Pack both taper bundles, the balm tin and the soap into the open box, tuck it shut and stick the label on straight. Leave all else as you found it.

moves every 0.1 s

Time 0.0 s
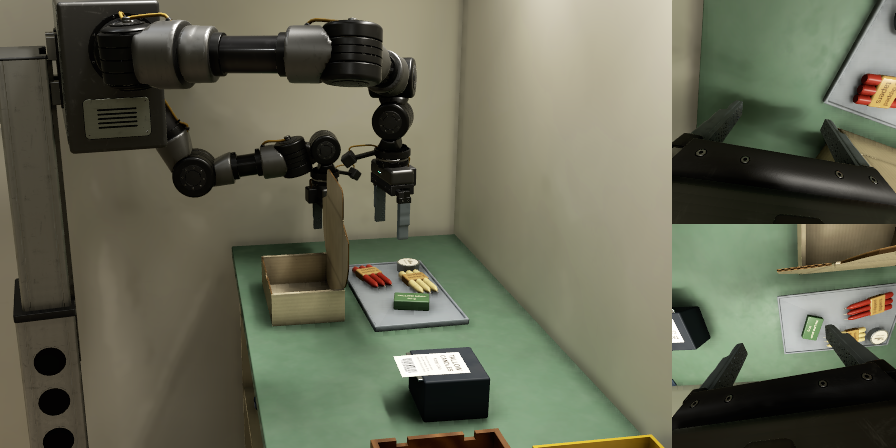C517 R523630664500600500469500595110e502539612 L490667762500600500531500405110e413626757

R500500500500500500466 L500500500500500500460
R500496502500496500500 L494499500500502498460
R501489504499491499500e500484507 L485497499501506494460
R503478508498483497500e500473511 L476496499501509491460e465516491
R504467511498474496500e499468513 L472495500502510489460e459515486
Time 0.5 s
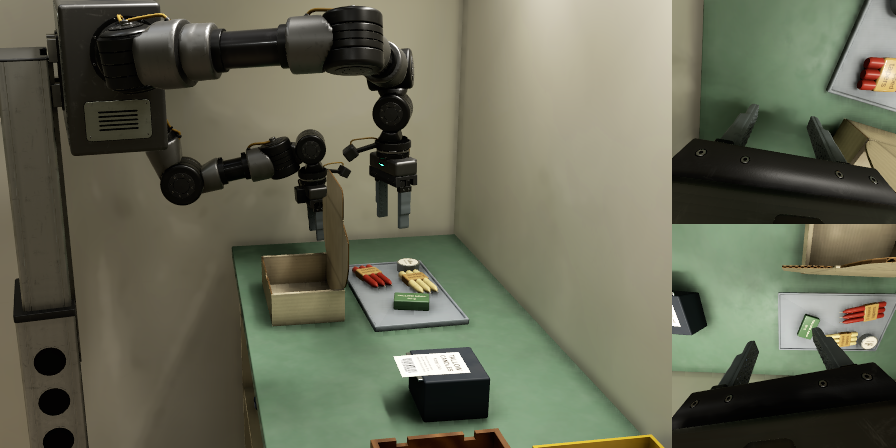C517 R524625666502600499454502589076e502534614 L484665762508600501523499403062e406630756

R506458516497464496500e497460517 L471494500502511489463e457511485
R508455517496456495500e494454520 L470496499502511489500e456513489
R510460520495451494500e493458522 L471495498501511489500e456511488
R510475519494449494500e495473521 L471495499501511489500
R508499517492448496500e500494523 L473495499501510490500
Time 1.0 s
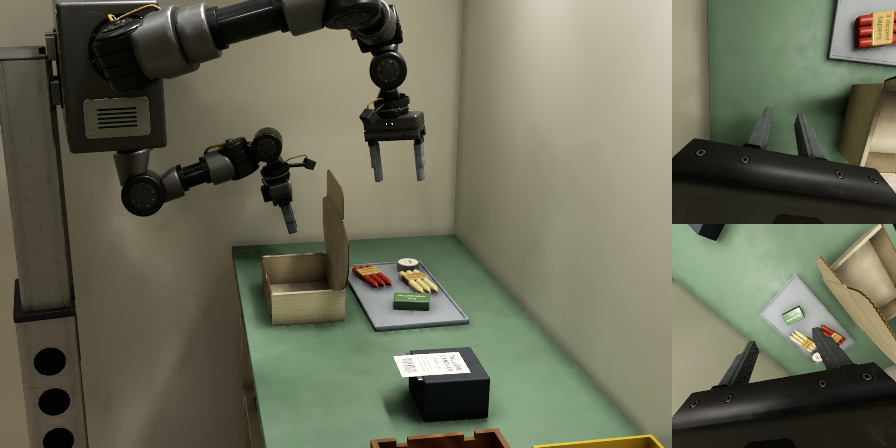C517 R528608675513599497405514529076e500515623 L469663761528596500503499400032e384635749

R509520515489448496500 L477496498502509491500
R508542513487448496500 L484497498501507494500
R508556512486449496500e507535531
R507564512486449496500e508550524
R507566512486448495500e506555520
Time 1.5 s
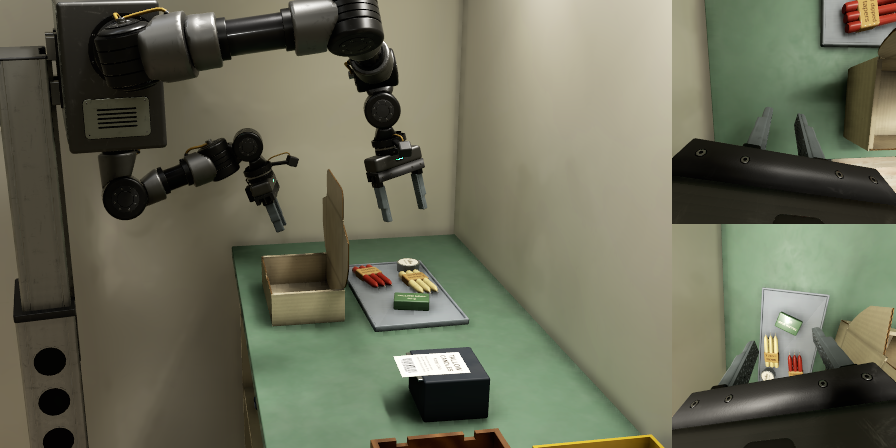C517 R532631681525597491420515442076e503528637 L464662761534594498496500400032e374636741

R507563512487450495500e503552518
R506560511487453495500e500550513
R504551510489459496500e498547508
R503542508491467497500e497539504
R503530506494476498500e497528501
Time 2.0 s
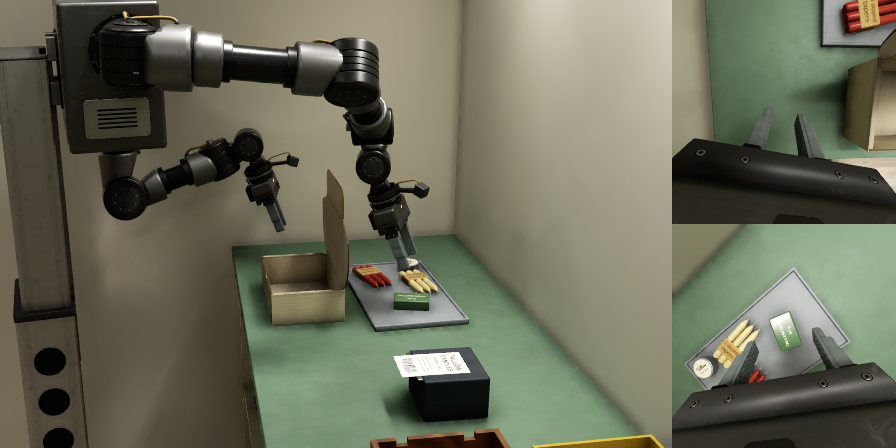C517 R535657686536593494479502402076e503551644 L464662761534594498496500400032e375636742

R502520504496485498500e498518498
R501510502498492499500e499510496
L499500500
hold
R500500500
hold
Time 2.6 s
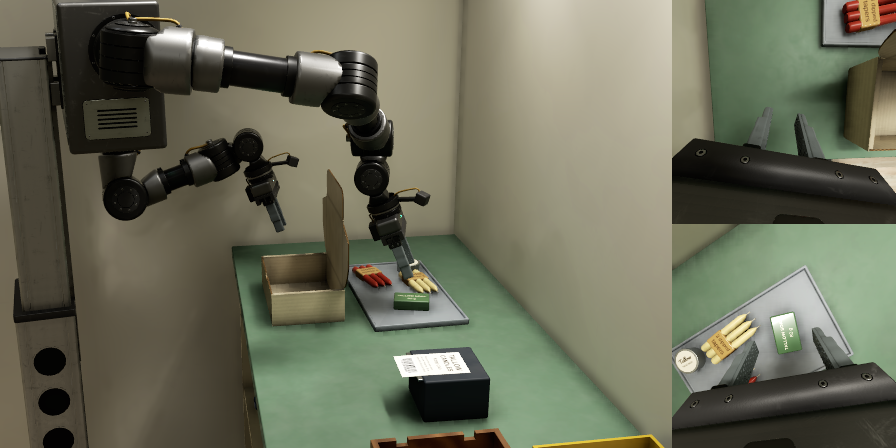C517 R535661687537593495489500401076e502556644 L463662761534594498496500400032e375636741

R500503500501500500490
R500514499
R499525499
R498532500
R500531500
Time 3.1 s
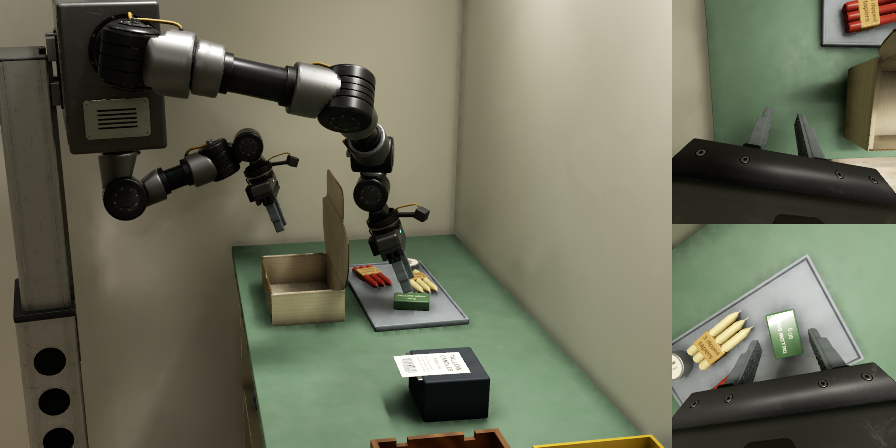C517 R535671687537593496489500401066e501563645 L464662761534594498496500400032e375636741

R500529500
R499523500e493523501
R499514500e495516498
R500505499500500499500
hold
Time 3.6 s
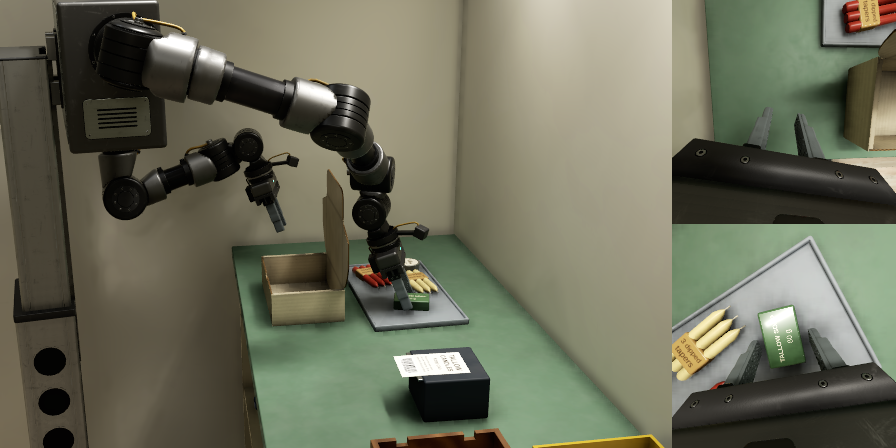C517 R535678687537593496489500401066e498571646 L464662761534594498496500400032e375636742

R499500500500500500460
R499500500500500500460
R500500500500500500460
R500500500500500500460
R500500500500500500490
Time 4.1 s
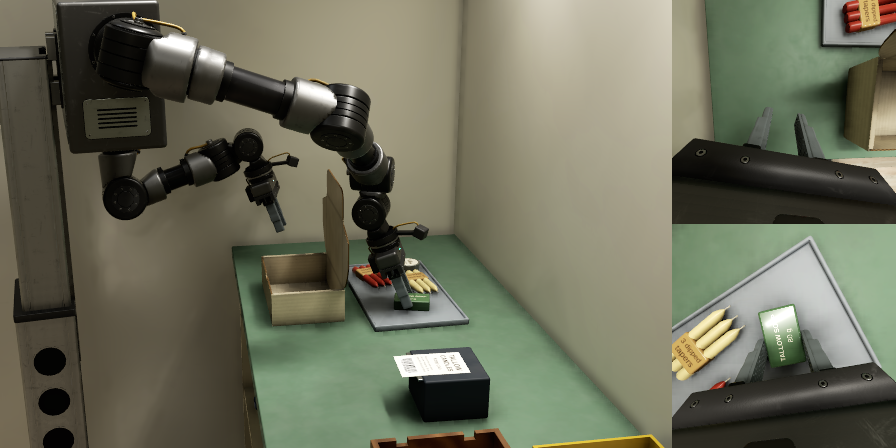C517 R535679687537593496489500401048e498571646 L463662761534594498496500400032e375636741

R499500500500500500490
R500500500500500500490
R500500500
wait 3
R500485500 L491498493500501498500
R500469500 L481496485500502497500
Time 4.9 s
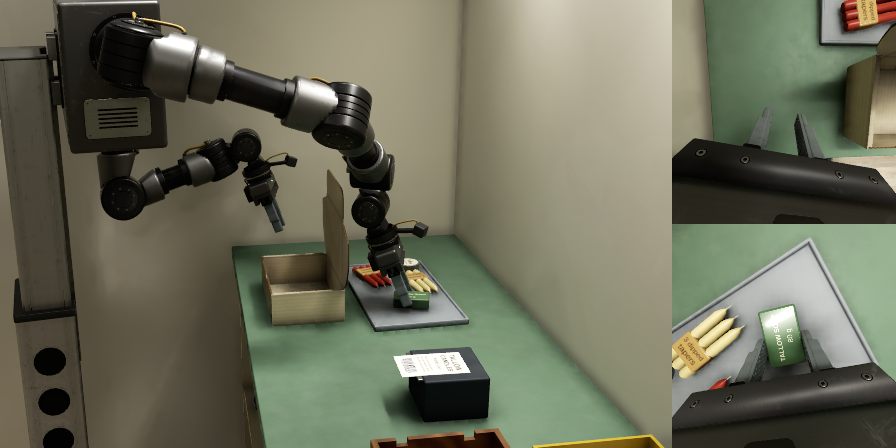C517 R535675687537593496489500401047e499571645 L462661759535593498495500400032e373636741

R499453500 L473494478500503496500
R495446500500499500500 L470493476500504495500
R493438502 L469493475500504495500
R490433503499498501500e508451491 L470494475499504495500
R488430504499497501500e506448493 L471494475499504495500
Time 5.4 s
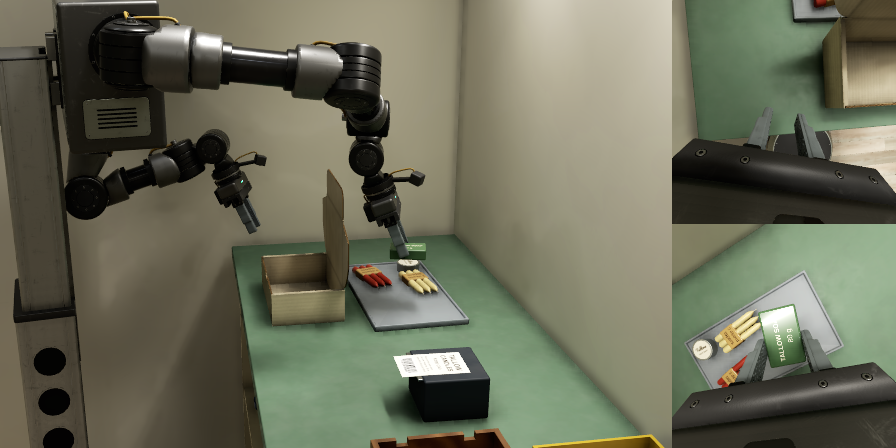C517 R532647688537593497491500400047e503552639 L447658748543590495489500401032e354634737

R487429503499496500500e503448494 L471494475499504496500
R486429503500497500500e499445494 L473494478500504496500
R485429503500497500500e495439498 L478495482499503497500
R481432504499497501500e490433502 L487498489499502498500
R476434505499497501500e485432505
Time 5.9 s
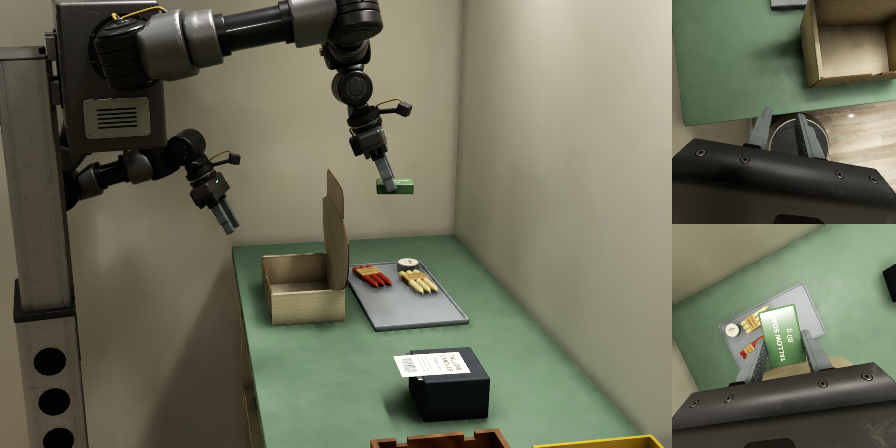C517 R524612689538593499497500400047e502523637 L437656739547588492484500401032e339630740

R461448506499497501500e481438511
R447462507500496500500e481451516
R436478508500496500500e479459528
R430491509500496501500e478468538
R428502509499497501500e478479549
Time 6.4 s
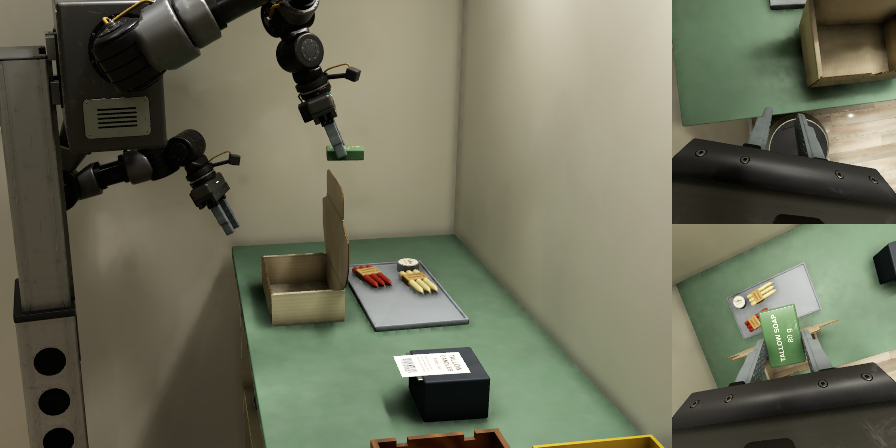C517 R499599693538592502503501400047e493499647 L437656739547588492484500401032e338630740

R432511510499497501500e480493555
R447529509499496501500
R464549508500496501500
R486564505500496501500
R502569503500496500500
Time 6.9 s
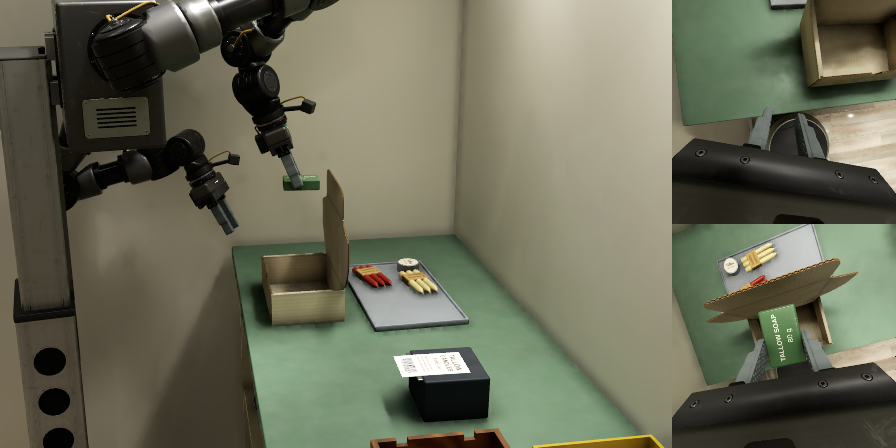C517 R477619697537593503510500400047e489510671 L437656739547588492484500401032e338630740

R511569502500496500500e515568507
R512569502501497500500e514569498
R512566502501497499500e512568490
R511562502500497499500
R510550501500497499500e506551485
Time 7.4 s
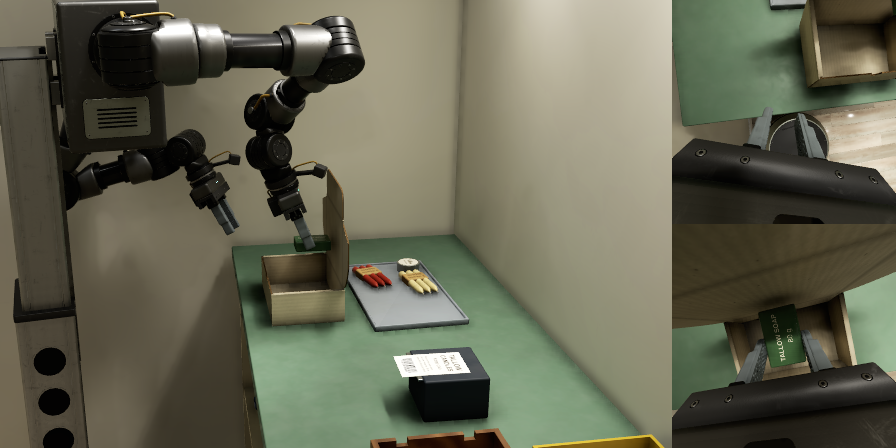C517 R483652698537593505515499401047e495544671 L437656739547588492484500401032e338630739

R508534501e506539482
R504517500e504522487
Re502511493
hold
hold
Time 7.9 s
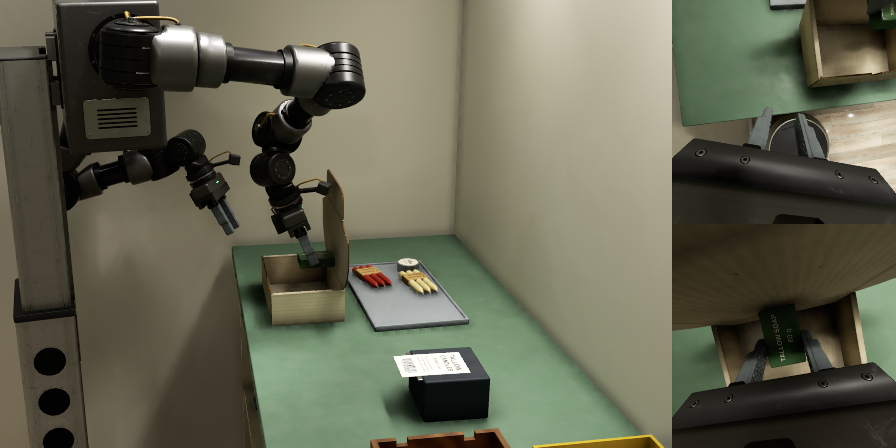C517 R484659698537593506516500401047e496555666 L437656739547588492484500401032e338630739

hold
hold
R500511501
R499523501e499523494
R499533501e497537488
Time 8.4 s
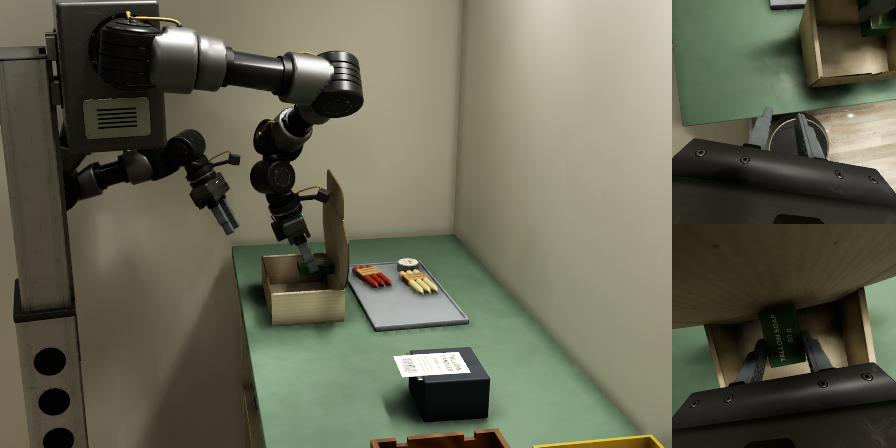C517 R484664699537593506516500401047e496559665 L437656739547588492484500401032e338630739

R500534500e496540483
R500531499e495538482
R500525499e495528487
R500520500501500500500
R500516500501500500513e496515493
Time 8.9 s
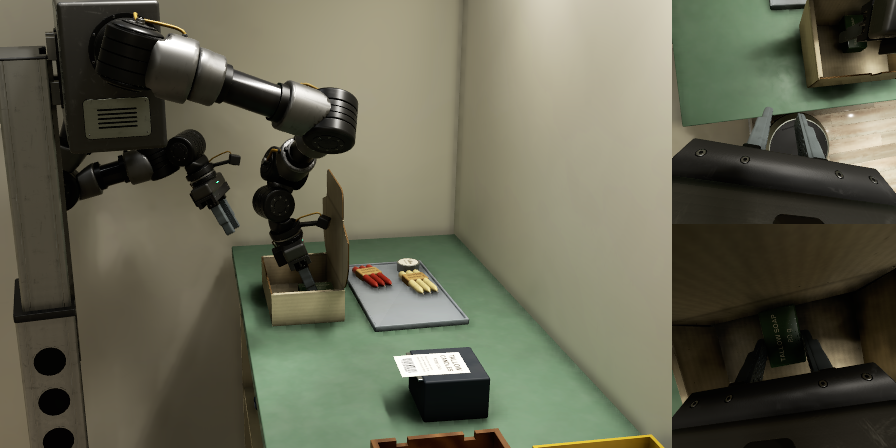C517 R484678698537593506516500401047e493575659 L437656739547588492484500401032e338630739

R499510500e498510494
Re499505497
hold
hold
hold
R500486500
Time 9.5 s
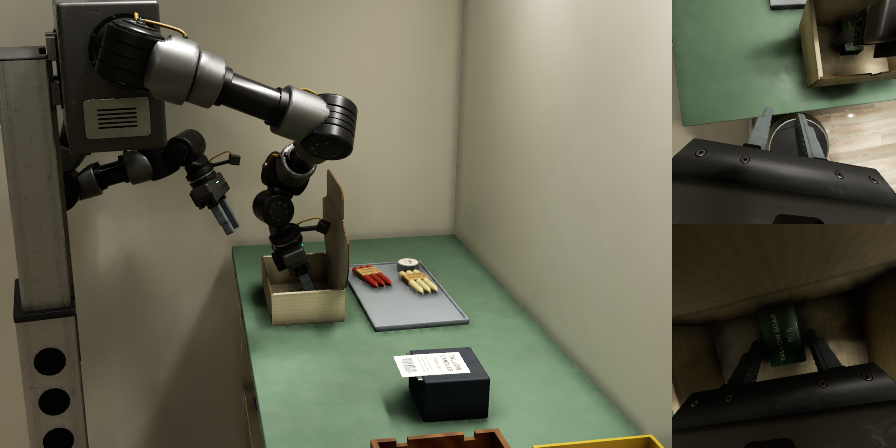C517 R484680698537593506516500401060e493578657 L437656739547588492484500401032e338630739

R500471500
R500457500
R498453496e509465507
R491456482e509456511
R483464465e506454514
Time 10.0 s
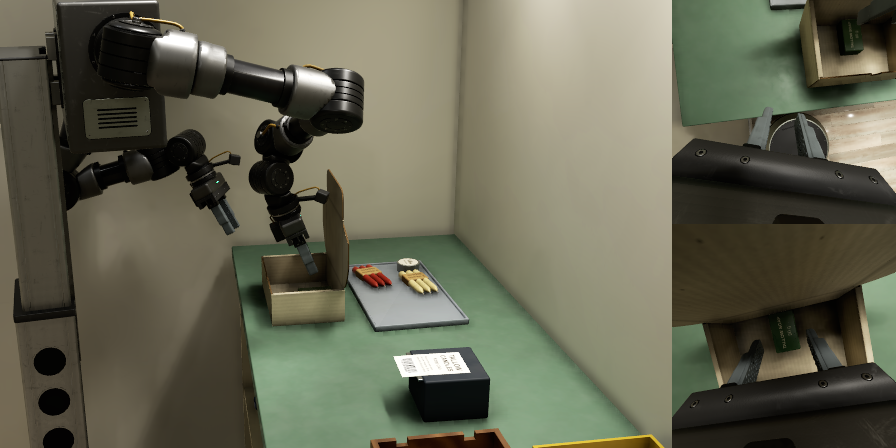C517 R482661696537593507516501401060e497564659 L437656739547588492484500401032e338630739

R476472451e502461516
R474477448e497470521
R478483455e496482520
R485488468e493489520
R492494483e495495514
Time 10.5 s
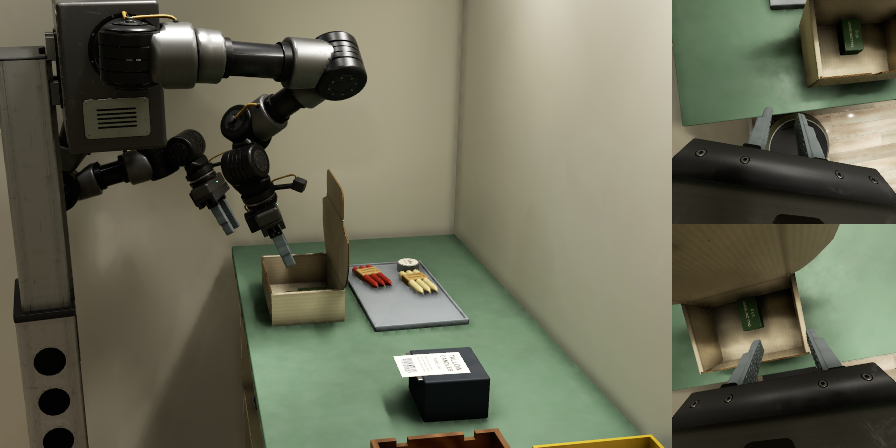C517 R472651676537593507516501401060e496551668 L437656739547588492484500401032e338630739

Re498497508
hold
hold
hold
B499500503
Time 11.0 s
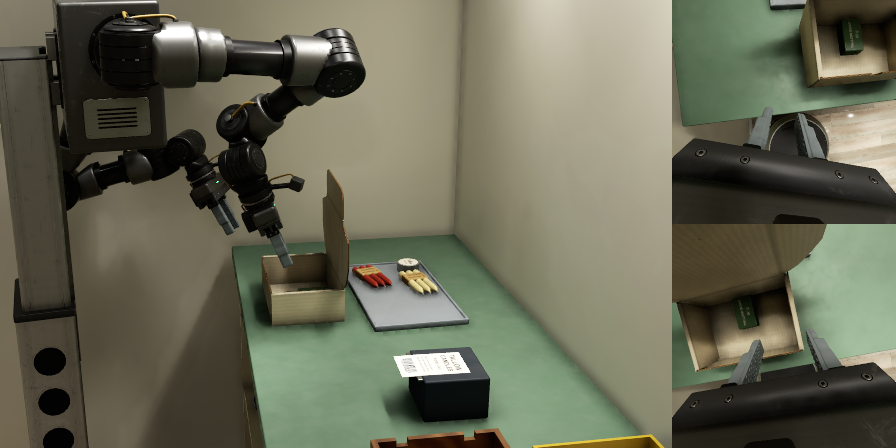C517 R471650673537593506516500401060e496550669 L437656739547588492484500401032e338630739

B497500511
B493500524
B489500538
R498499501 B485499549
R498499501 B482499560
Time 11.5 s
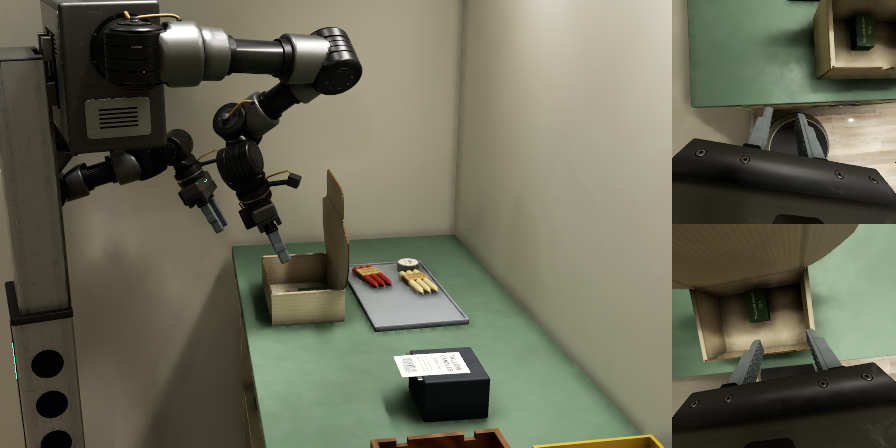C517 R468650681536593510525500403060e493550680 L428656744547588497493500400032e330630734

L498500500 B480499568
B478499574
R500500500 L499500500 B476498579
R500500500500499500500 B475498583
B476498581
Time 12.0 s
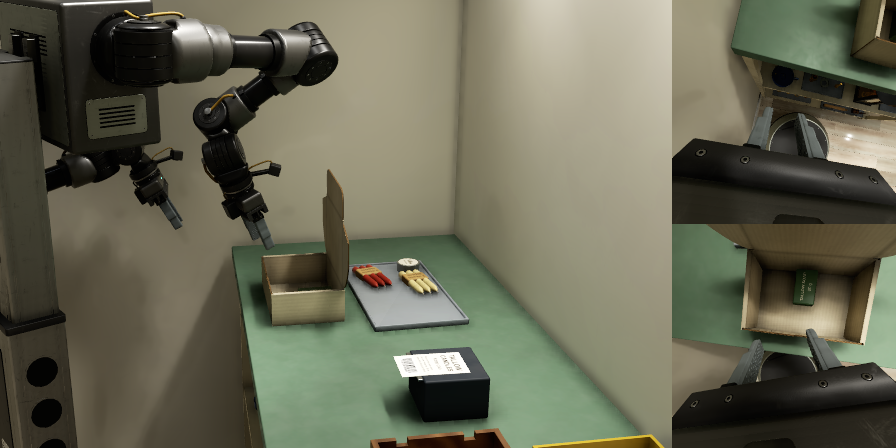C517 R457650700533593518548500412060e480550707 L403656751547588508517500401032e308630716

L500499500500499500500 B477498578
B478498574
B480499565
B482499558
B485499549
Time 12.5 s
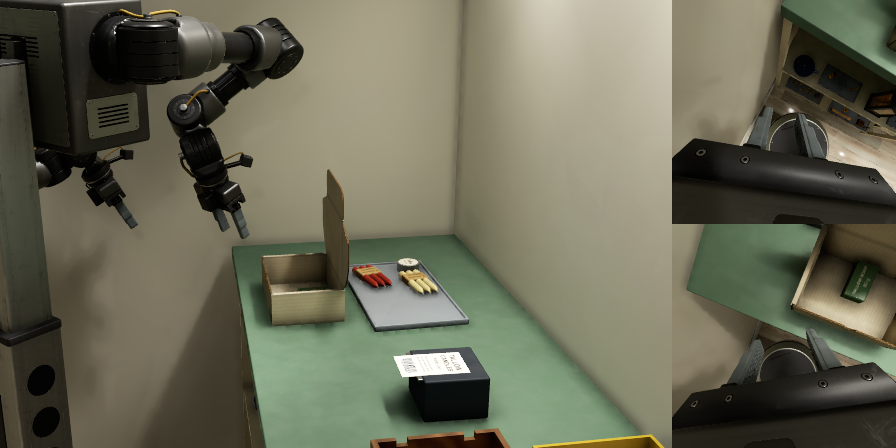C517 R439650718526593527571500429060e462550729 L373656752543588521544500410032e293630695

B489499538
R501500500 B493500524
B497500510
R503501500500501500500 L503501501500501500500
hold
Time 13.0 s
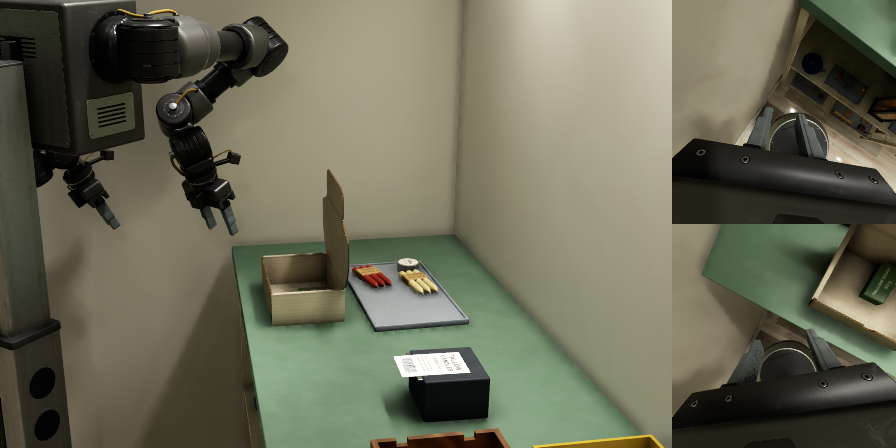C517 R434650722524593529576500435060e455550734 L365656750541588524551500414032e289630687

L501500499
hold
hold
hold
hold
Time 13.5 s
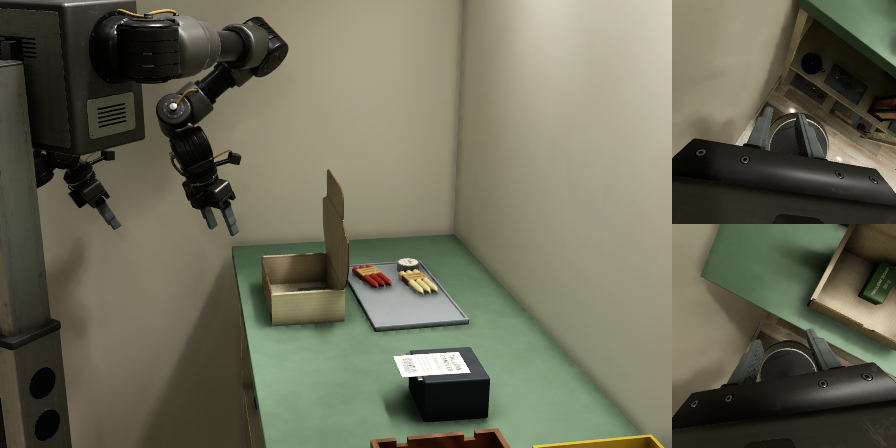C517 R434650722525593529575500434060e455550734 L365656750541588524550500414032e290630687

R509502510499498500520
R518503521499495500500
R529504534498493500500
R536505541498490501500e573505441
R542505548498489501500e567514436
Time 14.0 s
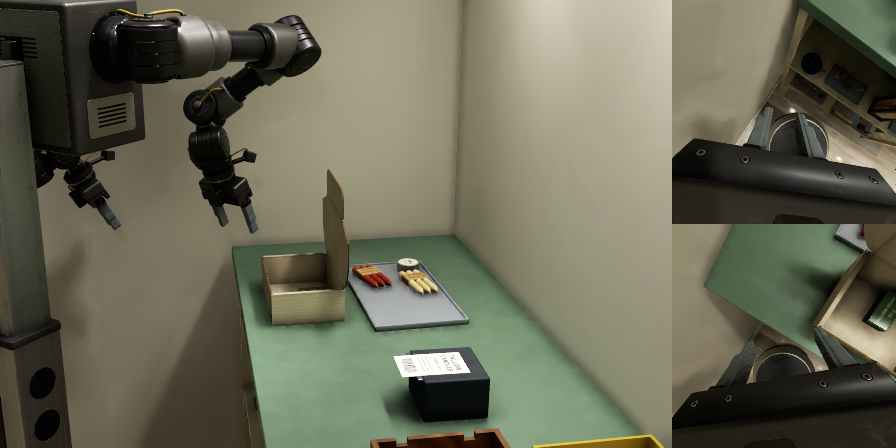C517 R443651733522593528581498441080e477549720 L366656750541588524550500414032e290630687

R547506550497488501500e548510447
R547505552497488501500e526500468
R547505554497487501500e514495483
R548504551498487501500
R553504546498487501500
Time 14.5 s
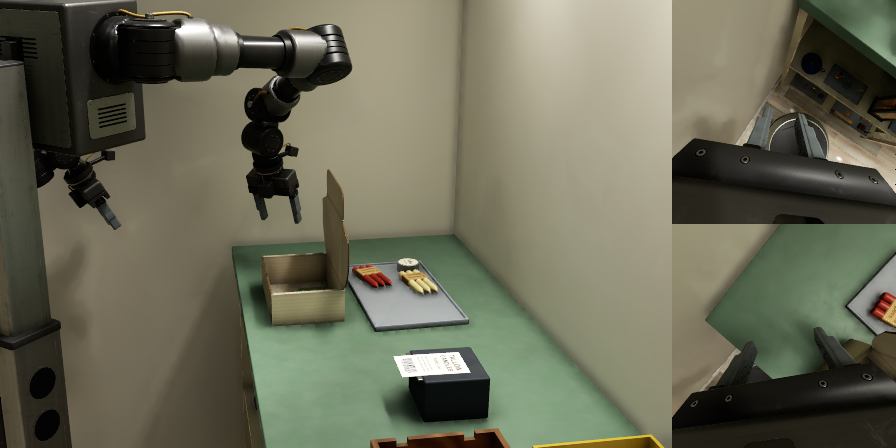C517 R466654758516595526591496459080e490551705 L365656750541588524550500414032e290630687

R559503538498487501500
R563502531498487501500
R566501522499487500500e502508496
R567501513499487500500
R565502495499487501500
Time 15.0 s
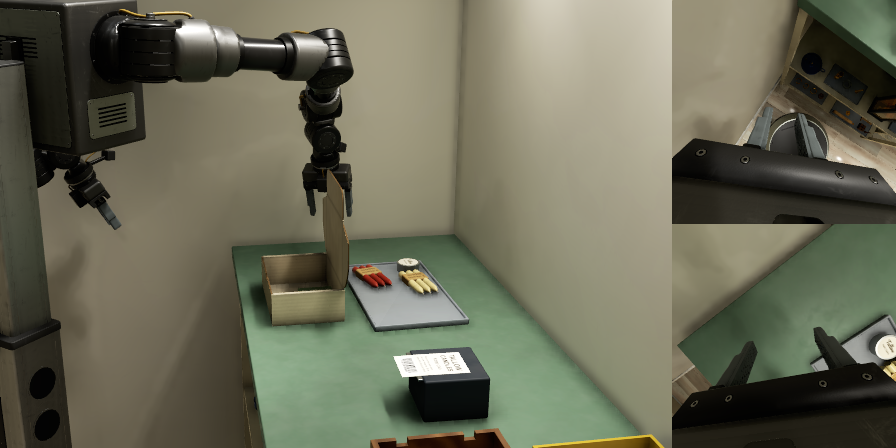C517 R497656772509596525598496481080e491553703 L366656750541588524550500414032e290630687

R562502479499486501500
R553504459499486501500e519504469
R545505447499486500500e523502459
R538506440499487501500e523504452
R535505439499488501500
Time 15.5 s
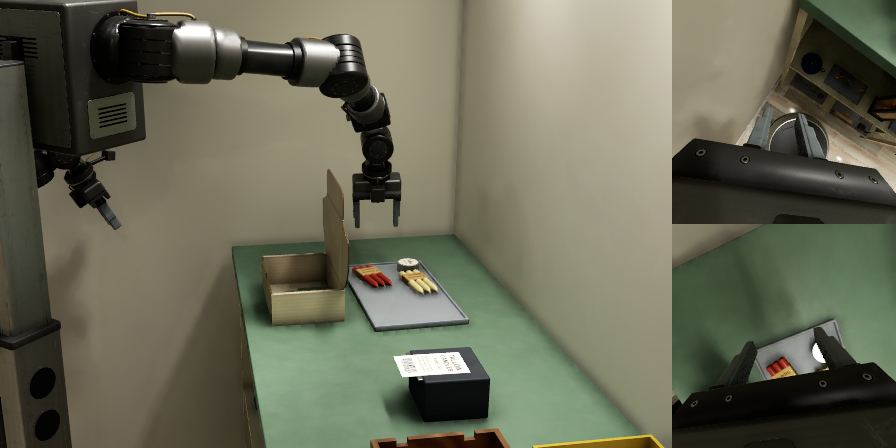C517 R522658752501597524600498505080e499555688 L366656750541588524550500414032e290630687

R534505440499488501500
R533506441499488501500e512503461
R533506441499488501500e509505464
R532505443499489501500e506506469
R526503454500491500500e505506478
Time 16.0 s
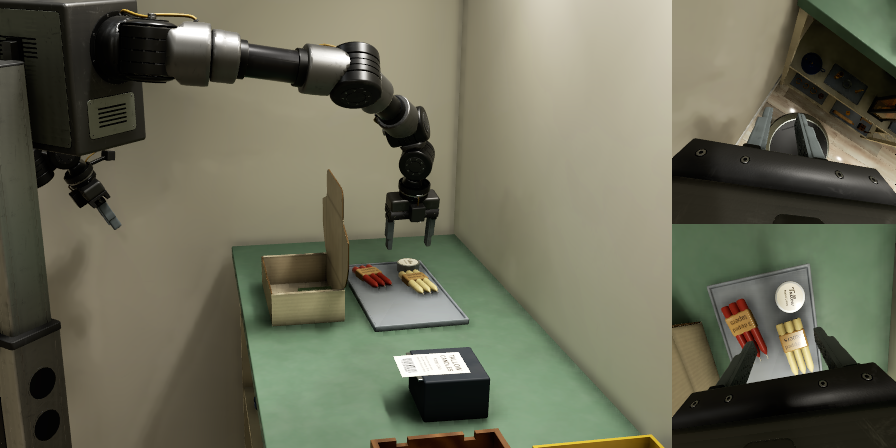C517 R539661723495597522597499525080e505556670 L366656750541588524550500414032e290630687

R518503467499493500500e501505486
R509502484
R503501495
R500499500500500500500
hold
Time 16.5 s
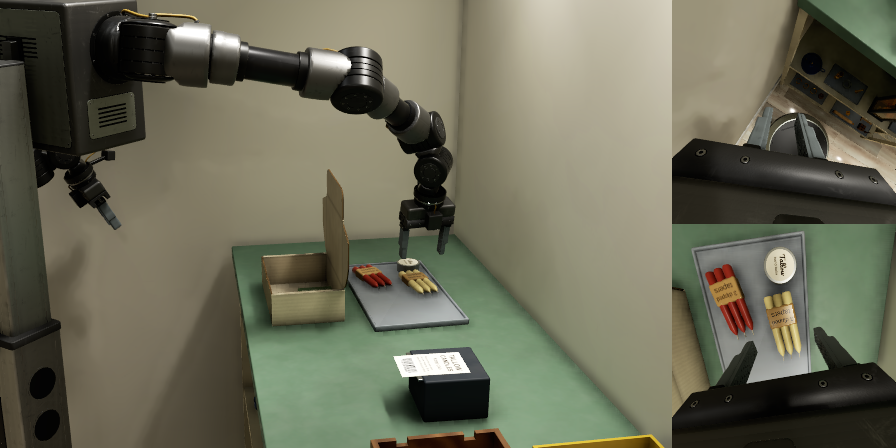C517 R544661714493597521595500531080e506558666 L366656750541588524550500414032e290630687

hold
R500512501500500500490
R499525503
R498533503
R499532502500499500500
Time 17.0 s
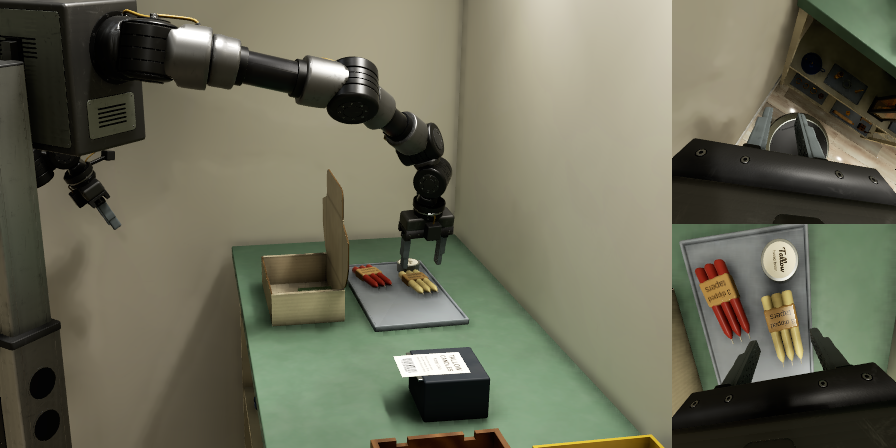C517 R543669715493597521595500531070e504564670 L366656750541588524550500414032e290630687

R500529500
R499524500
R499514500
hold
hold
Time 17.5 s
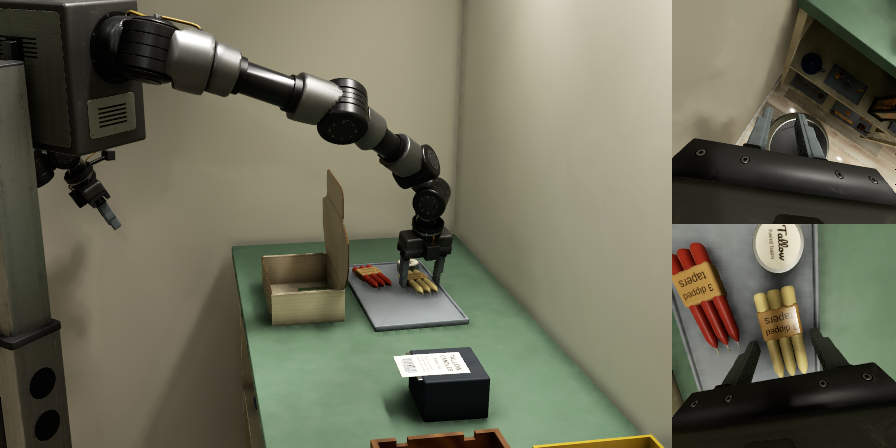C517 R543679715493597521595500532070e499574675 L366656750541588524550500414032e290630687

R501499500500500500460
R501500500500500500460
R500500500500500500460
R499500500500500500460
R500499500500500500460
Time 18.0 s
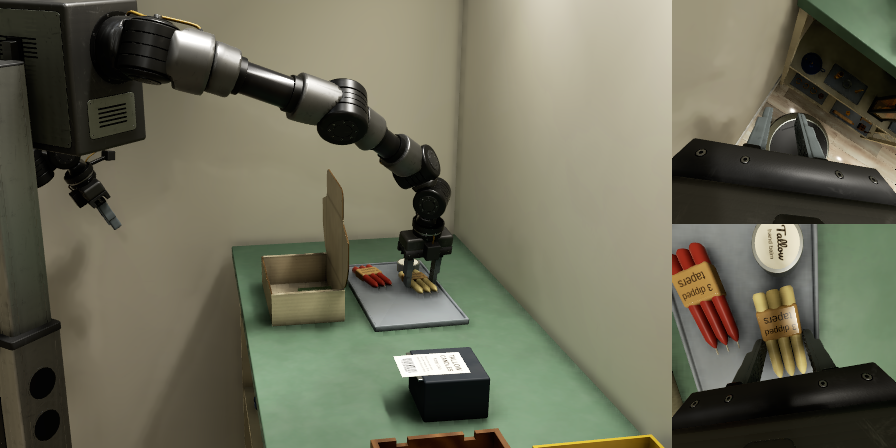C517 R543679715493597521595500532052e499574675 L366656750541588524550500414032e290630687

R500499500500500500490
R500500500500500500490
R499500500500500500490
hold
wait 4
R500485500
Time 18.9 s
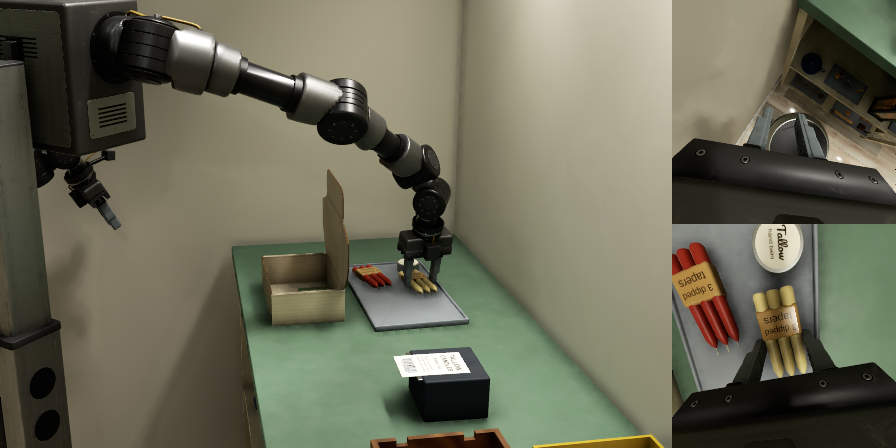C517 R543679715493597521595500532051e499574675 L366656750541588524550500414032e290630687

R499470502500501500500
R494457509500504500500
R483458519499508500500
R470467535499514500500
R460481547498518501500
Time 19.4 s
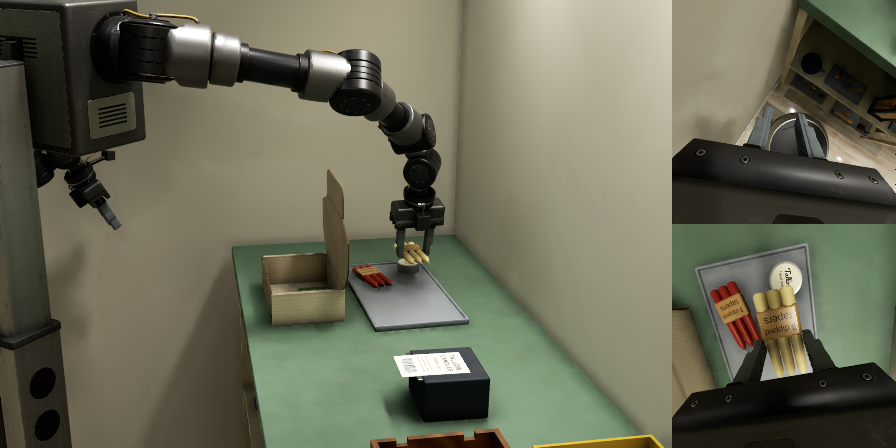C517 R538662722496598521598500521051e505558669 L366656750541588524550500414032e290630687

R455489554498521501500
R454491555497521501500
R454491554498521501500
R454492553498521500500
R451492551498522500500
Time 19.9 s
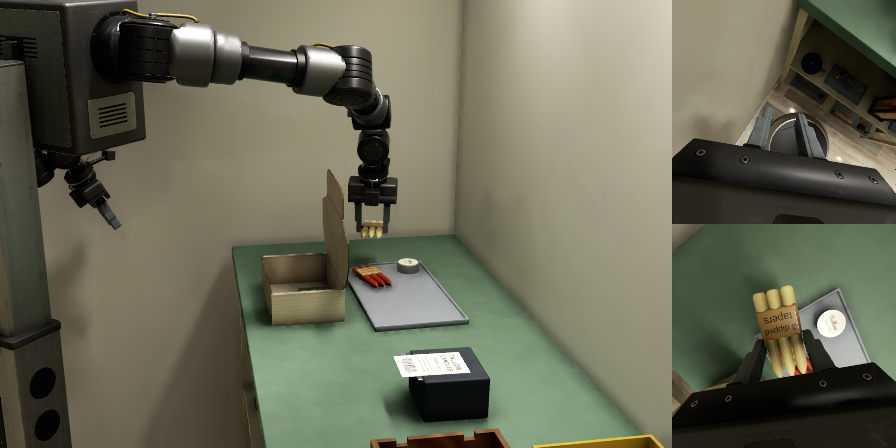C517 R516658748501598518599501486051e501558684 L366656750541588524550500414032e290630687

R448492547497523500500
R443493538498523500500
R437495527499524500500e480505533
R432498512499523500500e484505522
R431499500500523499500
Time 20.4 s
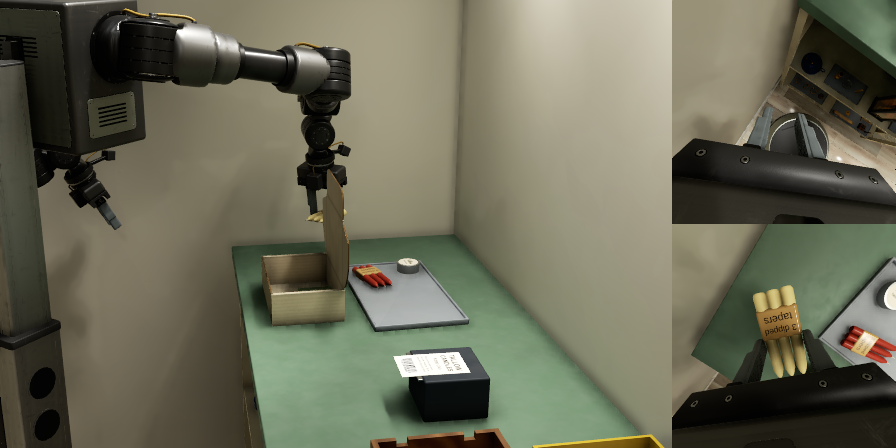C517 R487655765508599513586500448051e491560702 L366656750541588524550500414032e290630687

R433500486500525499500
R441501474500527499500e490507511
R465503455500528499500e501496500
R490505440501528498500e514491484
R513506430501526498500e524489469
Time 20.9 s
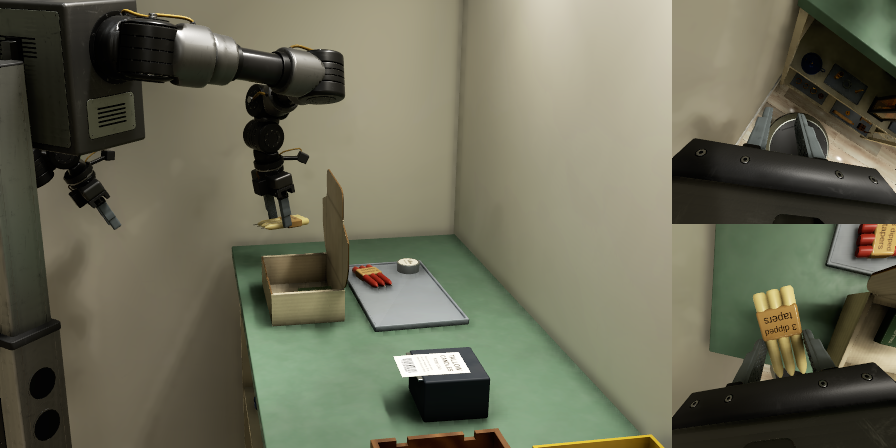C517 R464656753515598510558499419051e490562703 L365656750541588524550500414032e290630687

R521506428501524499500e526491462
R525505432501522499500e525495457
R523505437501520498500
R517504450500516498500
R511503464500511499500
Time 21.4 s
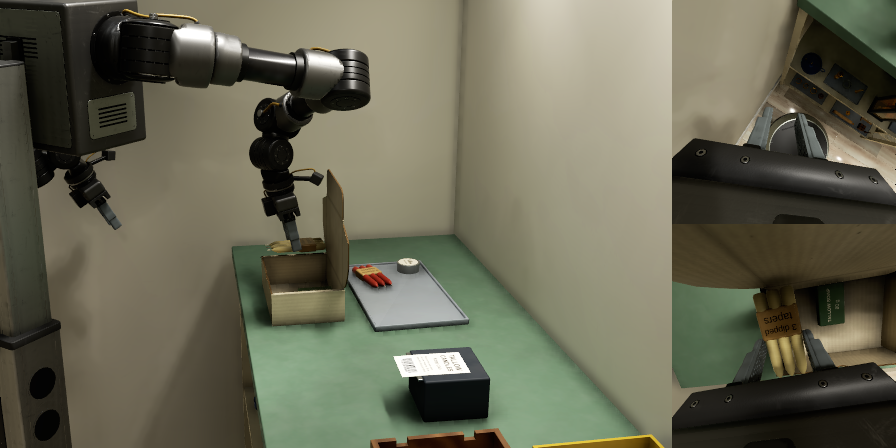C517 R474659718522598505522500402051e501560683 L366656750541588524550500414032e290630687

R506501482500506500500
R503501493
hold
hold
hold
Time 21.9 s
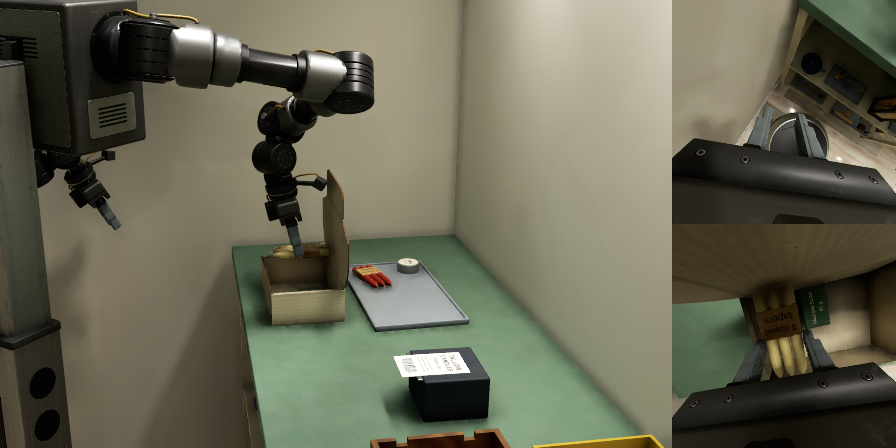C517 R475659713522598504516500401051e502561679 L366656750541588524550500414032e290630687

R500510500
R500522500
R500533500
R501535501
R502531500
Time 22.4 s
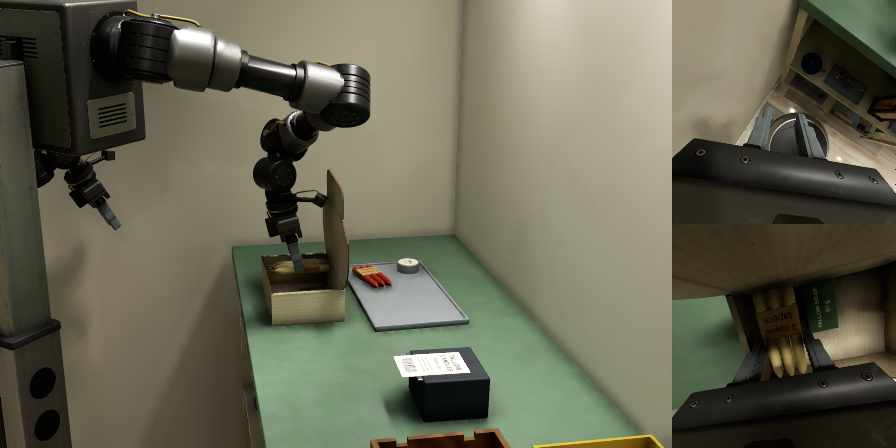C517 R476670713522598503516500401051e500568678 L366656750541588524550500414032e290630687

R501525500
R500519500e496510501
R499516500500500499510e496508504
R500509500500500499505
hold
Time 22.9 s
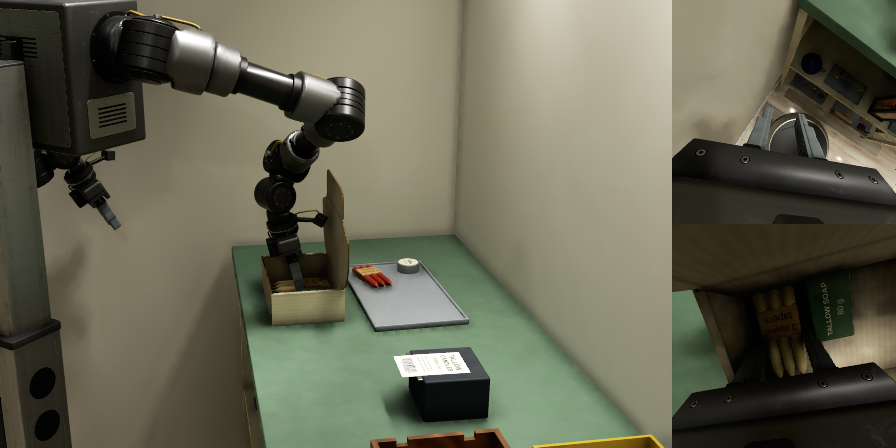C517 R476680713522597503516500401056e498574679 L366656750541588524550500414032e290630687

R500500501
hold
hold
hold
R500485500
R500470500
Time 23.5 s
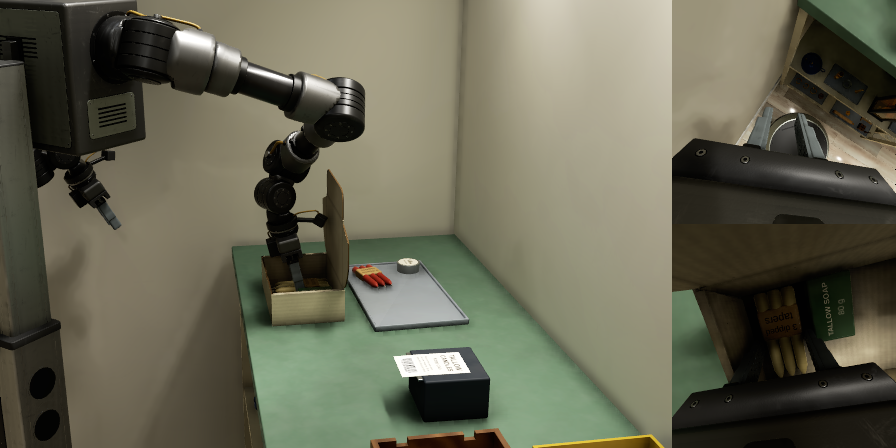C517 R476679713523597504517500401056e498573679 L366656750541588524550500414032e290630687

R500457500
R498453502500499501524
R490456515502491502500e506471506
R482464530504481504500e501476511
R475471543505473506500
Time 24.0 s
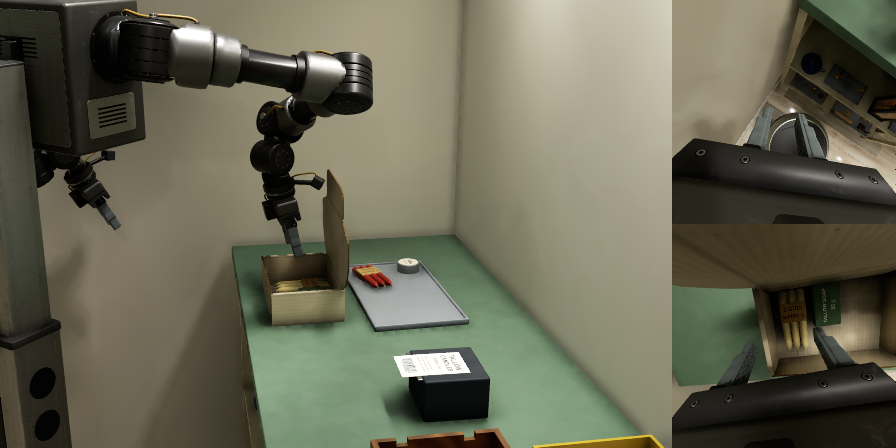C517 R472658719519598510528504404080e502560680 L366656750541588524550500414032e290630687

R473474550506468506500
R475474554507465506500
R481474555507465506500
R493474555507465505500
R506477553506467504500e500483506
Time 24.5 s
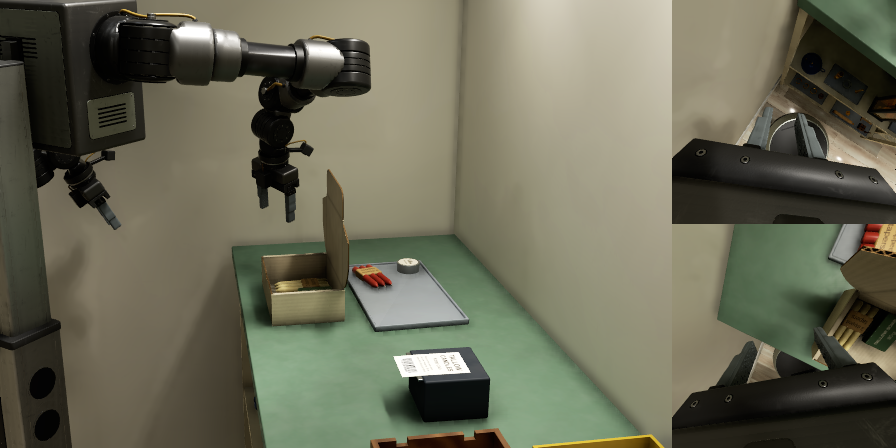C517 R462645745499597525575517436080e501554685 L366656750541588524550500414032e290630687

R525482546505471502500
R541488536504475500500
R554495521502481499500
R560501509501487498500
R563507497500491496500
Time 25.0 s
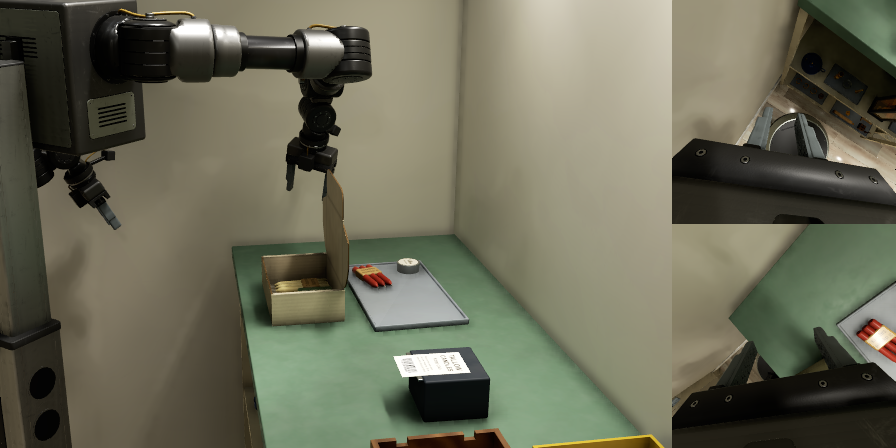C517 R482640760488596527593520470080e501548686 L366656750541588524550500414032e290630687

R561511490499493495500
R560513483498493494500
R557516476498492494500
R552519469498490494500
R547522463498487494500
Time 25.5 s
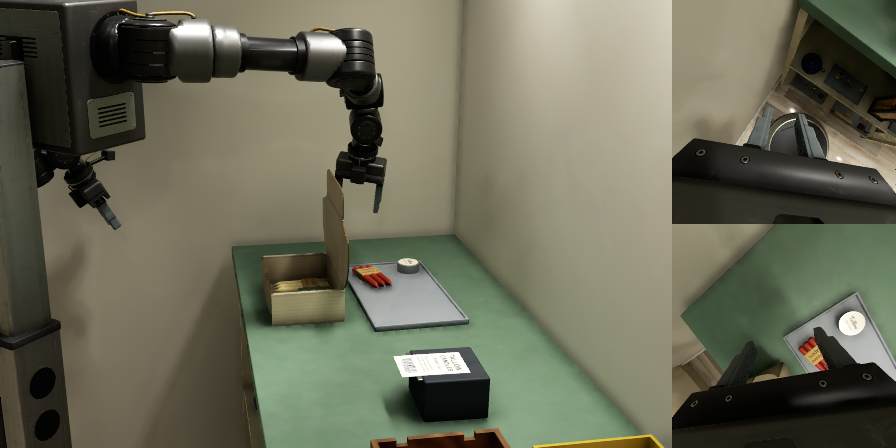C517 R511647751493597523598511484080e503550682 L366656750541588524550500414032e290630687

R536524457499482494500e506503480
R524524453500477494500
R507522453501473495500
R495520457502472496500
R489515467502476497500
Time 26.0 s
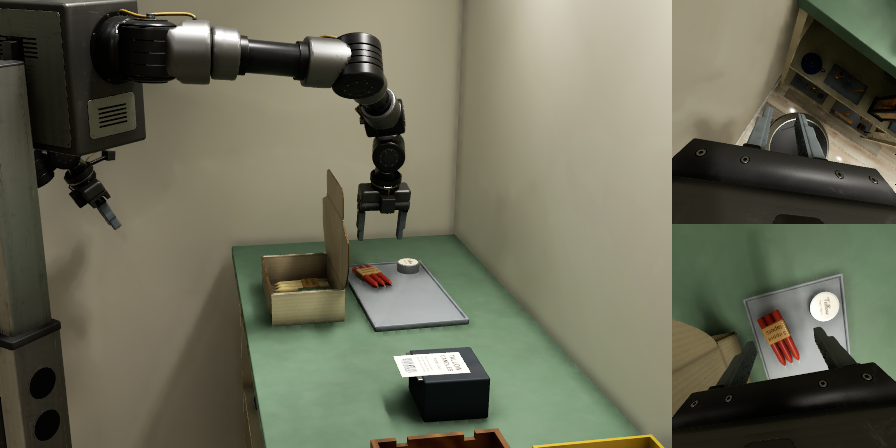C517 R521658729493598521597502523080e506552669 L366656750541588524550500414032e290630687

R490510476502482498500e504506477
R494504489501490499500e502506487
hold
hold
hold
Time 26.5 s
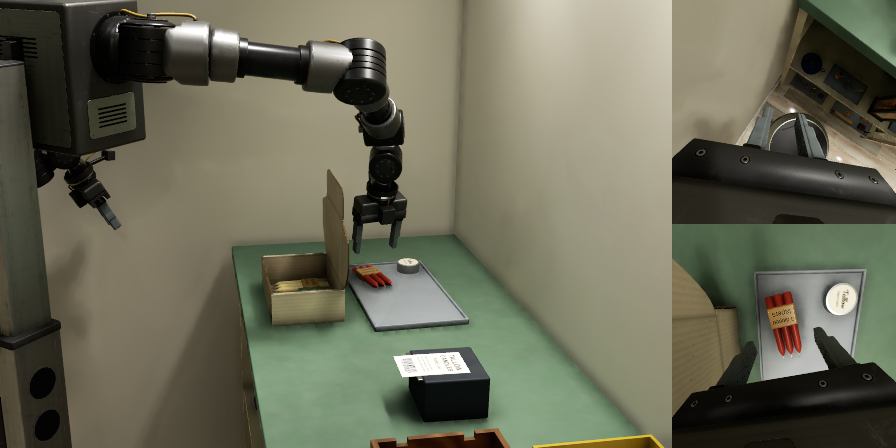C517 R518661723491597521592500540080e507553663 L366656750541588524550500414032e290630687

hold
R499512501500500500490
R499525501
R499534502
R500532502
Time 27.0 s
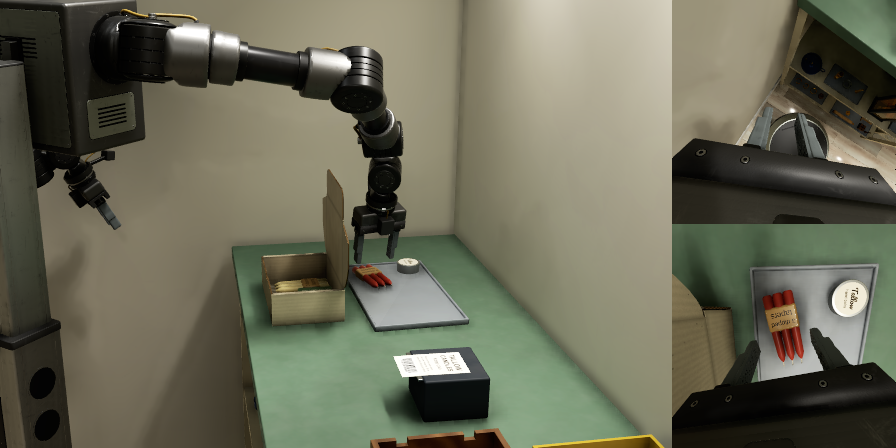C517 R518669723491597521592500540070e506559666 L366656750541588524550500414032e290630687

R500530501
R500524500
R499514500
hold
R500500500
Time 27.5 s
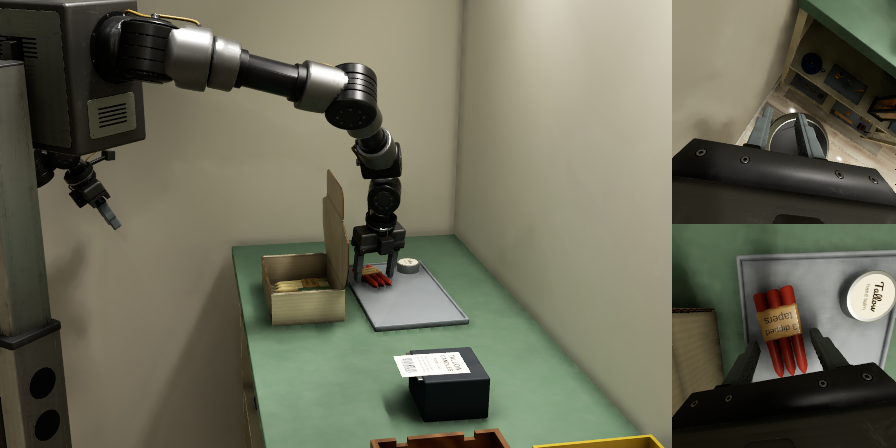C517 R518679723491597521592500540070e503566670 L366656750541588524550500414032e290630687

R500500500500500500460
R500500500500500500460
R500500500500500500460
R500500500500500500460
R500500500500500500490
R500500500500500500490
R500500500500500500490
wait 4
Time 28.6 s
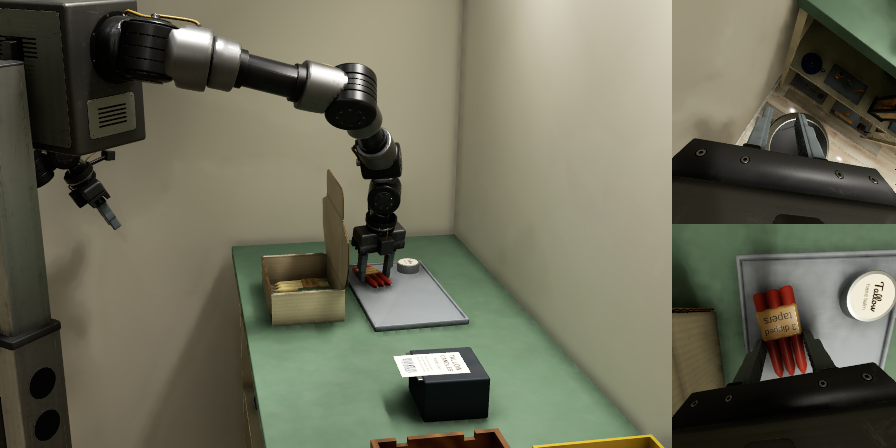C517 R518679723491597521592500540051e503566670 L366656750541588524550500414032e290630687

R500485500
R500470502
R498458511500503500500
R494458523499506500500
R491467543498512500500
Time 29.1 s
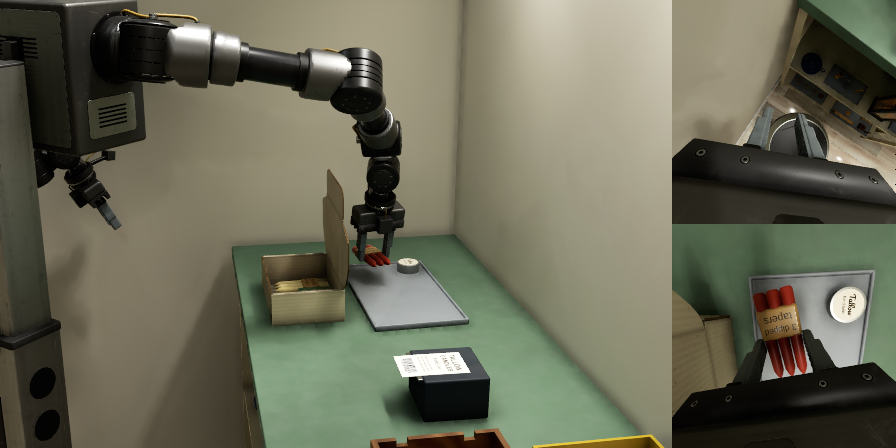C517 R517665727492597521593500536051e506557668 L366656750541588524550500414032e290630687

R488479559497516501500
R486488568497518501500
R486489569497519500500
R482490566497520499500
R475489561498522500500
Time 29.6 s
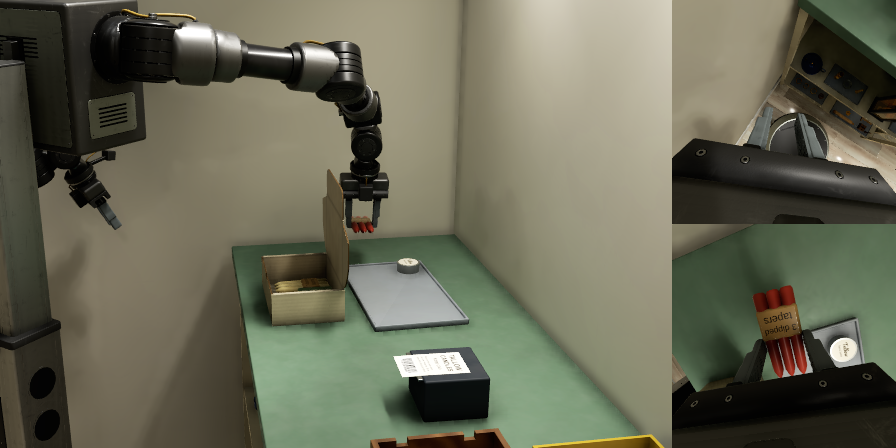C517 R511658759497598518600502506051e495558695 L366656750541588524550500414032e290630687

R460491545498523499500
R445493528498525499500
R436497507498523499500e495500505
R434499491499521500500e500502500
R434499482499520500500
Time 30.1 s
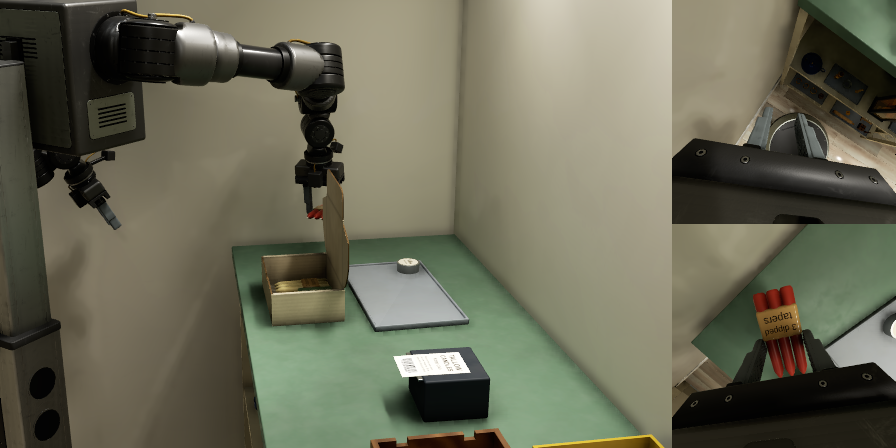C517 R484655770505599514594500467051e488559706 L366656750541588524550500414032e290630687

R436500477499520500500
R447501465500522500500
R461503451500525499500
R485503438500525499500e516507474
R504504432500522499500e522496468
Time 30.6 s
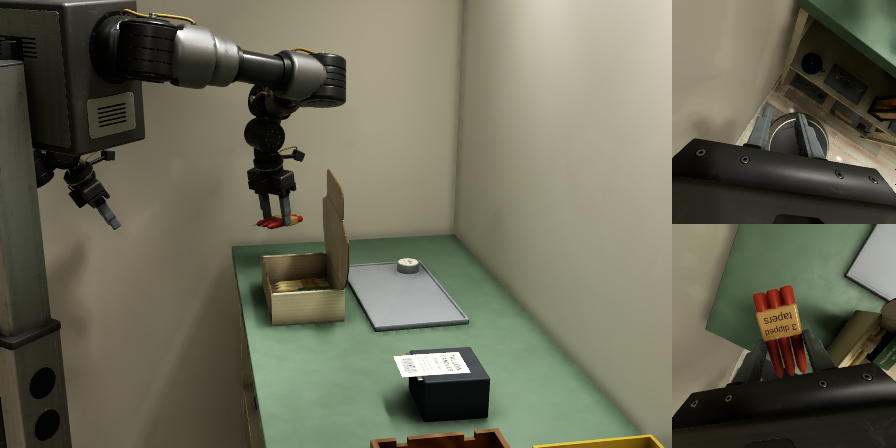C517 R461656751512599512575499434051e490564701 L365656750541588524550500414032e290630687

R517504429501520499500e525493460
R520504429501520499500e525497453
R520504430500520499500e523501449
R520504431500520499500e519501448
R520504431501519498500
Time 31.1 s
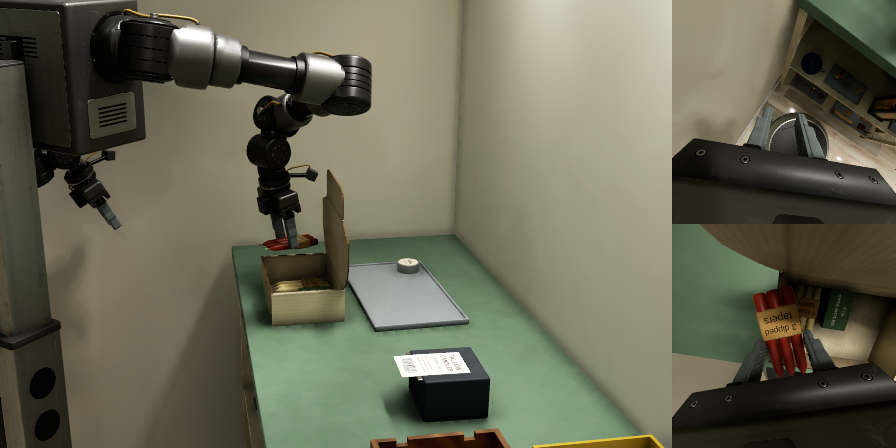C517 R470657717517598509548500412051e502562678 L366656750541588524550500414032e290630687

R520504430501519498500
R519503434501518498500
R517503439500517499500
R513502453500513499500
R508501468500509499500
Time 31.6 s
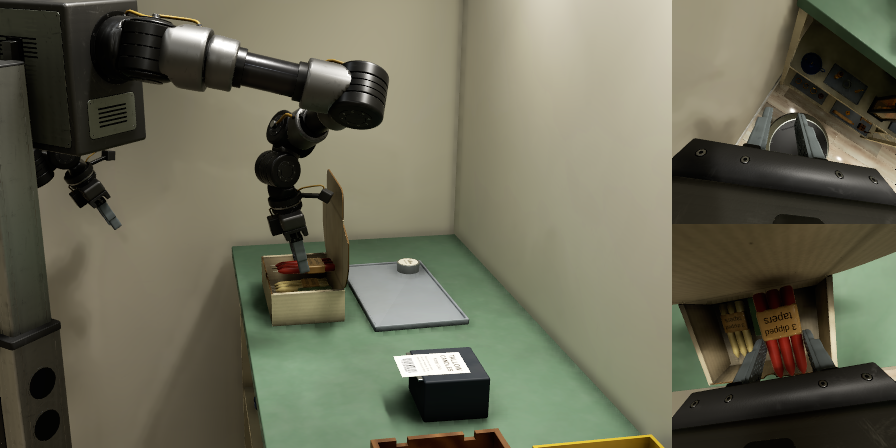C517 R479659686521598505520500402051e507562649 L366656750541588524550500414032e290630687

R504500486500505499500
hold
hold
R500500500
hold
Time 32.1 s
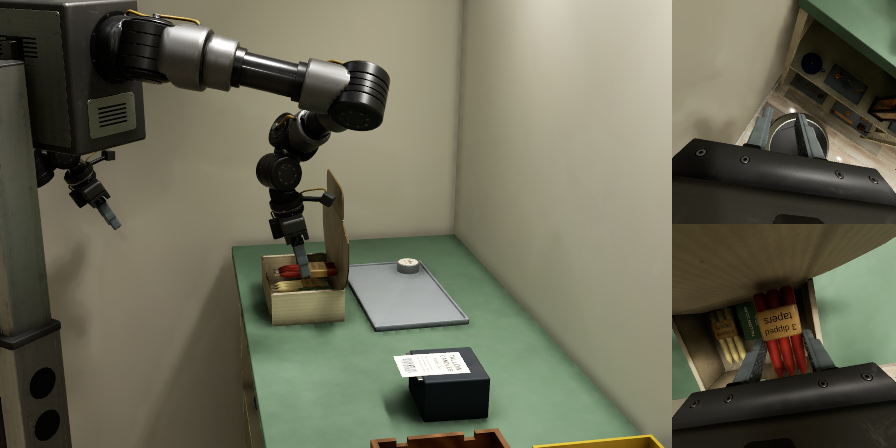C517 R480659682522597504516500401051e507562645 L366656750541588524550500414032e290630687

R500506499
R501516499
R501527500
R502534500e496516499
R502534501e497515500
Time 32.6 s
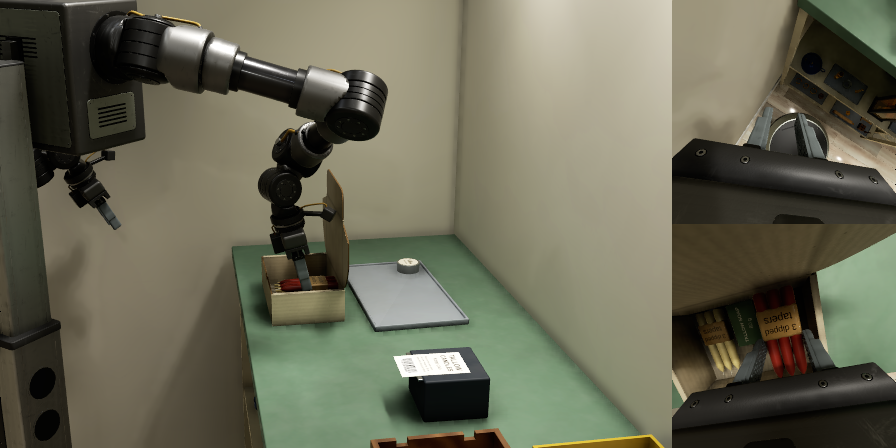C517 R480669682522597503516499401051e505567645 L366656750541588524550500414032e290630687

R501528500
R500522500
R500518500
R500513500501500500510
R499506500501500500505
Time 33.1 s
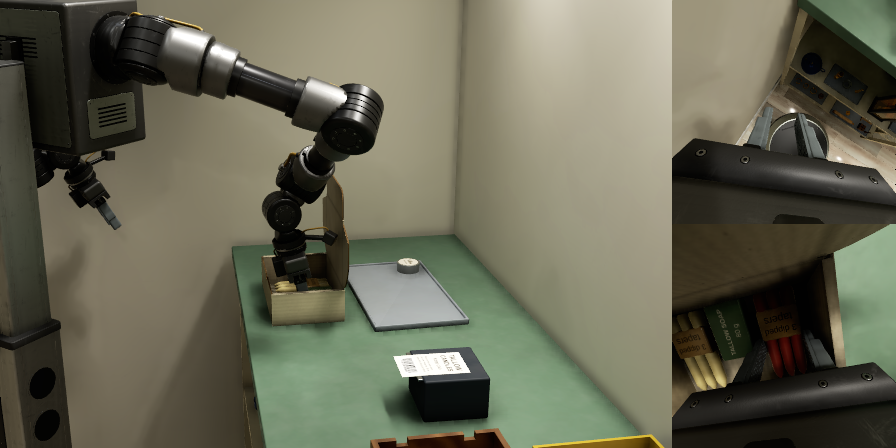C517 R481680682522597504516500401051e504572645 L366656750541588524550500414032e290630687

R500501500
hold
hold
hold
R500485500
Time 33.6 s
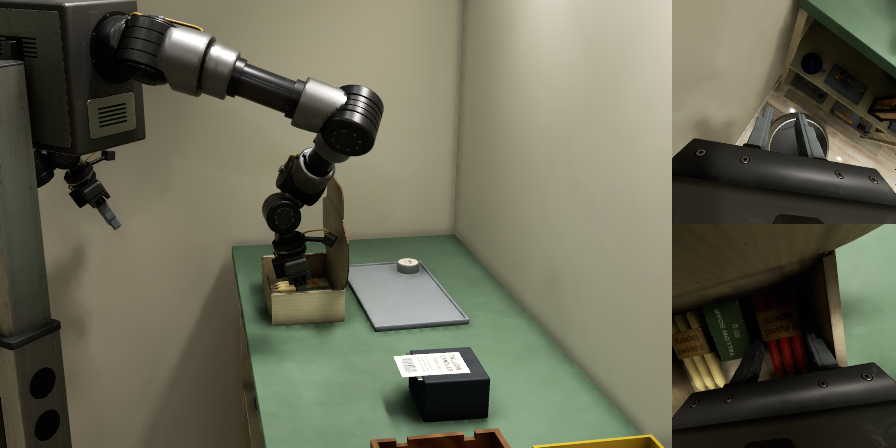C517 R481680682523597504516500401056e504572645 L366656750541588524550500414032e290630687

R500470500
R499455502
R497453505499500500526
R493462525e505483536
R488479547499500499500
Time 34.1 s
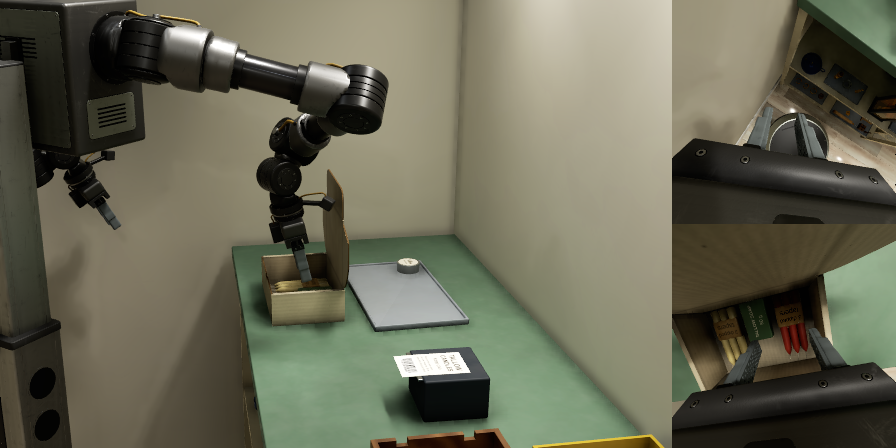C517 R479661687522597505516501401074e506563648 L366656750541588524550500414032e290630687

R483493563500500498500e491498586
R481498569e482496589
R480500569500500498500e475491587
R480500568500501498500e470492578
R481500568500501497500e468497568
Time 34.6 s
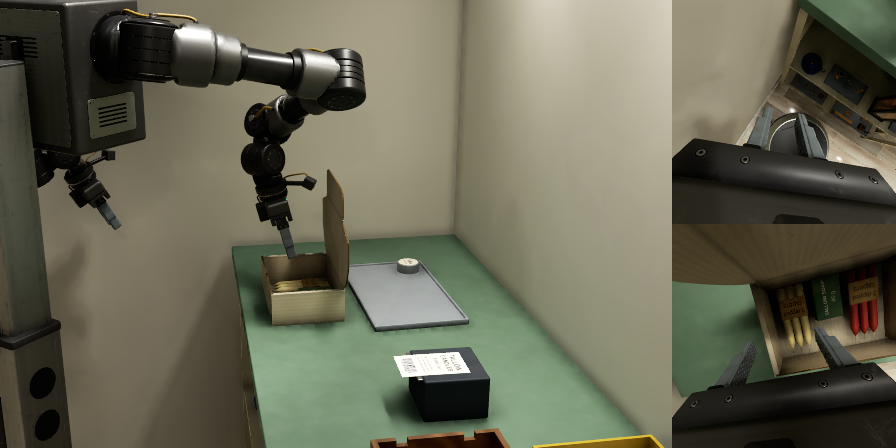C517 R470660721526597504515500401082e498561689 L366656750541588524550500414032e290630687

R484499567500500498500e467499556
R492500569500500498500
R505500567501500498500
R525500560501500498500
R543499550501500498500
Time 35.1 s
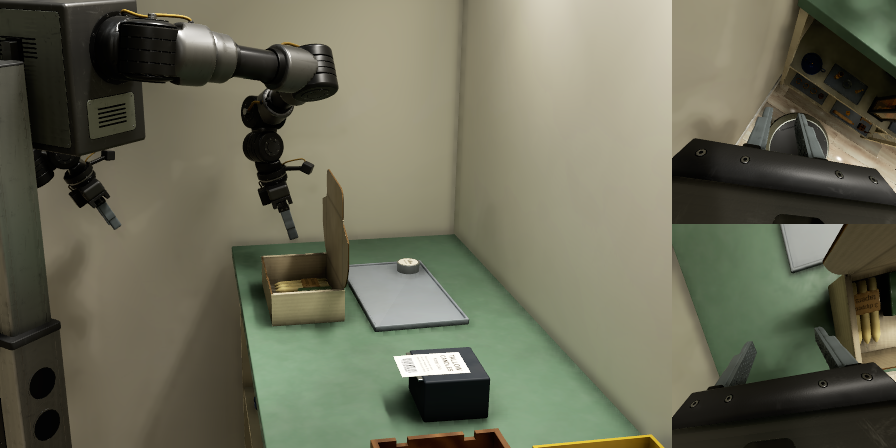C517 R473661753529596504515499401082e484561710 L365656750541588524550500414032e290630687

R558499541501500498500
R563499535501500498500
R565500530501500498500
R567500524501500497500
R568500507501500497500
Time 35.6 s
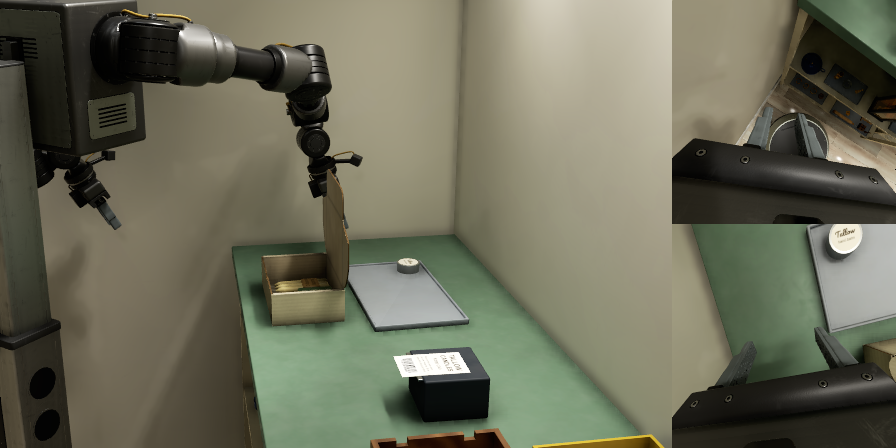C517 R503660769532595504514499401082e480561714 L366656750541588524550500414032e290630687

R568500488501500497500
R564501466501500497500
R556502452501500497500
R550501446
R544500449501500498500
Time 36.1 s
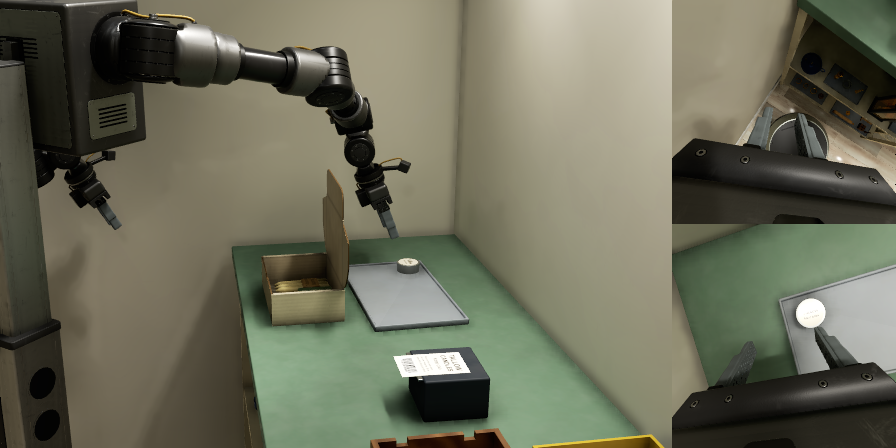C517 R532661750536593505514500401082e491561701 L366656750541588524550500414032e290630687

R534500460e522493466
R523500472
R512500486500500499500
hold
hold
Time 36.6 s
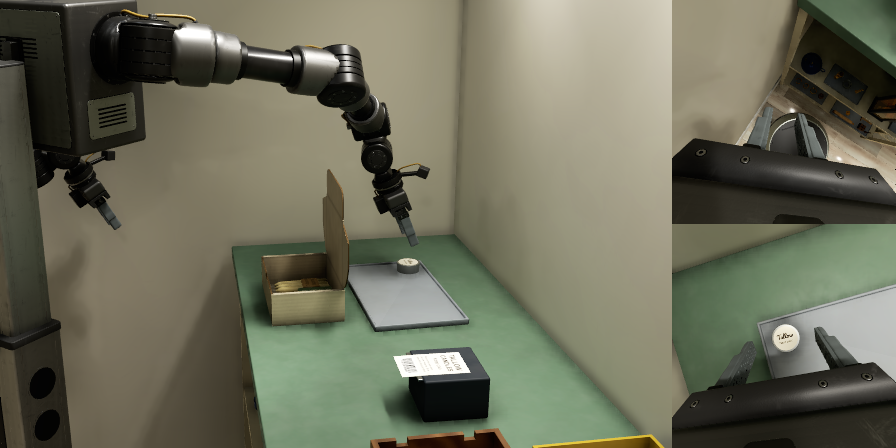C517 R540661741537593506514500401082e498559690 L366656750541588524550500414032e290630687

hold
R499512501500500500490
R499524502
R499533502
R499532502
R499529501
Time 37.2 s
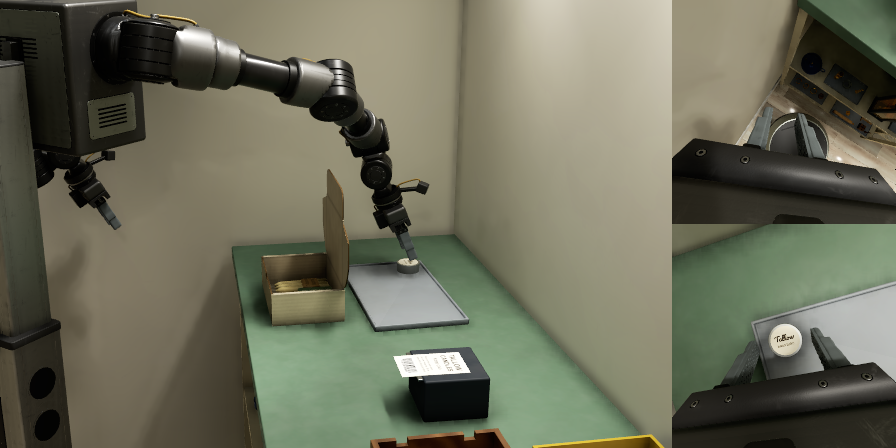C517 R540672741537593505514500401072e493568694 L366656750541588524550500414032e290630687

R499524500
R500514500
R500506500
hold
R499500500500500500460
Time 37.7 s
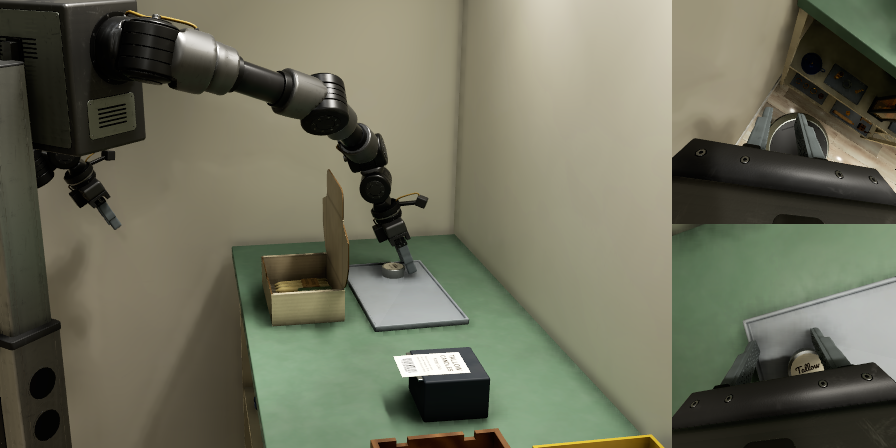C517 R540679741537593506514500401072e490574696 L366656750541588524550500414032e290630687

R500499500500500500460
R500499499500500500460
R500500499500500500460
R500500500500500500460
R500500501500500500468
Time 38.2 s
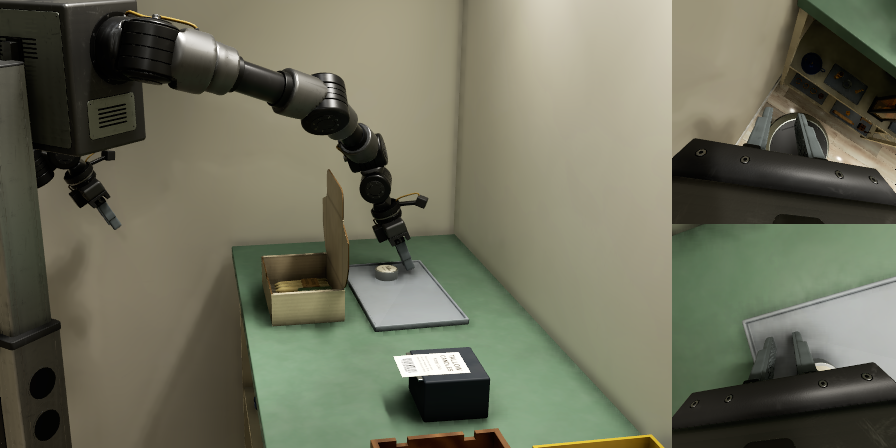C517 R540678741537593506514500401017e490574696 L366656750541588524550500414032e290630687

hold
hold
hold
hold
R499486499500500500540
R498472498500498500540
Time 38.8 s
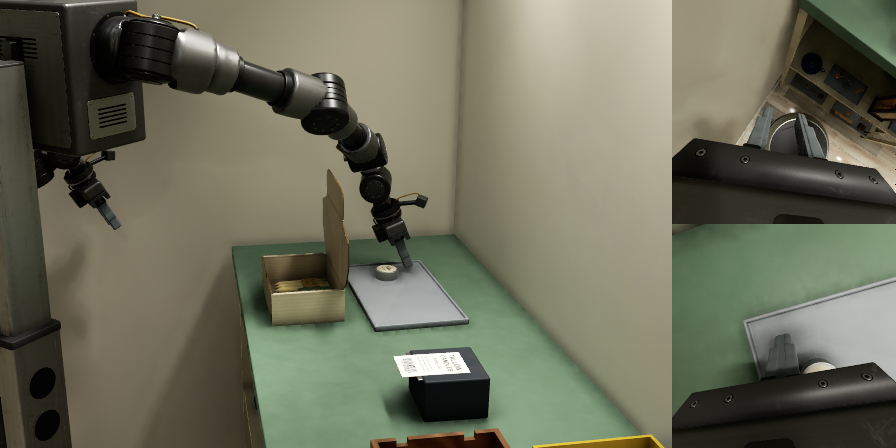C517 R539677741537593505514500401000e491573696 L366656750541588524550500414032e290630687

R496461496500490500540
R491462492500480501540
R485463487500469502540
R480467484499462502540
R478483481500461501530e519482448
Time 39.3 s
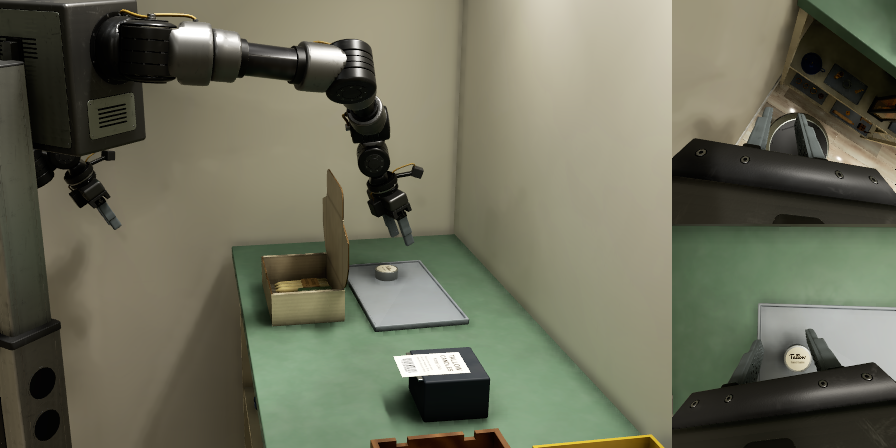C517 R534659737532593518550500413066e504554678 L366656750541588524550500414032e290630687

R478498482501465500500e512499453 Le498500502
R482510485501473500500
R488510490501481499500
R493508495501490500500
R497503498500496500500
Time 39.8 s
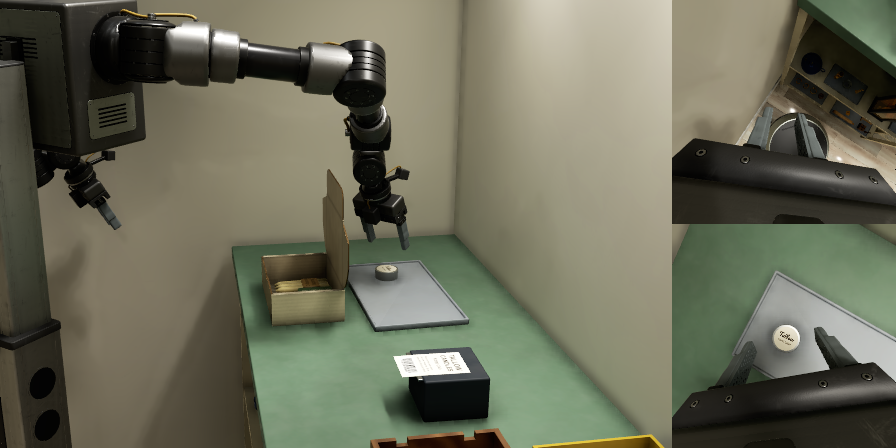C517 R526661730522593530581500441082e507554663 L366656750541588524550500414032e289630687

R499500500500499500500
R500500500
hold
R500507500500500500490
R499518500
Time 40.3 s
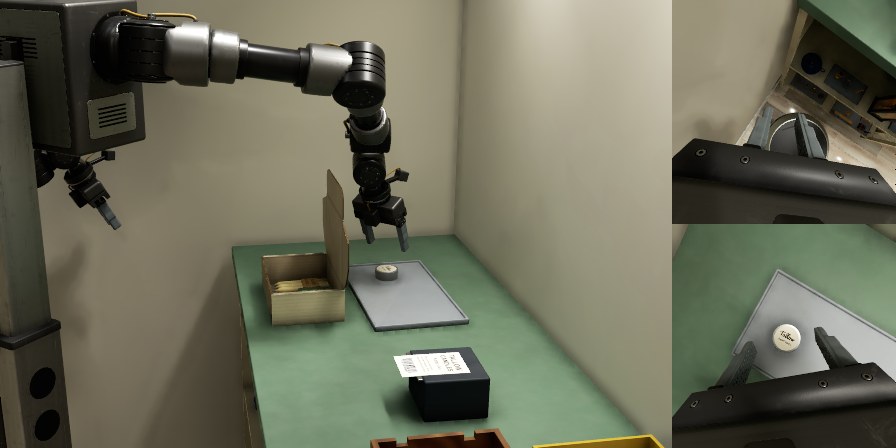C517 R526663730522593531581500442082e507555663 L366656750541588524550500414032e289630687

R499528500
R499532500
R500531499
R499527500
R500519500
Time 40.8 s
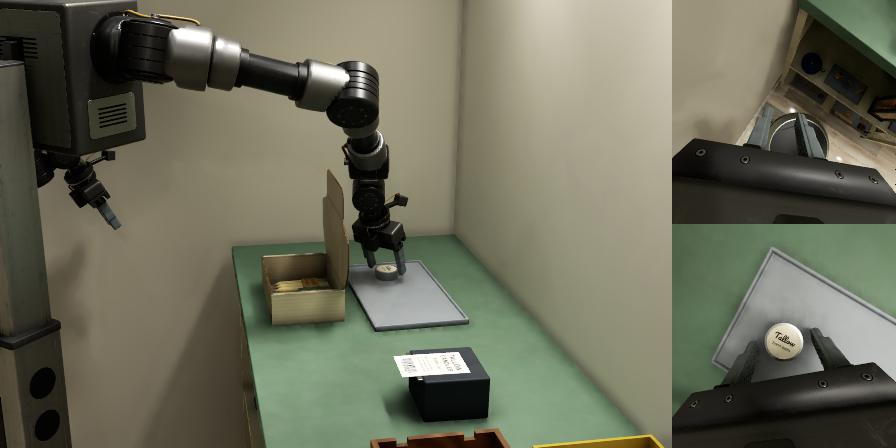C517 R526677730522593530581500442072e504565668 L366656750541588524550500414032e289630687

R499509500
hold
hold
R500500500500500500460
R500500500500500500460
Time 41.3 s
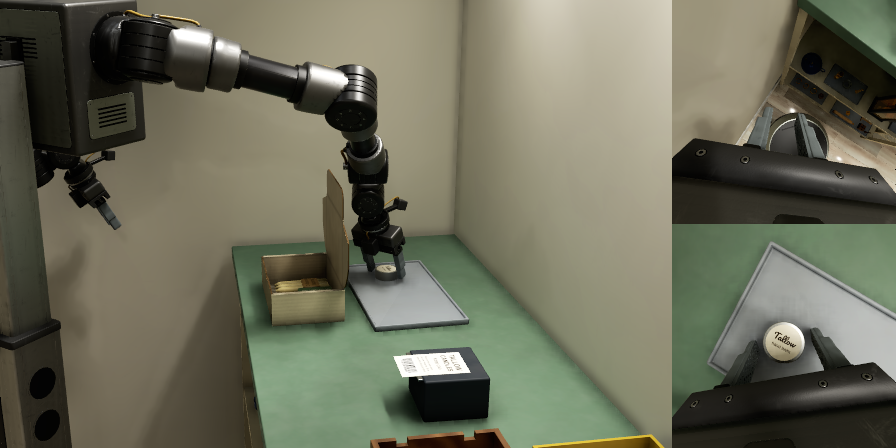C517 R526679730522593531581500442071e503567668 L366656750541588524550500414032e289630687

R500500500500500500460
R500500500500500500460
R500500500500500500460
R500500500500500500490
R500500500500500500490
R500500500500500500490
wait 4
R500487500
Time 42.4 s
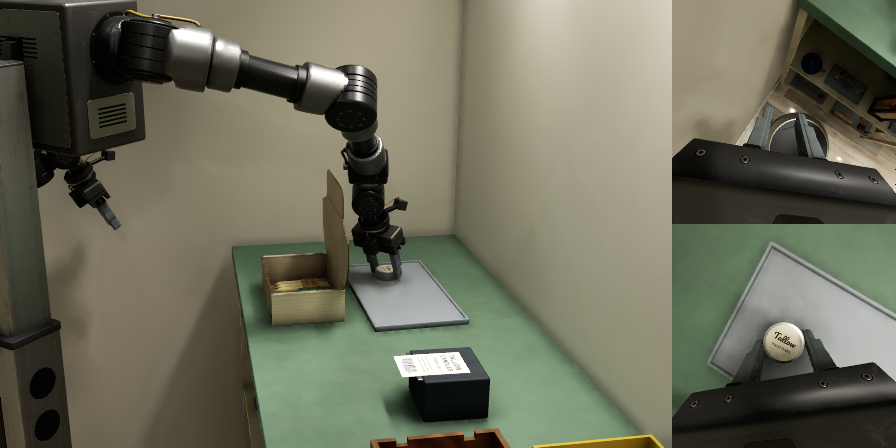C517 R526679730522593530581500442053e503567669 L366656750541588524550500414032e289630687

R500473501
R498460508500501500500
R493458517500502501500e504473505
R487468535499505501500
R481481552499508501500
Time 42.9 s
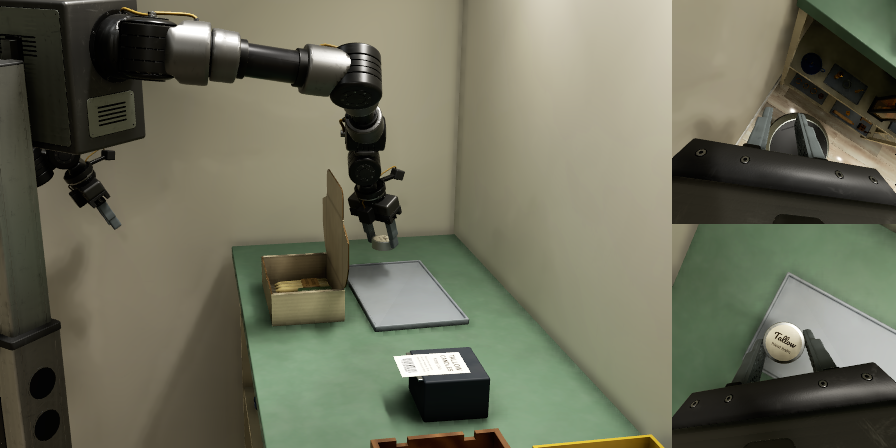C517 R524662736522593530579501439053e505556669 L366656750541588524550500414032e289630688

R478492562499510500500
R477494563499511500500
R472494560499511500500
R466493552499511501500
R454494532500512500500
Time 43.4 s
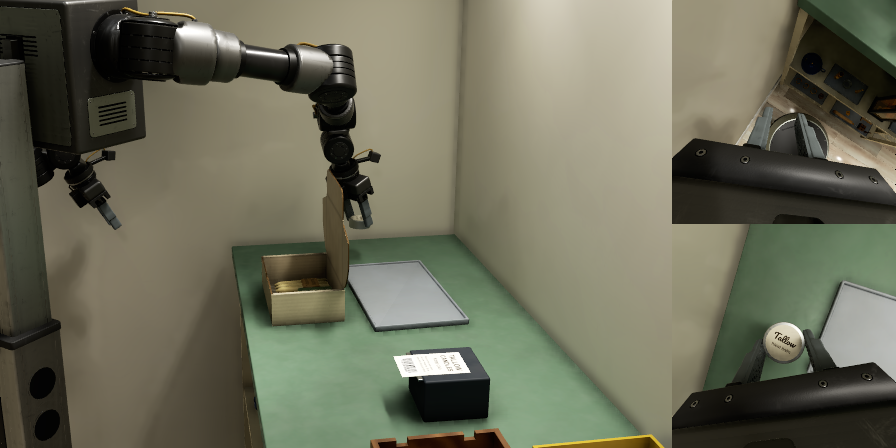C517 R509659768526594523565501424053e493559698 L366656750541588524550500414032e289630688

R443496512500513500500e483501526
R439499490500512500500e492501512
R440499477500511500500e495502507
R446500464499511500500
R452500456499511500500
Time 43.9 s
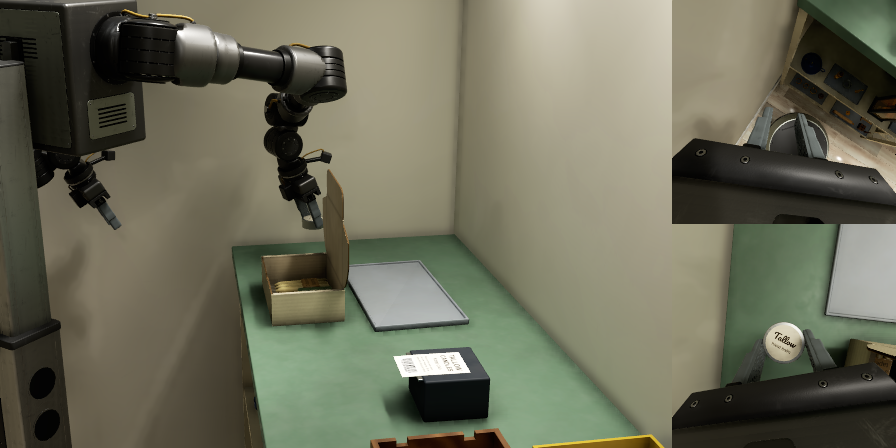C517 R481658760531593518549500413053e489561705 L366656750541588524550500414032e290630687

R467501446499511500500
R483501439500511500500e510499485
R500501433500511500500e516492478
R510500431500511500500e520492470
R514501431499511500500
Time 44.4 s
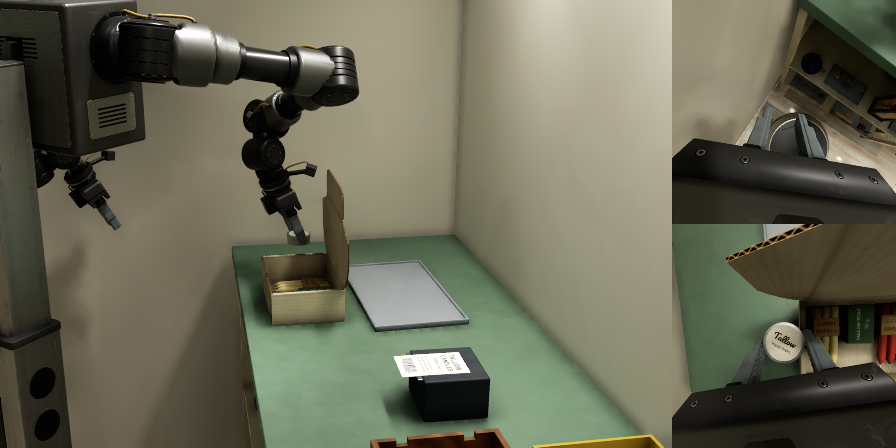C517 R476658729535593513532501405053e495560696 L366656750541588524550500414032e290630687

R515501432499510500500
R514501434499510499500
R513500439500509499500
R510500453500507499500
R507500468499505500500
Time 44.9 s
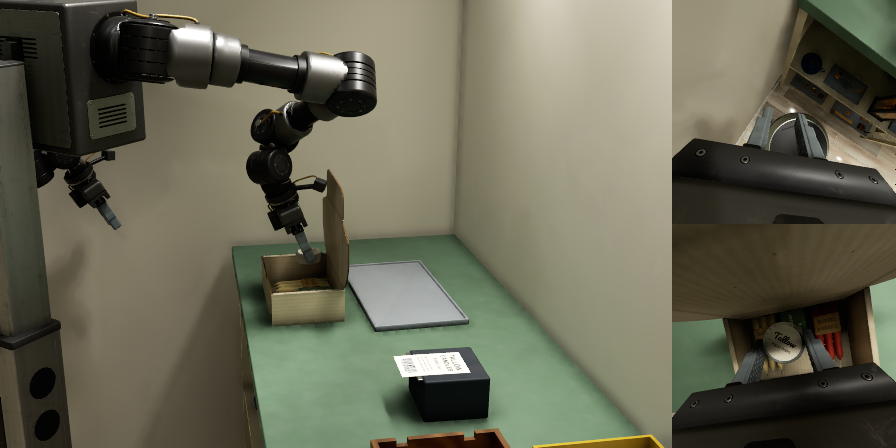C517 R482658701537593507518501402053e503561675 L366656750541588524550500414032e290630687

R503500484
hold
R500500500
hold
hold
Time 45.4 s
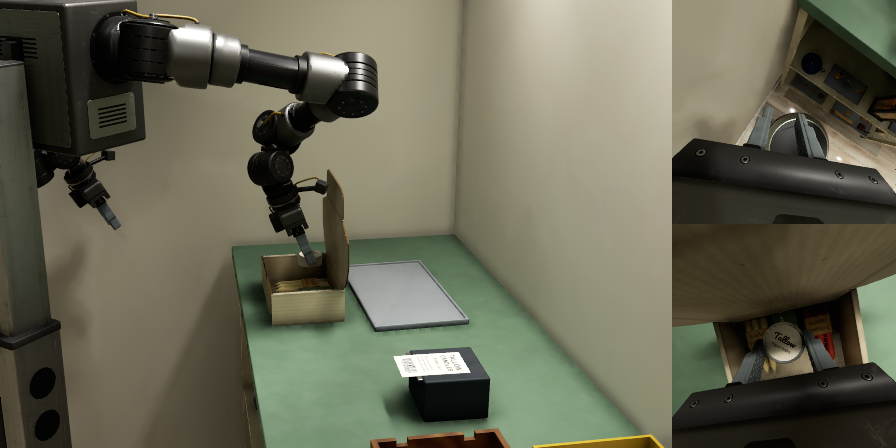C517 R483658699537593506516500401053e504561672 L366656750541588524550500414032e290630687

R500513499
R500526499e497515498
R500532499
R500529501
R500524500
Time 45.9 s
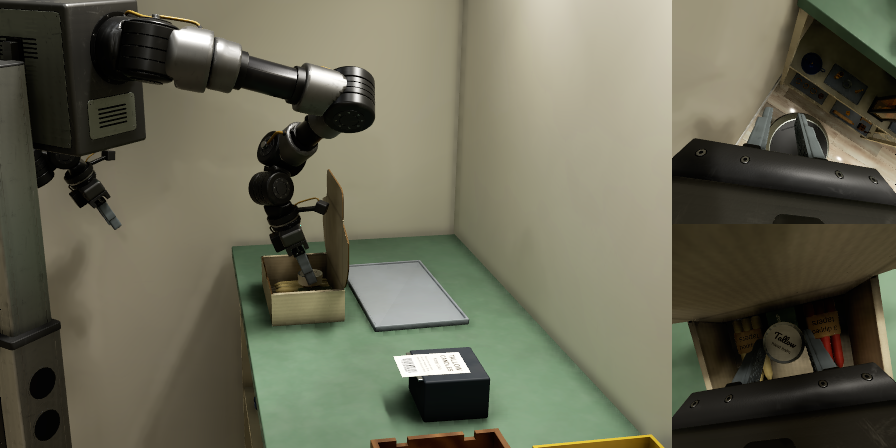C517 R483671699537593506516500401053e502568672 L366656750541588524550500414032e290630687

R500519500501500500512
R499510500
hold
hold
R500500500
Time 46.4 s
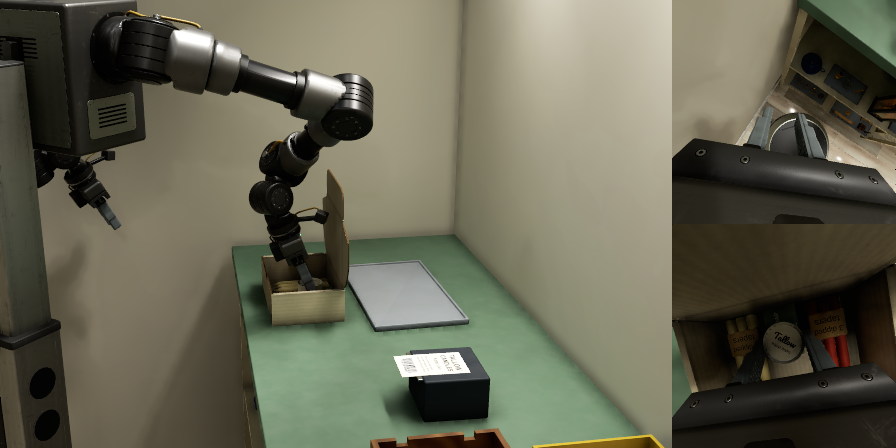C517 R483674698537593506516500401053e502571670 L366656750541588524550500414032e290630687

hold
hold
hold
hold
hold
R500487500
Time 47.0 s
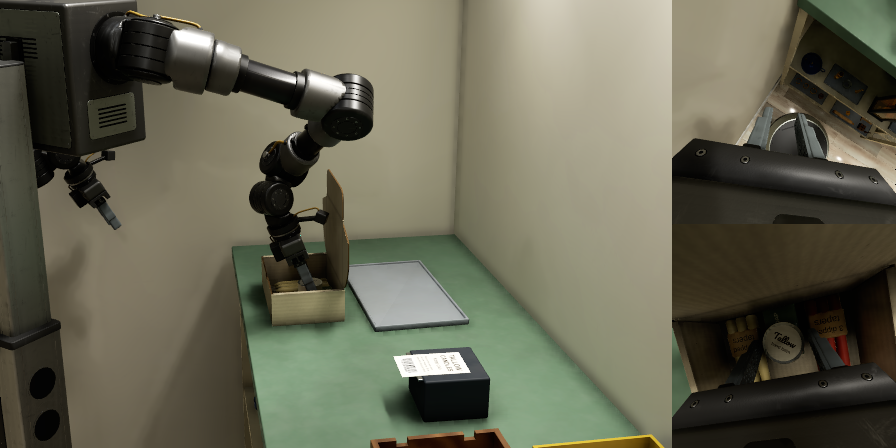C517 R483674698537593506516500401065e502571670 L366656750541588524550500414032e290630687

R499474501
R494463504e502478515
R486463508e497474534
R472471518e483475564
R462482525e466478585
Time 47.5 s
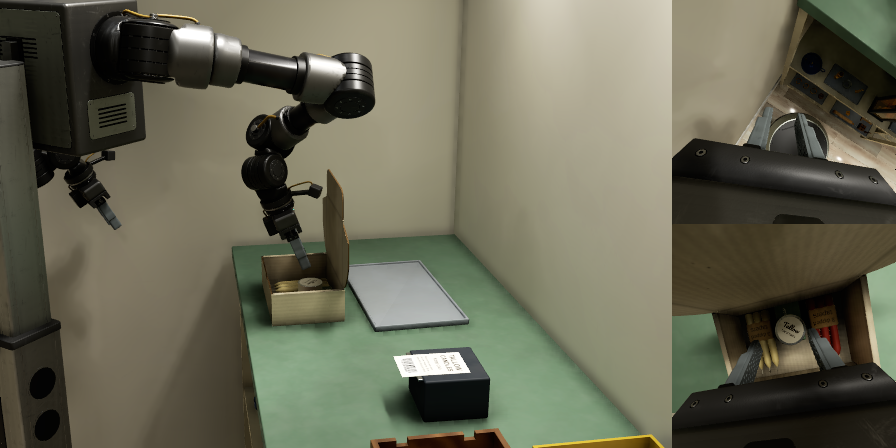C517 R477660701536593507516501401065e501561682 L366656750541588524550500414032e290630687

R463491524e462482579
R472494518
R485497509
R495499502
hold
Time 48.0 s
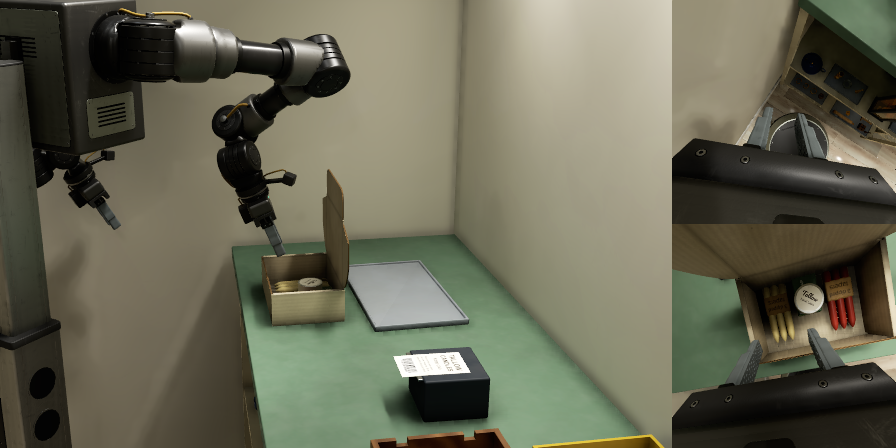C517 R466657709537593506516500401065e489556705 L365656750541588524550500414032e290630687

hold
hold
hold
hold
R499500500
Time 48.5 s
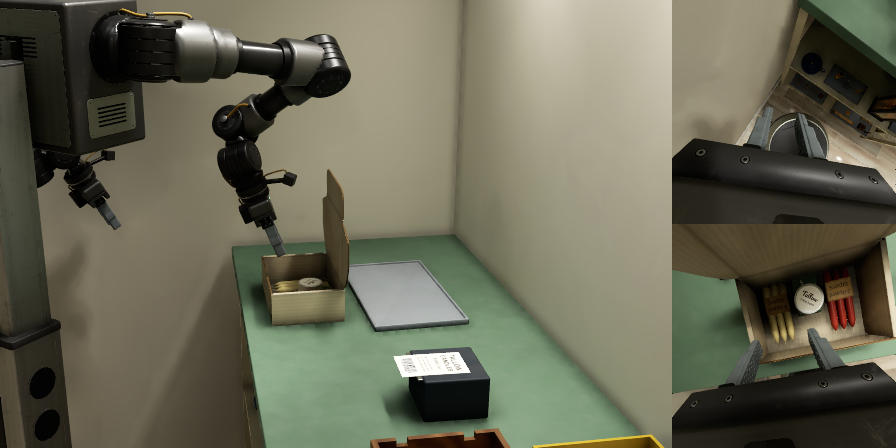C517 R466657709537593506516500401065e489556705 L365656750541588524550500414032e290630687

hold
hold
hold
hold
B499500494
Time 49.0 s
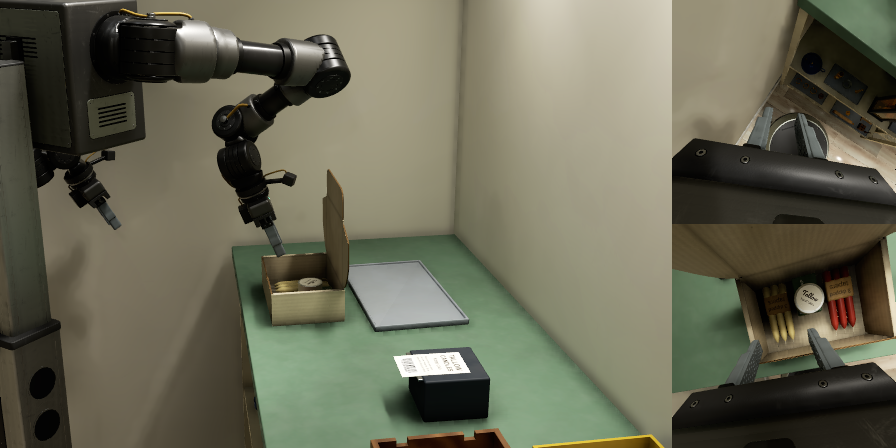C517 R466657709537593506516500401065e489556705 L366656750541588524550500414032e290630687

B498500484
B497500472
B496500461
R501500498 B495500450
L501500499 B494500441
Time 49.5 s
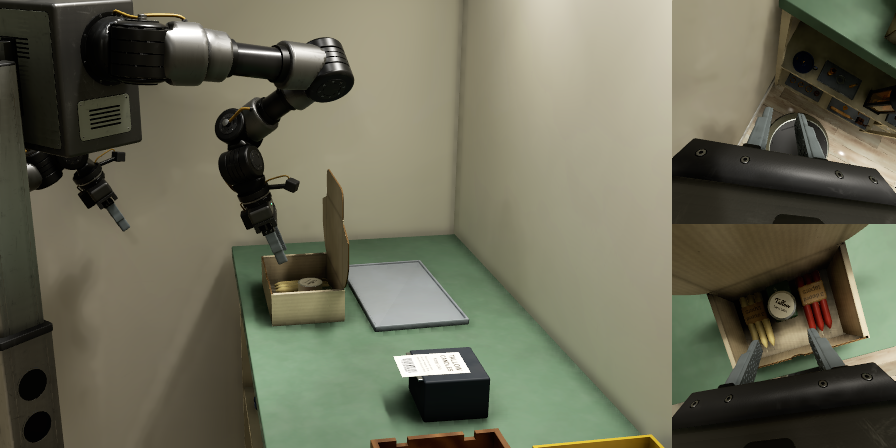C517 R468657695537593502505500400065e491556689 L373656747544588519541500409032e291630692

B492500433
B491501427
R499499499 B491501421
B492501419
B491501416
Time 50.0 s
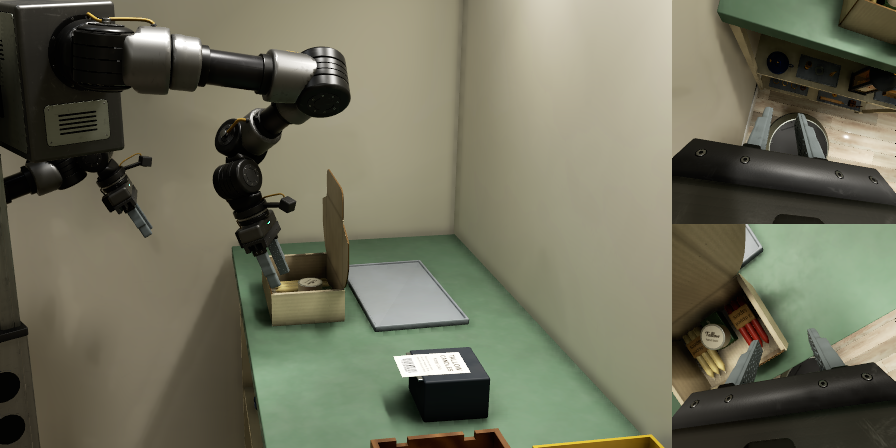C517 R468657659537593493479500402065e489556648 L390656734547588507516500401032e297630704

B491501417
R500500500 B491501419
B491501423
B491501428
B492500433
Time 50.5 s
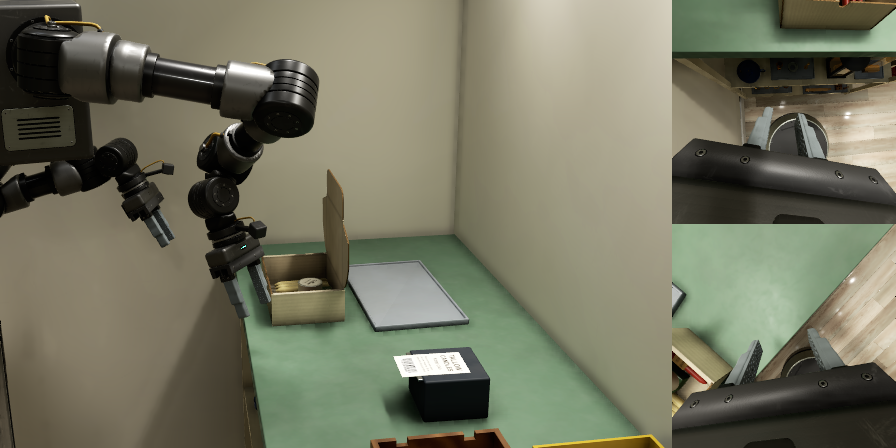C517 R458657623533593483453500412065e474556606 L404656717547588494487500401032e305630714

B494500442
B495500452
R501500502 B496500462
L500500501 B497500473
B499500485
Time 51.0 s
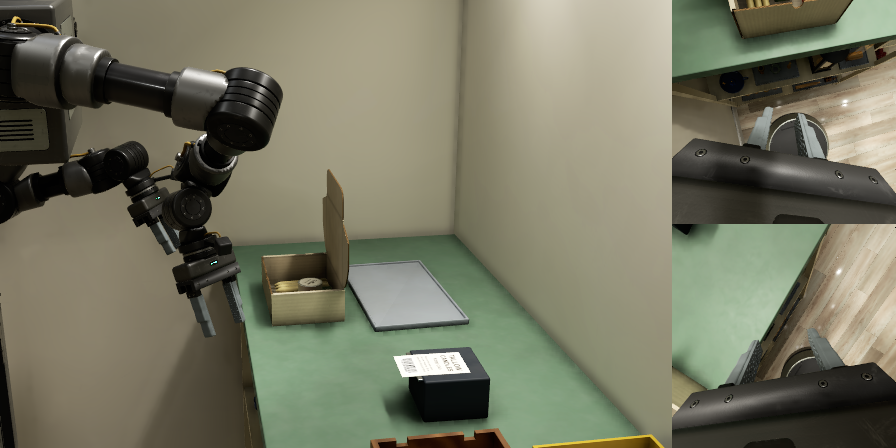C517 R448657604530593478439500421065e461556585 L409656705546588486471500404032e312630718

R501500501
R501500501 L500500501
hold
hold
hold
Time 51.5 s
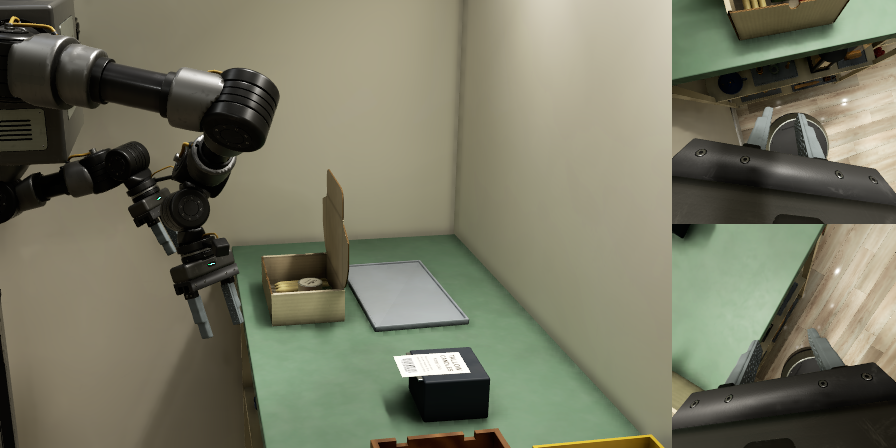C517 R447657603529593477438500421065e460556584 L410656705546588486471500404032e312630718

hold
R500505500e500505500 L500505500e500505500
R500513500e500513500 L500513500e500513500
R500521500e500521500 L500521500e500520500
R500524500e500524500 L500524500e500523501
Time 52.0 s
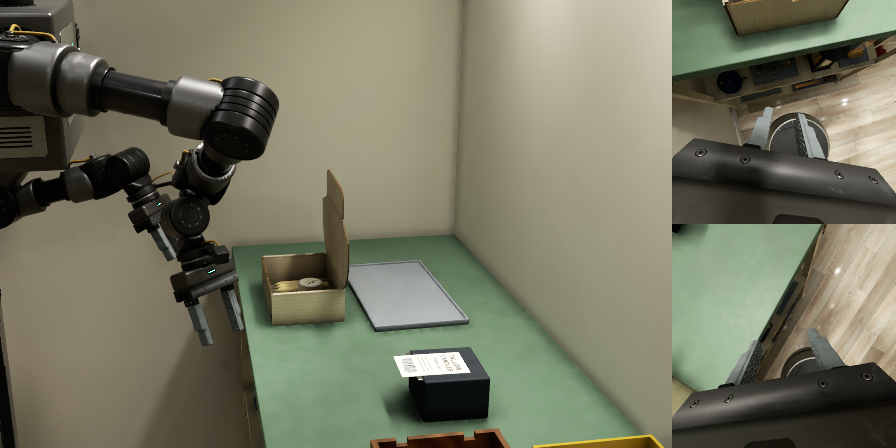C517 R447660603530593477438500421065e460561584 L410659705546588486470500404032e312634719

R500522500e500522500 L500522500e500523500
R500515500e500516500 L500515500e500518499
L500507500
R500501500
hold
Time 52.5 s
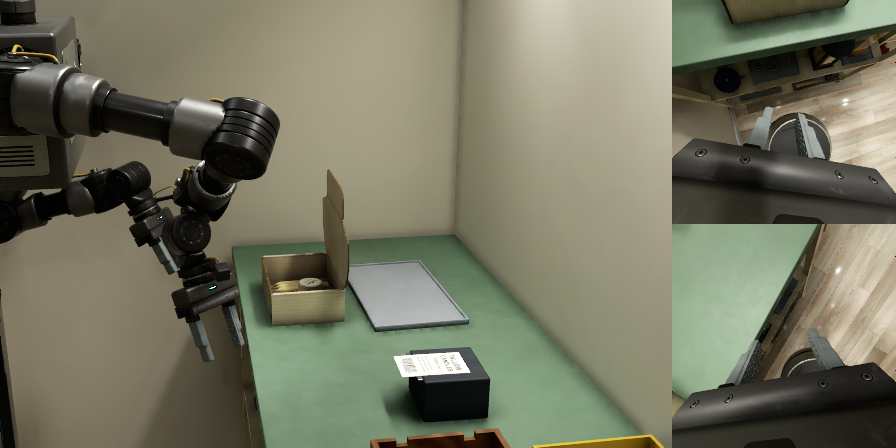C517 R447668603530593477438500421065e460567584 L410667705546588486471500404032e312641718

hold
hold
hold
L504498498501503499500
L511495495503508496500
L521492490506514492500
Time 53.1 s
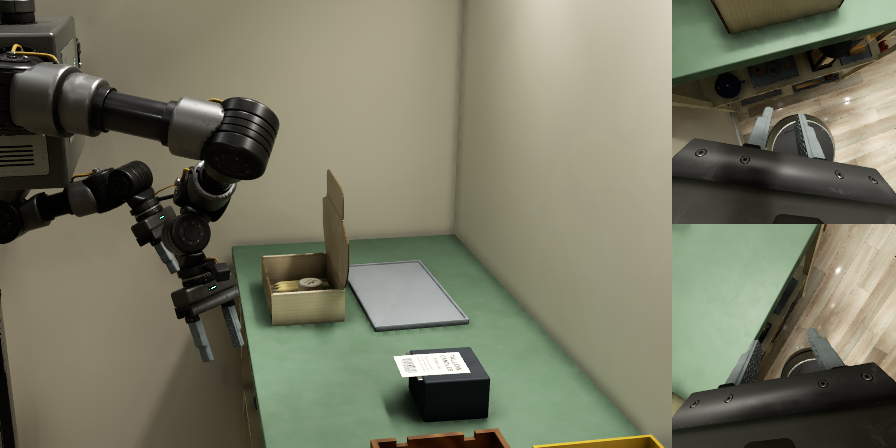C517 R447668603530593477438500421065e460568583 L412666704548587485464503407032e314642719

L530488485509521488500e527510515
L537484481512528484500e535511517
L541480476516534482500e542510519
L543476473520539479500e551509526
L543475472523543477500e557505529
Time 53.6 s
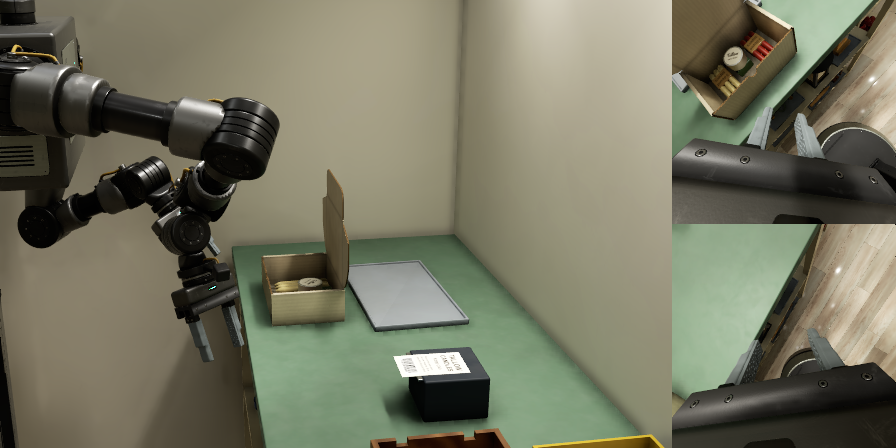C517 R447668603530593477438500421065e460568583 L431656693561575476428540443032e333647729

L540477472526545476500e561501532
L536479475529546476500
L531483479532545477500
L527486485532543478500
L523490491532540480500
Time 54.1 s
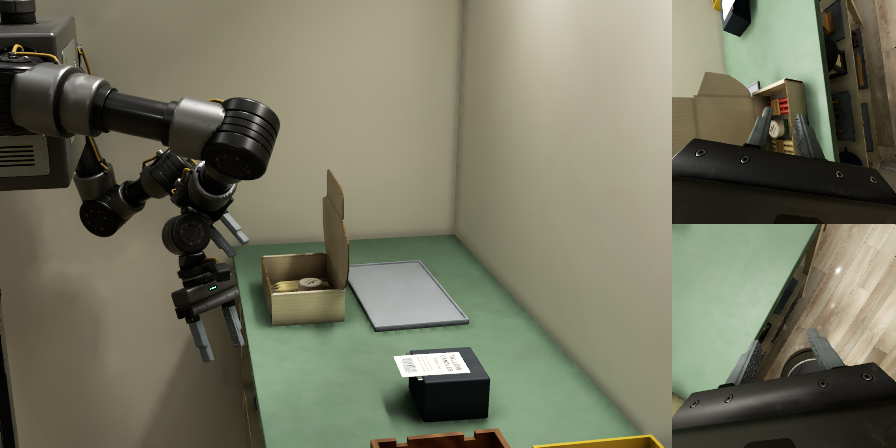C517 R447668603529593477438500421065e460568583 L448647683566566463441575530032e363645744

L520494498531537483500
L518496504529532486500e550476528
L515498508526527488500e541476525
L513499509522522491500
L509500509516516494500
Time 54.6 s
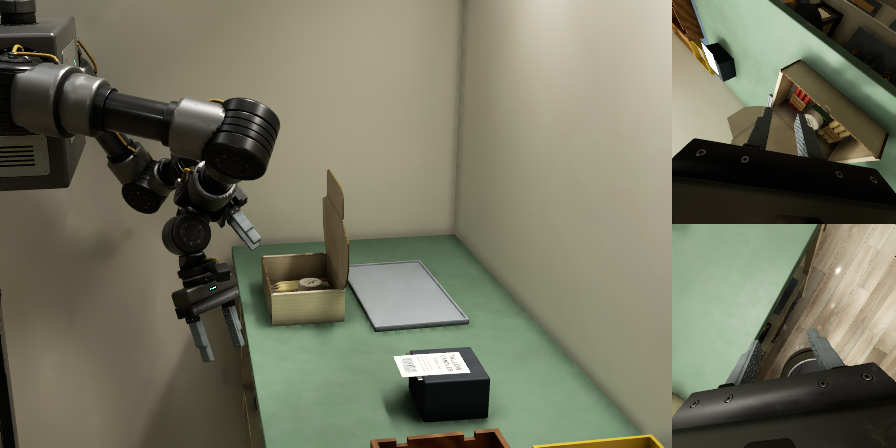C517 R447668603529593477438500421065e460568584 L456645685562569462485558580032e385634757

L506499507511510496500
L502500504506505498500
hold
hold
hold
L500499498500501500500
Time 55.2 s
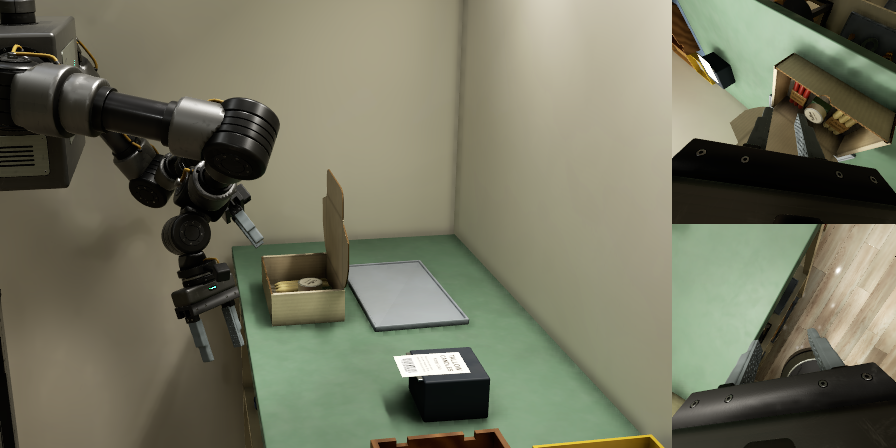C517 R447668603530593477438500421065e460568583 L457645686562570463492552585032e390631759

L501498493500504500500e506496501
L501496486501508499500e512492501
L500495480503512498500e517488501
L499493474504517498500e523485499
L498493470505521498500e528480499
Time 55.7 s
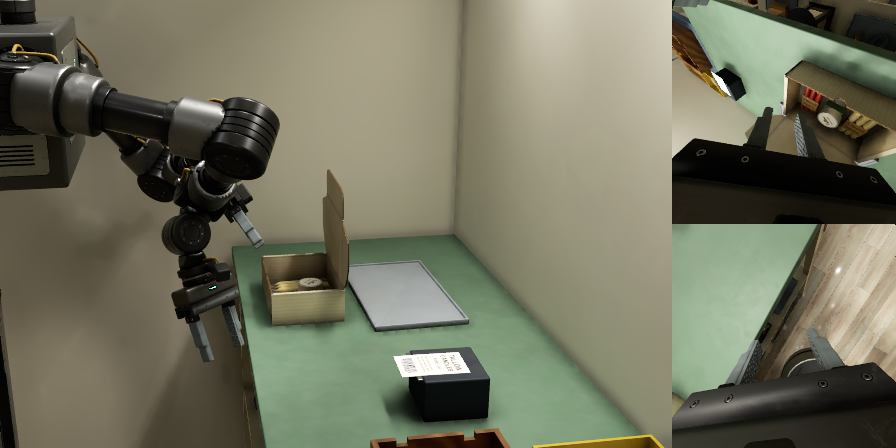C517 R447668603530593477438500421065e460567583 L457643679557570456506549587032e396627759

L496494467506524498500e534475499
L494495467508526497500e537469499
L492496469510529497500e540463498
L491498474511531497500e540457498
L490502482513532497500e538453498
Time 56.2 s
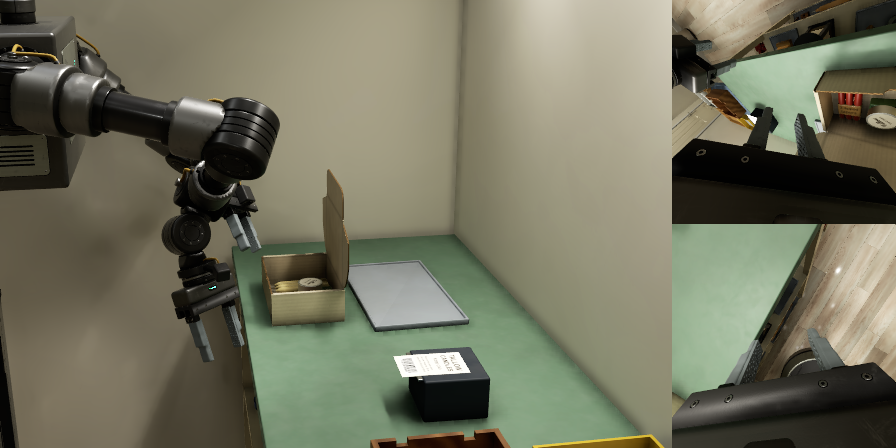C517 R447668603530593477438500421065e460568584 L454641663537575445548535581032e414611757

L491504491515532498500e538447498
L494505501516531498500e536441496
L498506511517529499500e532439496
L504505522518527499500e527437495
L508502531519525500500e523435495
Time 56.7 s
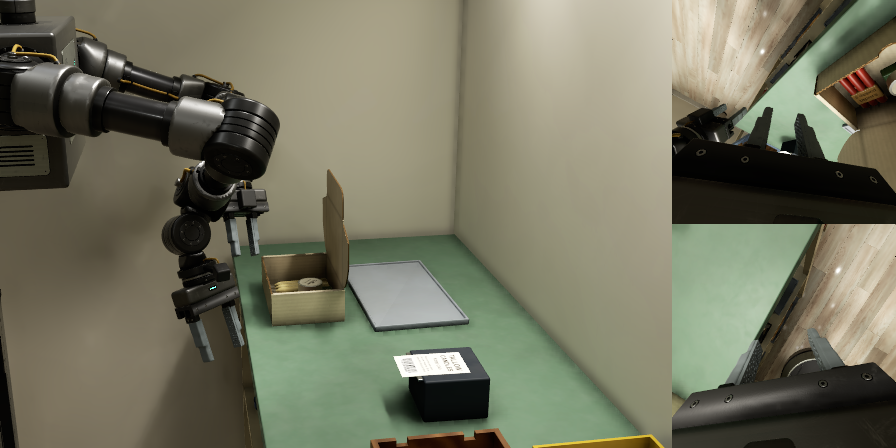C517 R447668603530593477438500421065e460568583 L452644665514588455584514553032e430583756

L513498539518522501500e518435495
L517493544518519501500e513436494
L521488548517515501500e509438493
L522483548516513501500e505441493
L522480547514510501500e501446492
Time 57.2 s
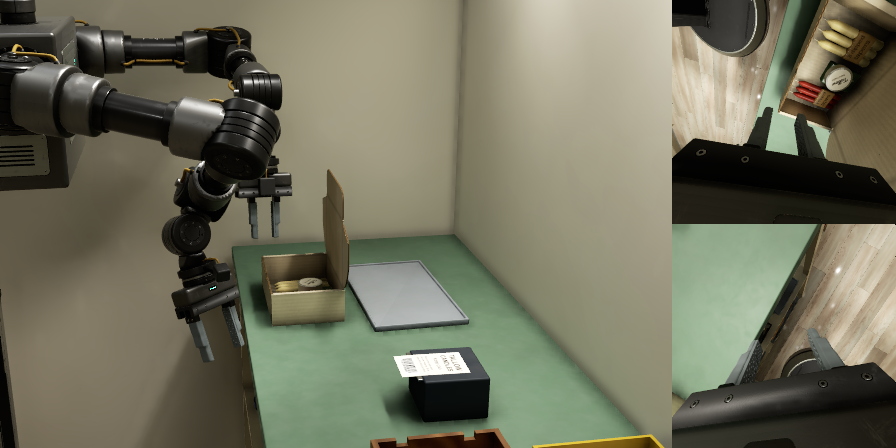C517 R447668603529593477438500421065e460568583 L461641686502598481596503527032e436552753

L521476545512508501500e498451494
L519476541510506501500e496458495
L516476536509504501500e495464496
L513479529507503500500e496472494
L510484521505502500500e496479496
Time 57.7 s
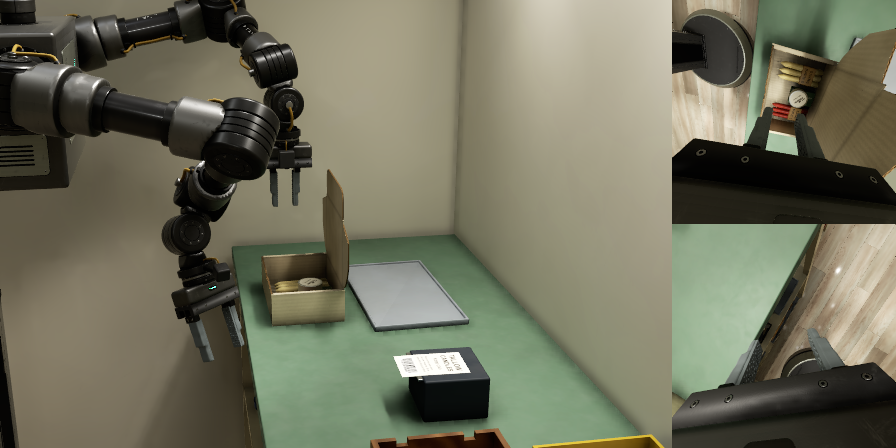C517 R447668603530593477438500421065e460568583 L470629706500600497598501517032e435532751

L507489514503501500500e497485497
L503494507
L501498502501500500500
hold
hold
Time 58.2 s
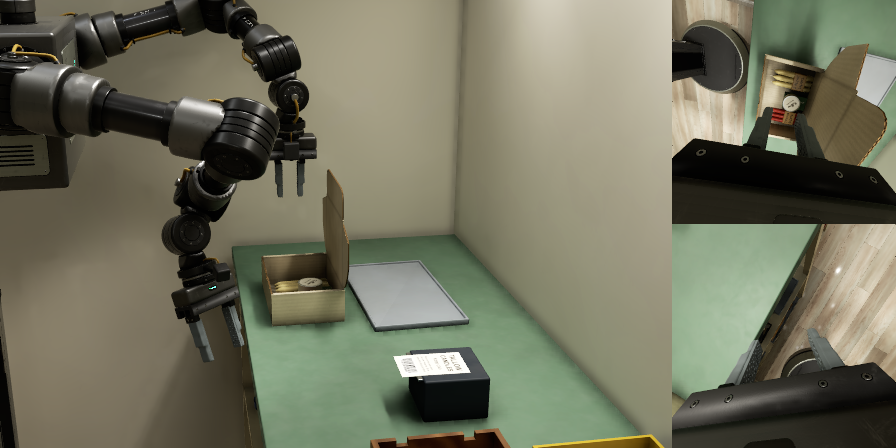C517 R447668603530593477438500421065e460568583 L472626709500600500599500516032e434528750

hold
R504495504499495501468 L498495512
R510490509499488503500 L499490526
R518481517498479505500 L505487543
R525474523496472507500 L514490552
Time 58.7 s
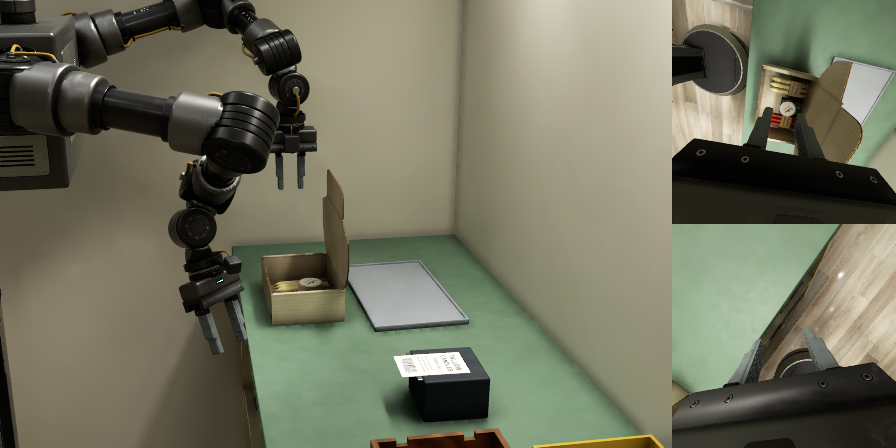C517 R450665605529593479447498415057e460563582 L472624715500600500599500516032e431526756

R531468528495466509500 L529499549
R534466529495462510500e499462492 L540507538
R537465530496459510500e498462494 L540512523e511524486
R537464530496458511500 L531510512
R535464530495458511500 L516507504
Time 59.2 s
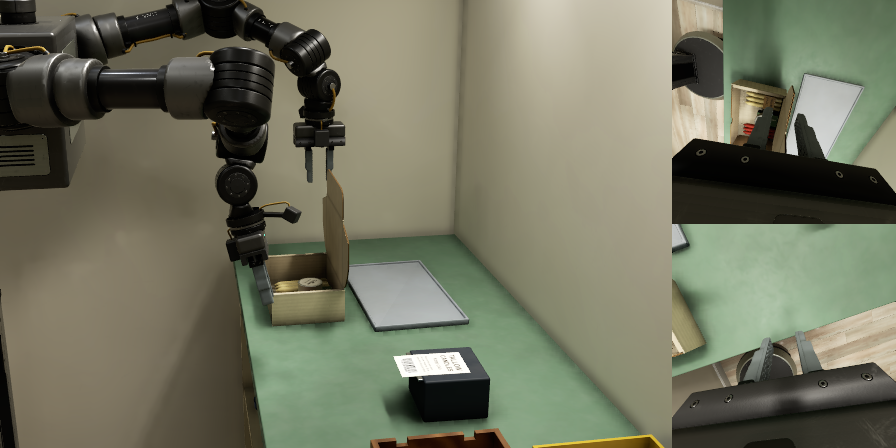C517 R468648621523597489514486402033e460546579 L488626735499600500599501517032e433533756

R534462531495458510500 L506501502
R532465532495459510500
R533466533495458510500e500473527
R533472536496458510500e501479536
R534478539497458509500e500482541
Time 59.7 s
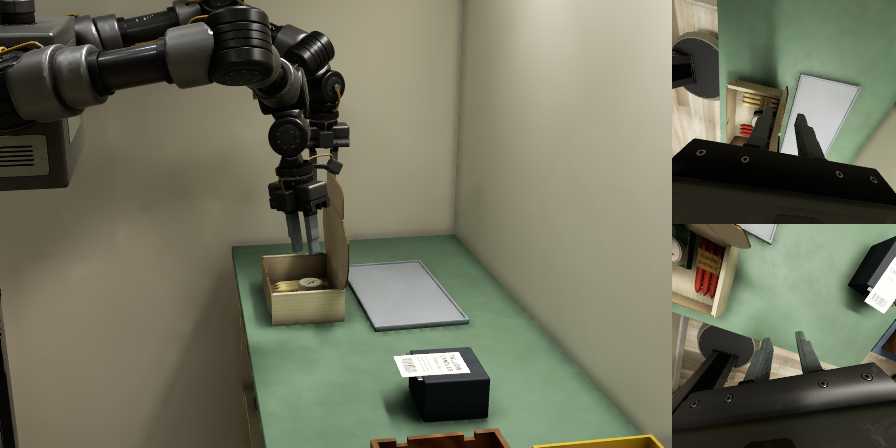C517 R484631637511599494577487437033e460532590 L489626736500600500599500517032e434533754

R531485543499458507500
R530489545501458506500
R525495545502461506500
R523498542502465505500
R517500532502474503500
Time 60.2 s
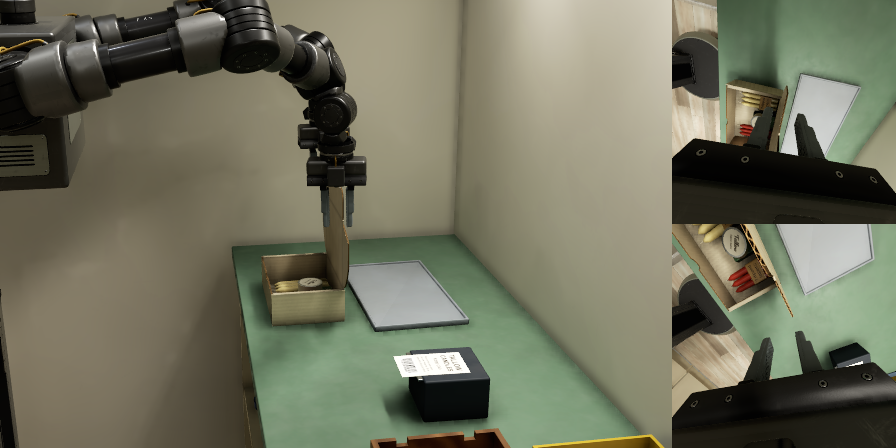C517 R498626658502600499600498500033e459532615 L490626735500600500599500517032e434533754

R512500521501483501500e497510526
R506500509501491500500e500510512
Re500504504
hold
hold
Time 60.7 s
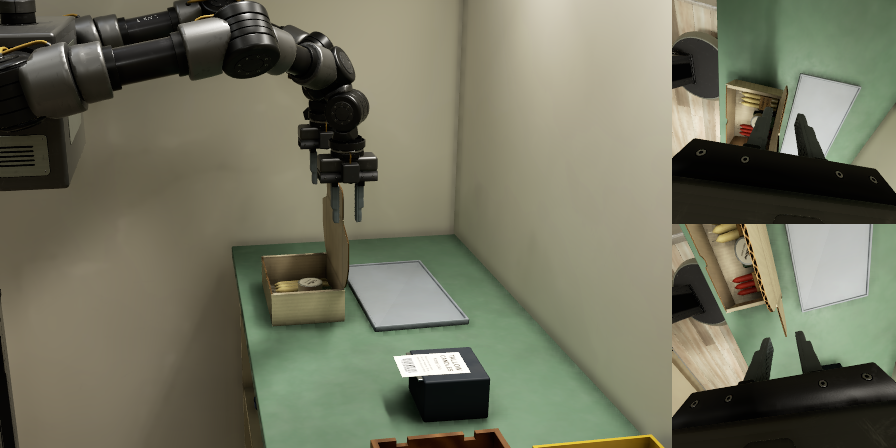C517 R502626664500600501599500516033e458534622 L490626735500600500599500517032e434534754

hold
R500500501
hold
R500501499
hold
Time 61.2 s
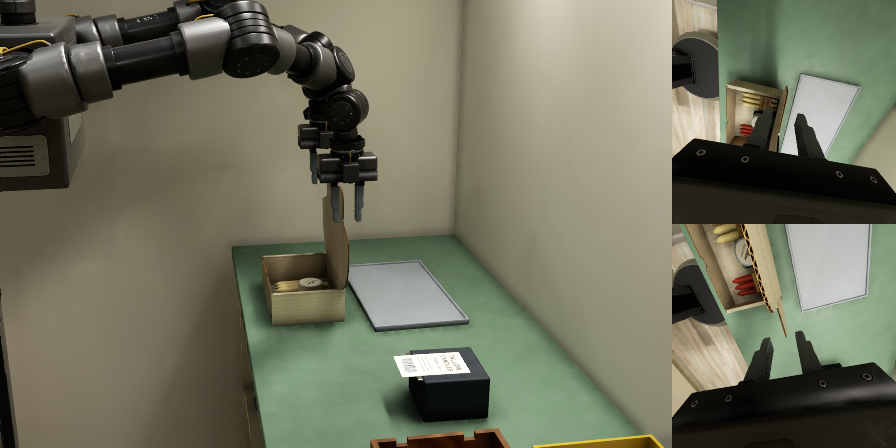C517 R502626664501600501599499516033e458534622 L490626736500600500599500517032e434533754

hold
hold
R500509501499500501500 L500509501
R500518502499499502500 L500519501
R500525503 L500526501500500501500
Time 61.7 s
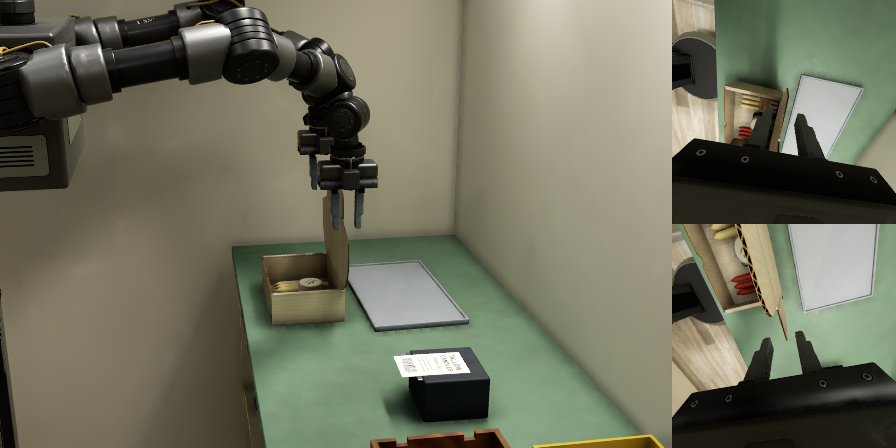C517 R502631664499600500599501517033e459537624 L489631736500600500599500516032e434536754

R501525502e502521505 L501525501e504524499
R500523500e502522502 L501523500
R499520499499500500468e503518501 L500520500500500500468
R499512500e502511502 L499512500
L499504500
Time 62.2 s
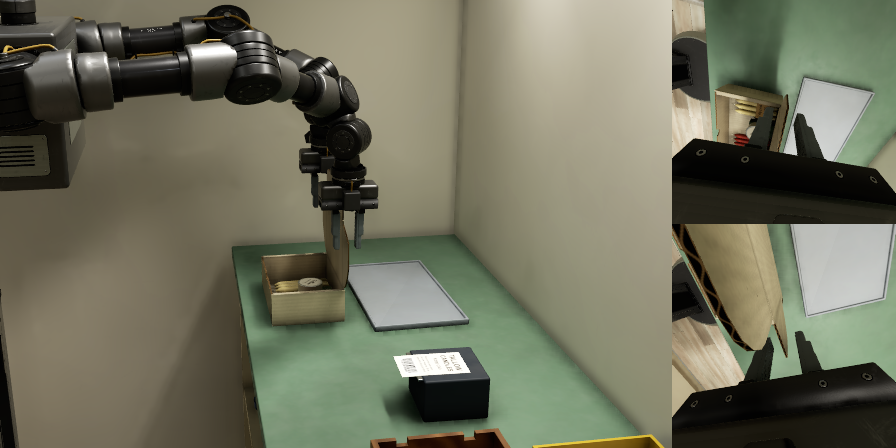C517 R502640664499600499599502517025e459546626 L490640736499600500599501516023e436545753

hold
R499500500
hold
R499500499500501500500 L499500500500499499500
R496500499501506499500 L497500499500494498500
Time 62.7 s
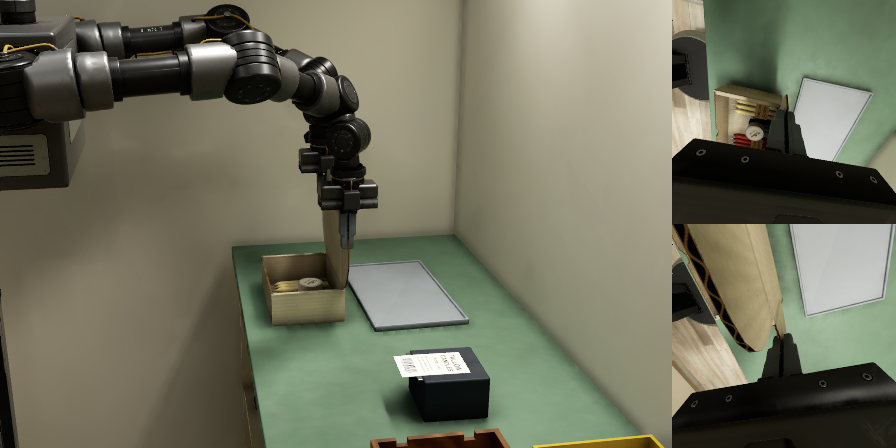C517 R502640664499600499599501516002e459546626 L490640736500600500598500518002e436545754

R493500499501512497500 L493499498500487497500
R487500499502524496500 L488500496500476496500
R482501500503534495500 L483501494499466494500
R479502502504541494500 L481502491498459493500
R479502504505544494500 L481502489497456493500
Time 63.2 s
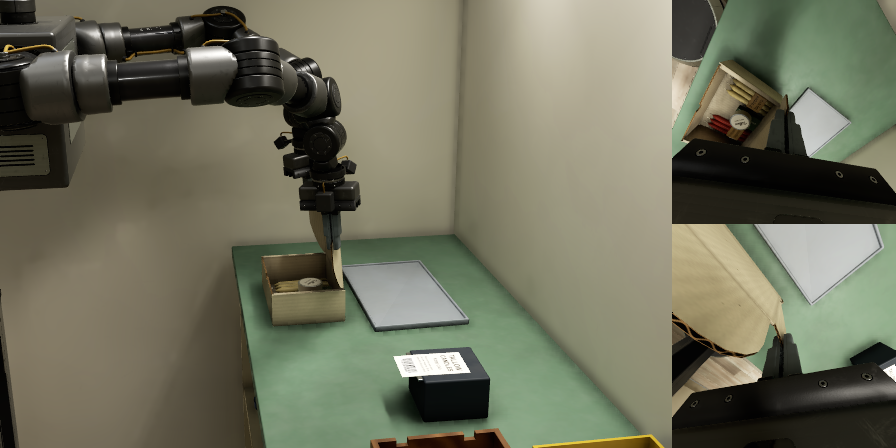C517 R494640664509600501594492466002e461547616 L483640733509600502577492564002e432546764

R479503506507546494500 L483503487495455493500
R481504508508546494500 L485504486494455492500
R483505511509546495500 L487505484493454492500
R484504512509545495500 L489505484493455492500
R486504512510541495500e500506505 L491505484492460492500
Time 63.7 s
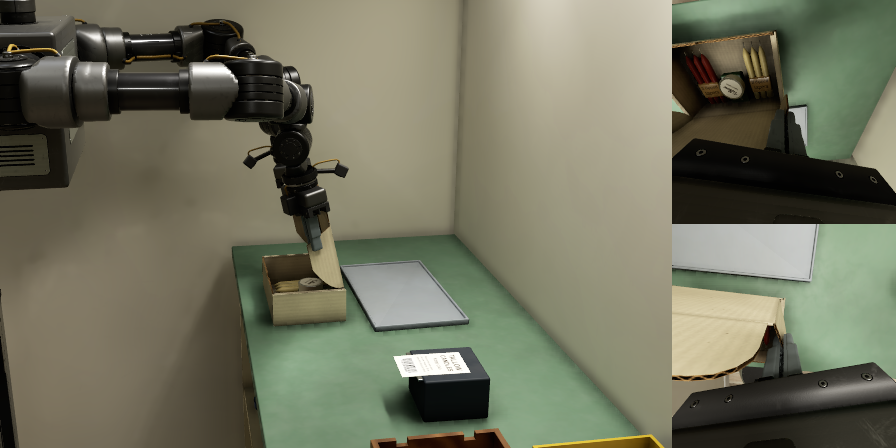C517 R486642669521598503541494409002e462554611 L476642726521598504509494599002e430553770

R488505510510535494500e499500507 L493505486493466491500e500511500
R491505508508526494500 L493505489494474491500
R492504505507518493500 L494505492496482491500
R492505502504509492500 L494506495498490491500
R493506500503504492500 L494506497500496491500
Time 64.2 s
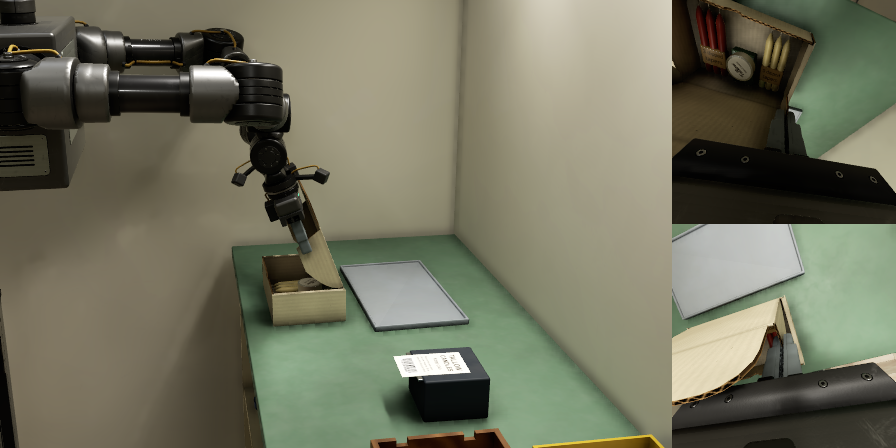C517 R481645672535594505509502400002e462556613 L473645722535593506475503597002e430558771

R493506499501501492500 L493506499501499491500
R493506499501500492500 L493506499501500491500
R493506499501500491500e499503507 L493507499502500491500
R494507499501500491500e499502509 L493507499502500492500
R494506499501500492500e498498512 L494507499501500492500
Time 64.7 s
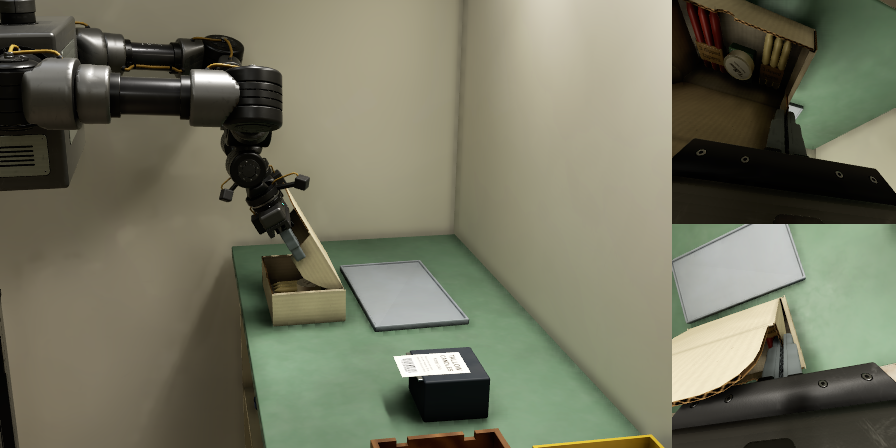C517 R479648672548588508509504400002e462558615 L470648722548587508476504597002e429562771

R495506499501500492500e499499512 L495506499501500492500
R495506499501500492500 L495507499501500492500
R496505499501500493500 L495506499501500493500
R497503499
hold
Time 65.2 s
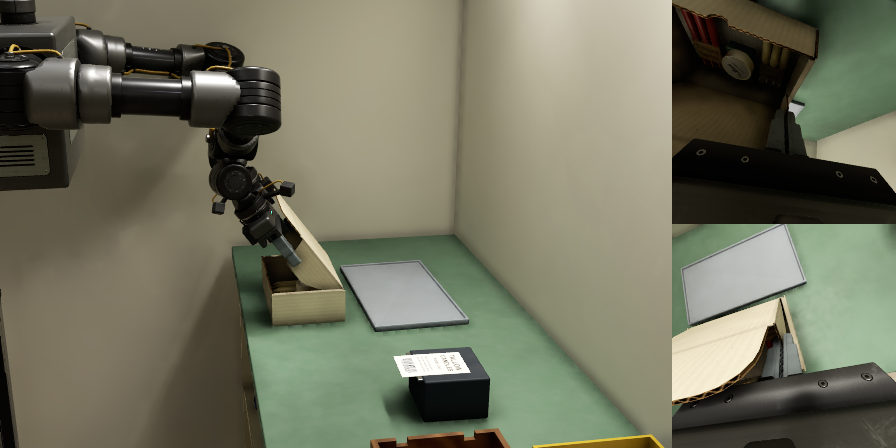C517 R477651671558581509510504401002e461559620 L468650721558581510476505597002e429566770

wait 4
R499499499
hold
hold
hold
R500499499501501500520
hold
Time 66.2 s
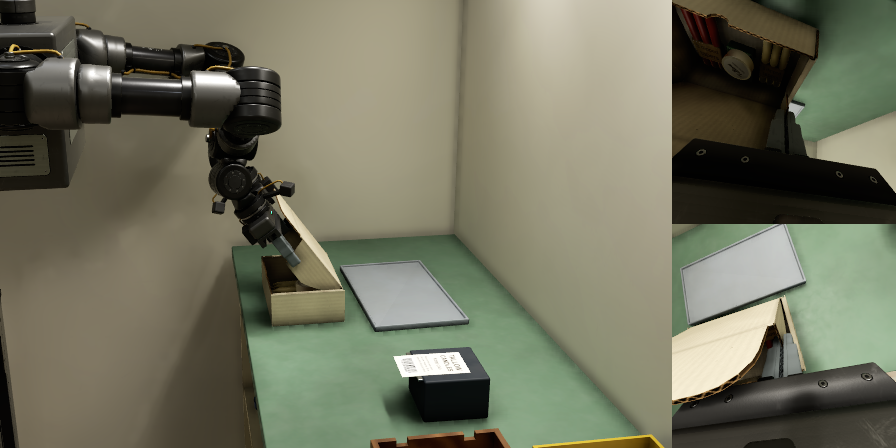C517 R476651671557581509510505401002e461559620 L468650721558581510477505597002e429566770

hold
hold
hold
R500499500
hold
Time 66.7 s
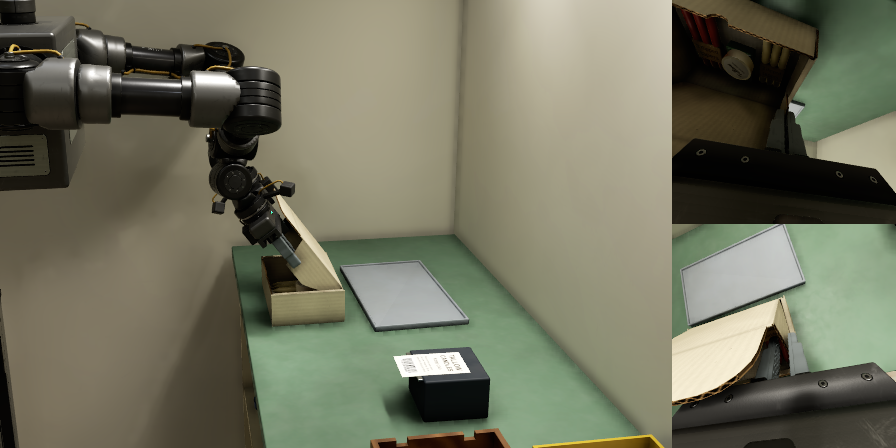C517 R477650671557581509509505401020e461559619 L468650721558581510477505597002e429566770

R499499501500500500500
R499500500
hold
R496495499e499489506
R489484499e497472515
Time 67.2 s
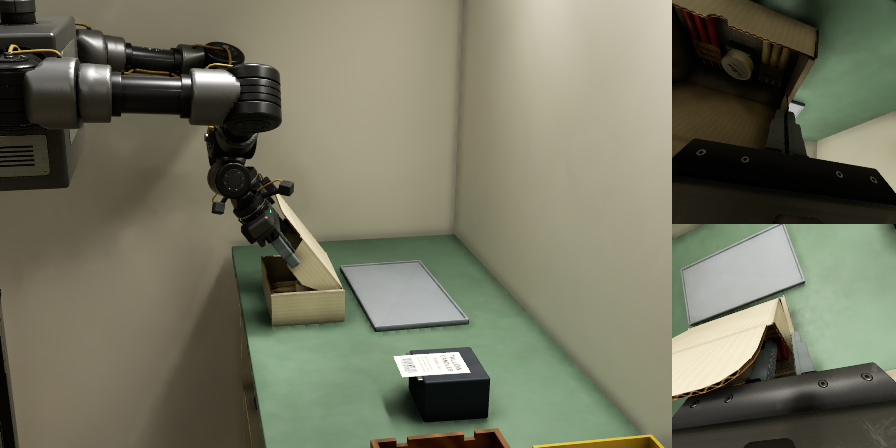C517 R475649671557581509509505401022e461558620 L468650721558581510477505597002e429566770

R485476497503500501506e499465508
R485477494509501504500e504474484
R490483489518501508500
R495488485528502513500
R500489482534502515500
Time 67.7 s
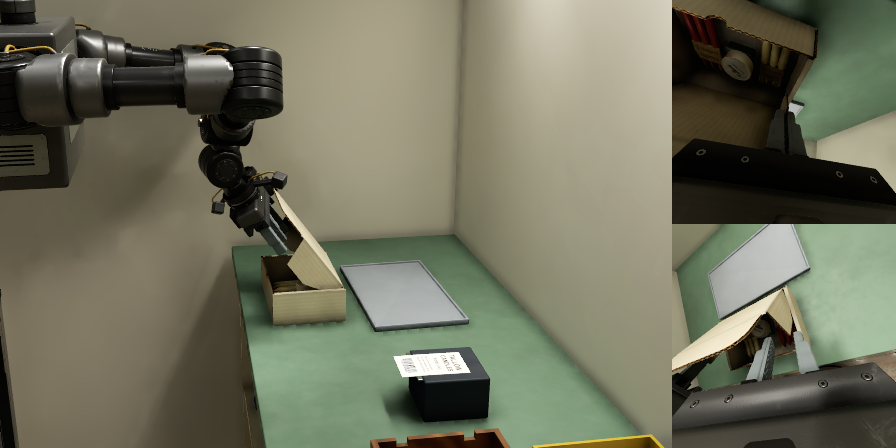C517 R470640667547582531504533406028e463550603 L468650721558581510476505597002e429566770

R502488481537503516500
R502486484538502516500e462544380
R503486489538501519500e457538406
R504486495537498523500e461531434
R504488499535495529500e472524461
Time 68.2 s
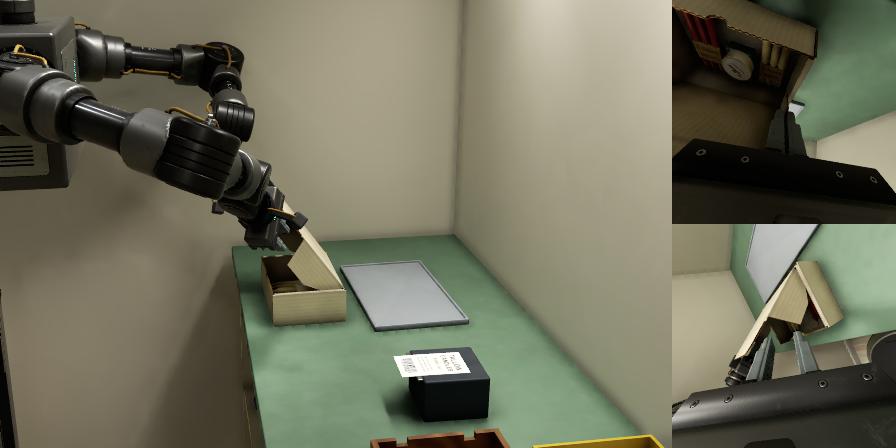C517 R471634661523561576482580442028e448567552 L468650721558581510476505597002e429566770

R503491502532491533500
R502492504530489535500
R502491505529488536500
R502490506529488536500
R502491506528489534500
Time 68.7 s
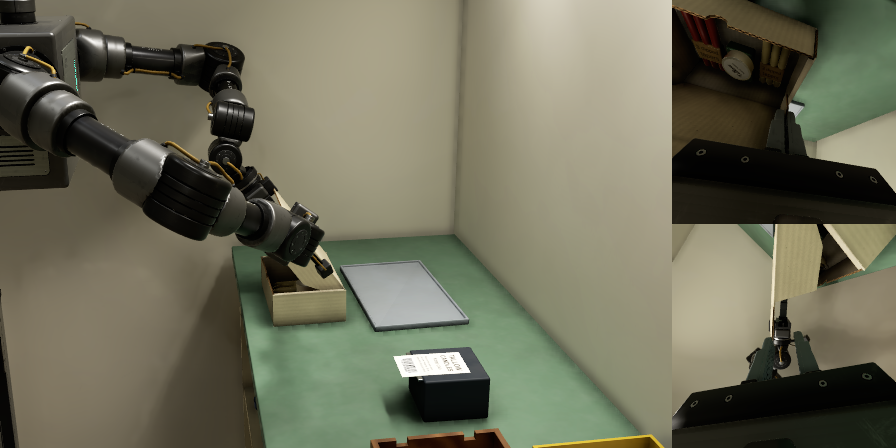C517 R472629663482517597440576476028e444581551 L468650721558581510476505597002e429566770

R501493505525490531500
R501493505521492525500
R500494511514495516500
R498495519508498509500
R496494524
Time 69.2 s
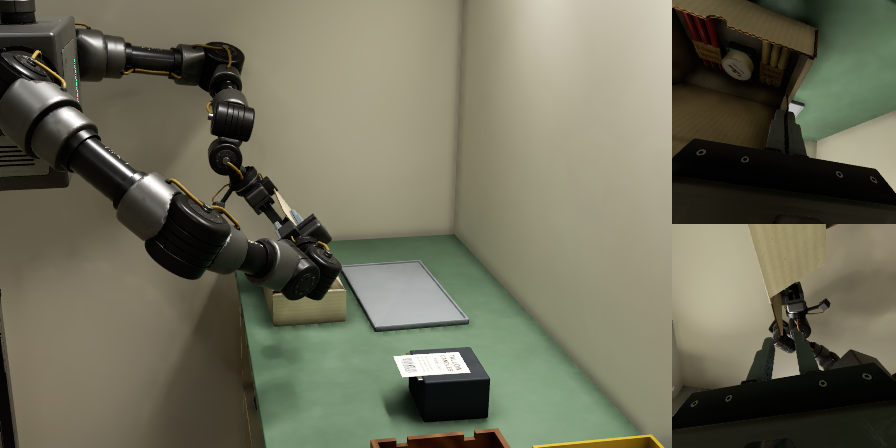C517 R471626669472484595420559487028e441600563 L468650721557581510476505597002e429566770

R495496524501500501472
R496497516
hold
hold
hold
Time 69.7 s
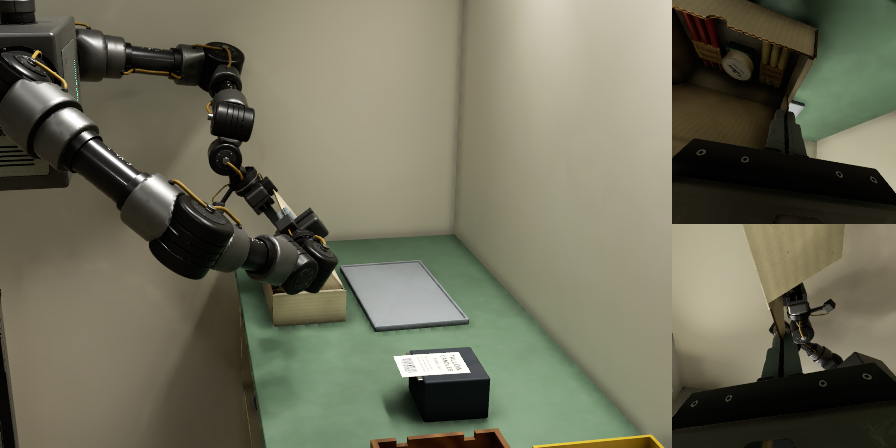C517 R470625674472484595421559487003e442601567 L468650721558581510476505597002e429566770

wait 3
L500500500500500500516
hold
hold
L500500500
L498498500e501496499
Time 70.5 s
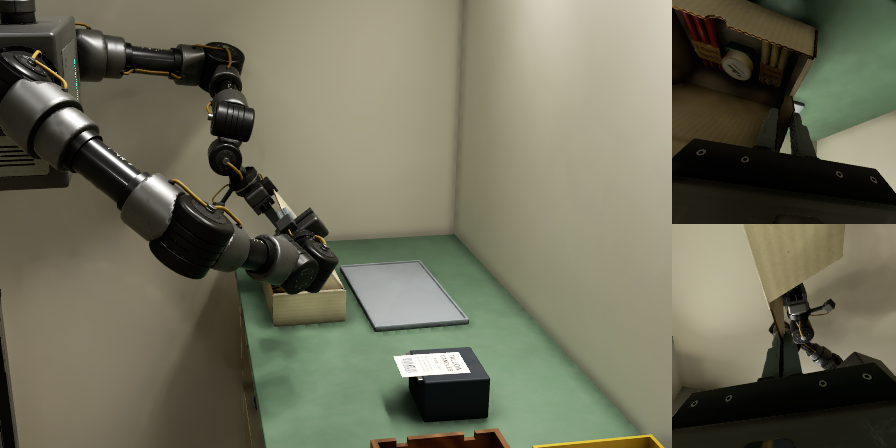C517 R470625674472484595421559487002e442601567 L468650721558581510476505597018e429566770

L491488498e507479492
L484476499501500501494e511460483
L482467508506501505500e512441478
R499501499500500499500 L486467519511501510500e507434479
R497503499501500495500 L502471525513501514500e500442489
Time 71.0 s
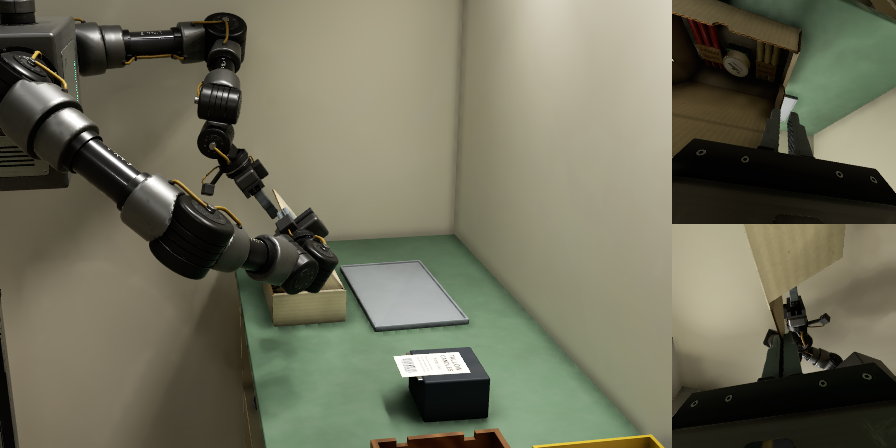C517 R470625674472484595421560487002e442601567 L462640724553583515478497597012e433546763

R493507498502500488500 L519479523511501515500e496463499
R488513498504500477500 L538489515505501514500e497485502
R484517497505500468500 L549499503500501512540e501499497
R484521497506500463500 L551508486496501508540
R486522497506500462500 L546515470493501505540
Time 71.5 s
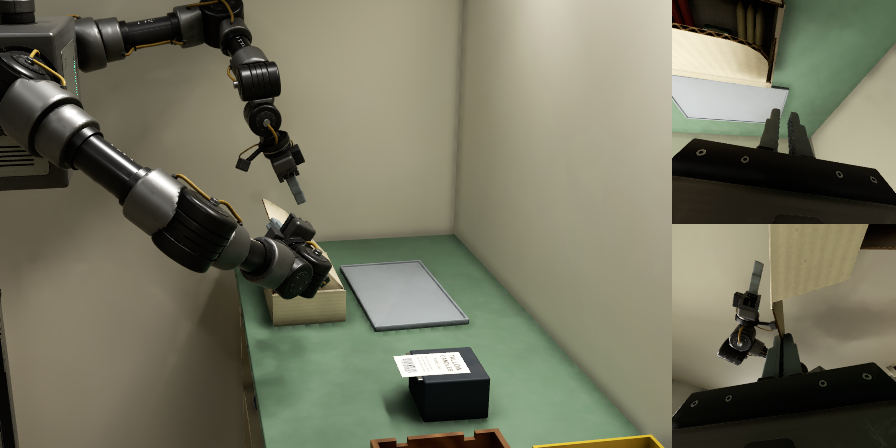C517 R464631673466490594451587492002e444598566 L479635728535592520482486597020e433539760

R488524498506500462500 L538520458492501502540
R490524498506500461500 L533522453491501500536
R493524499506500461500 L530524451491501500500
R495525499506500462500e509489509 L529524451491500500500
R498525500506500462500e508492510 L529524450492500500500
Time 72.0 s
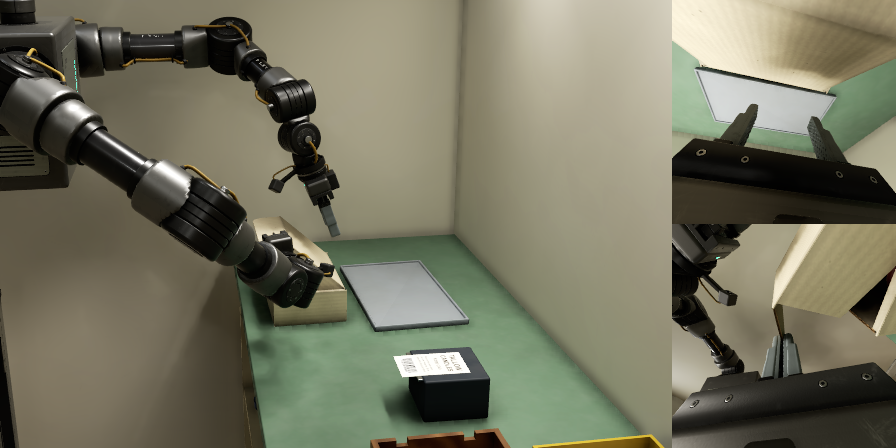C517 R459643672464502593513599503002e447595569 L496646706532595506483499599070e438552743

R500524500506500462500e507493510 L528525452492500499500
R502523500505500462500 L523529456492500499500
R503522501505500463500 L515532465494500499500
R504519501505500467500 L503536477496500500500
R504514501504499474518 L493534489
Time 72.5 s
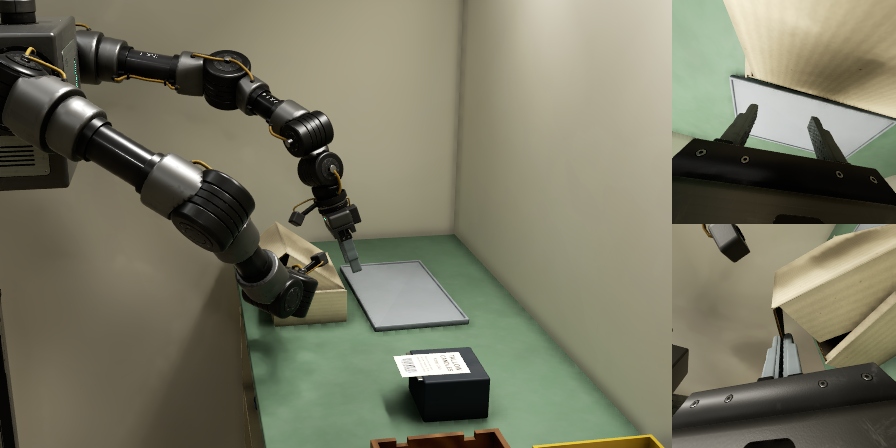C517 R460654672470514594568572511002e449593574 L506660687531595496483510598070e438567722

R502508501502499484500 L488526496
R501503501498500497500 L489514498
R499502500493503515500 L493505499500500499500
R498503499487505530500
R498504499484508538500
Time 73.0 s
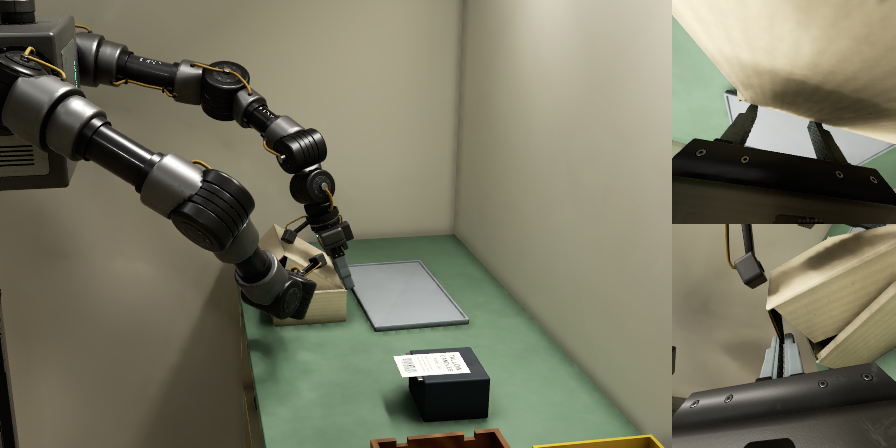C517 R460656672471517594569572508005e449593573 L502667686533594496483510598071e437572723

R498503499482510538500
R499502499481511535500
R499501499480511532500
R500501500480512530500e505484494
R500500500481513529500
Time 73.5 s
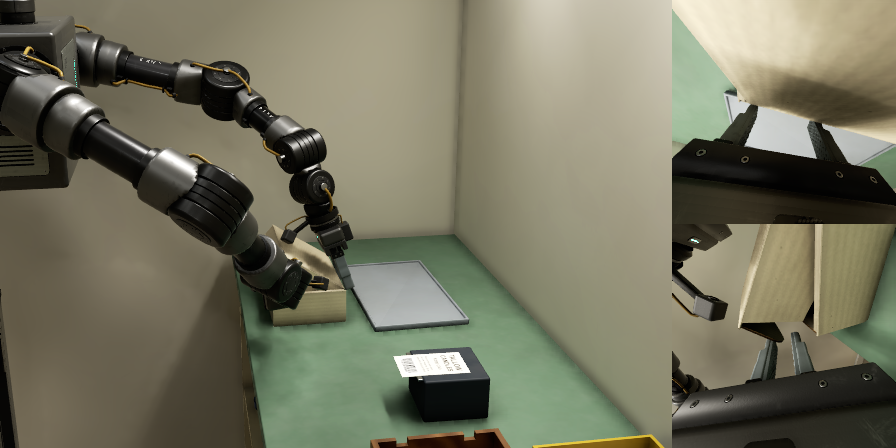C517 R459657672474530592509595472021e450589569 L502667686533594496484510598071e437572723

R501501501481515526500
R502501501481516523500
R502501502482518521500
R503501503483521520500
R504501505483528520500e501493496
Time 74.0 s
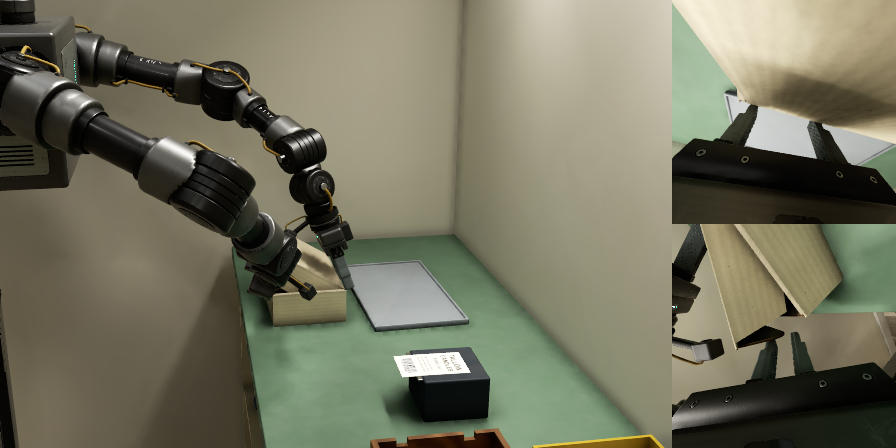C517 R459658672484548586461577450020e451583566 L502667686533594496484510598071e437572723

R506502506484532518500e502494499
R506503505488527510500e500499499
R505506503493518501500e499504502
R502509502497509496500e498508502
R500511501498504495500
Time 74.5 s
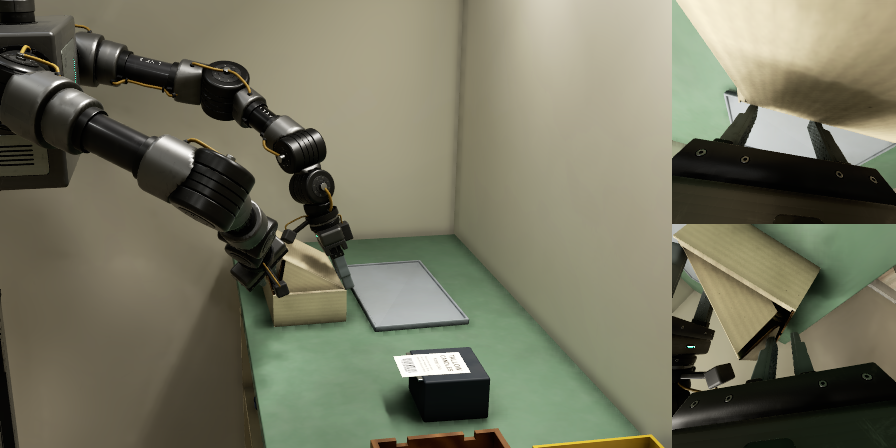C517 R461659674508561579434562458020e451583566 L502667686533594496484510598071e437572723

R500511501499502494500
R500511501500502494500
R500512501500501494500
R500510501500501495500
R501506501500501496500
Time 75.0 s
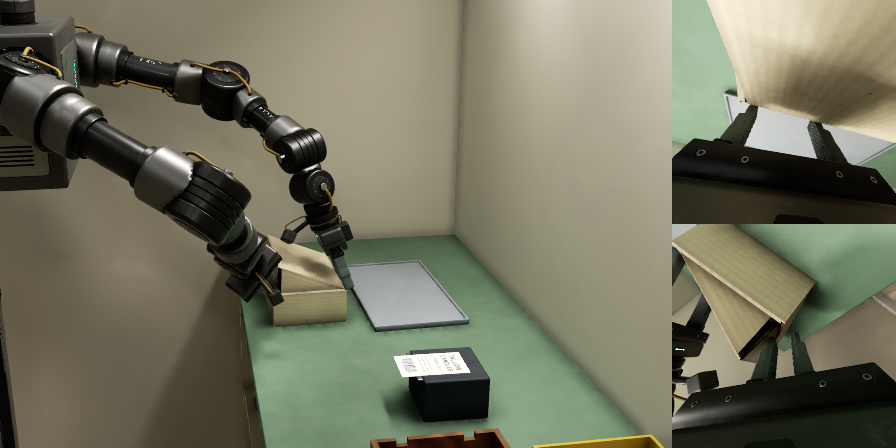C517 R460664674515561578440568459020e449588566 L502667686533594496483510598071e437572723

hold
hold
R501501501
R495499498
R490495494 L499500499
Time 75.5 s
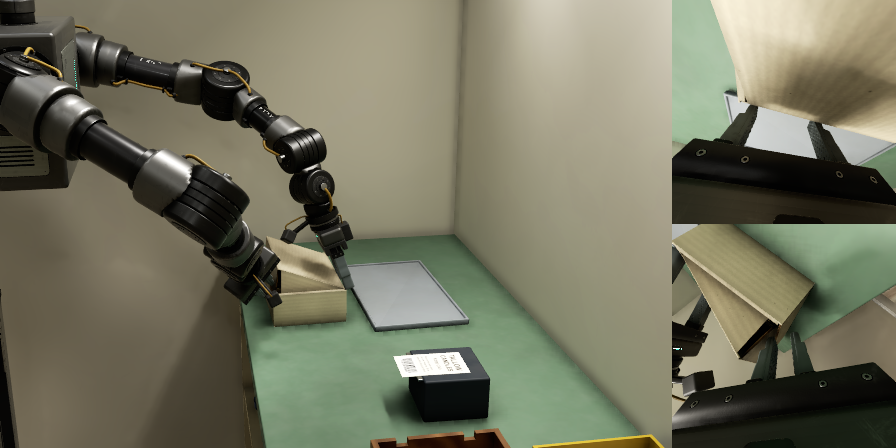C517 R459665673517560578441569459020e448589565 L502667686533594496483510598071e437572723

R489485484 L500490499
R493476473500500500521 L500478500
R502474461501501499500 L491467503501500501500
R512479454502502497500e483477458 L478466505502500502500e504467523
R525488447503504496500e478482458 L464474510503500503500e502469526
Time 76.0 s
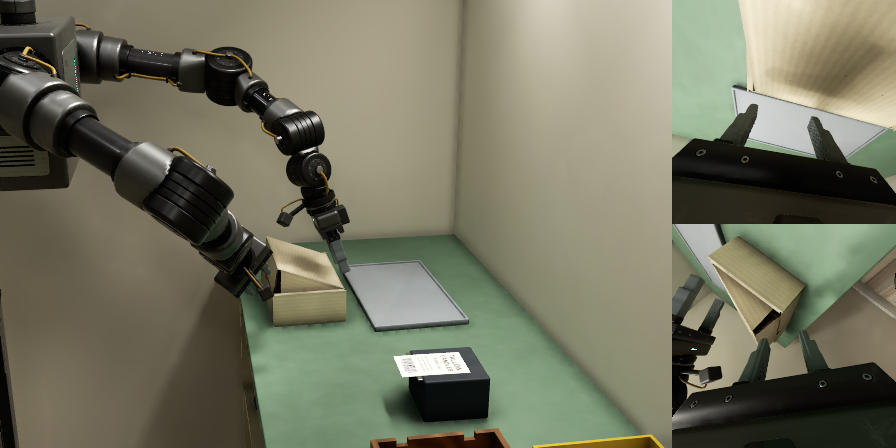C517 R459656659519559578441571461041e443582550 L498657687531595497483509598070e439563729

R535496444504505494500e475487461 L453485514504500505500e501477527
R540502442505505494500e474493466 L449493516505500506500
R541502442505505493500e476495472 L451496515505500505500
R541502441505506493500e478497477 L462505510504500504500
R540502442505506493500e481499482 L474515505
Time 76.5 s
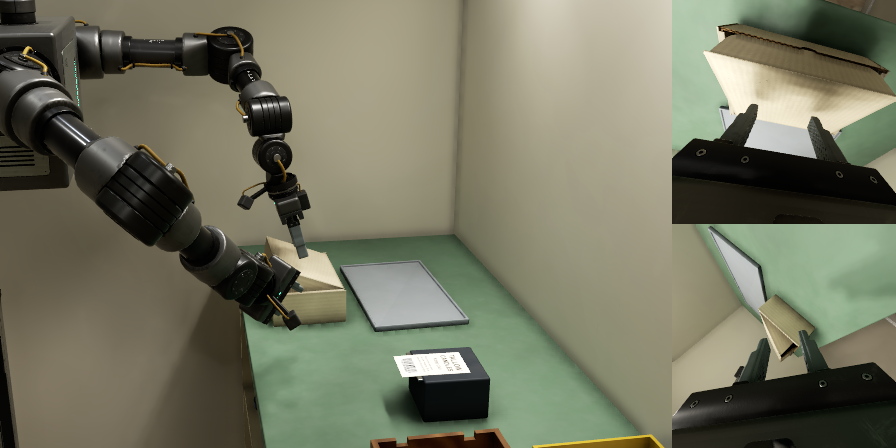C517 R475655633530552580445578470041e431577534 L478652693526597503483502599070e439555740

R540502442505506494500e484501486 L485521501
R540502442505506494500e488505491 L491522500
R540502441505506493500 L494524500
R540502442505506493500 L497521500
R540502442505506493500 L498518500
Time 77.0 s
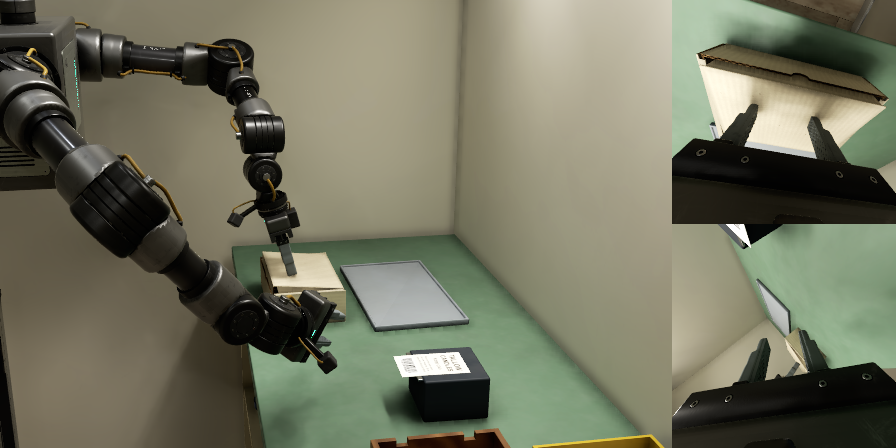C517 R497656601545539580453587484041e425580530 L472663694524597504483500599070e438562740

R540502443505506493500 L499515500
R538502445504505493500 L499510500
R535501450504505494500 L499503500
R527501463503504496500 L500491501
R517501477502503498500 L501479502500502501460
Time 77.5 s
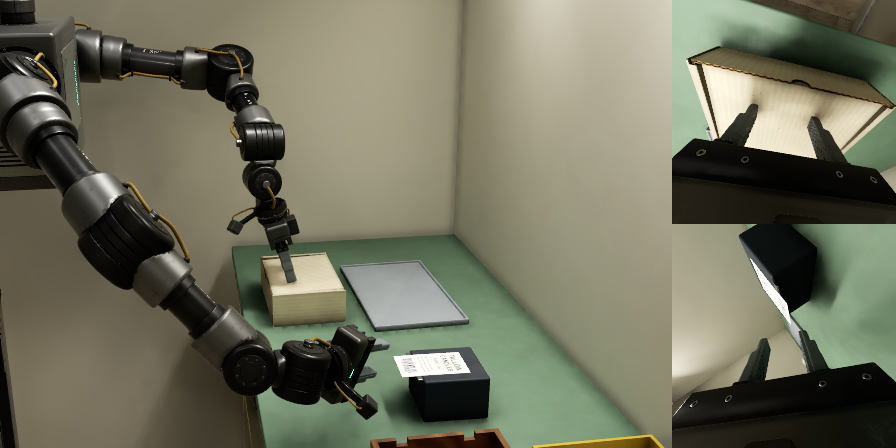C517 R514657575554529579461592493041e425594537 L471665694524597504483500599070e438564739

R508500490501502499500 L504472505500510500460
R502500497 L506476509500520500460
R500499500500501499500 L509481513499530499460
R501499501 L513484516499537499468
L514485518499541499500
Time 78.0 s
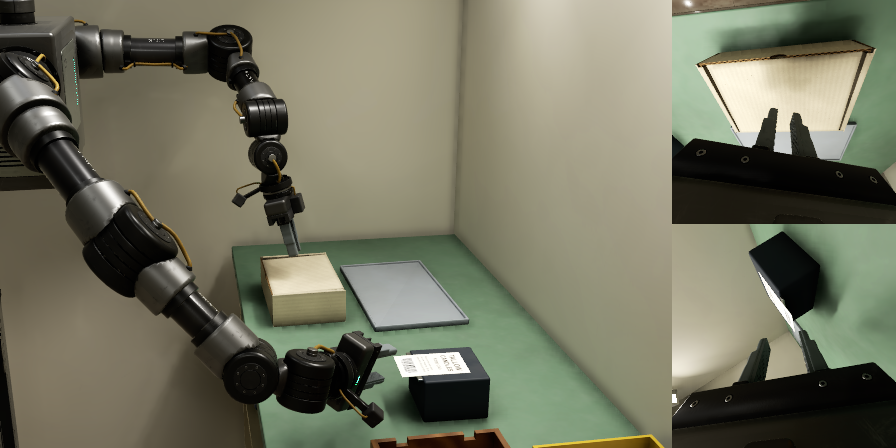C517 R516657572556527578463593495041e425597540 L475654698525597495520500598012e437554749

L514484518499542500500e493480526
L513484518499542500500e494480519
L513484517499541499500
L513485518499541499500
L512486518499540499500e496494510
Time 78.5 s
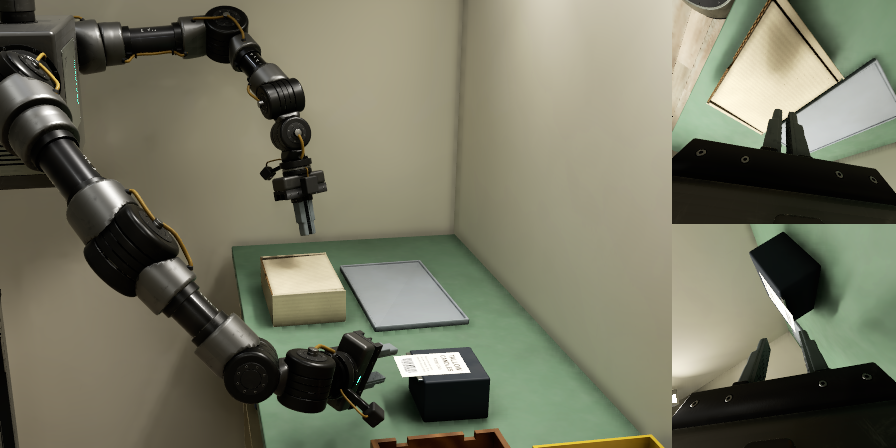C517 R516656572556527578463593495041e425597540 L481647706517596480575501566008e434545759

L511486517499536499500
L508489514499530499500
L506492509500522499500
L504495506500514500500
L501498503500507500500e500502500
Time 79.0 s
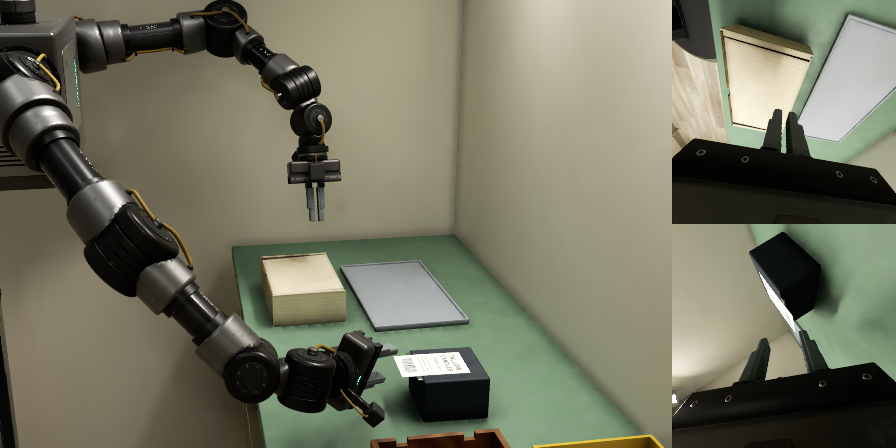C517 R516657572556527578463593495041e425597540 L486641713505596473598500518008e434542759

hold
hold
hold
hold
R505504508e505506511
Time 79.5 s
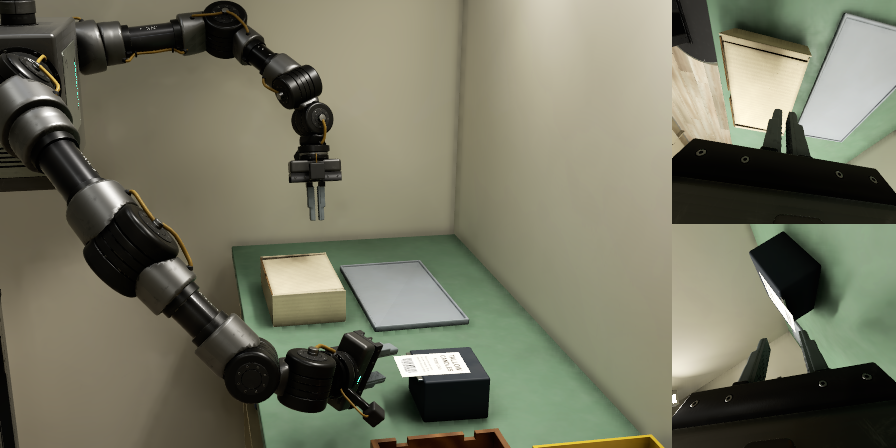C517 R516656572556527578463593495041e425597539 L486641713505596472599500516008e434543760

R510507517501500500500e510511520
R514509524 L501500500
R515508523
R515507521
R512505517
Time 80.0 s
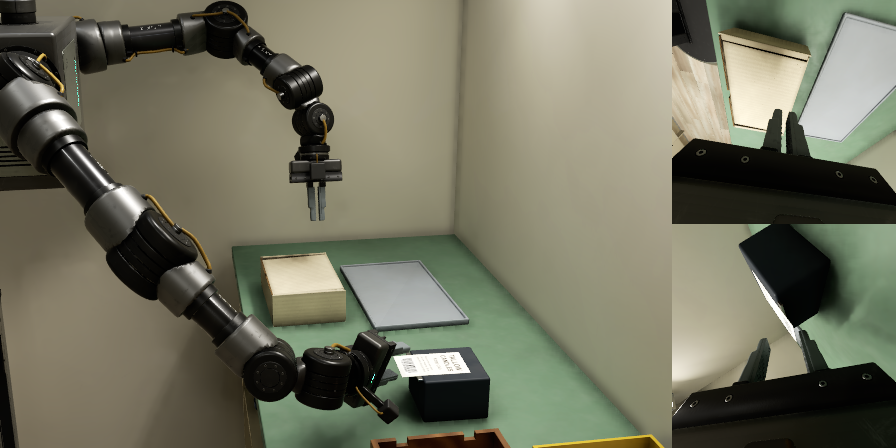C517 R523660582556526579463593495041e431603550 L486641713505596473599500517008e434543759

R507504510
R503501504
hold
R500500499500500500460
hold
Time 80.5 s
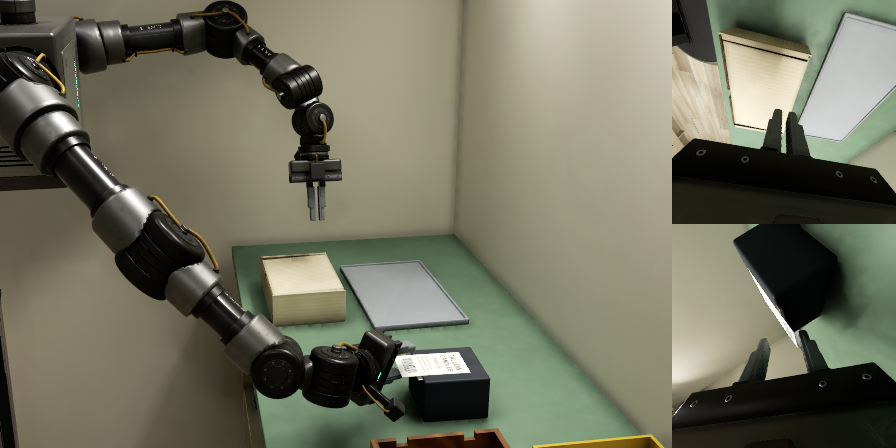C517 R525661584556526579463593496038e432604554 L486641713505596473599500517008e434543759

hold
hold
hold
hold
hold
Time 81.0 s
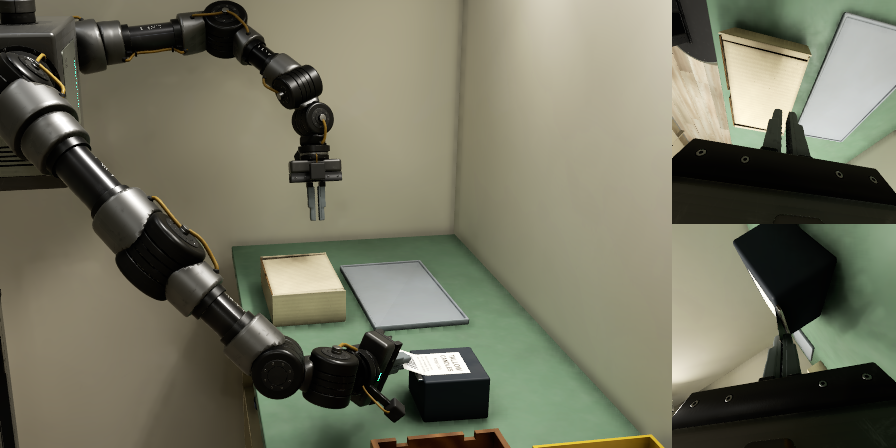C517 R525661584556526579463593496000e432604554 L486641713505596473599500517008e434543759

hold
R499486499
R498472498
R496460497
R493458499
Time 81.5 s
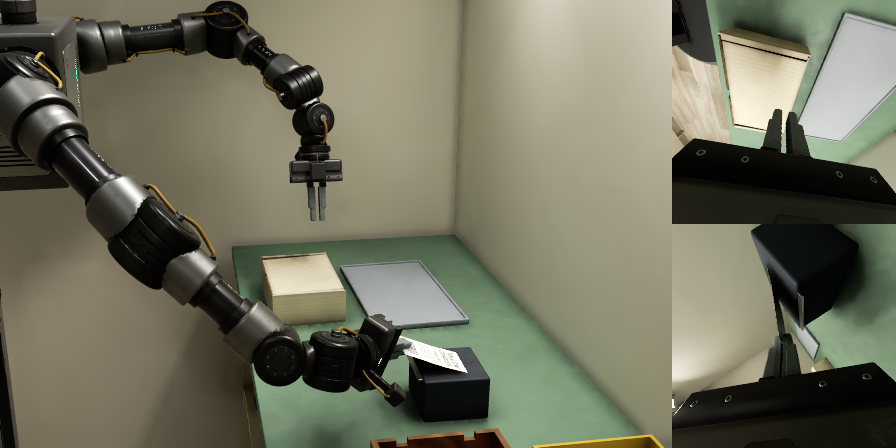C517 R525653584556526579463593496000e431595544 L486641713505596472599500517008e434543759

R488464513
R482475530
R478488543500499500500
R477495549
R475498551500499499500
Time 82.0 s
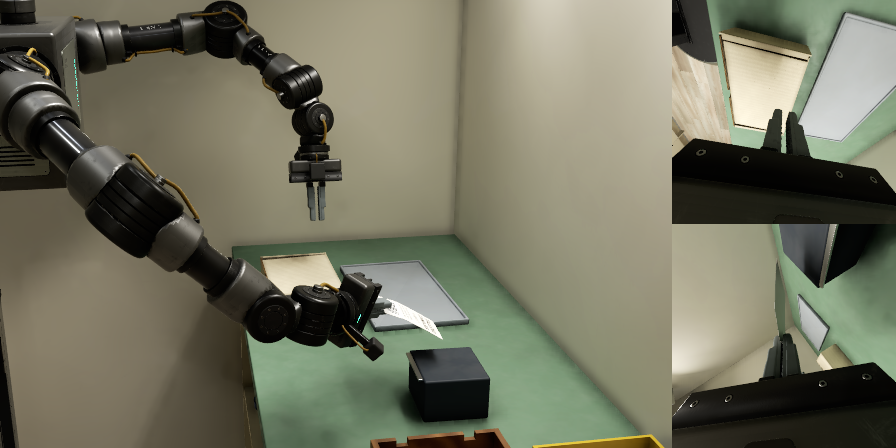C517 R516642599556526579463593496000e429581534 L486641713505596473599500517008e434543759

R475499551e505496503
R475499551
R476499552500499500500
R476500551500499500500
R475499552
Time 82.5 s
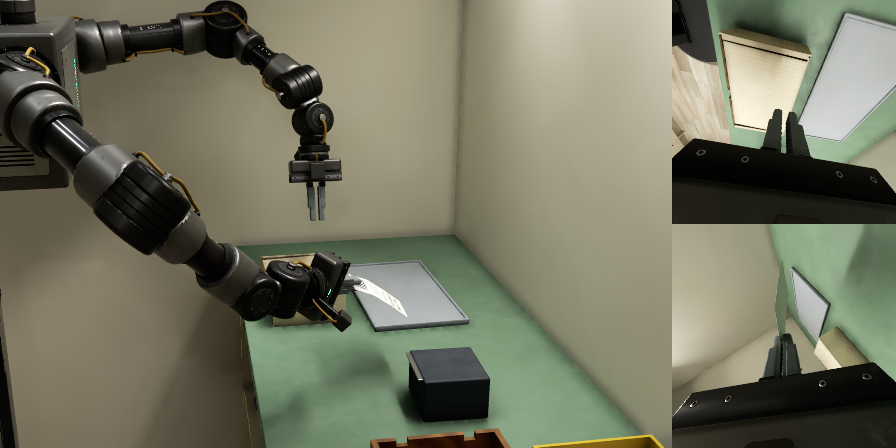C517 R504642624555526579464593495000e431581536 L486641713505596473599500517008e434543759

R475499551500499499500
R475499551e513510519
R476500551e514512522
R476499551501499500500e514514525
R476500551
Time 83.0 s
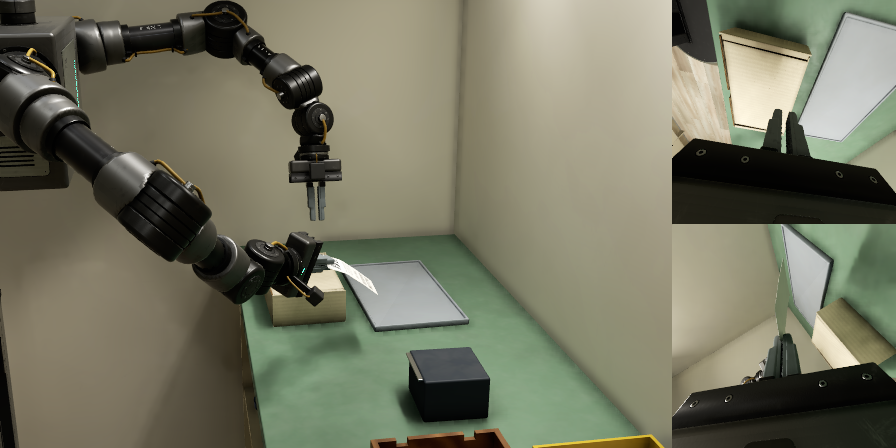C517 R492641649555525580464593495000e437587546 L486641713505596473599500517008e434543759

R476499551500499499500
R475499552
R475499550e511519535
R475499551e510519538
R475500551500499500500e508520540
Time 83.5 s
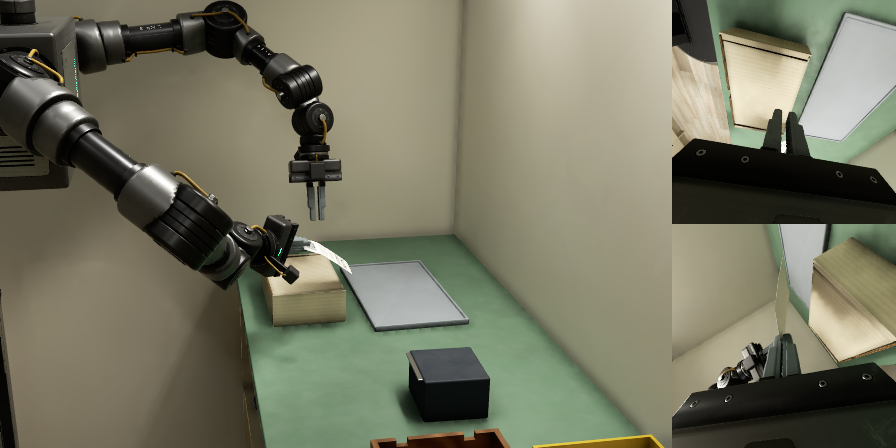C517 R480641675554525580465594494000e443596562 L486641713505596473599500517008e434543759

R477499550e505520540
R478500546e504519540
R483499535501500499500e502514532
R488499523e501509521
R494499511e500505510
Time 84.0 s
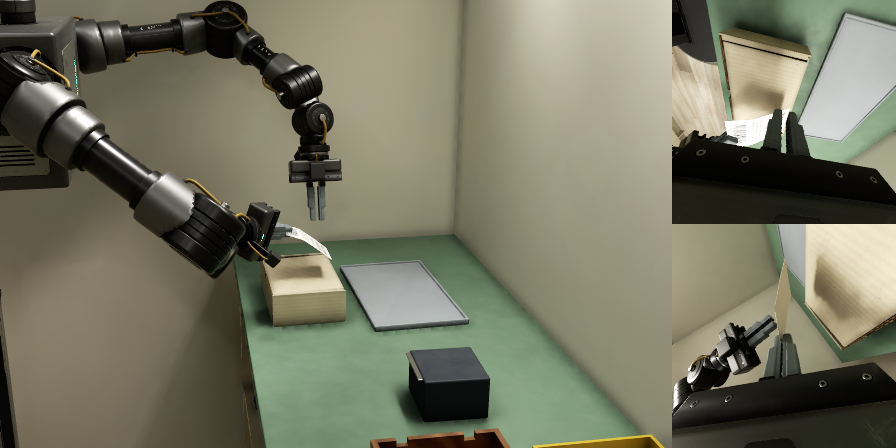C517 R471641695554524581466594495000e445604579 L486641713505596472599500517008e434543759

Re500502503
hold
hold
hold
R500512499499499500500
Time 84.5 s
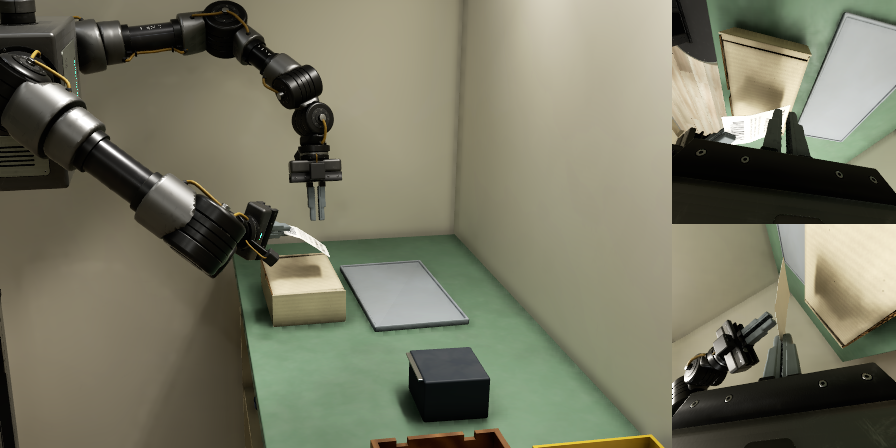C517 R470641696554524581466594495000e445605580 L486641713505596473599500517008e434543759

R500523498 L500501499
R498529497499498500500 L500509493
R497525497 L500518486
R495523498 L500524481500499500500
R494520499 L500526479501499499500
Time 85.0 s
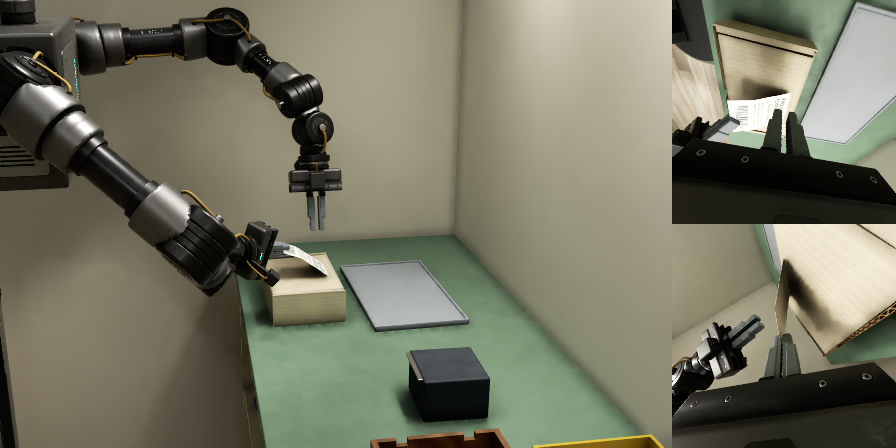C517 R469651695552525582466594493000e441610580 L486646710505596472599500517008e435548756

R493518499 L501526479
R493518498 L500527479500499499500
R493518498e493509504 L500525482500499499500
R494516499e494507504 L500523485
R496510500e496505503 L501518490
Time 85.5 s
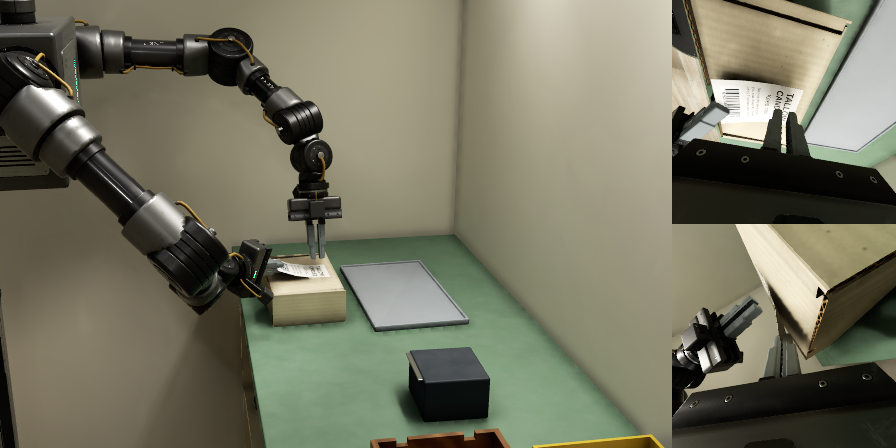C517 R466661694552525582466594493000e437615582 L486660699506596473598499518008e438558747

Re498502501 L500514496
L500511499e499514499
L499510500e497514502
R499500500 L499506501
hold
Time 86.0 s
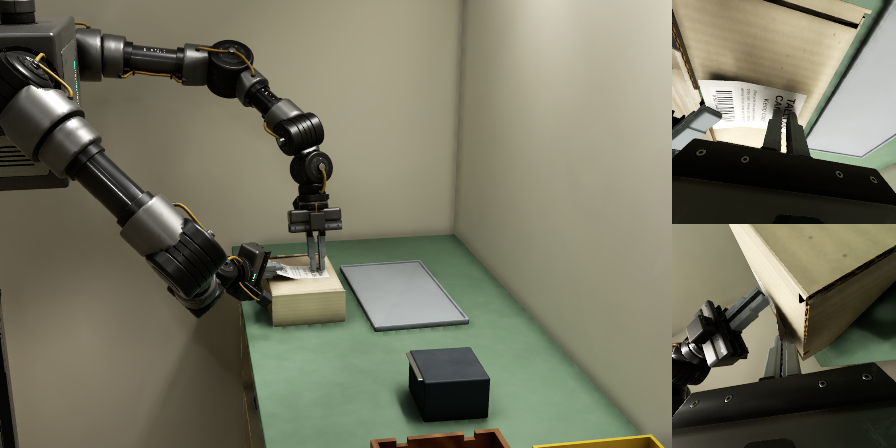C517 R466662694552525582466594493000e437616583 L487665698507596473598498518008e437563746

L500504500
hold
hold
R499499500500500500510
R499498500
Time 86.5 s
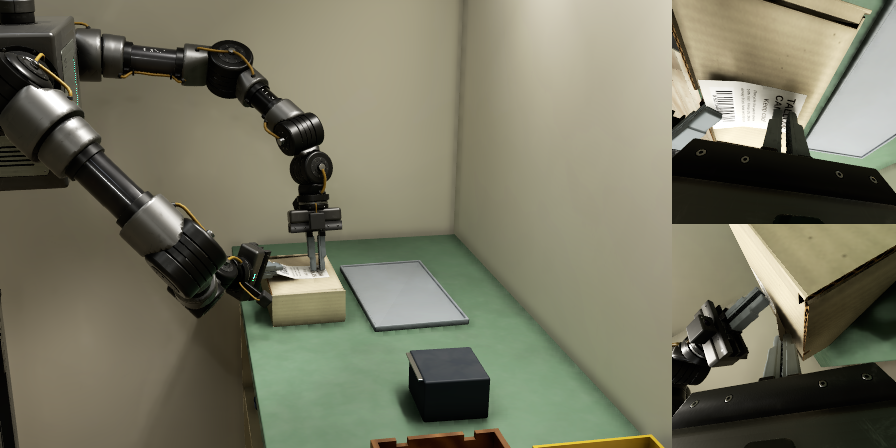C517 R466662694552524582467594493000e437616583 L487665698506596473598498518008e437564745

R499498500
hold
hold
R501499499
R496496492
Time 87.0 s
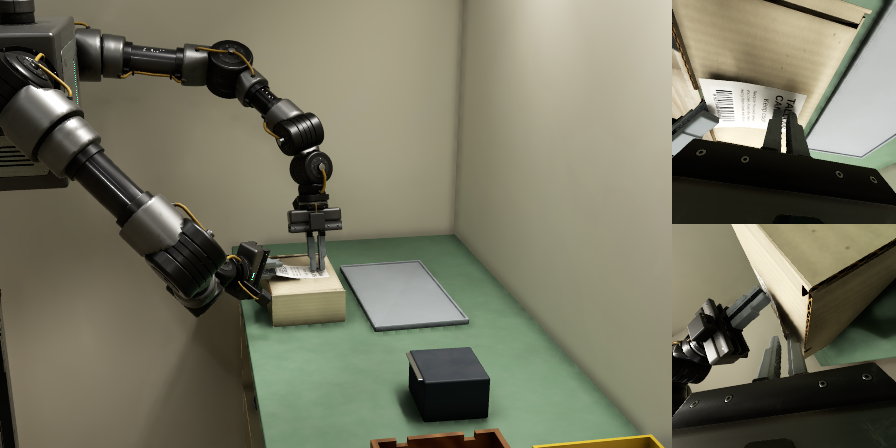C517 R465661694552524582467594493010e437615582 L487665698507596473598498518008e437564745

R491493484
R487492477
R487491475500500500530
R490489472
R496485469e500485470 L499503500500500500520
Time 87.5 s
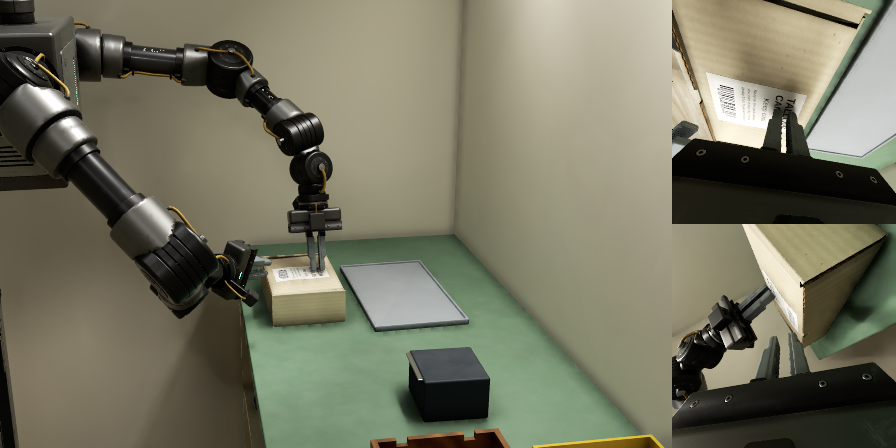C517 R459657683552525582466594493021e435613571 L487665698507596473598498518008e437564745

R503480462e501477463 L497497500
R508477457e500471458 L492491499
R510474453e497467454 L484489497
R508475454e494466456 L473493495
R506479462e493471464 L470498494
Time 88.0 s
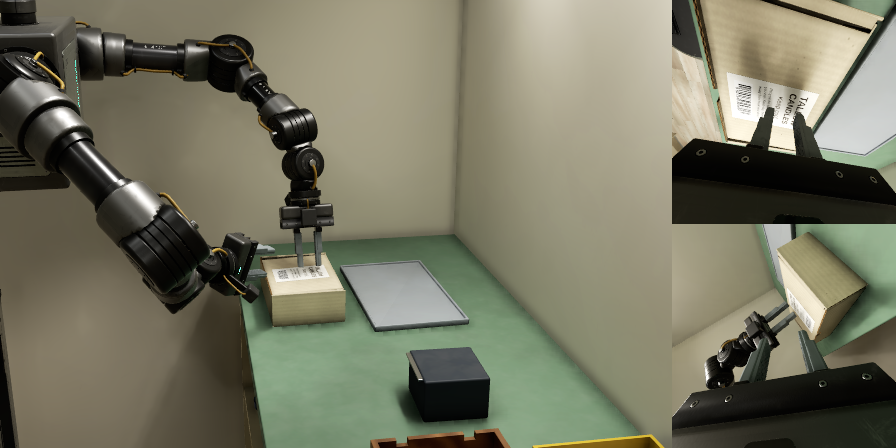C517 R462646662552525581466594493040e434600551 L481662697507596473598498518028e437560750

R505484472 L473500495
R504492486 L483505497
R502498495 L492508500
L497511500
L498511500
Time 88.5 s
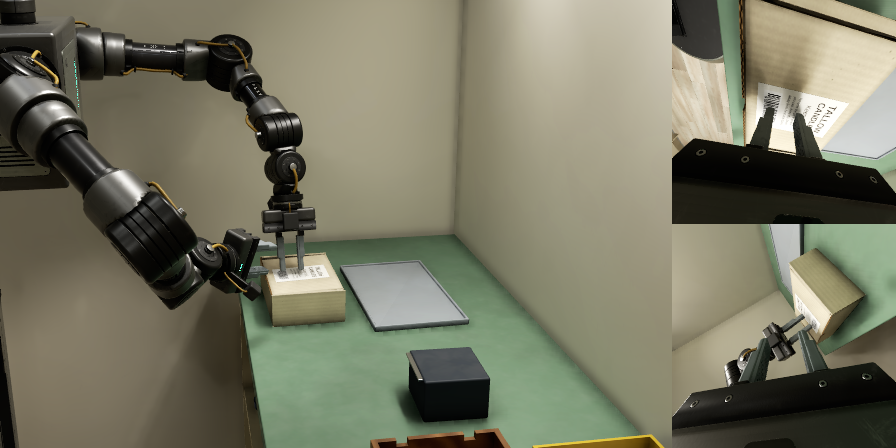C517 R464642655552525582467594493040e432594544 L473664696507596473598498518028e436561754

hold
L499504500
hold
hold
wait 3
R502500501
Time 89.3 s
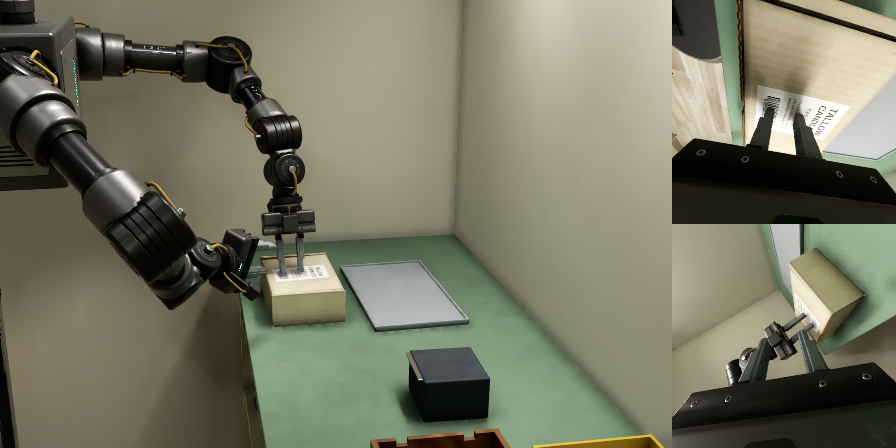C517 R464642655552525582467594493040e432594544 L473665696507596473598497518028e436562754

hold
hold
hold
L499492500
L500479501500500501532
R500500500 L503464504
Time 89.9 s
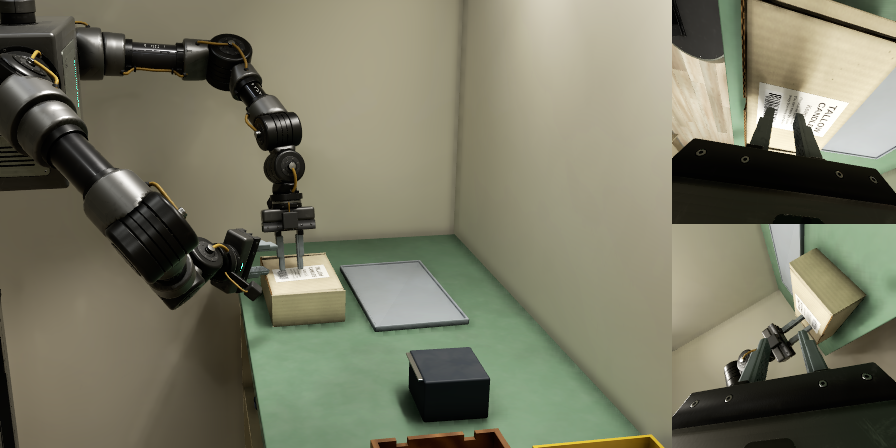C517 R464642655552525582466594493040e432594544 L473662696507596473598498518028e436560755

L503458509
L505452514
L506451517
L507456516
L505467512
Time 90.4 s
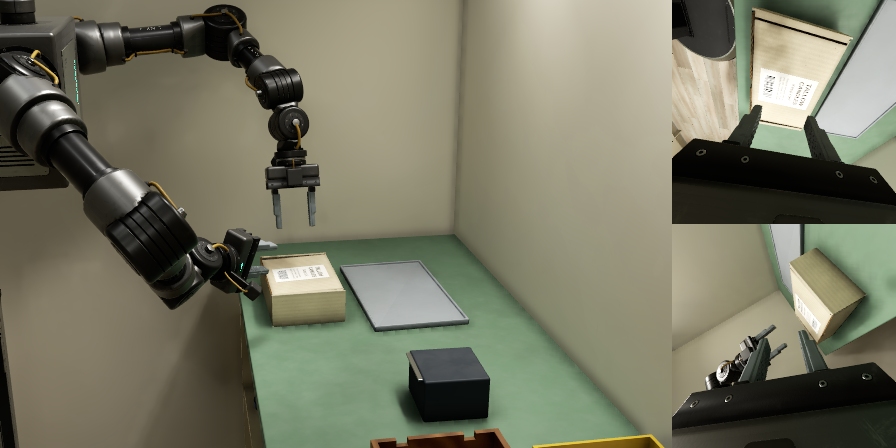C517 R464642655552525582467594493040e432594544 L475639702507596473598498518060e433544762

L503482507
hold
hold
hold
hold
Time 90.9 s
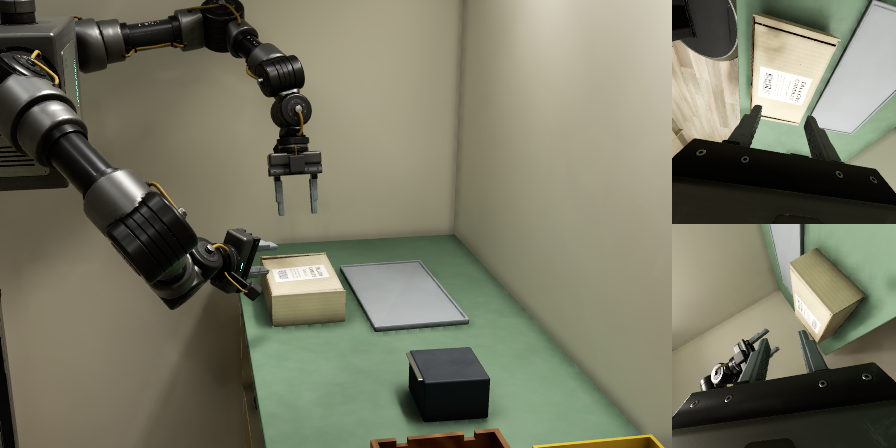C517 R464642655552525582467594493040e432594544 L476635704507596473598498518060e432540763

hold
hold
hold
hold
hold
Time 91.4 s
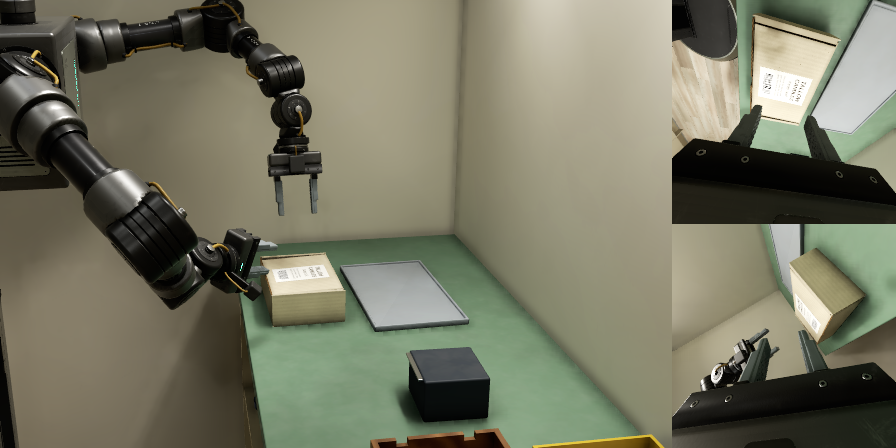C517 R464642655552525582467594493040e432594544 L476635704507596473598498518060e432541763

done
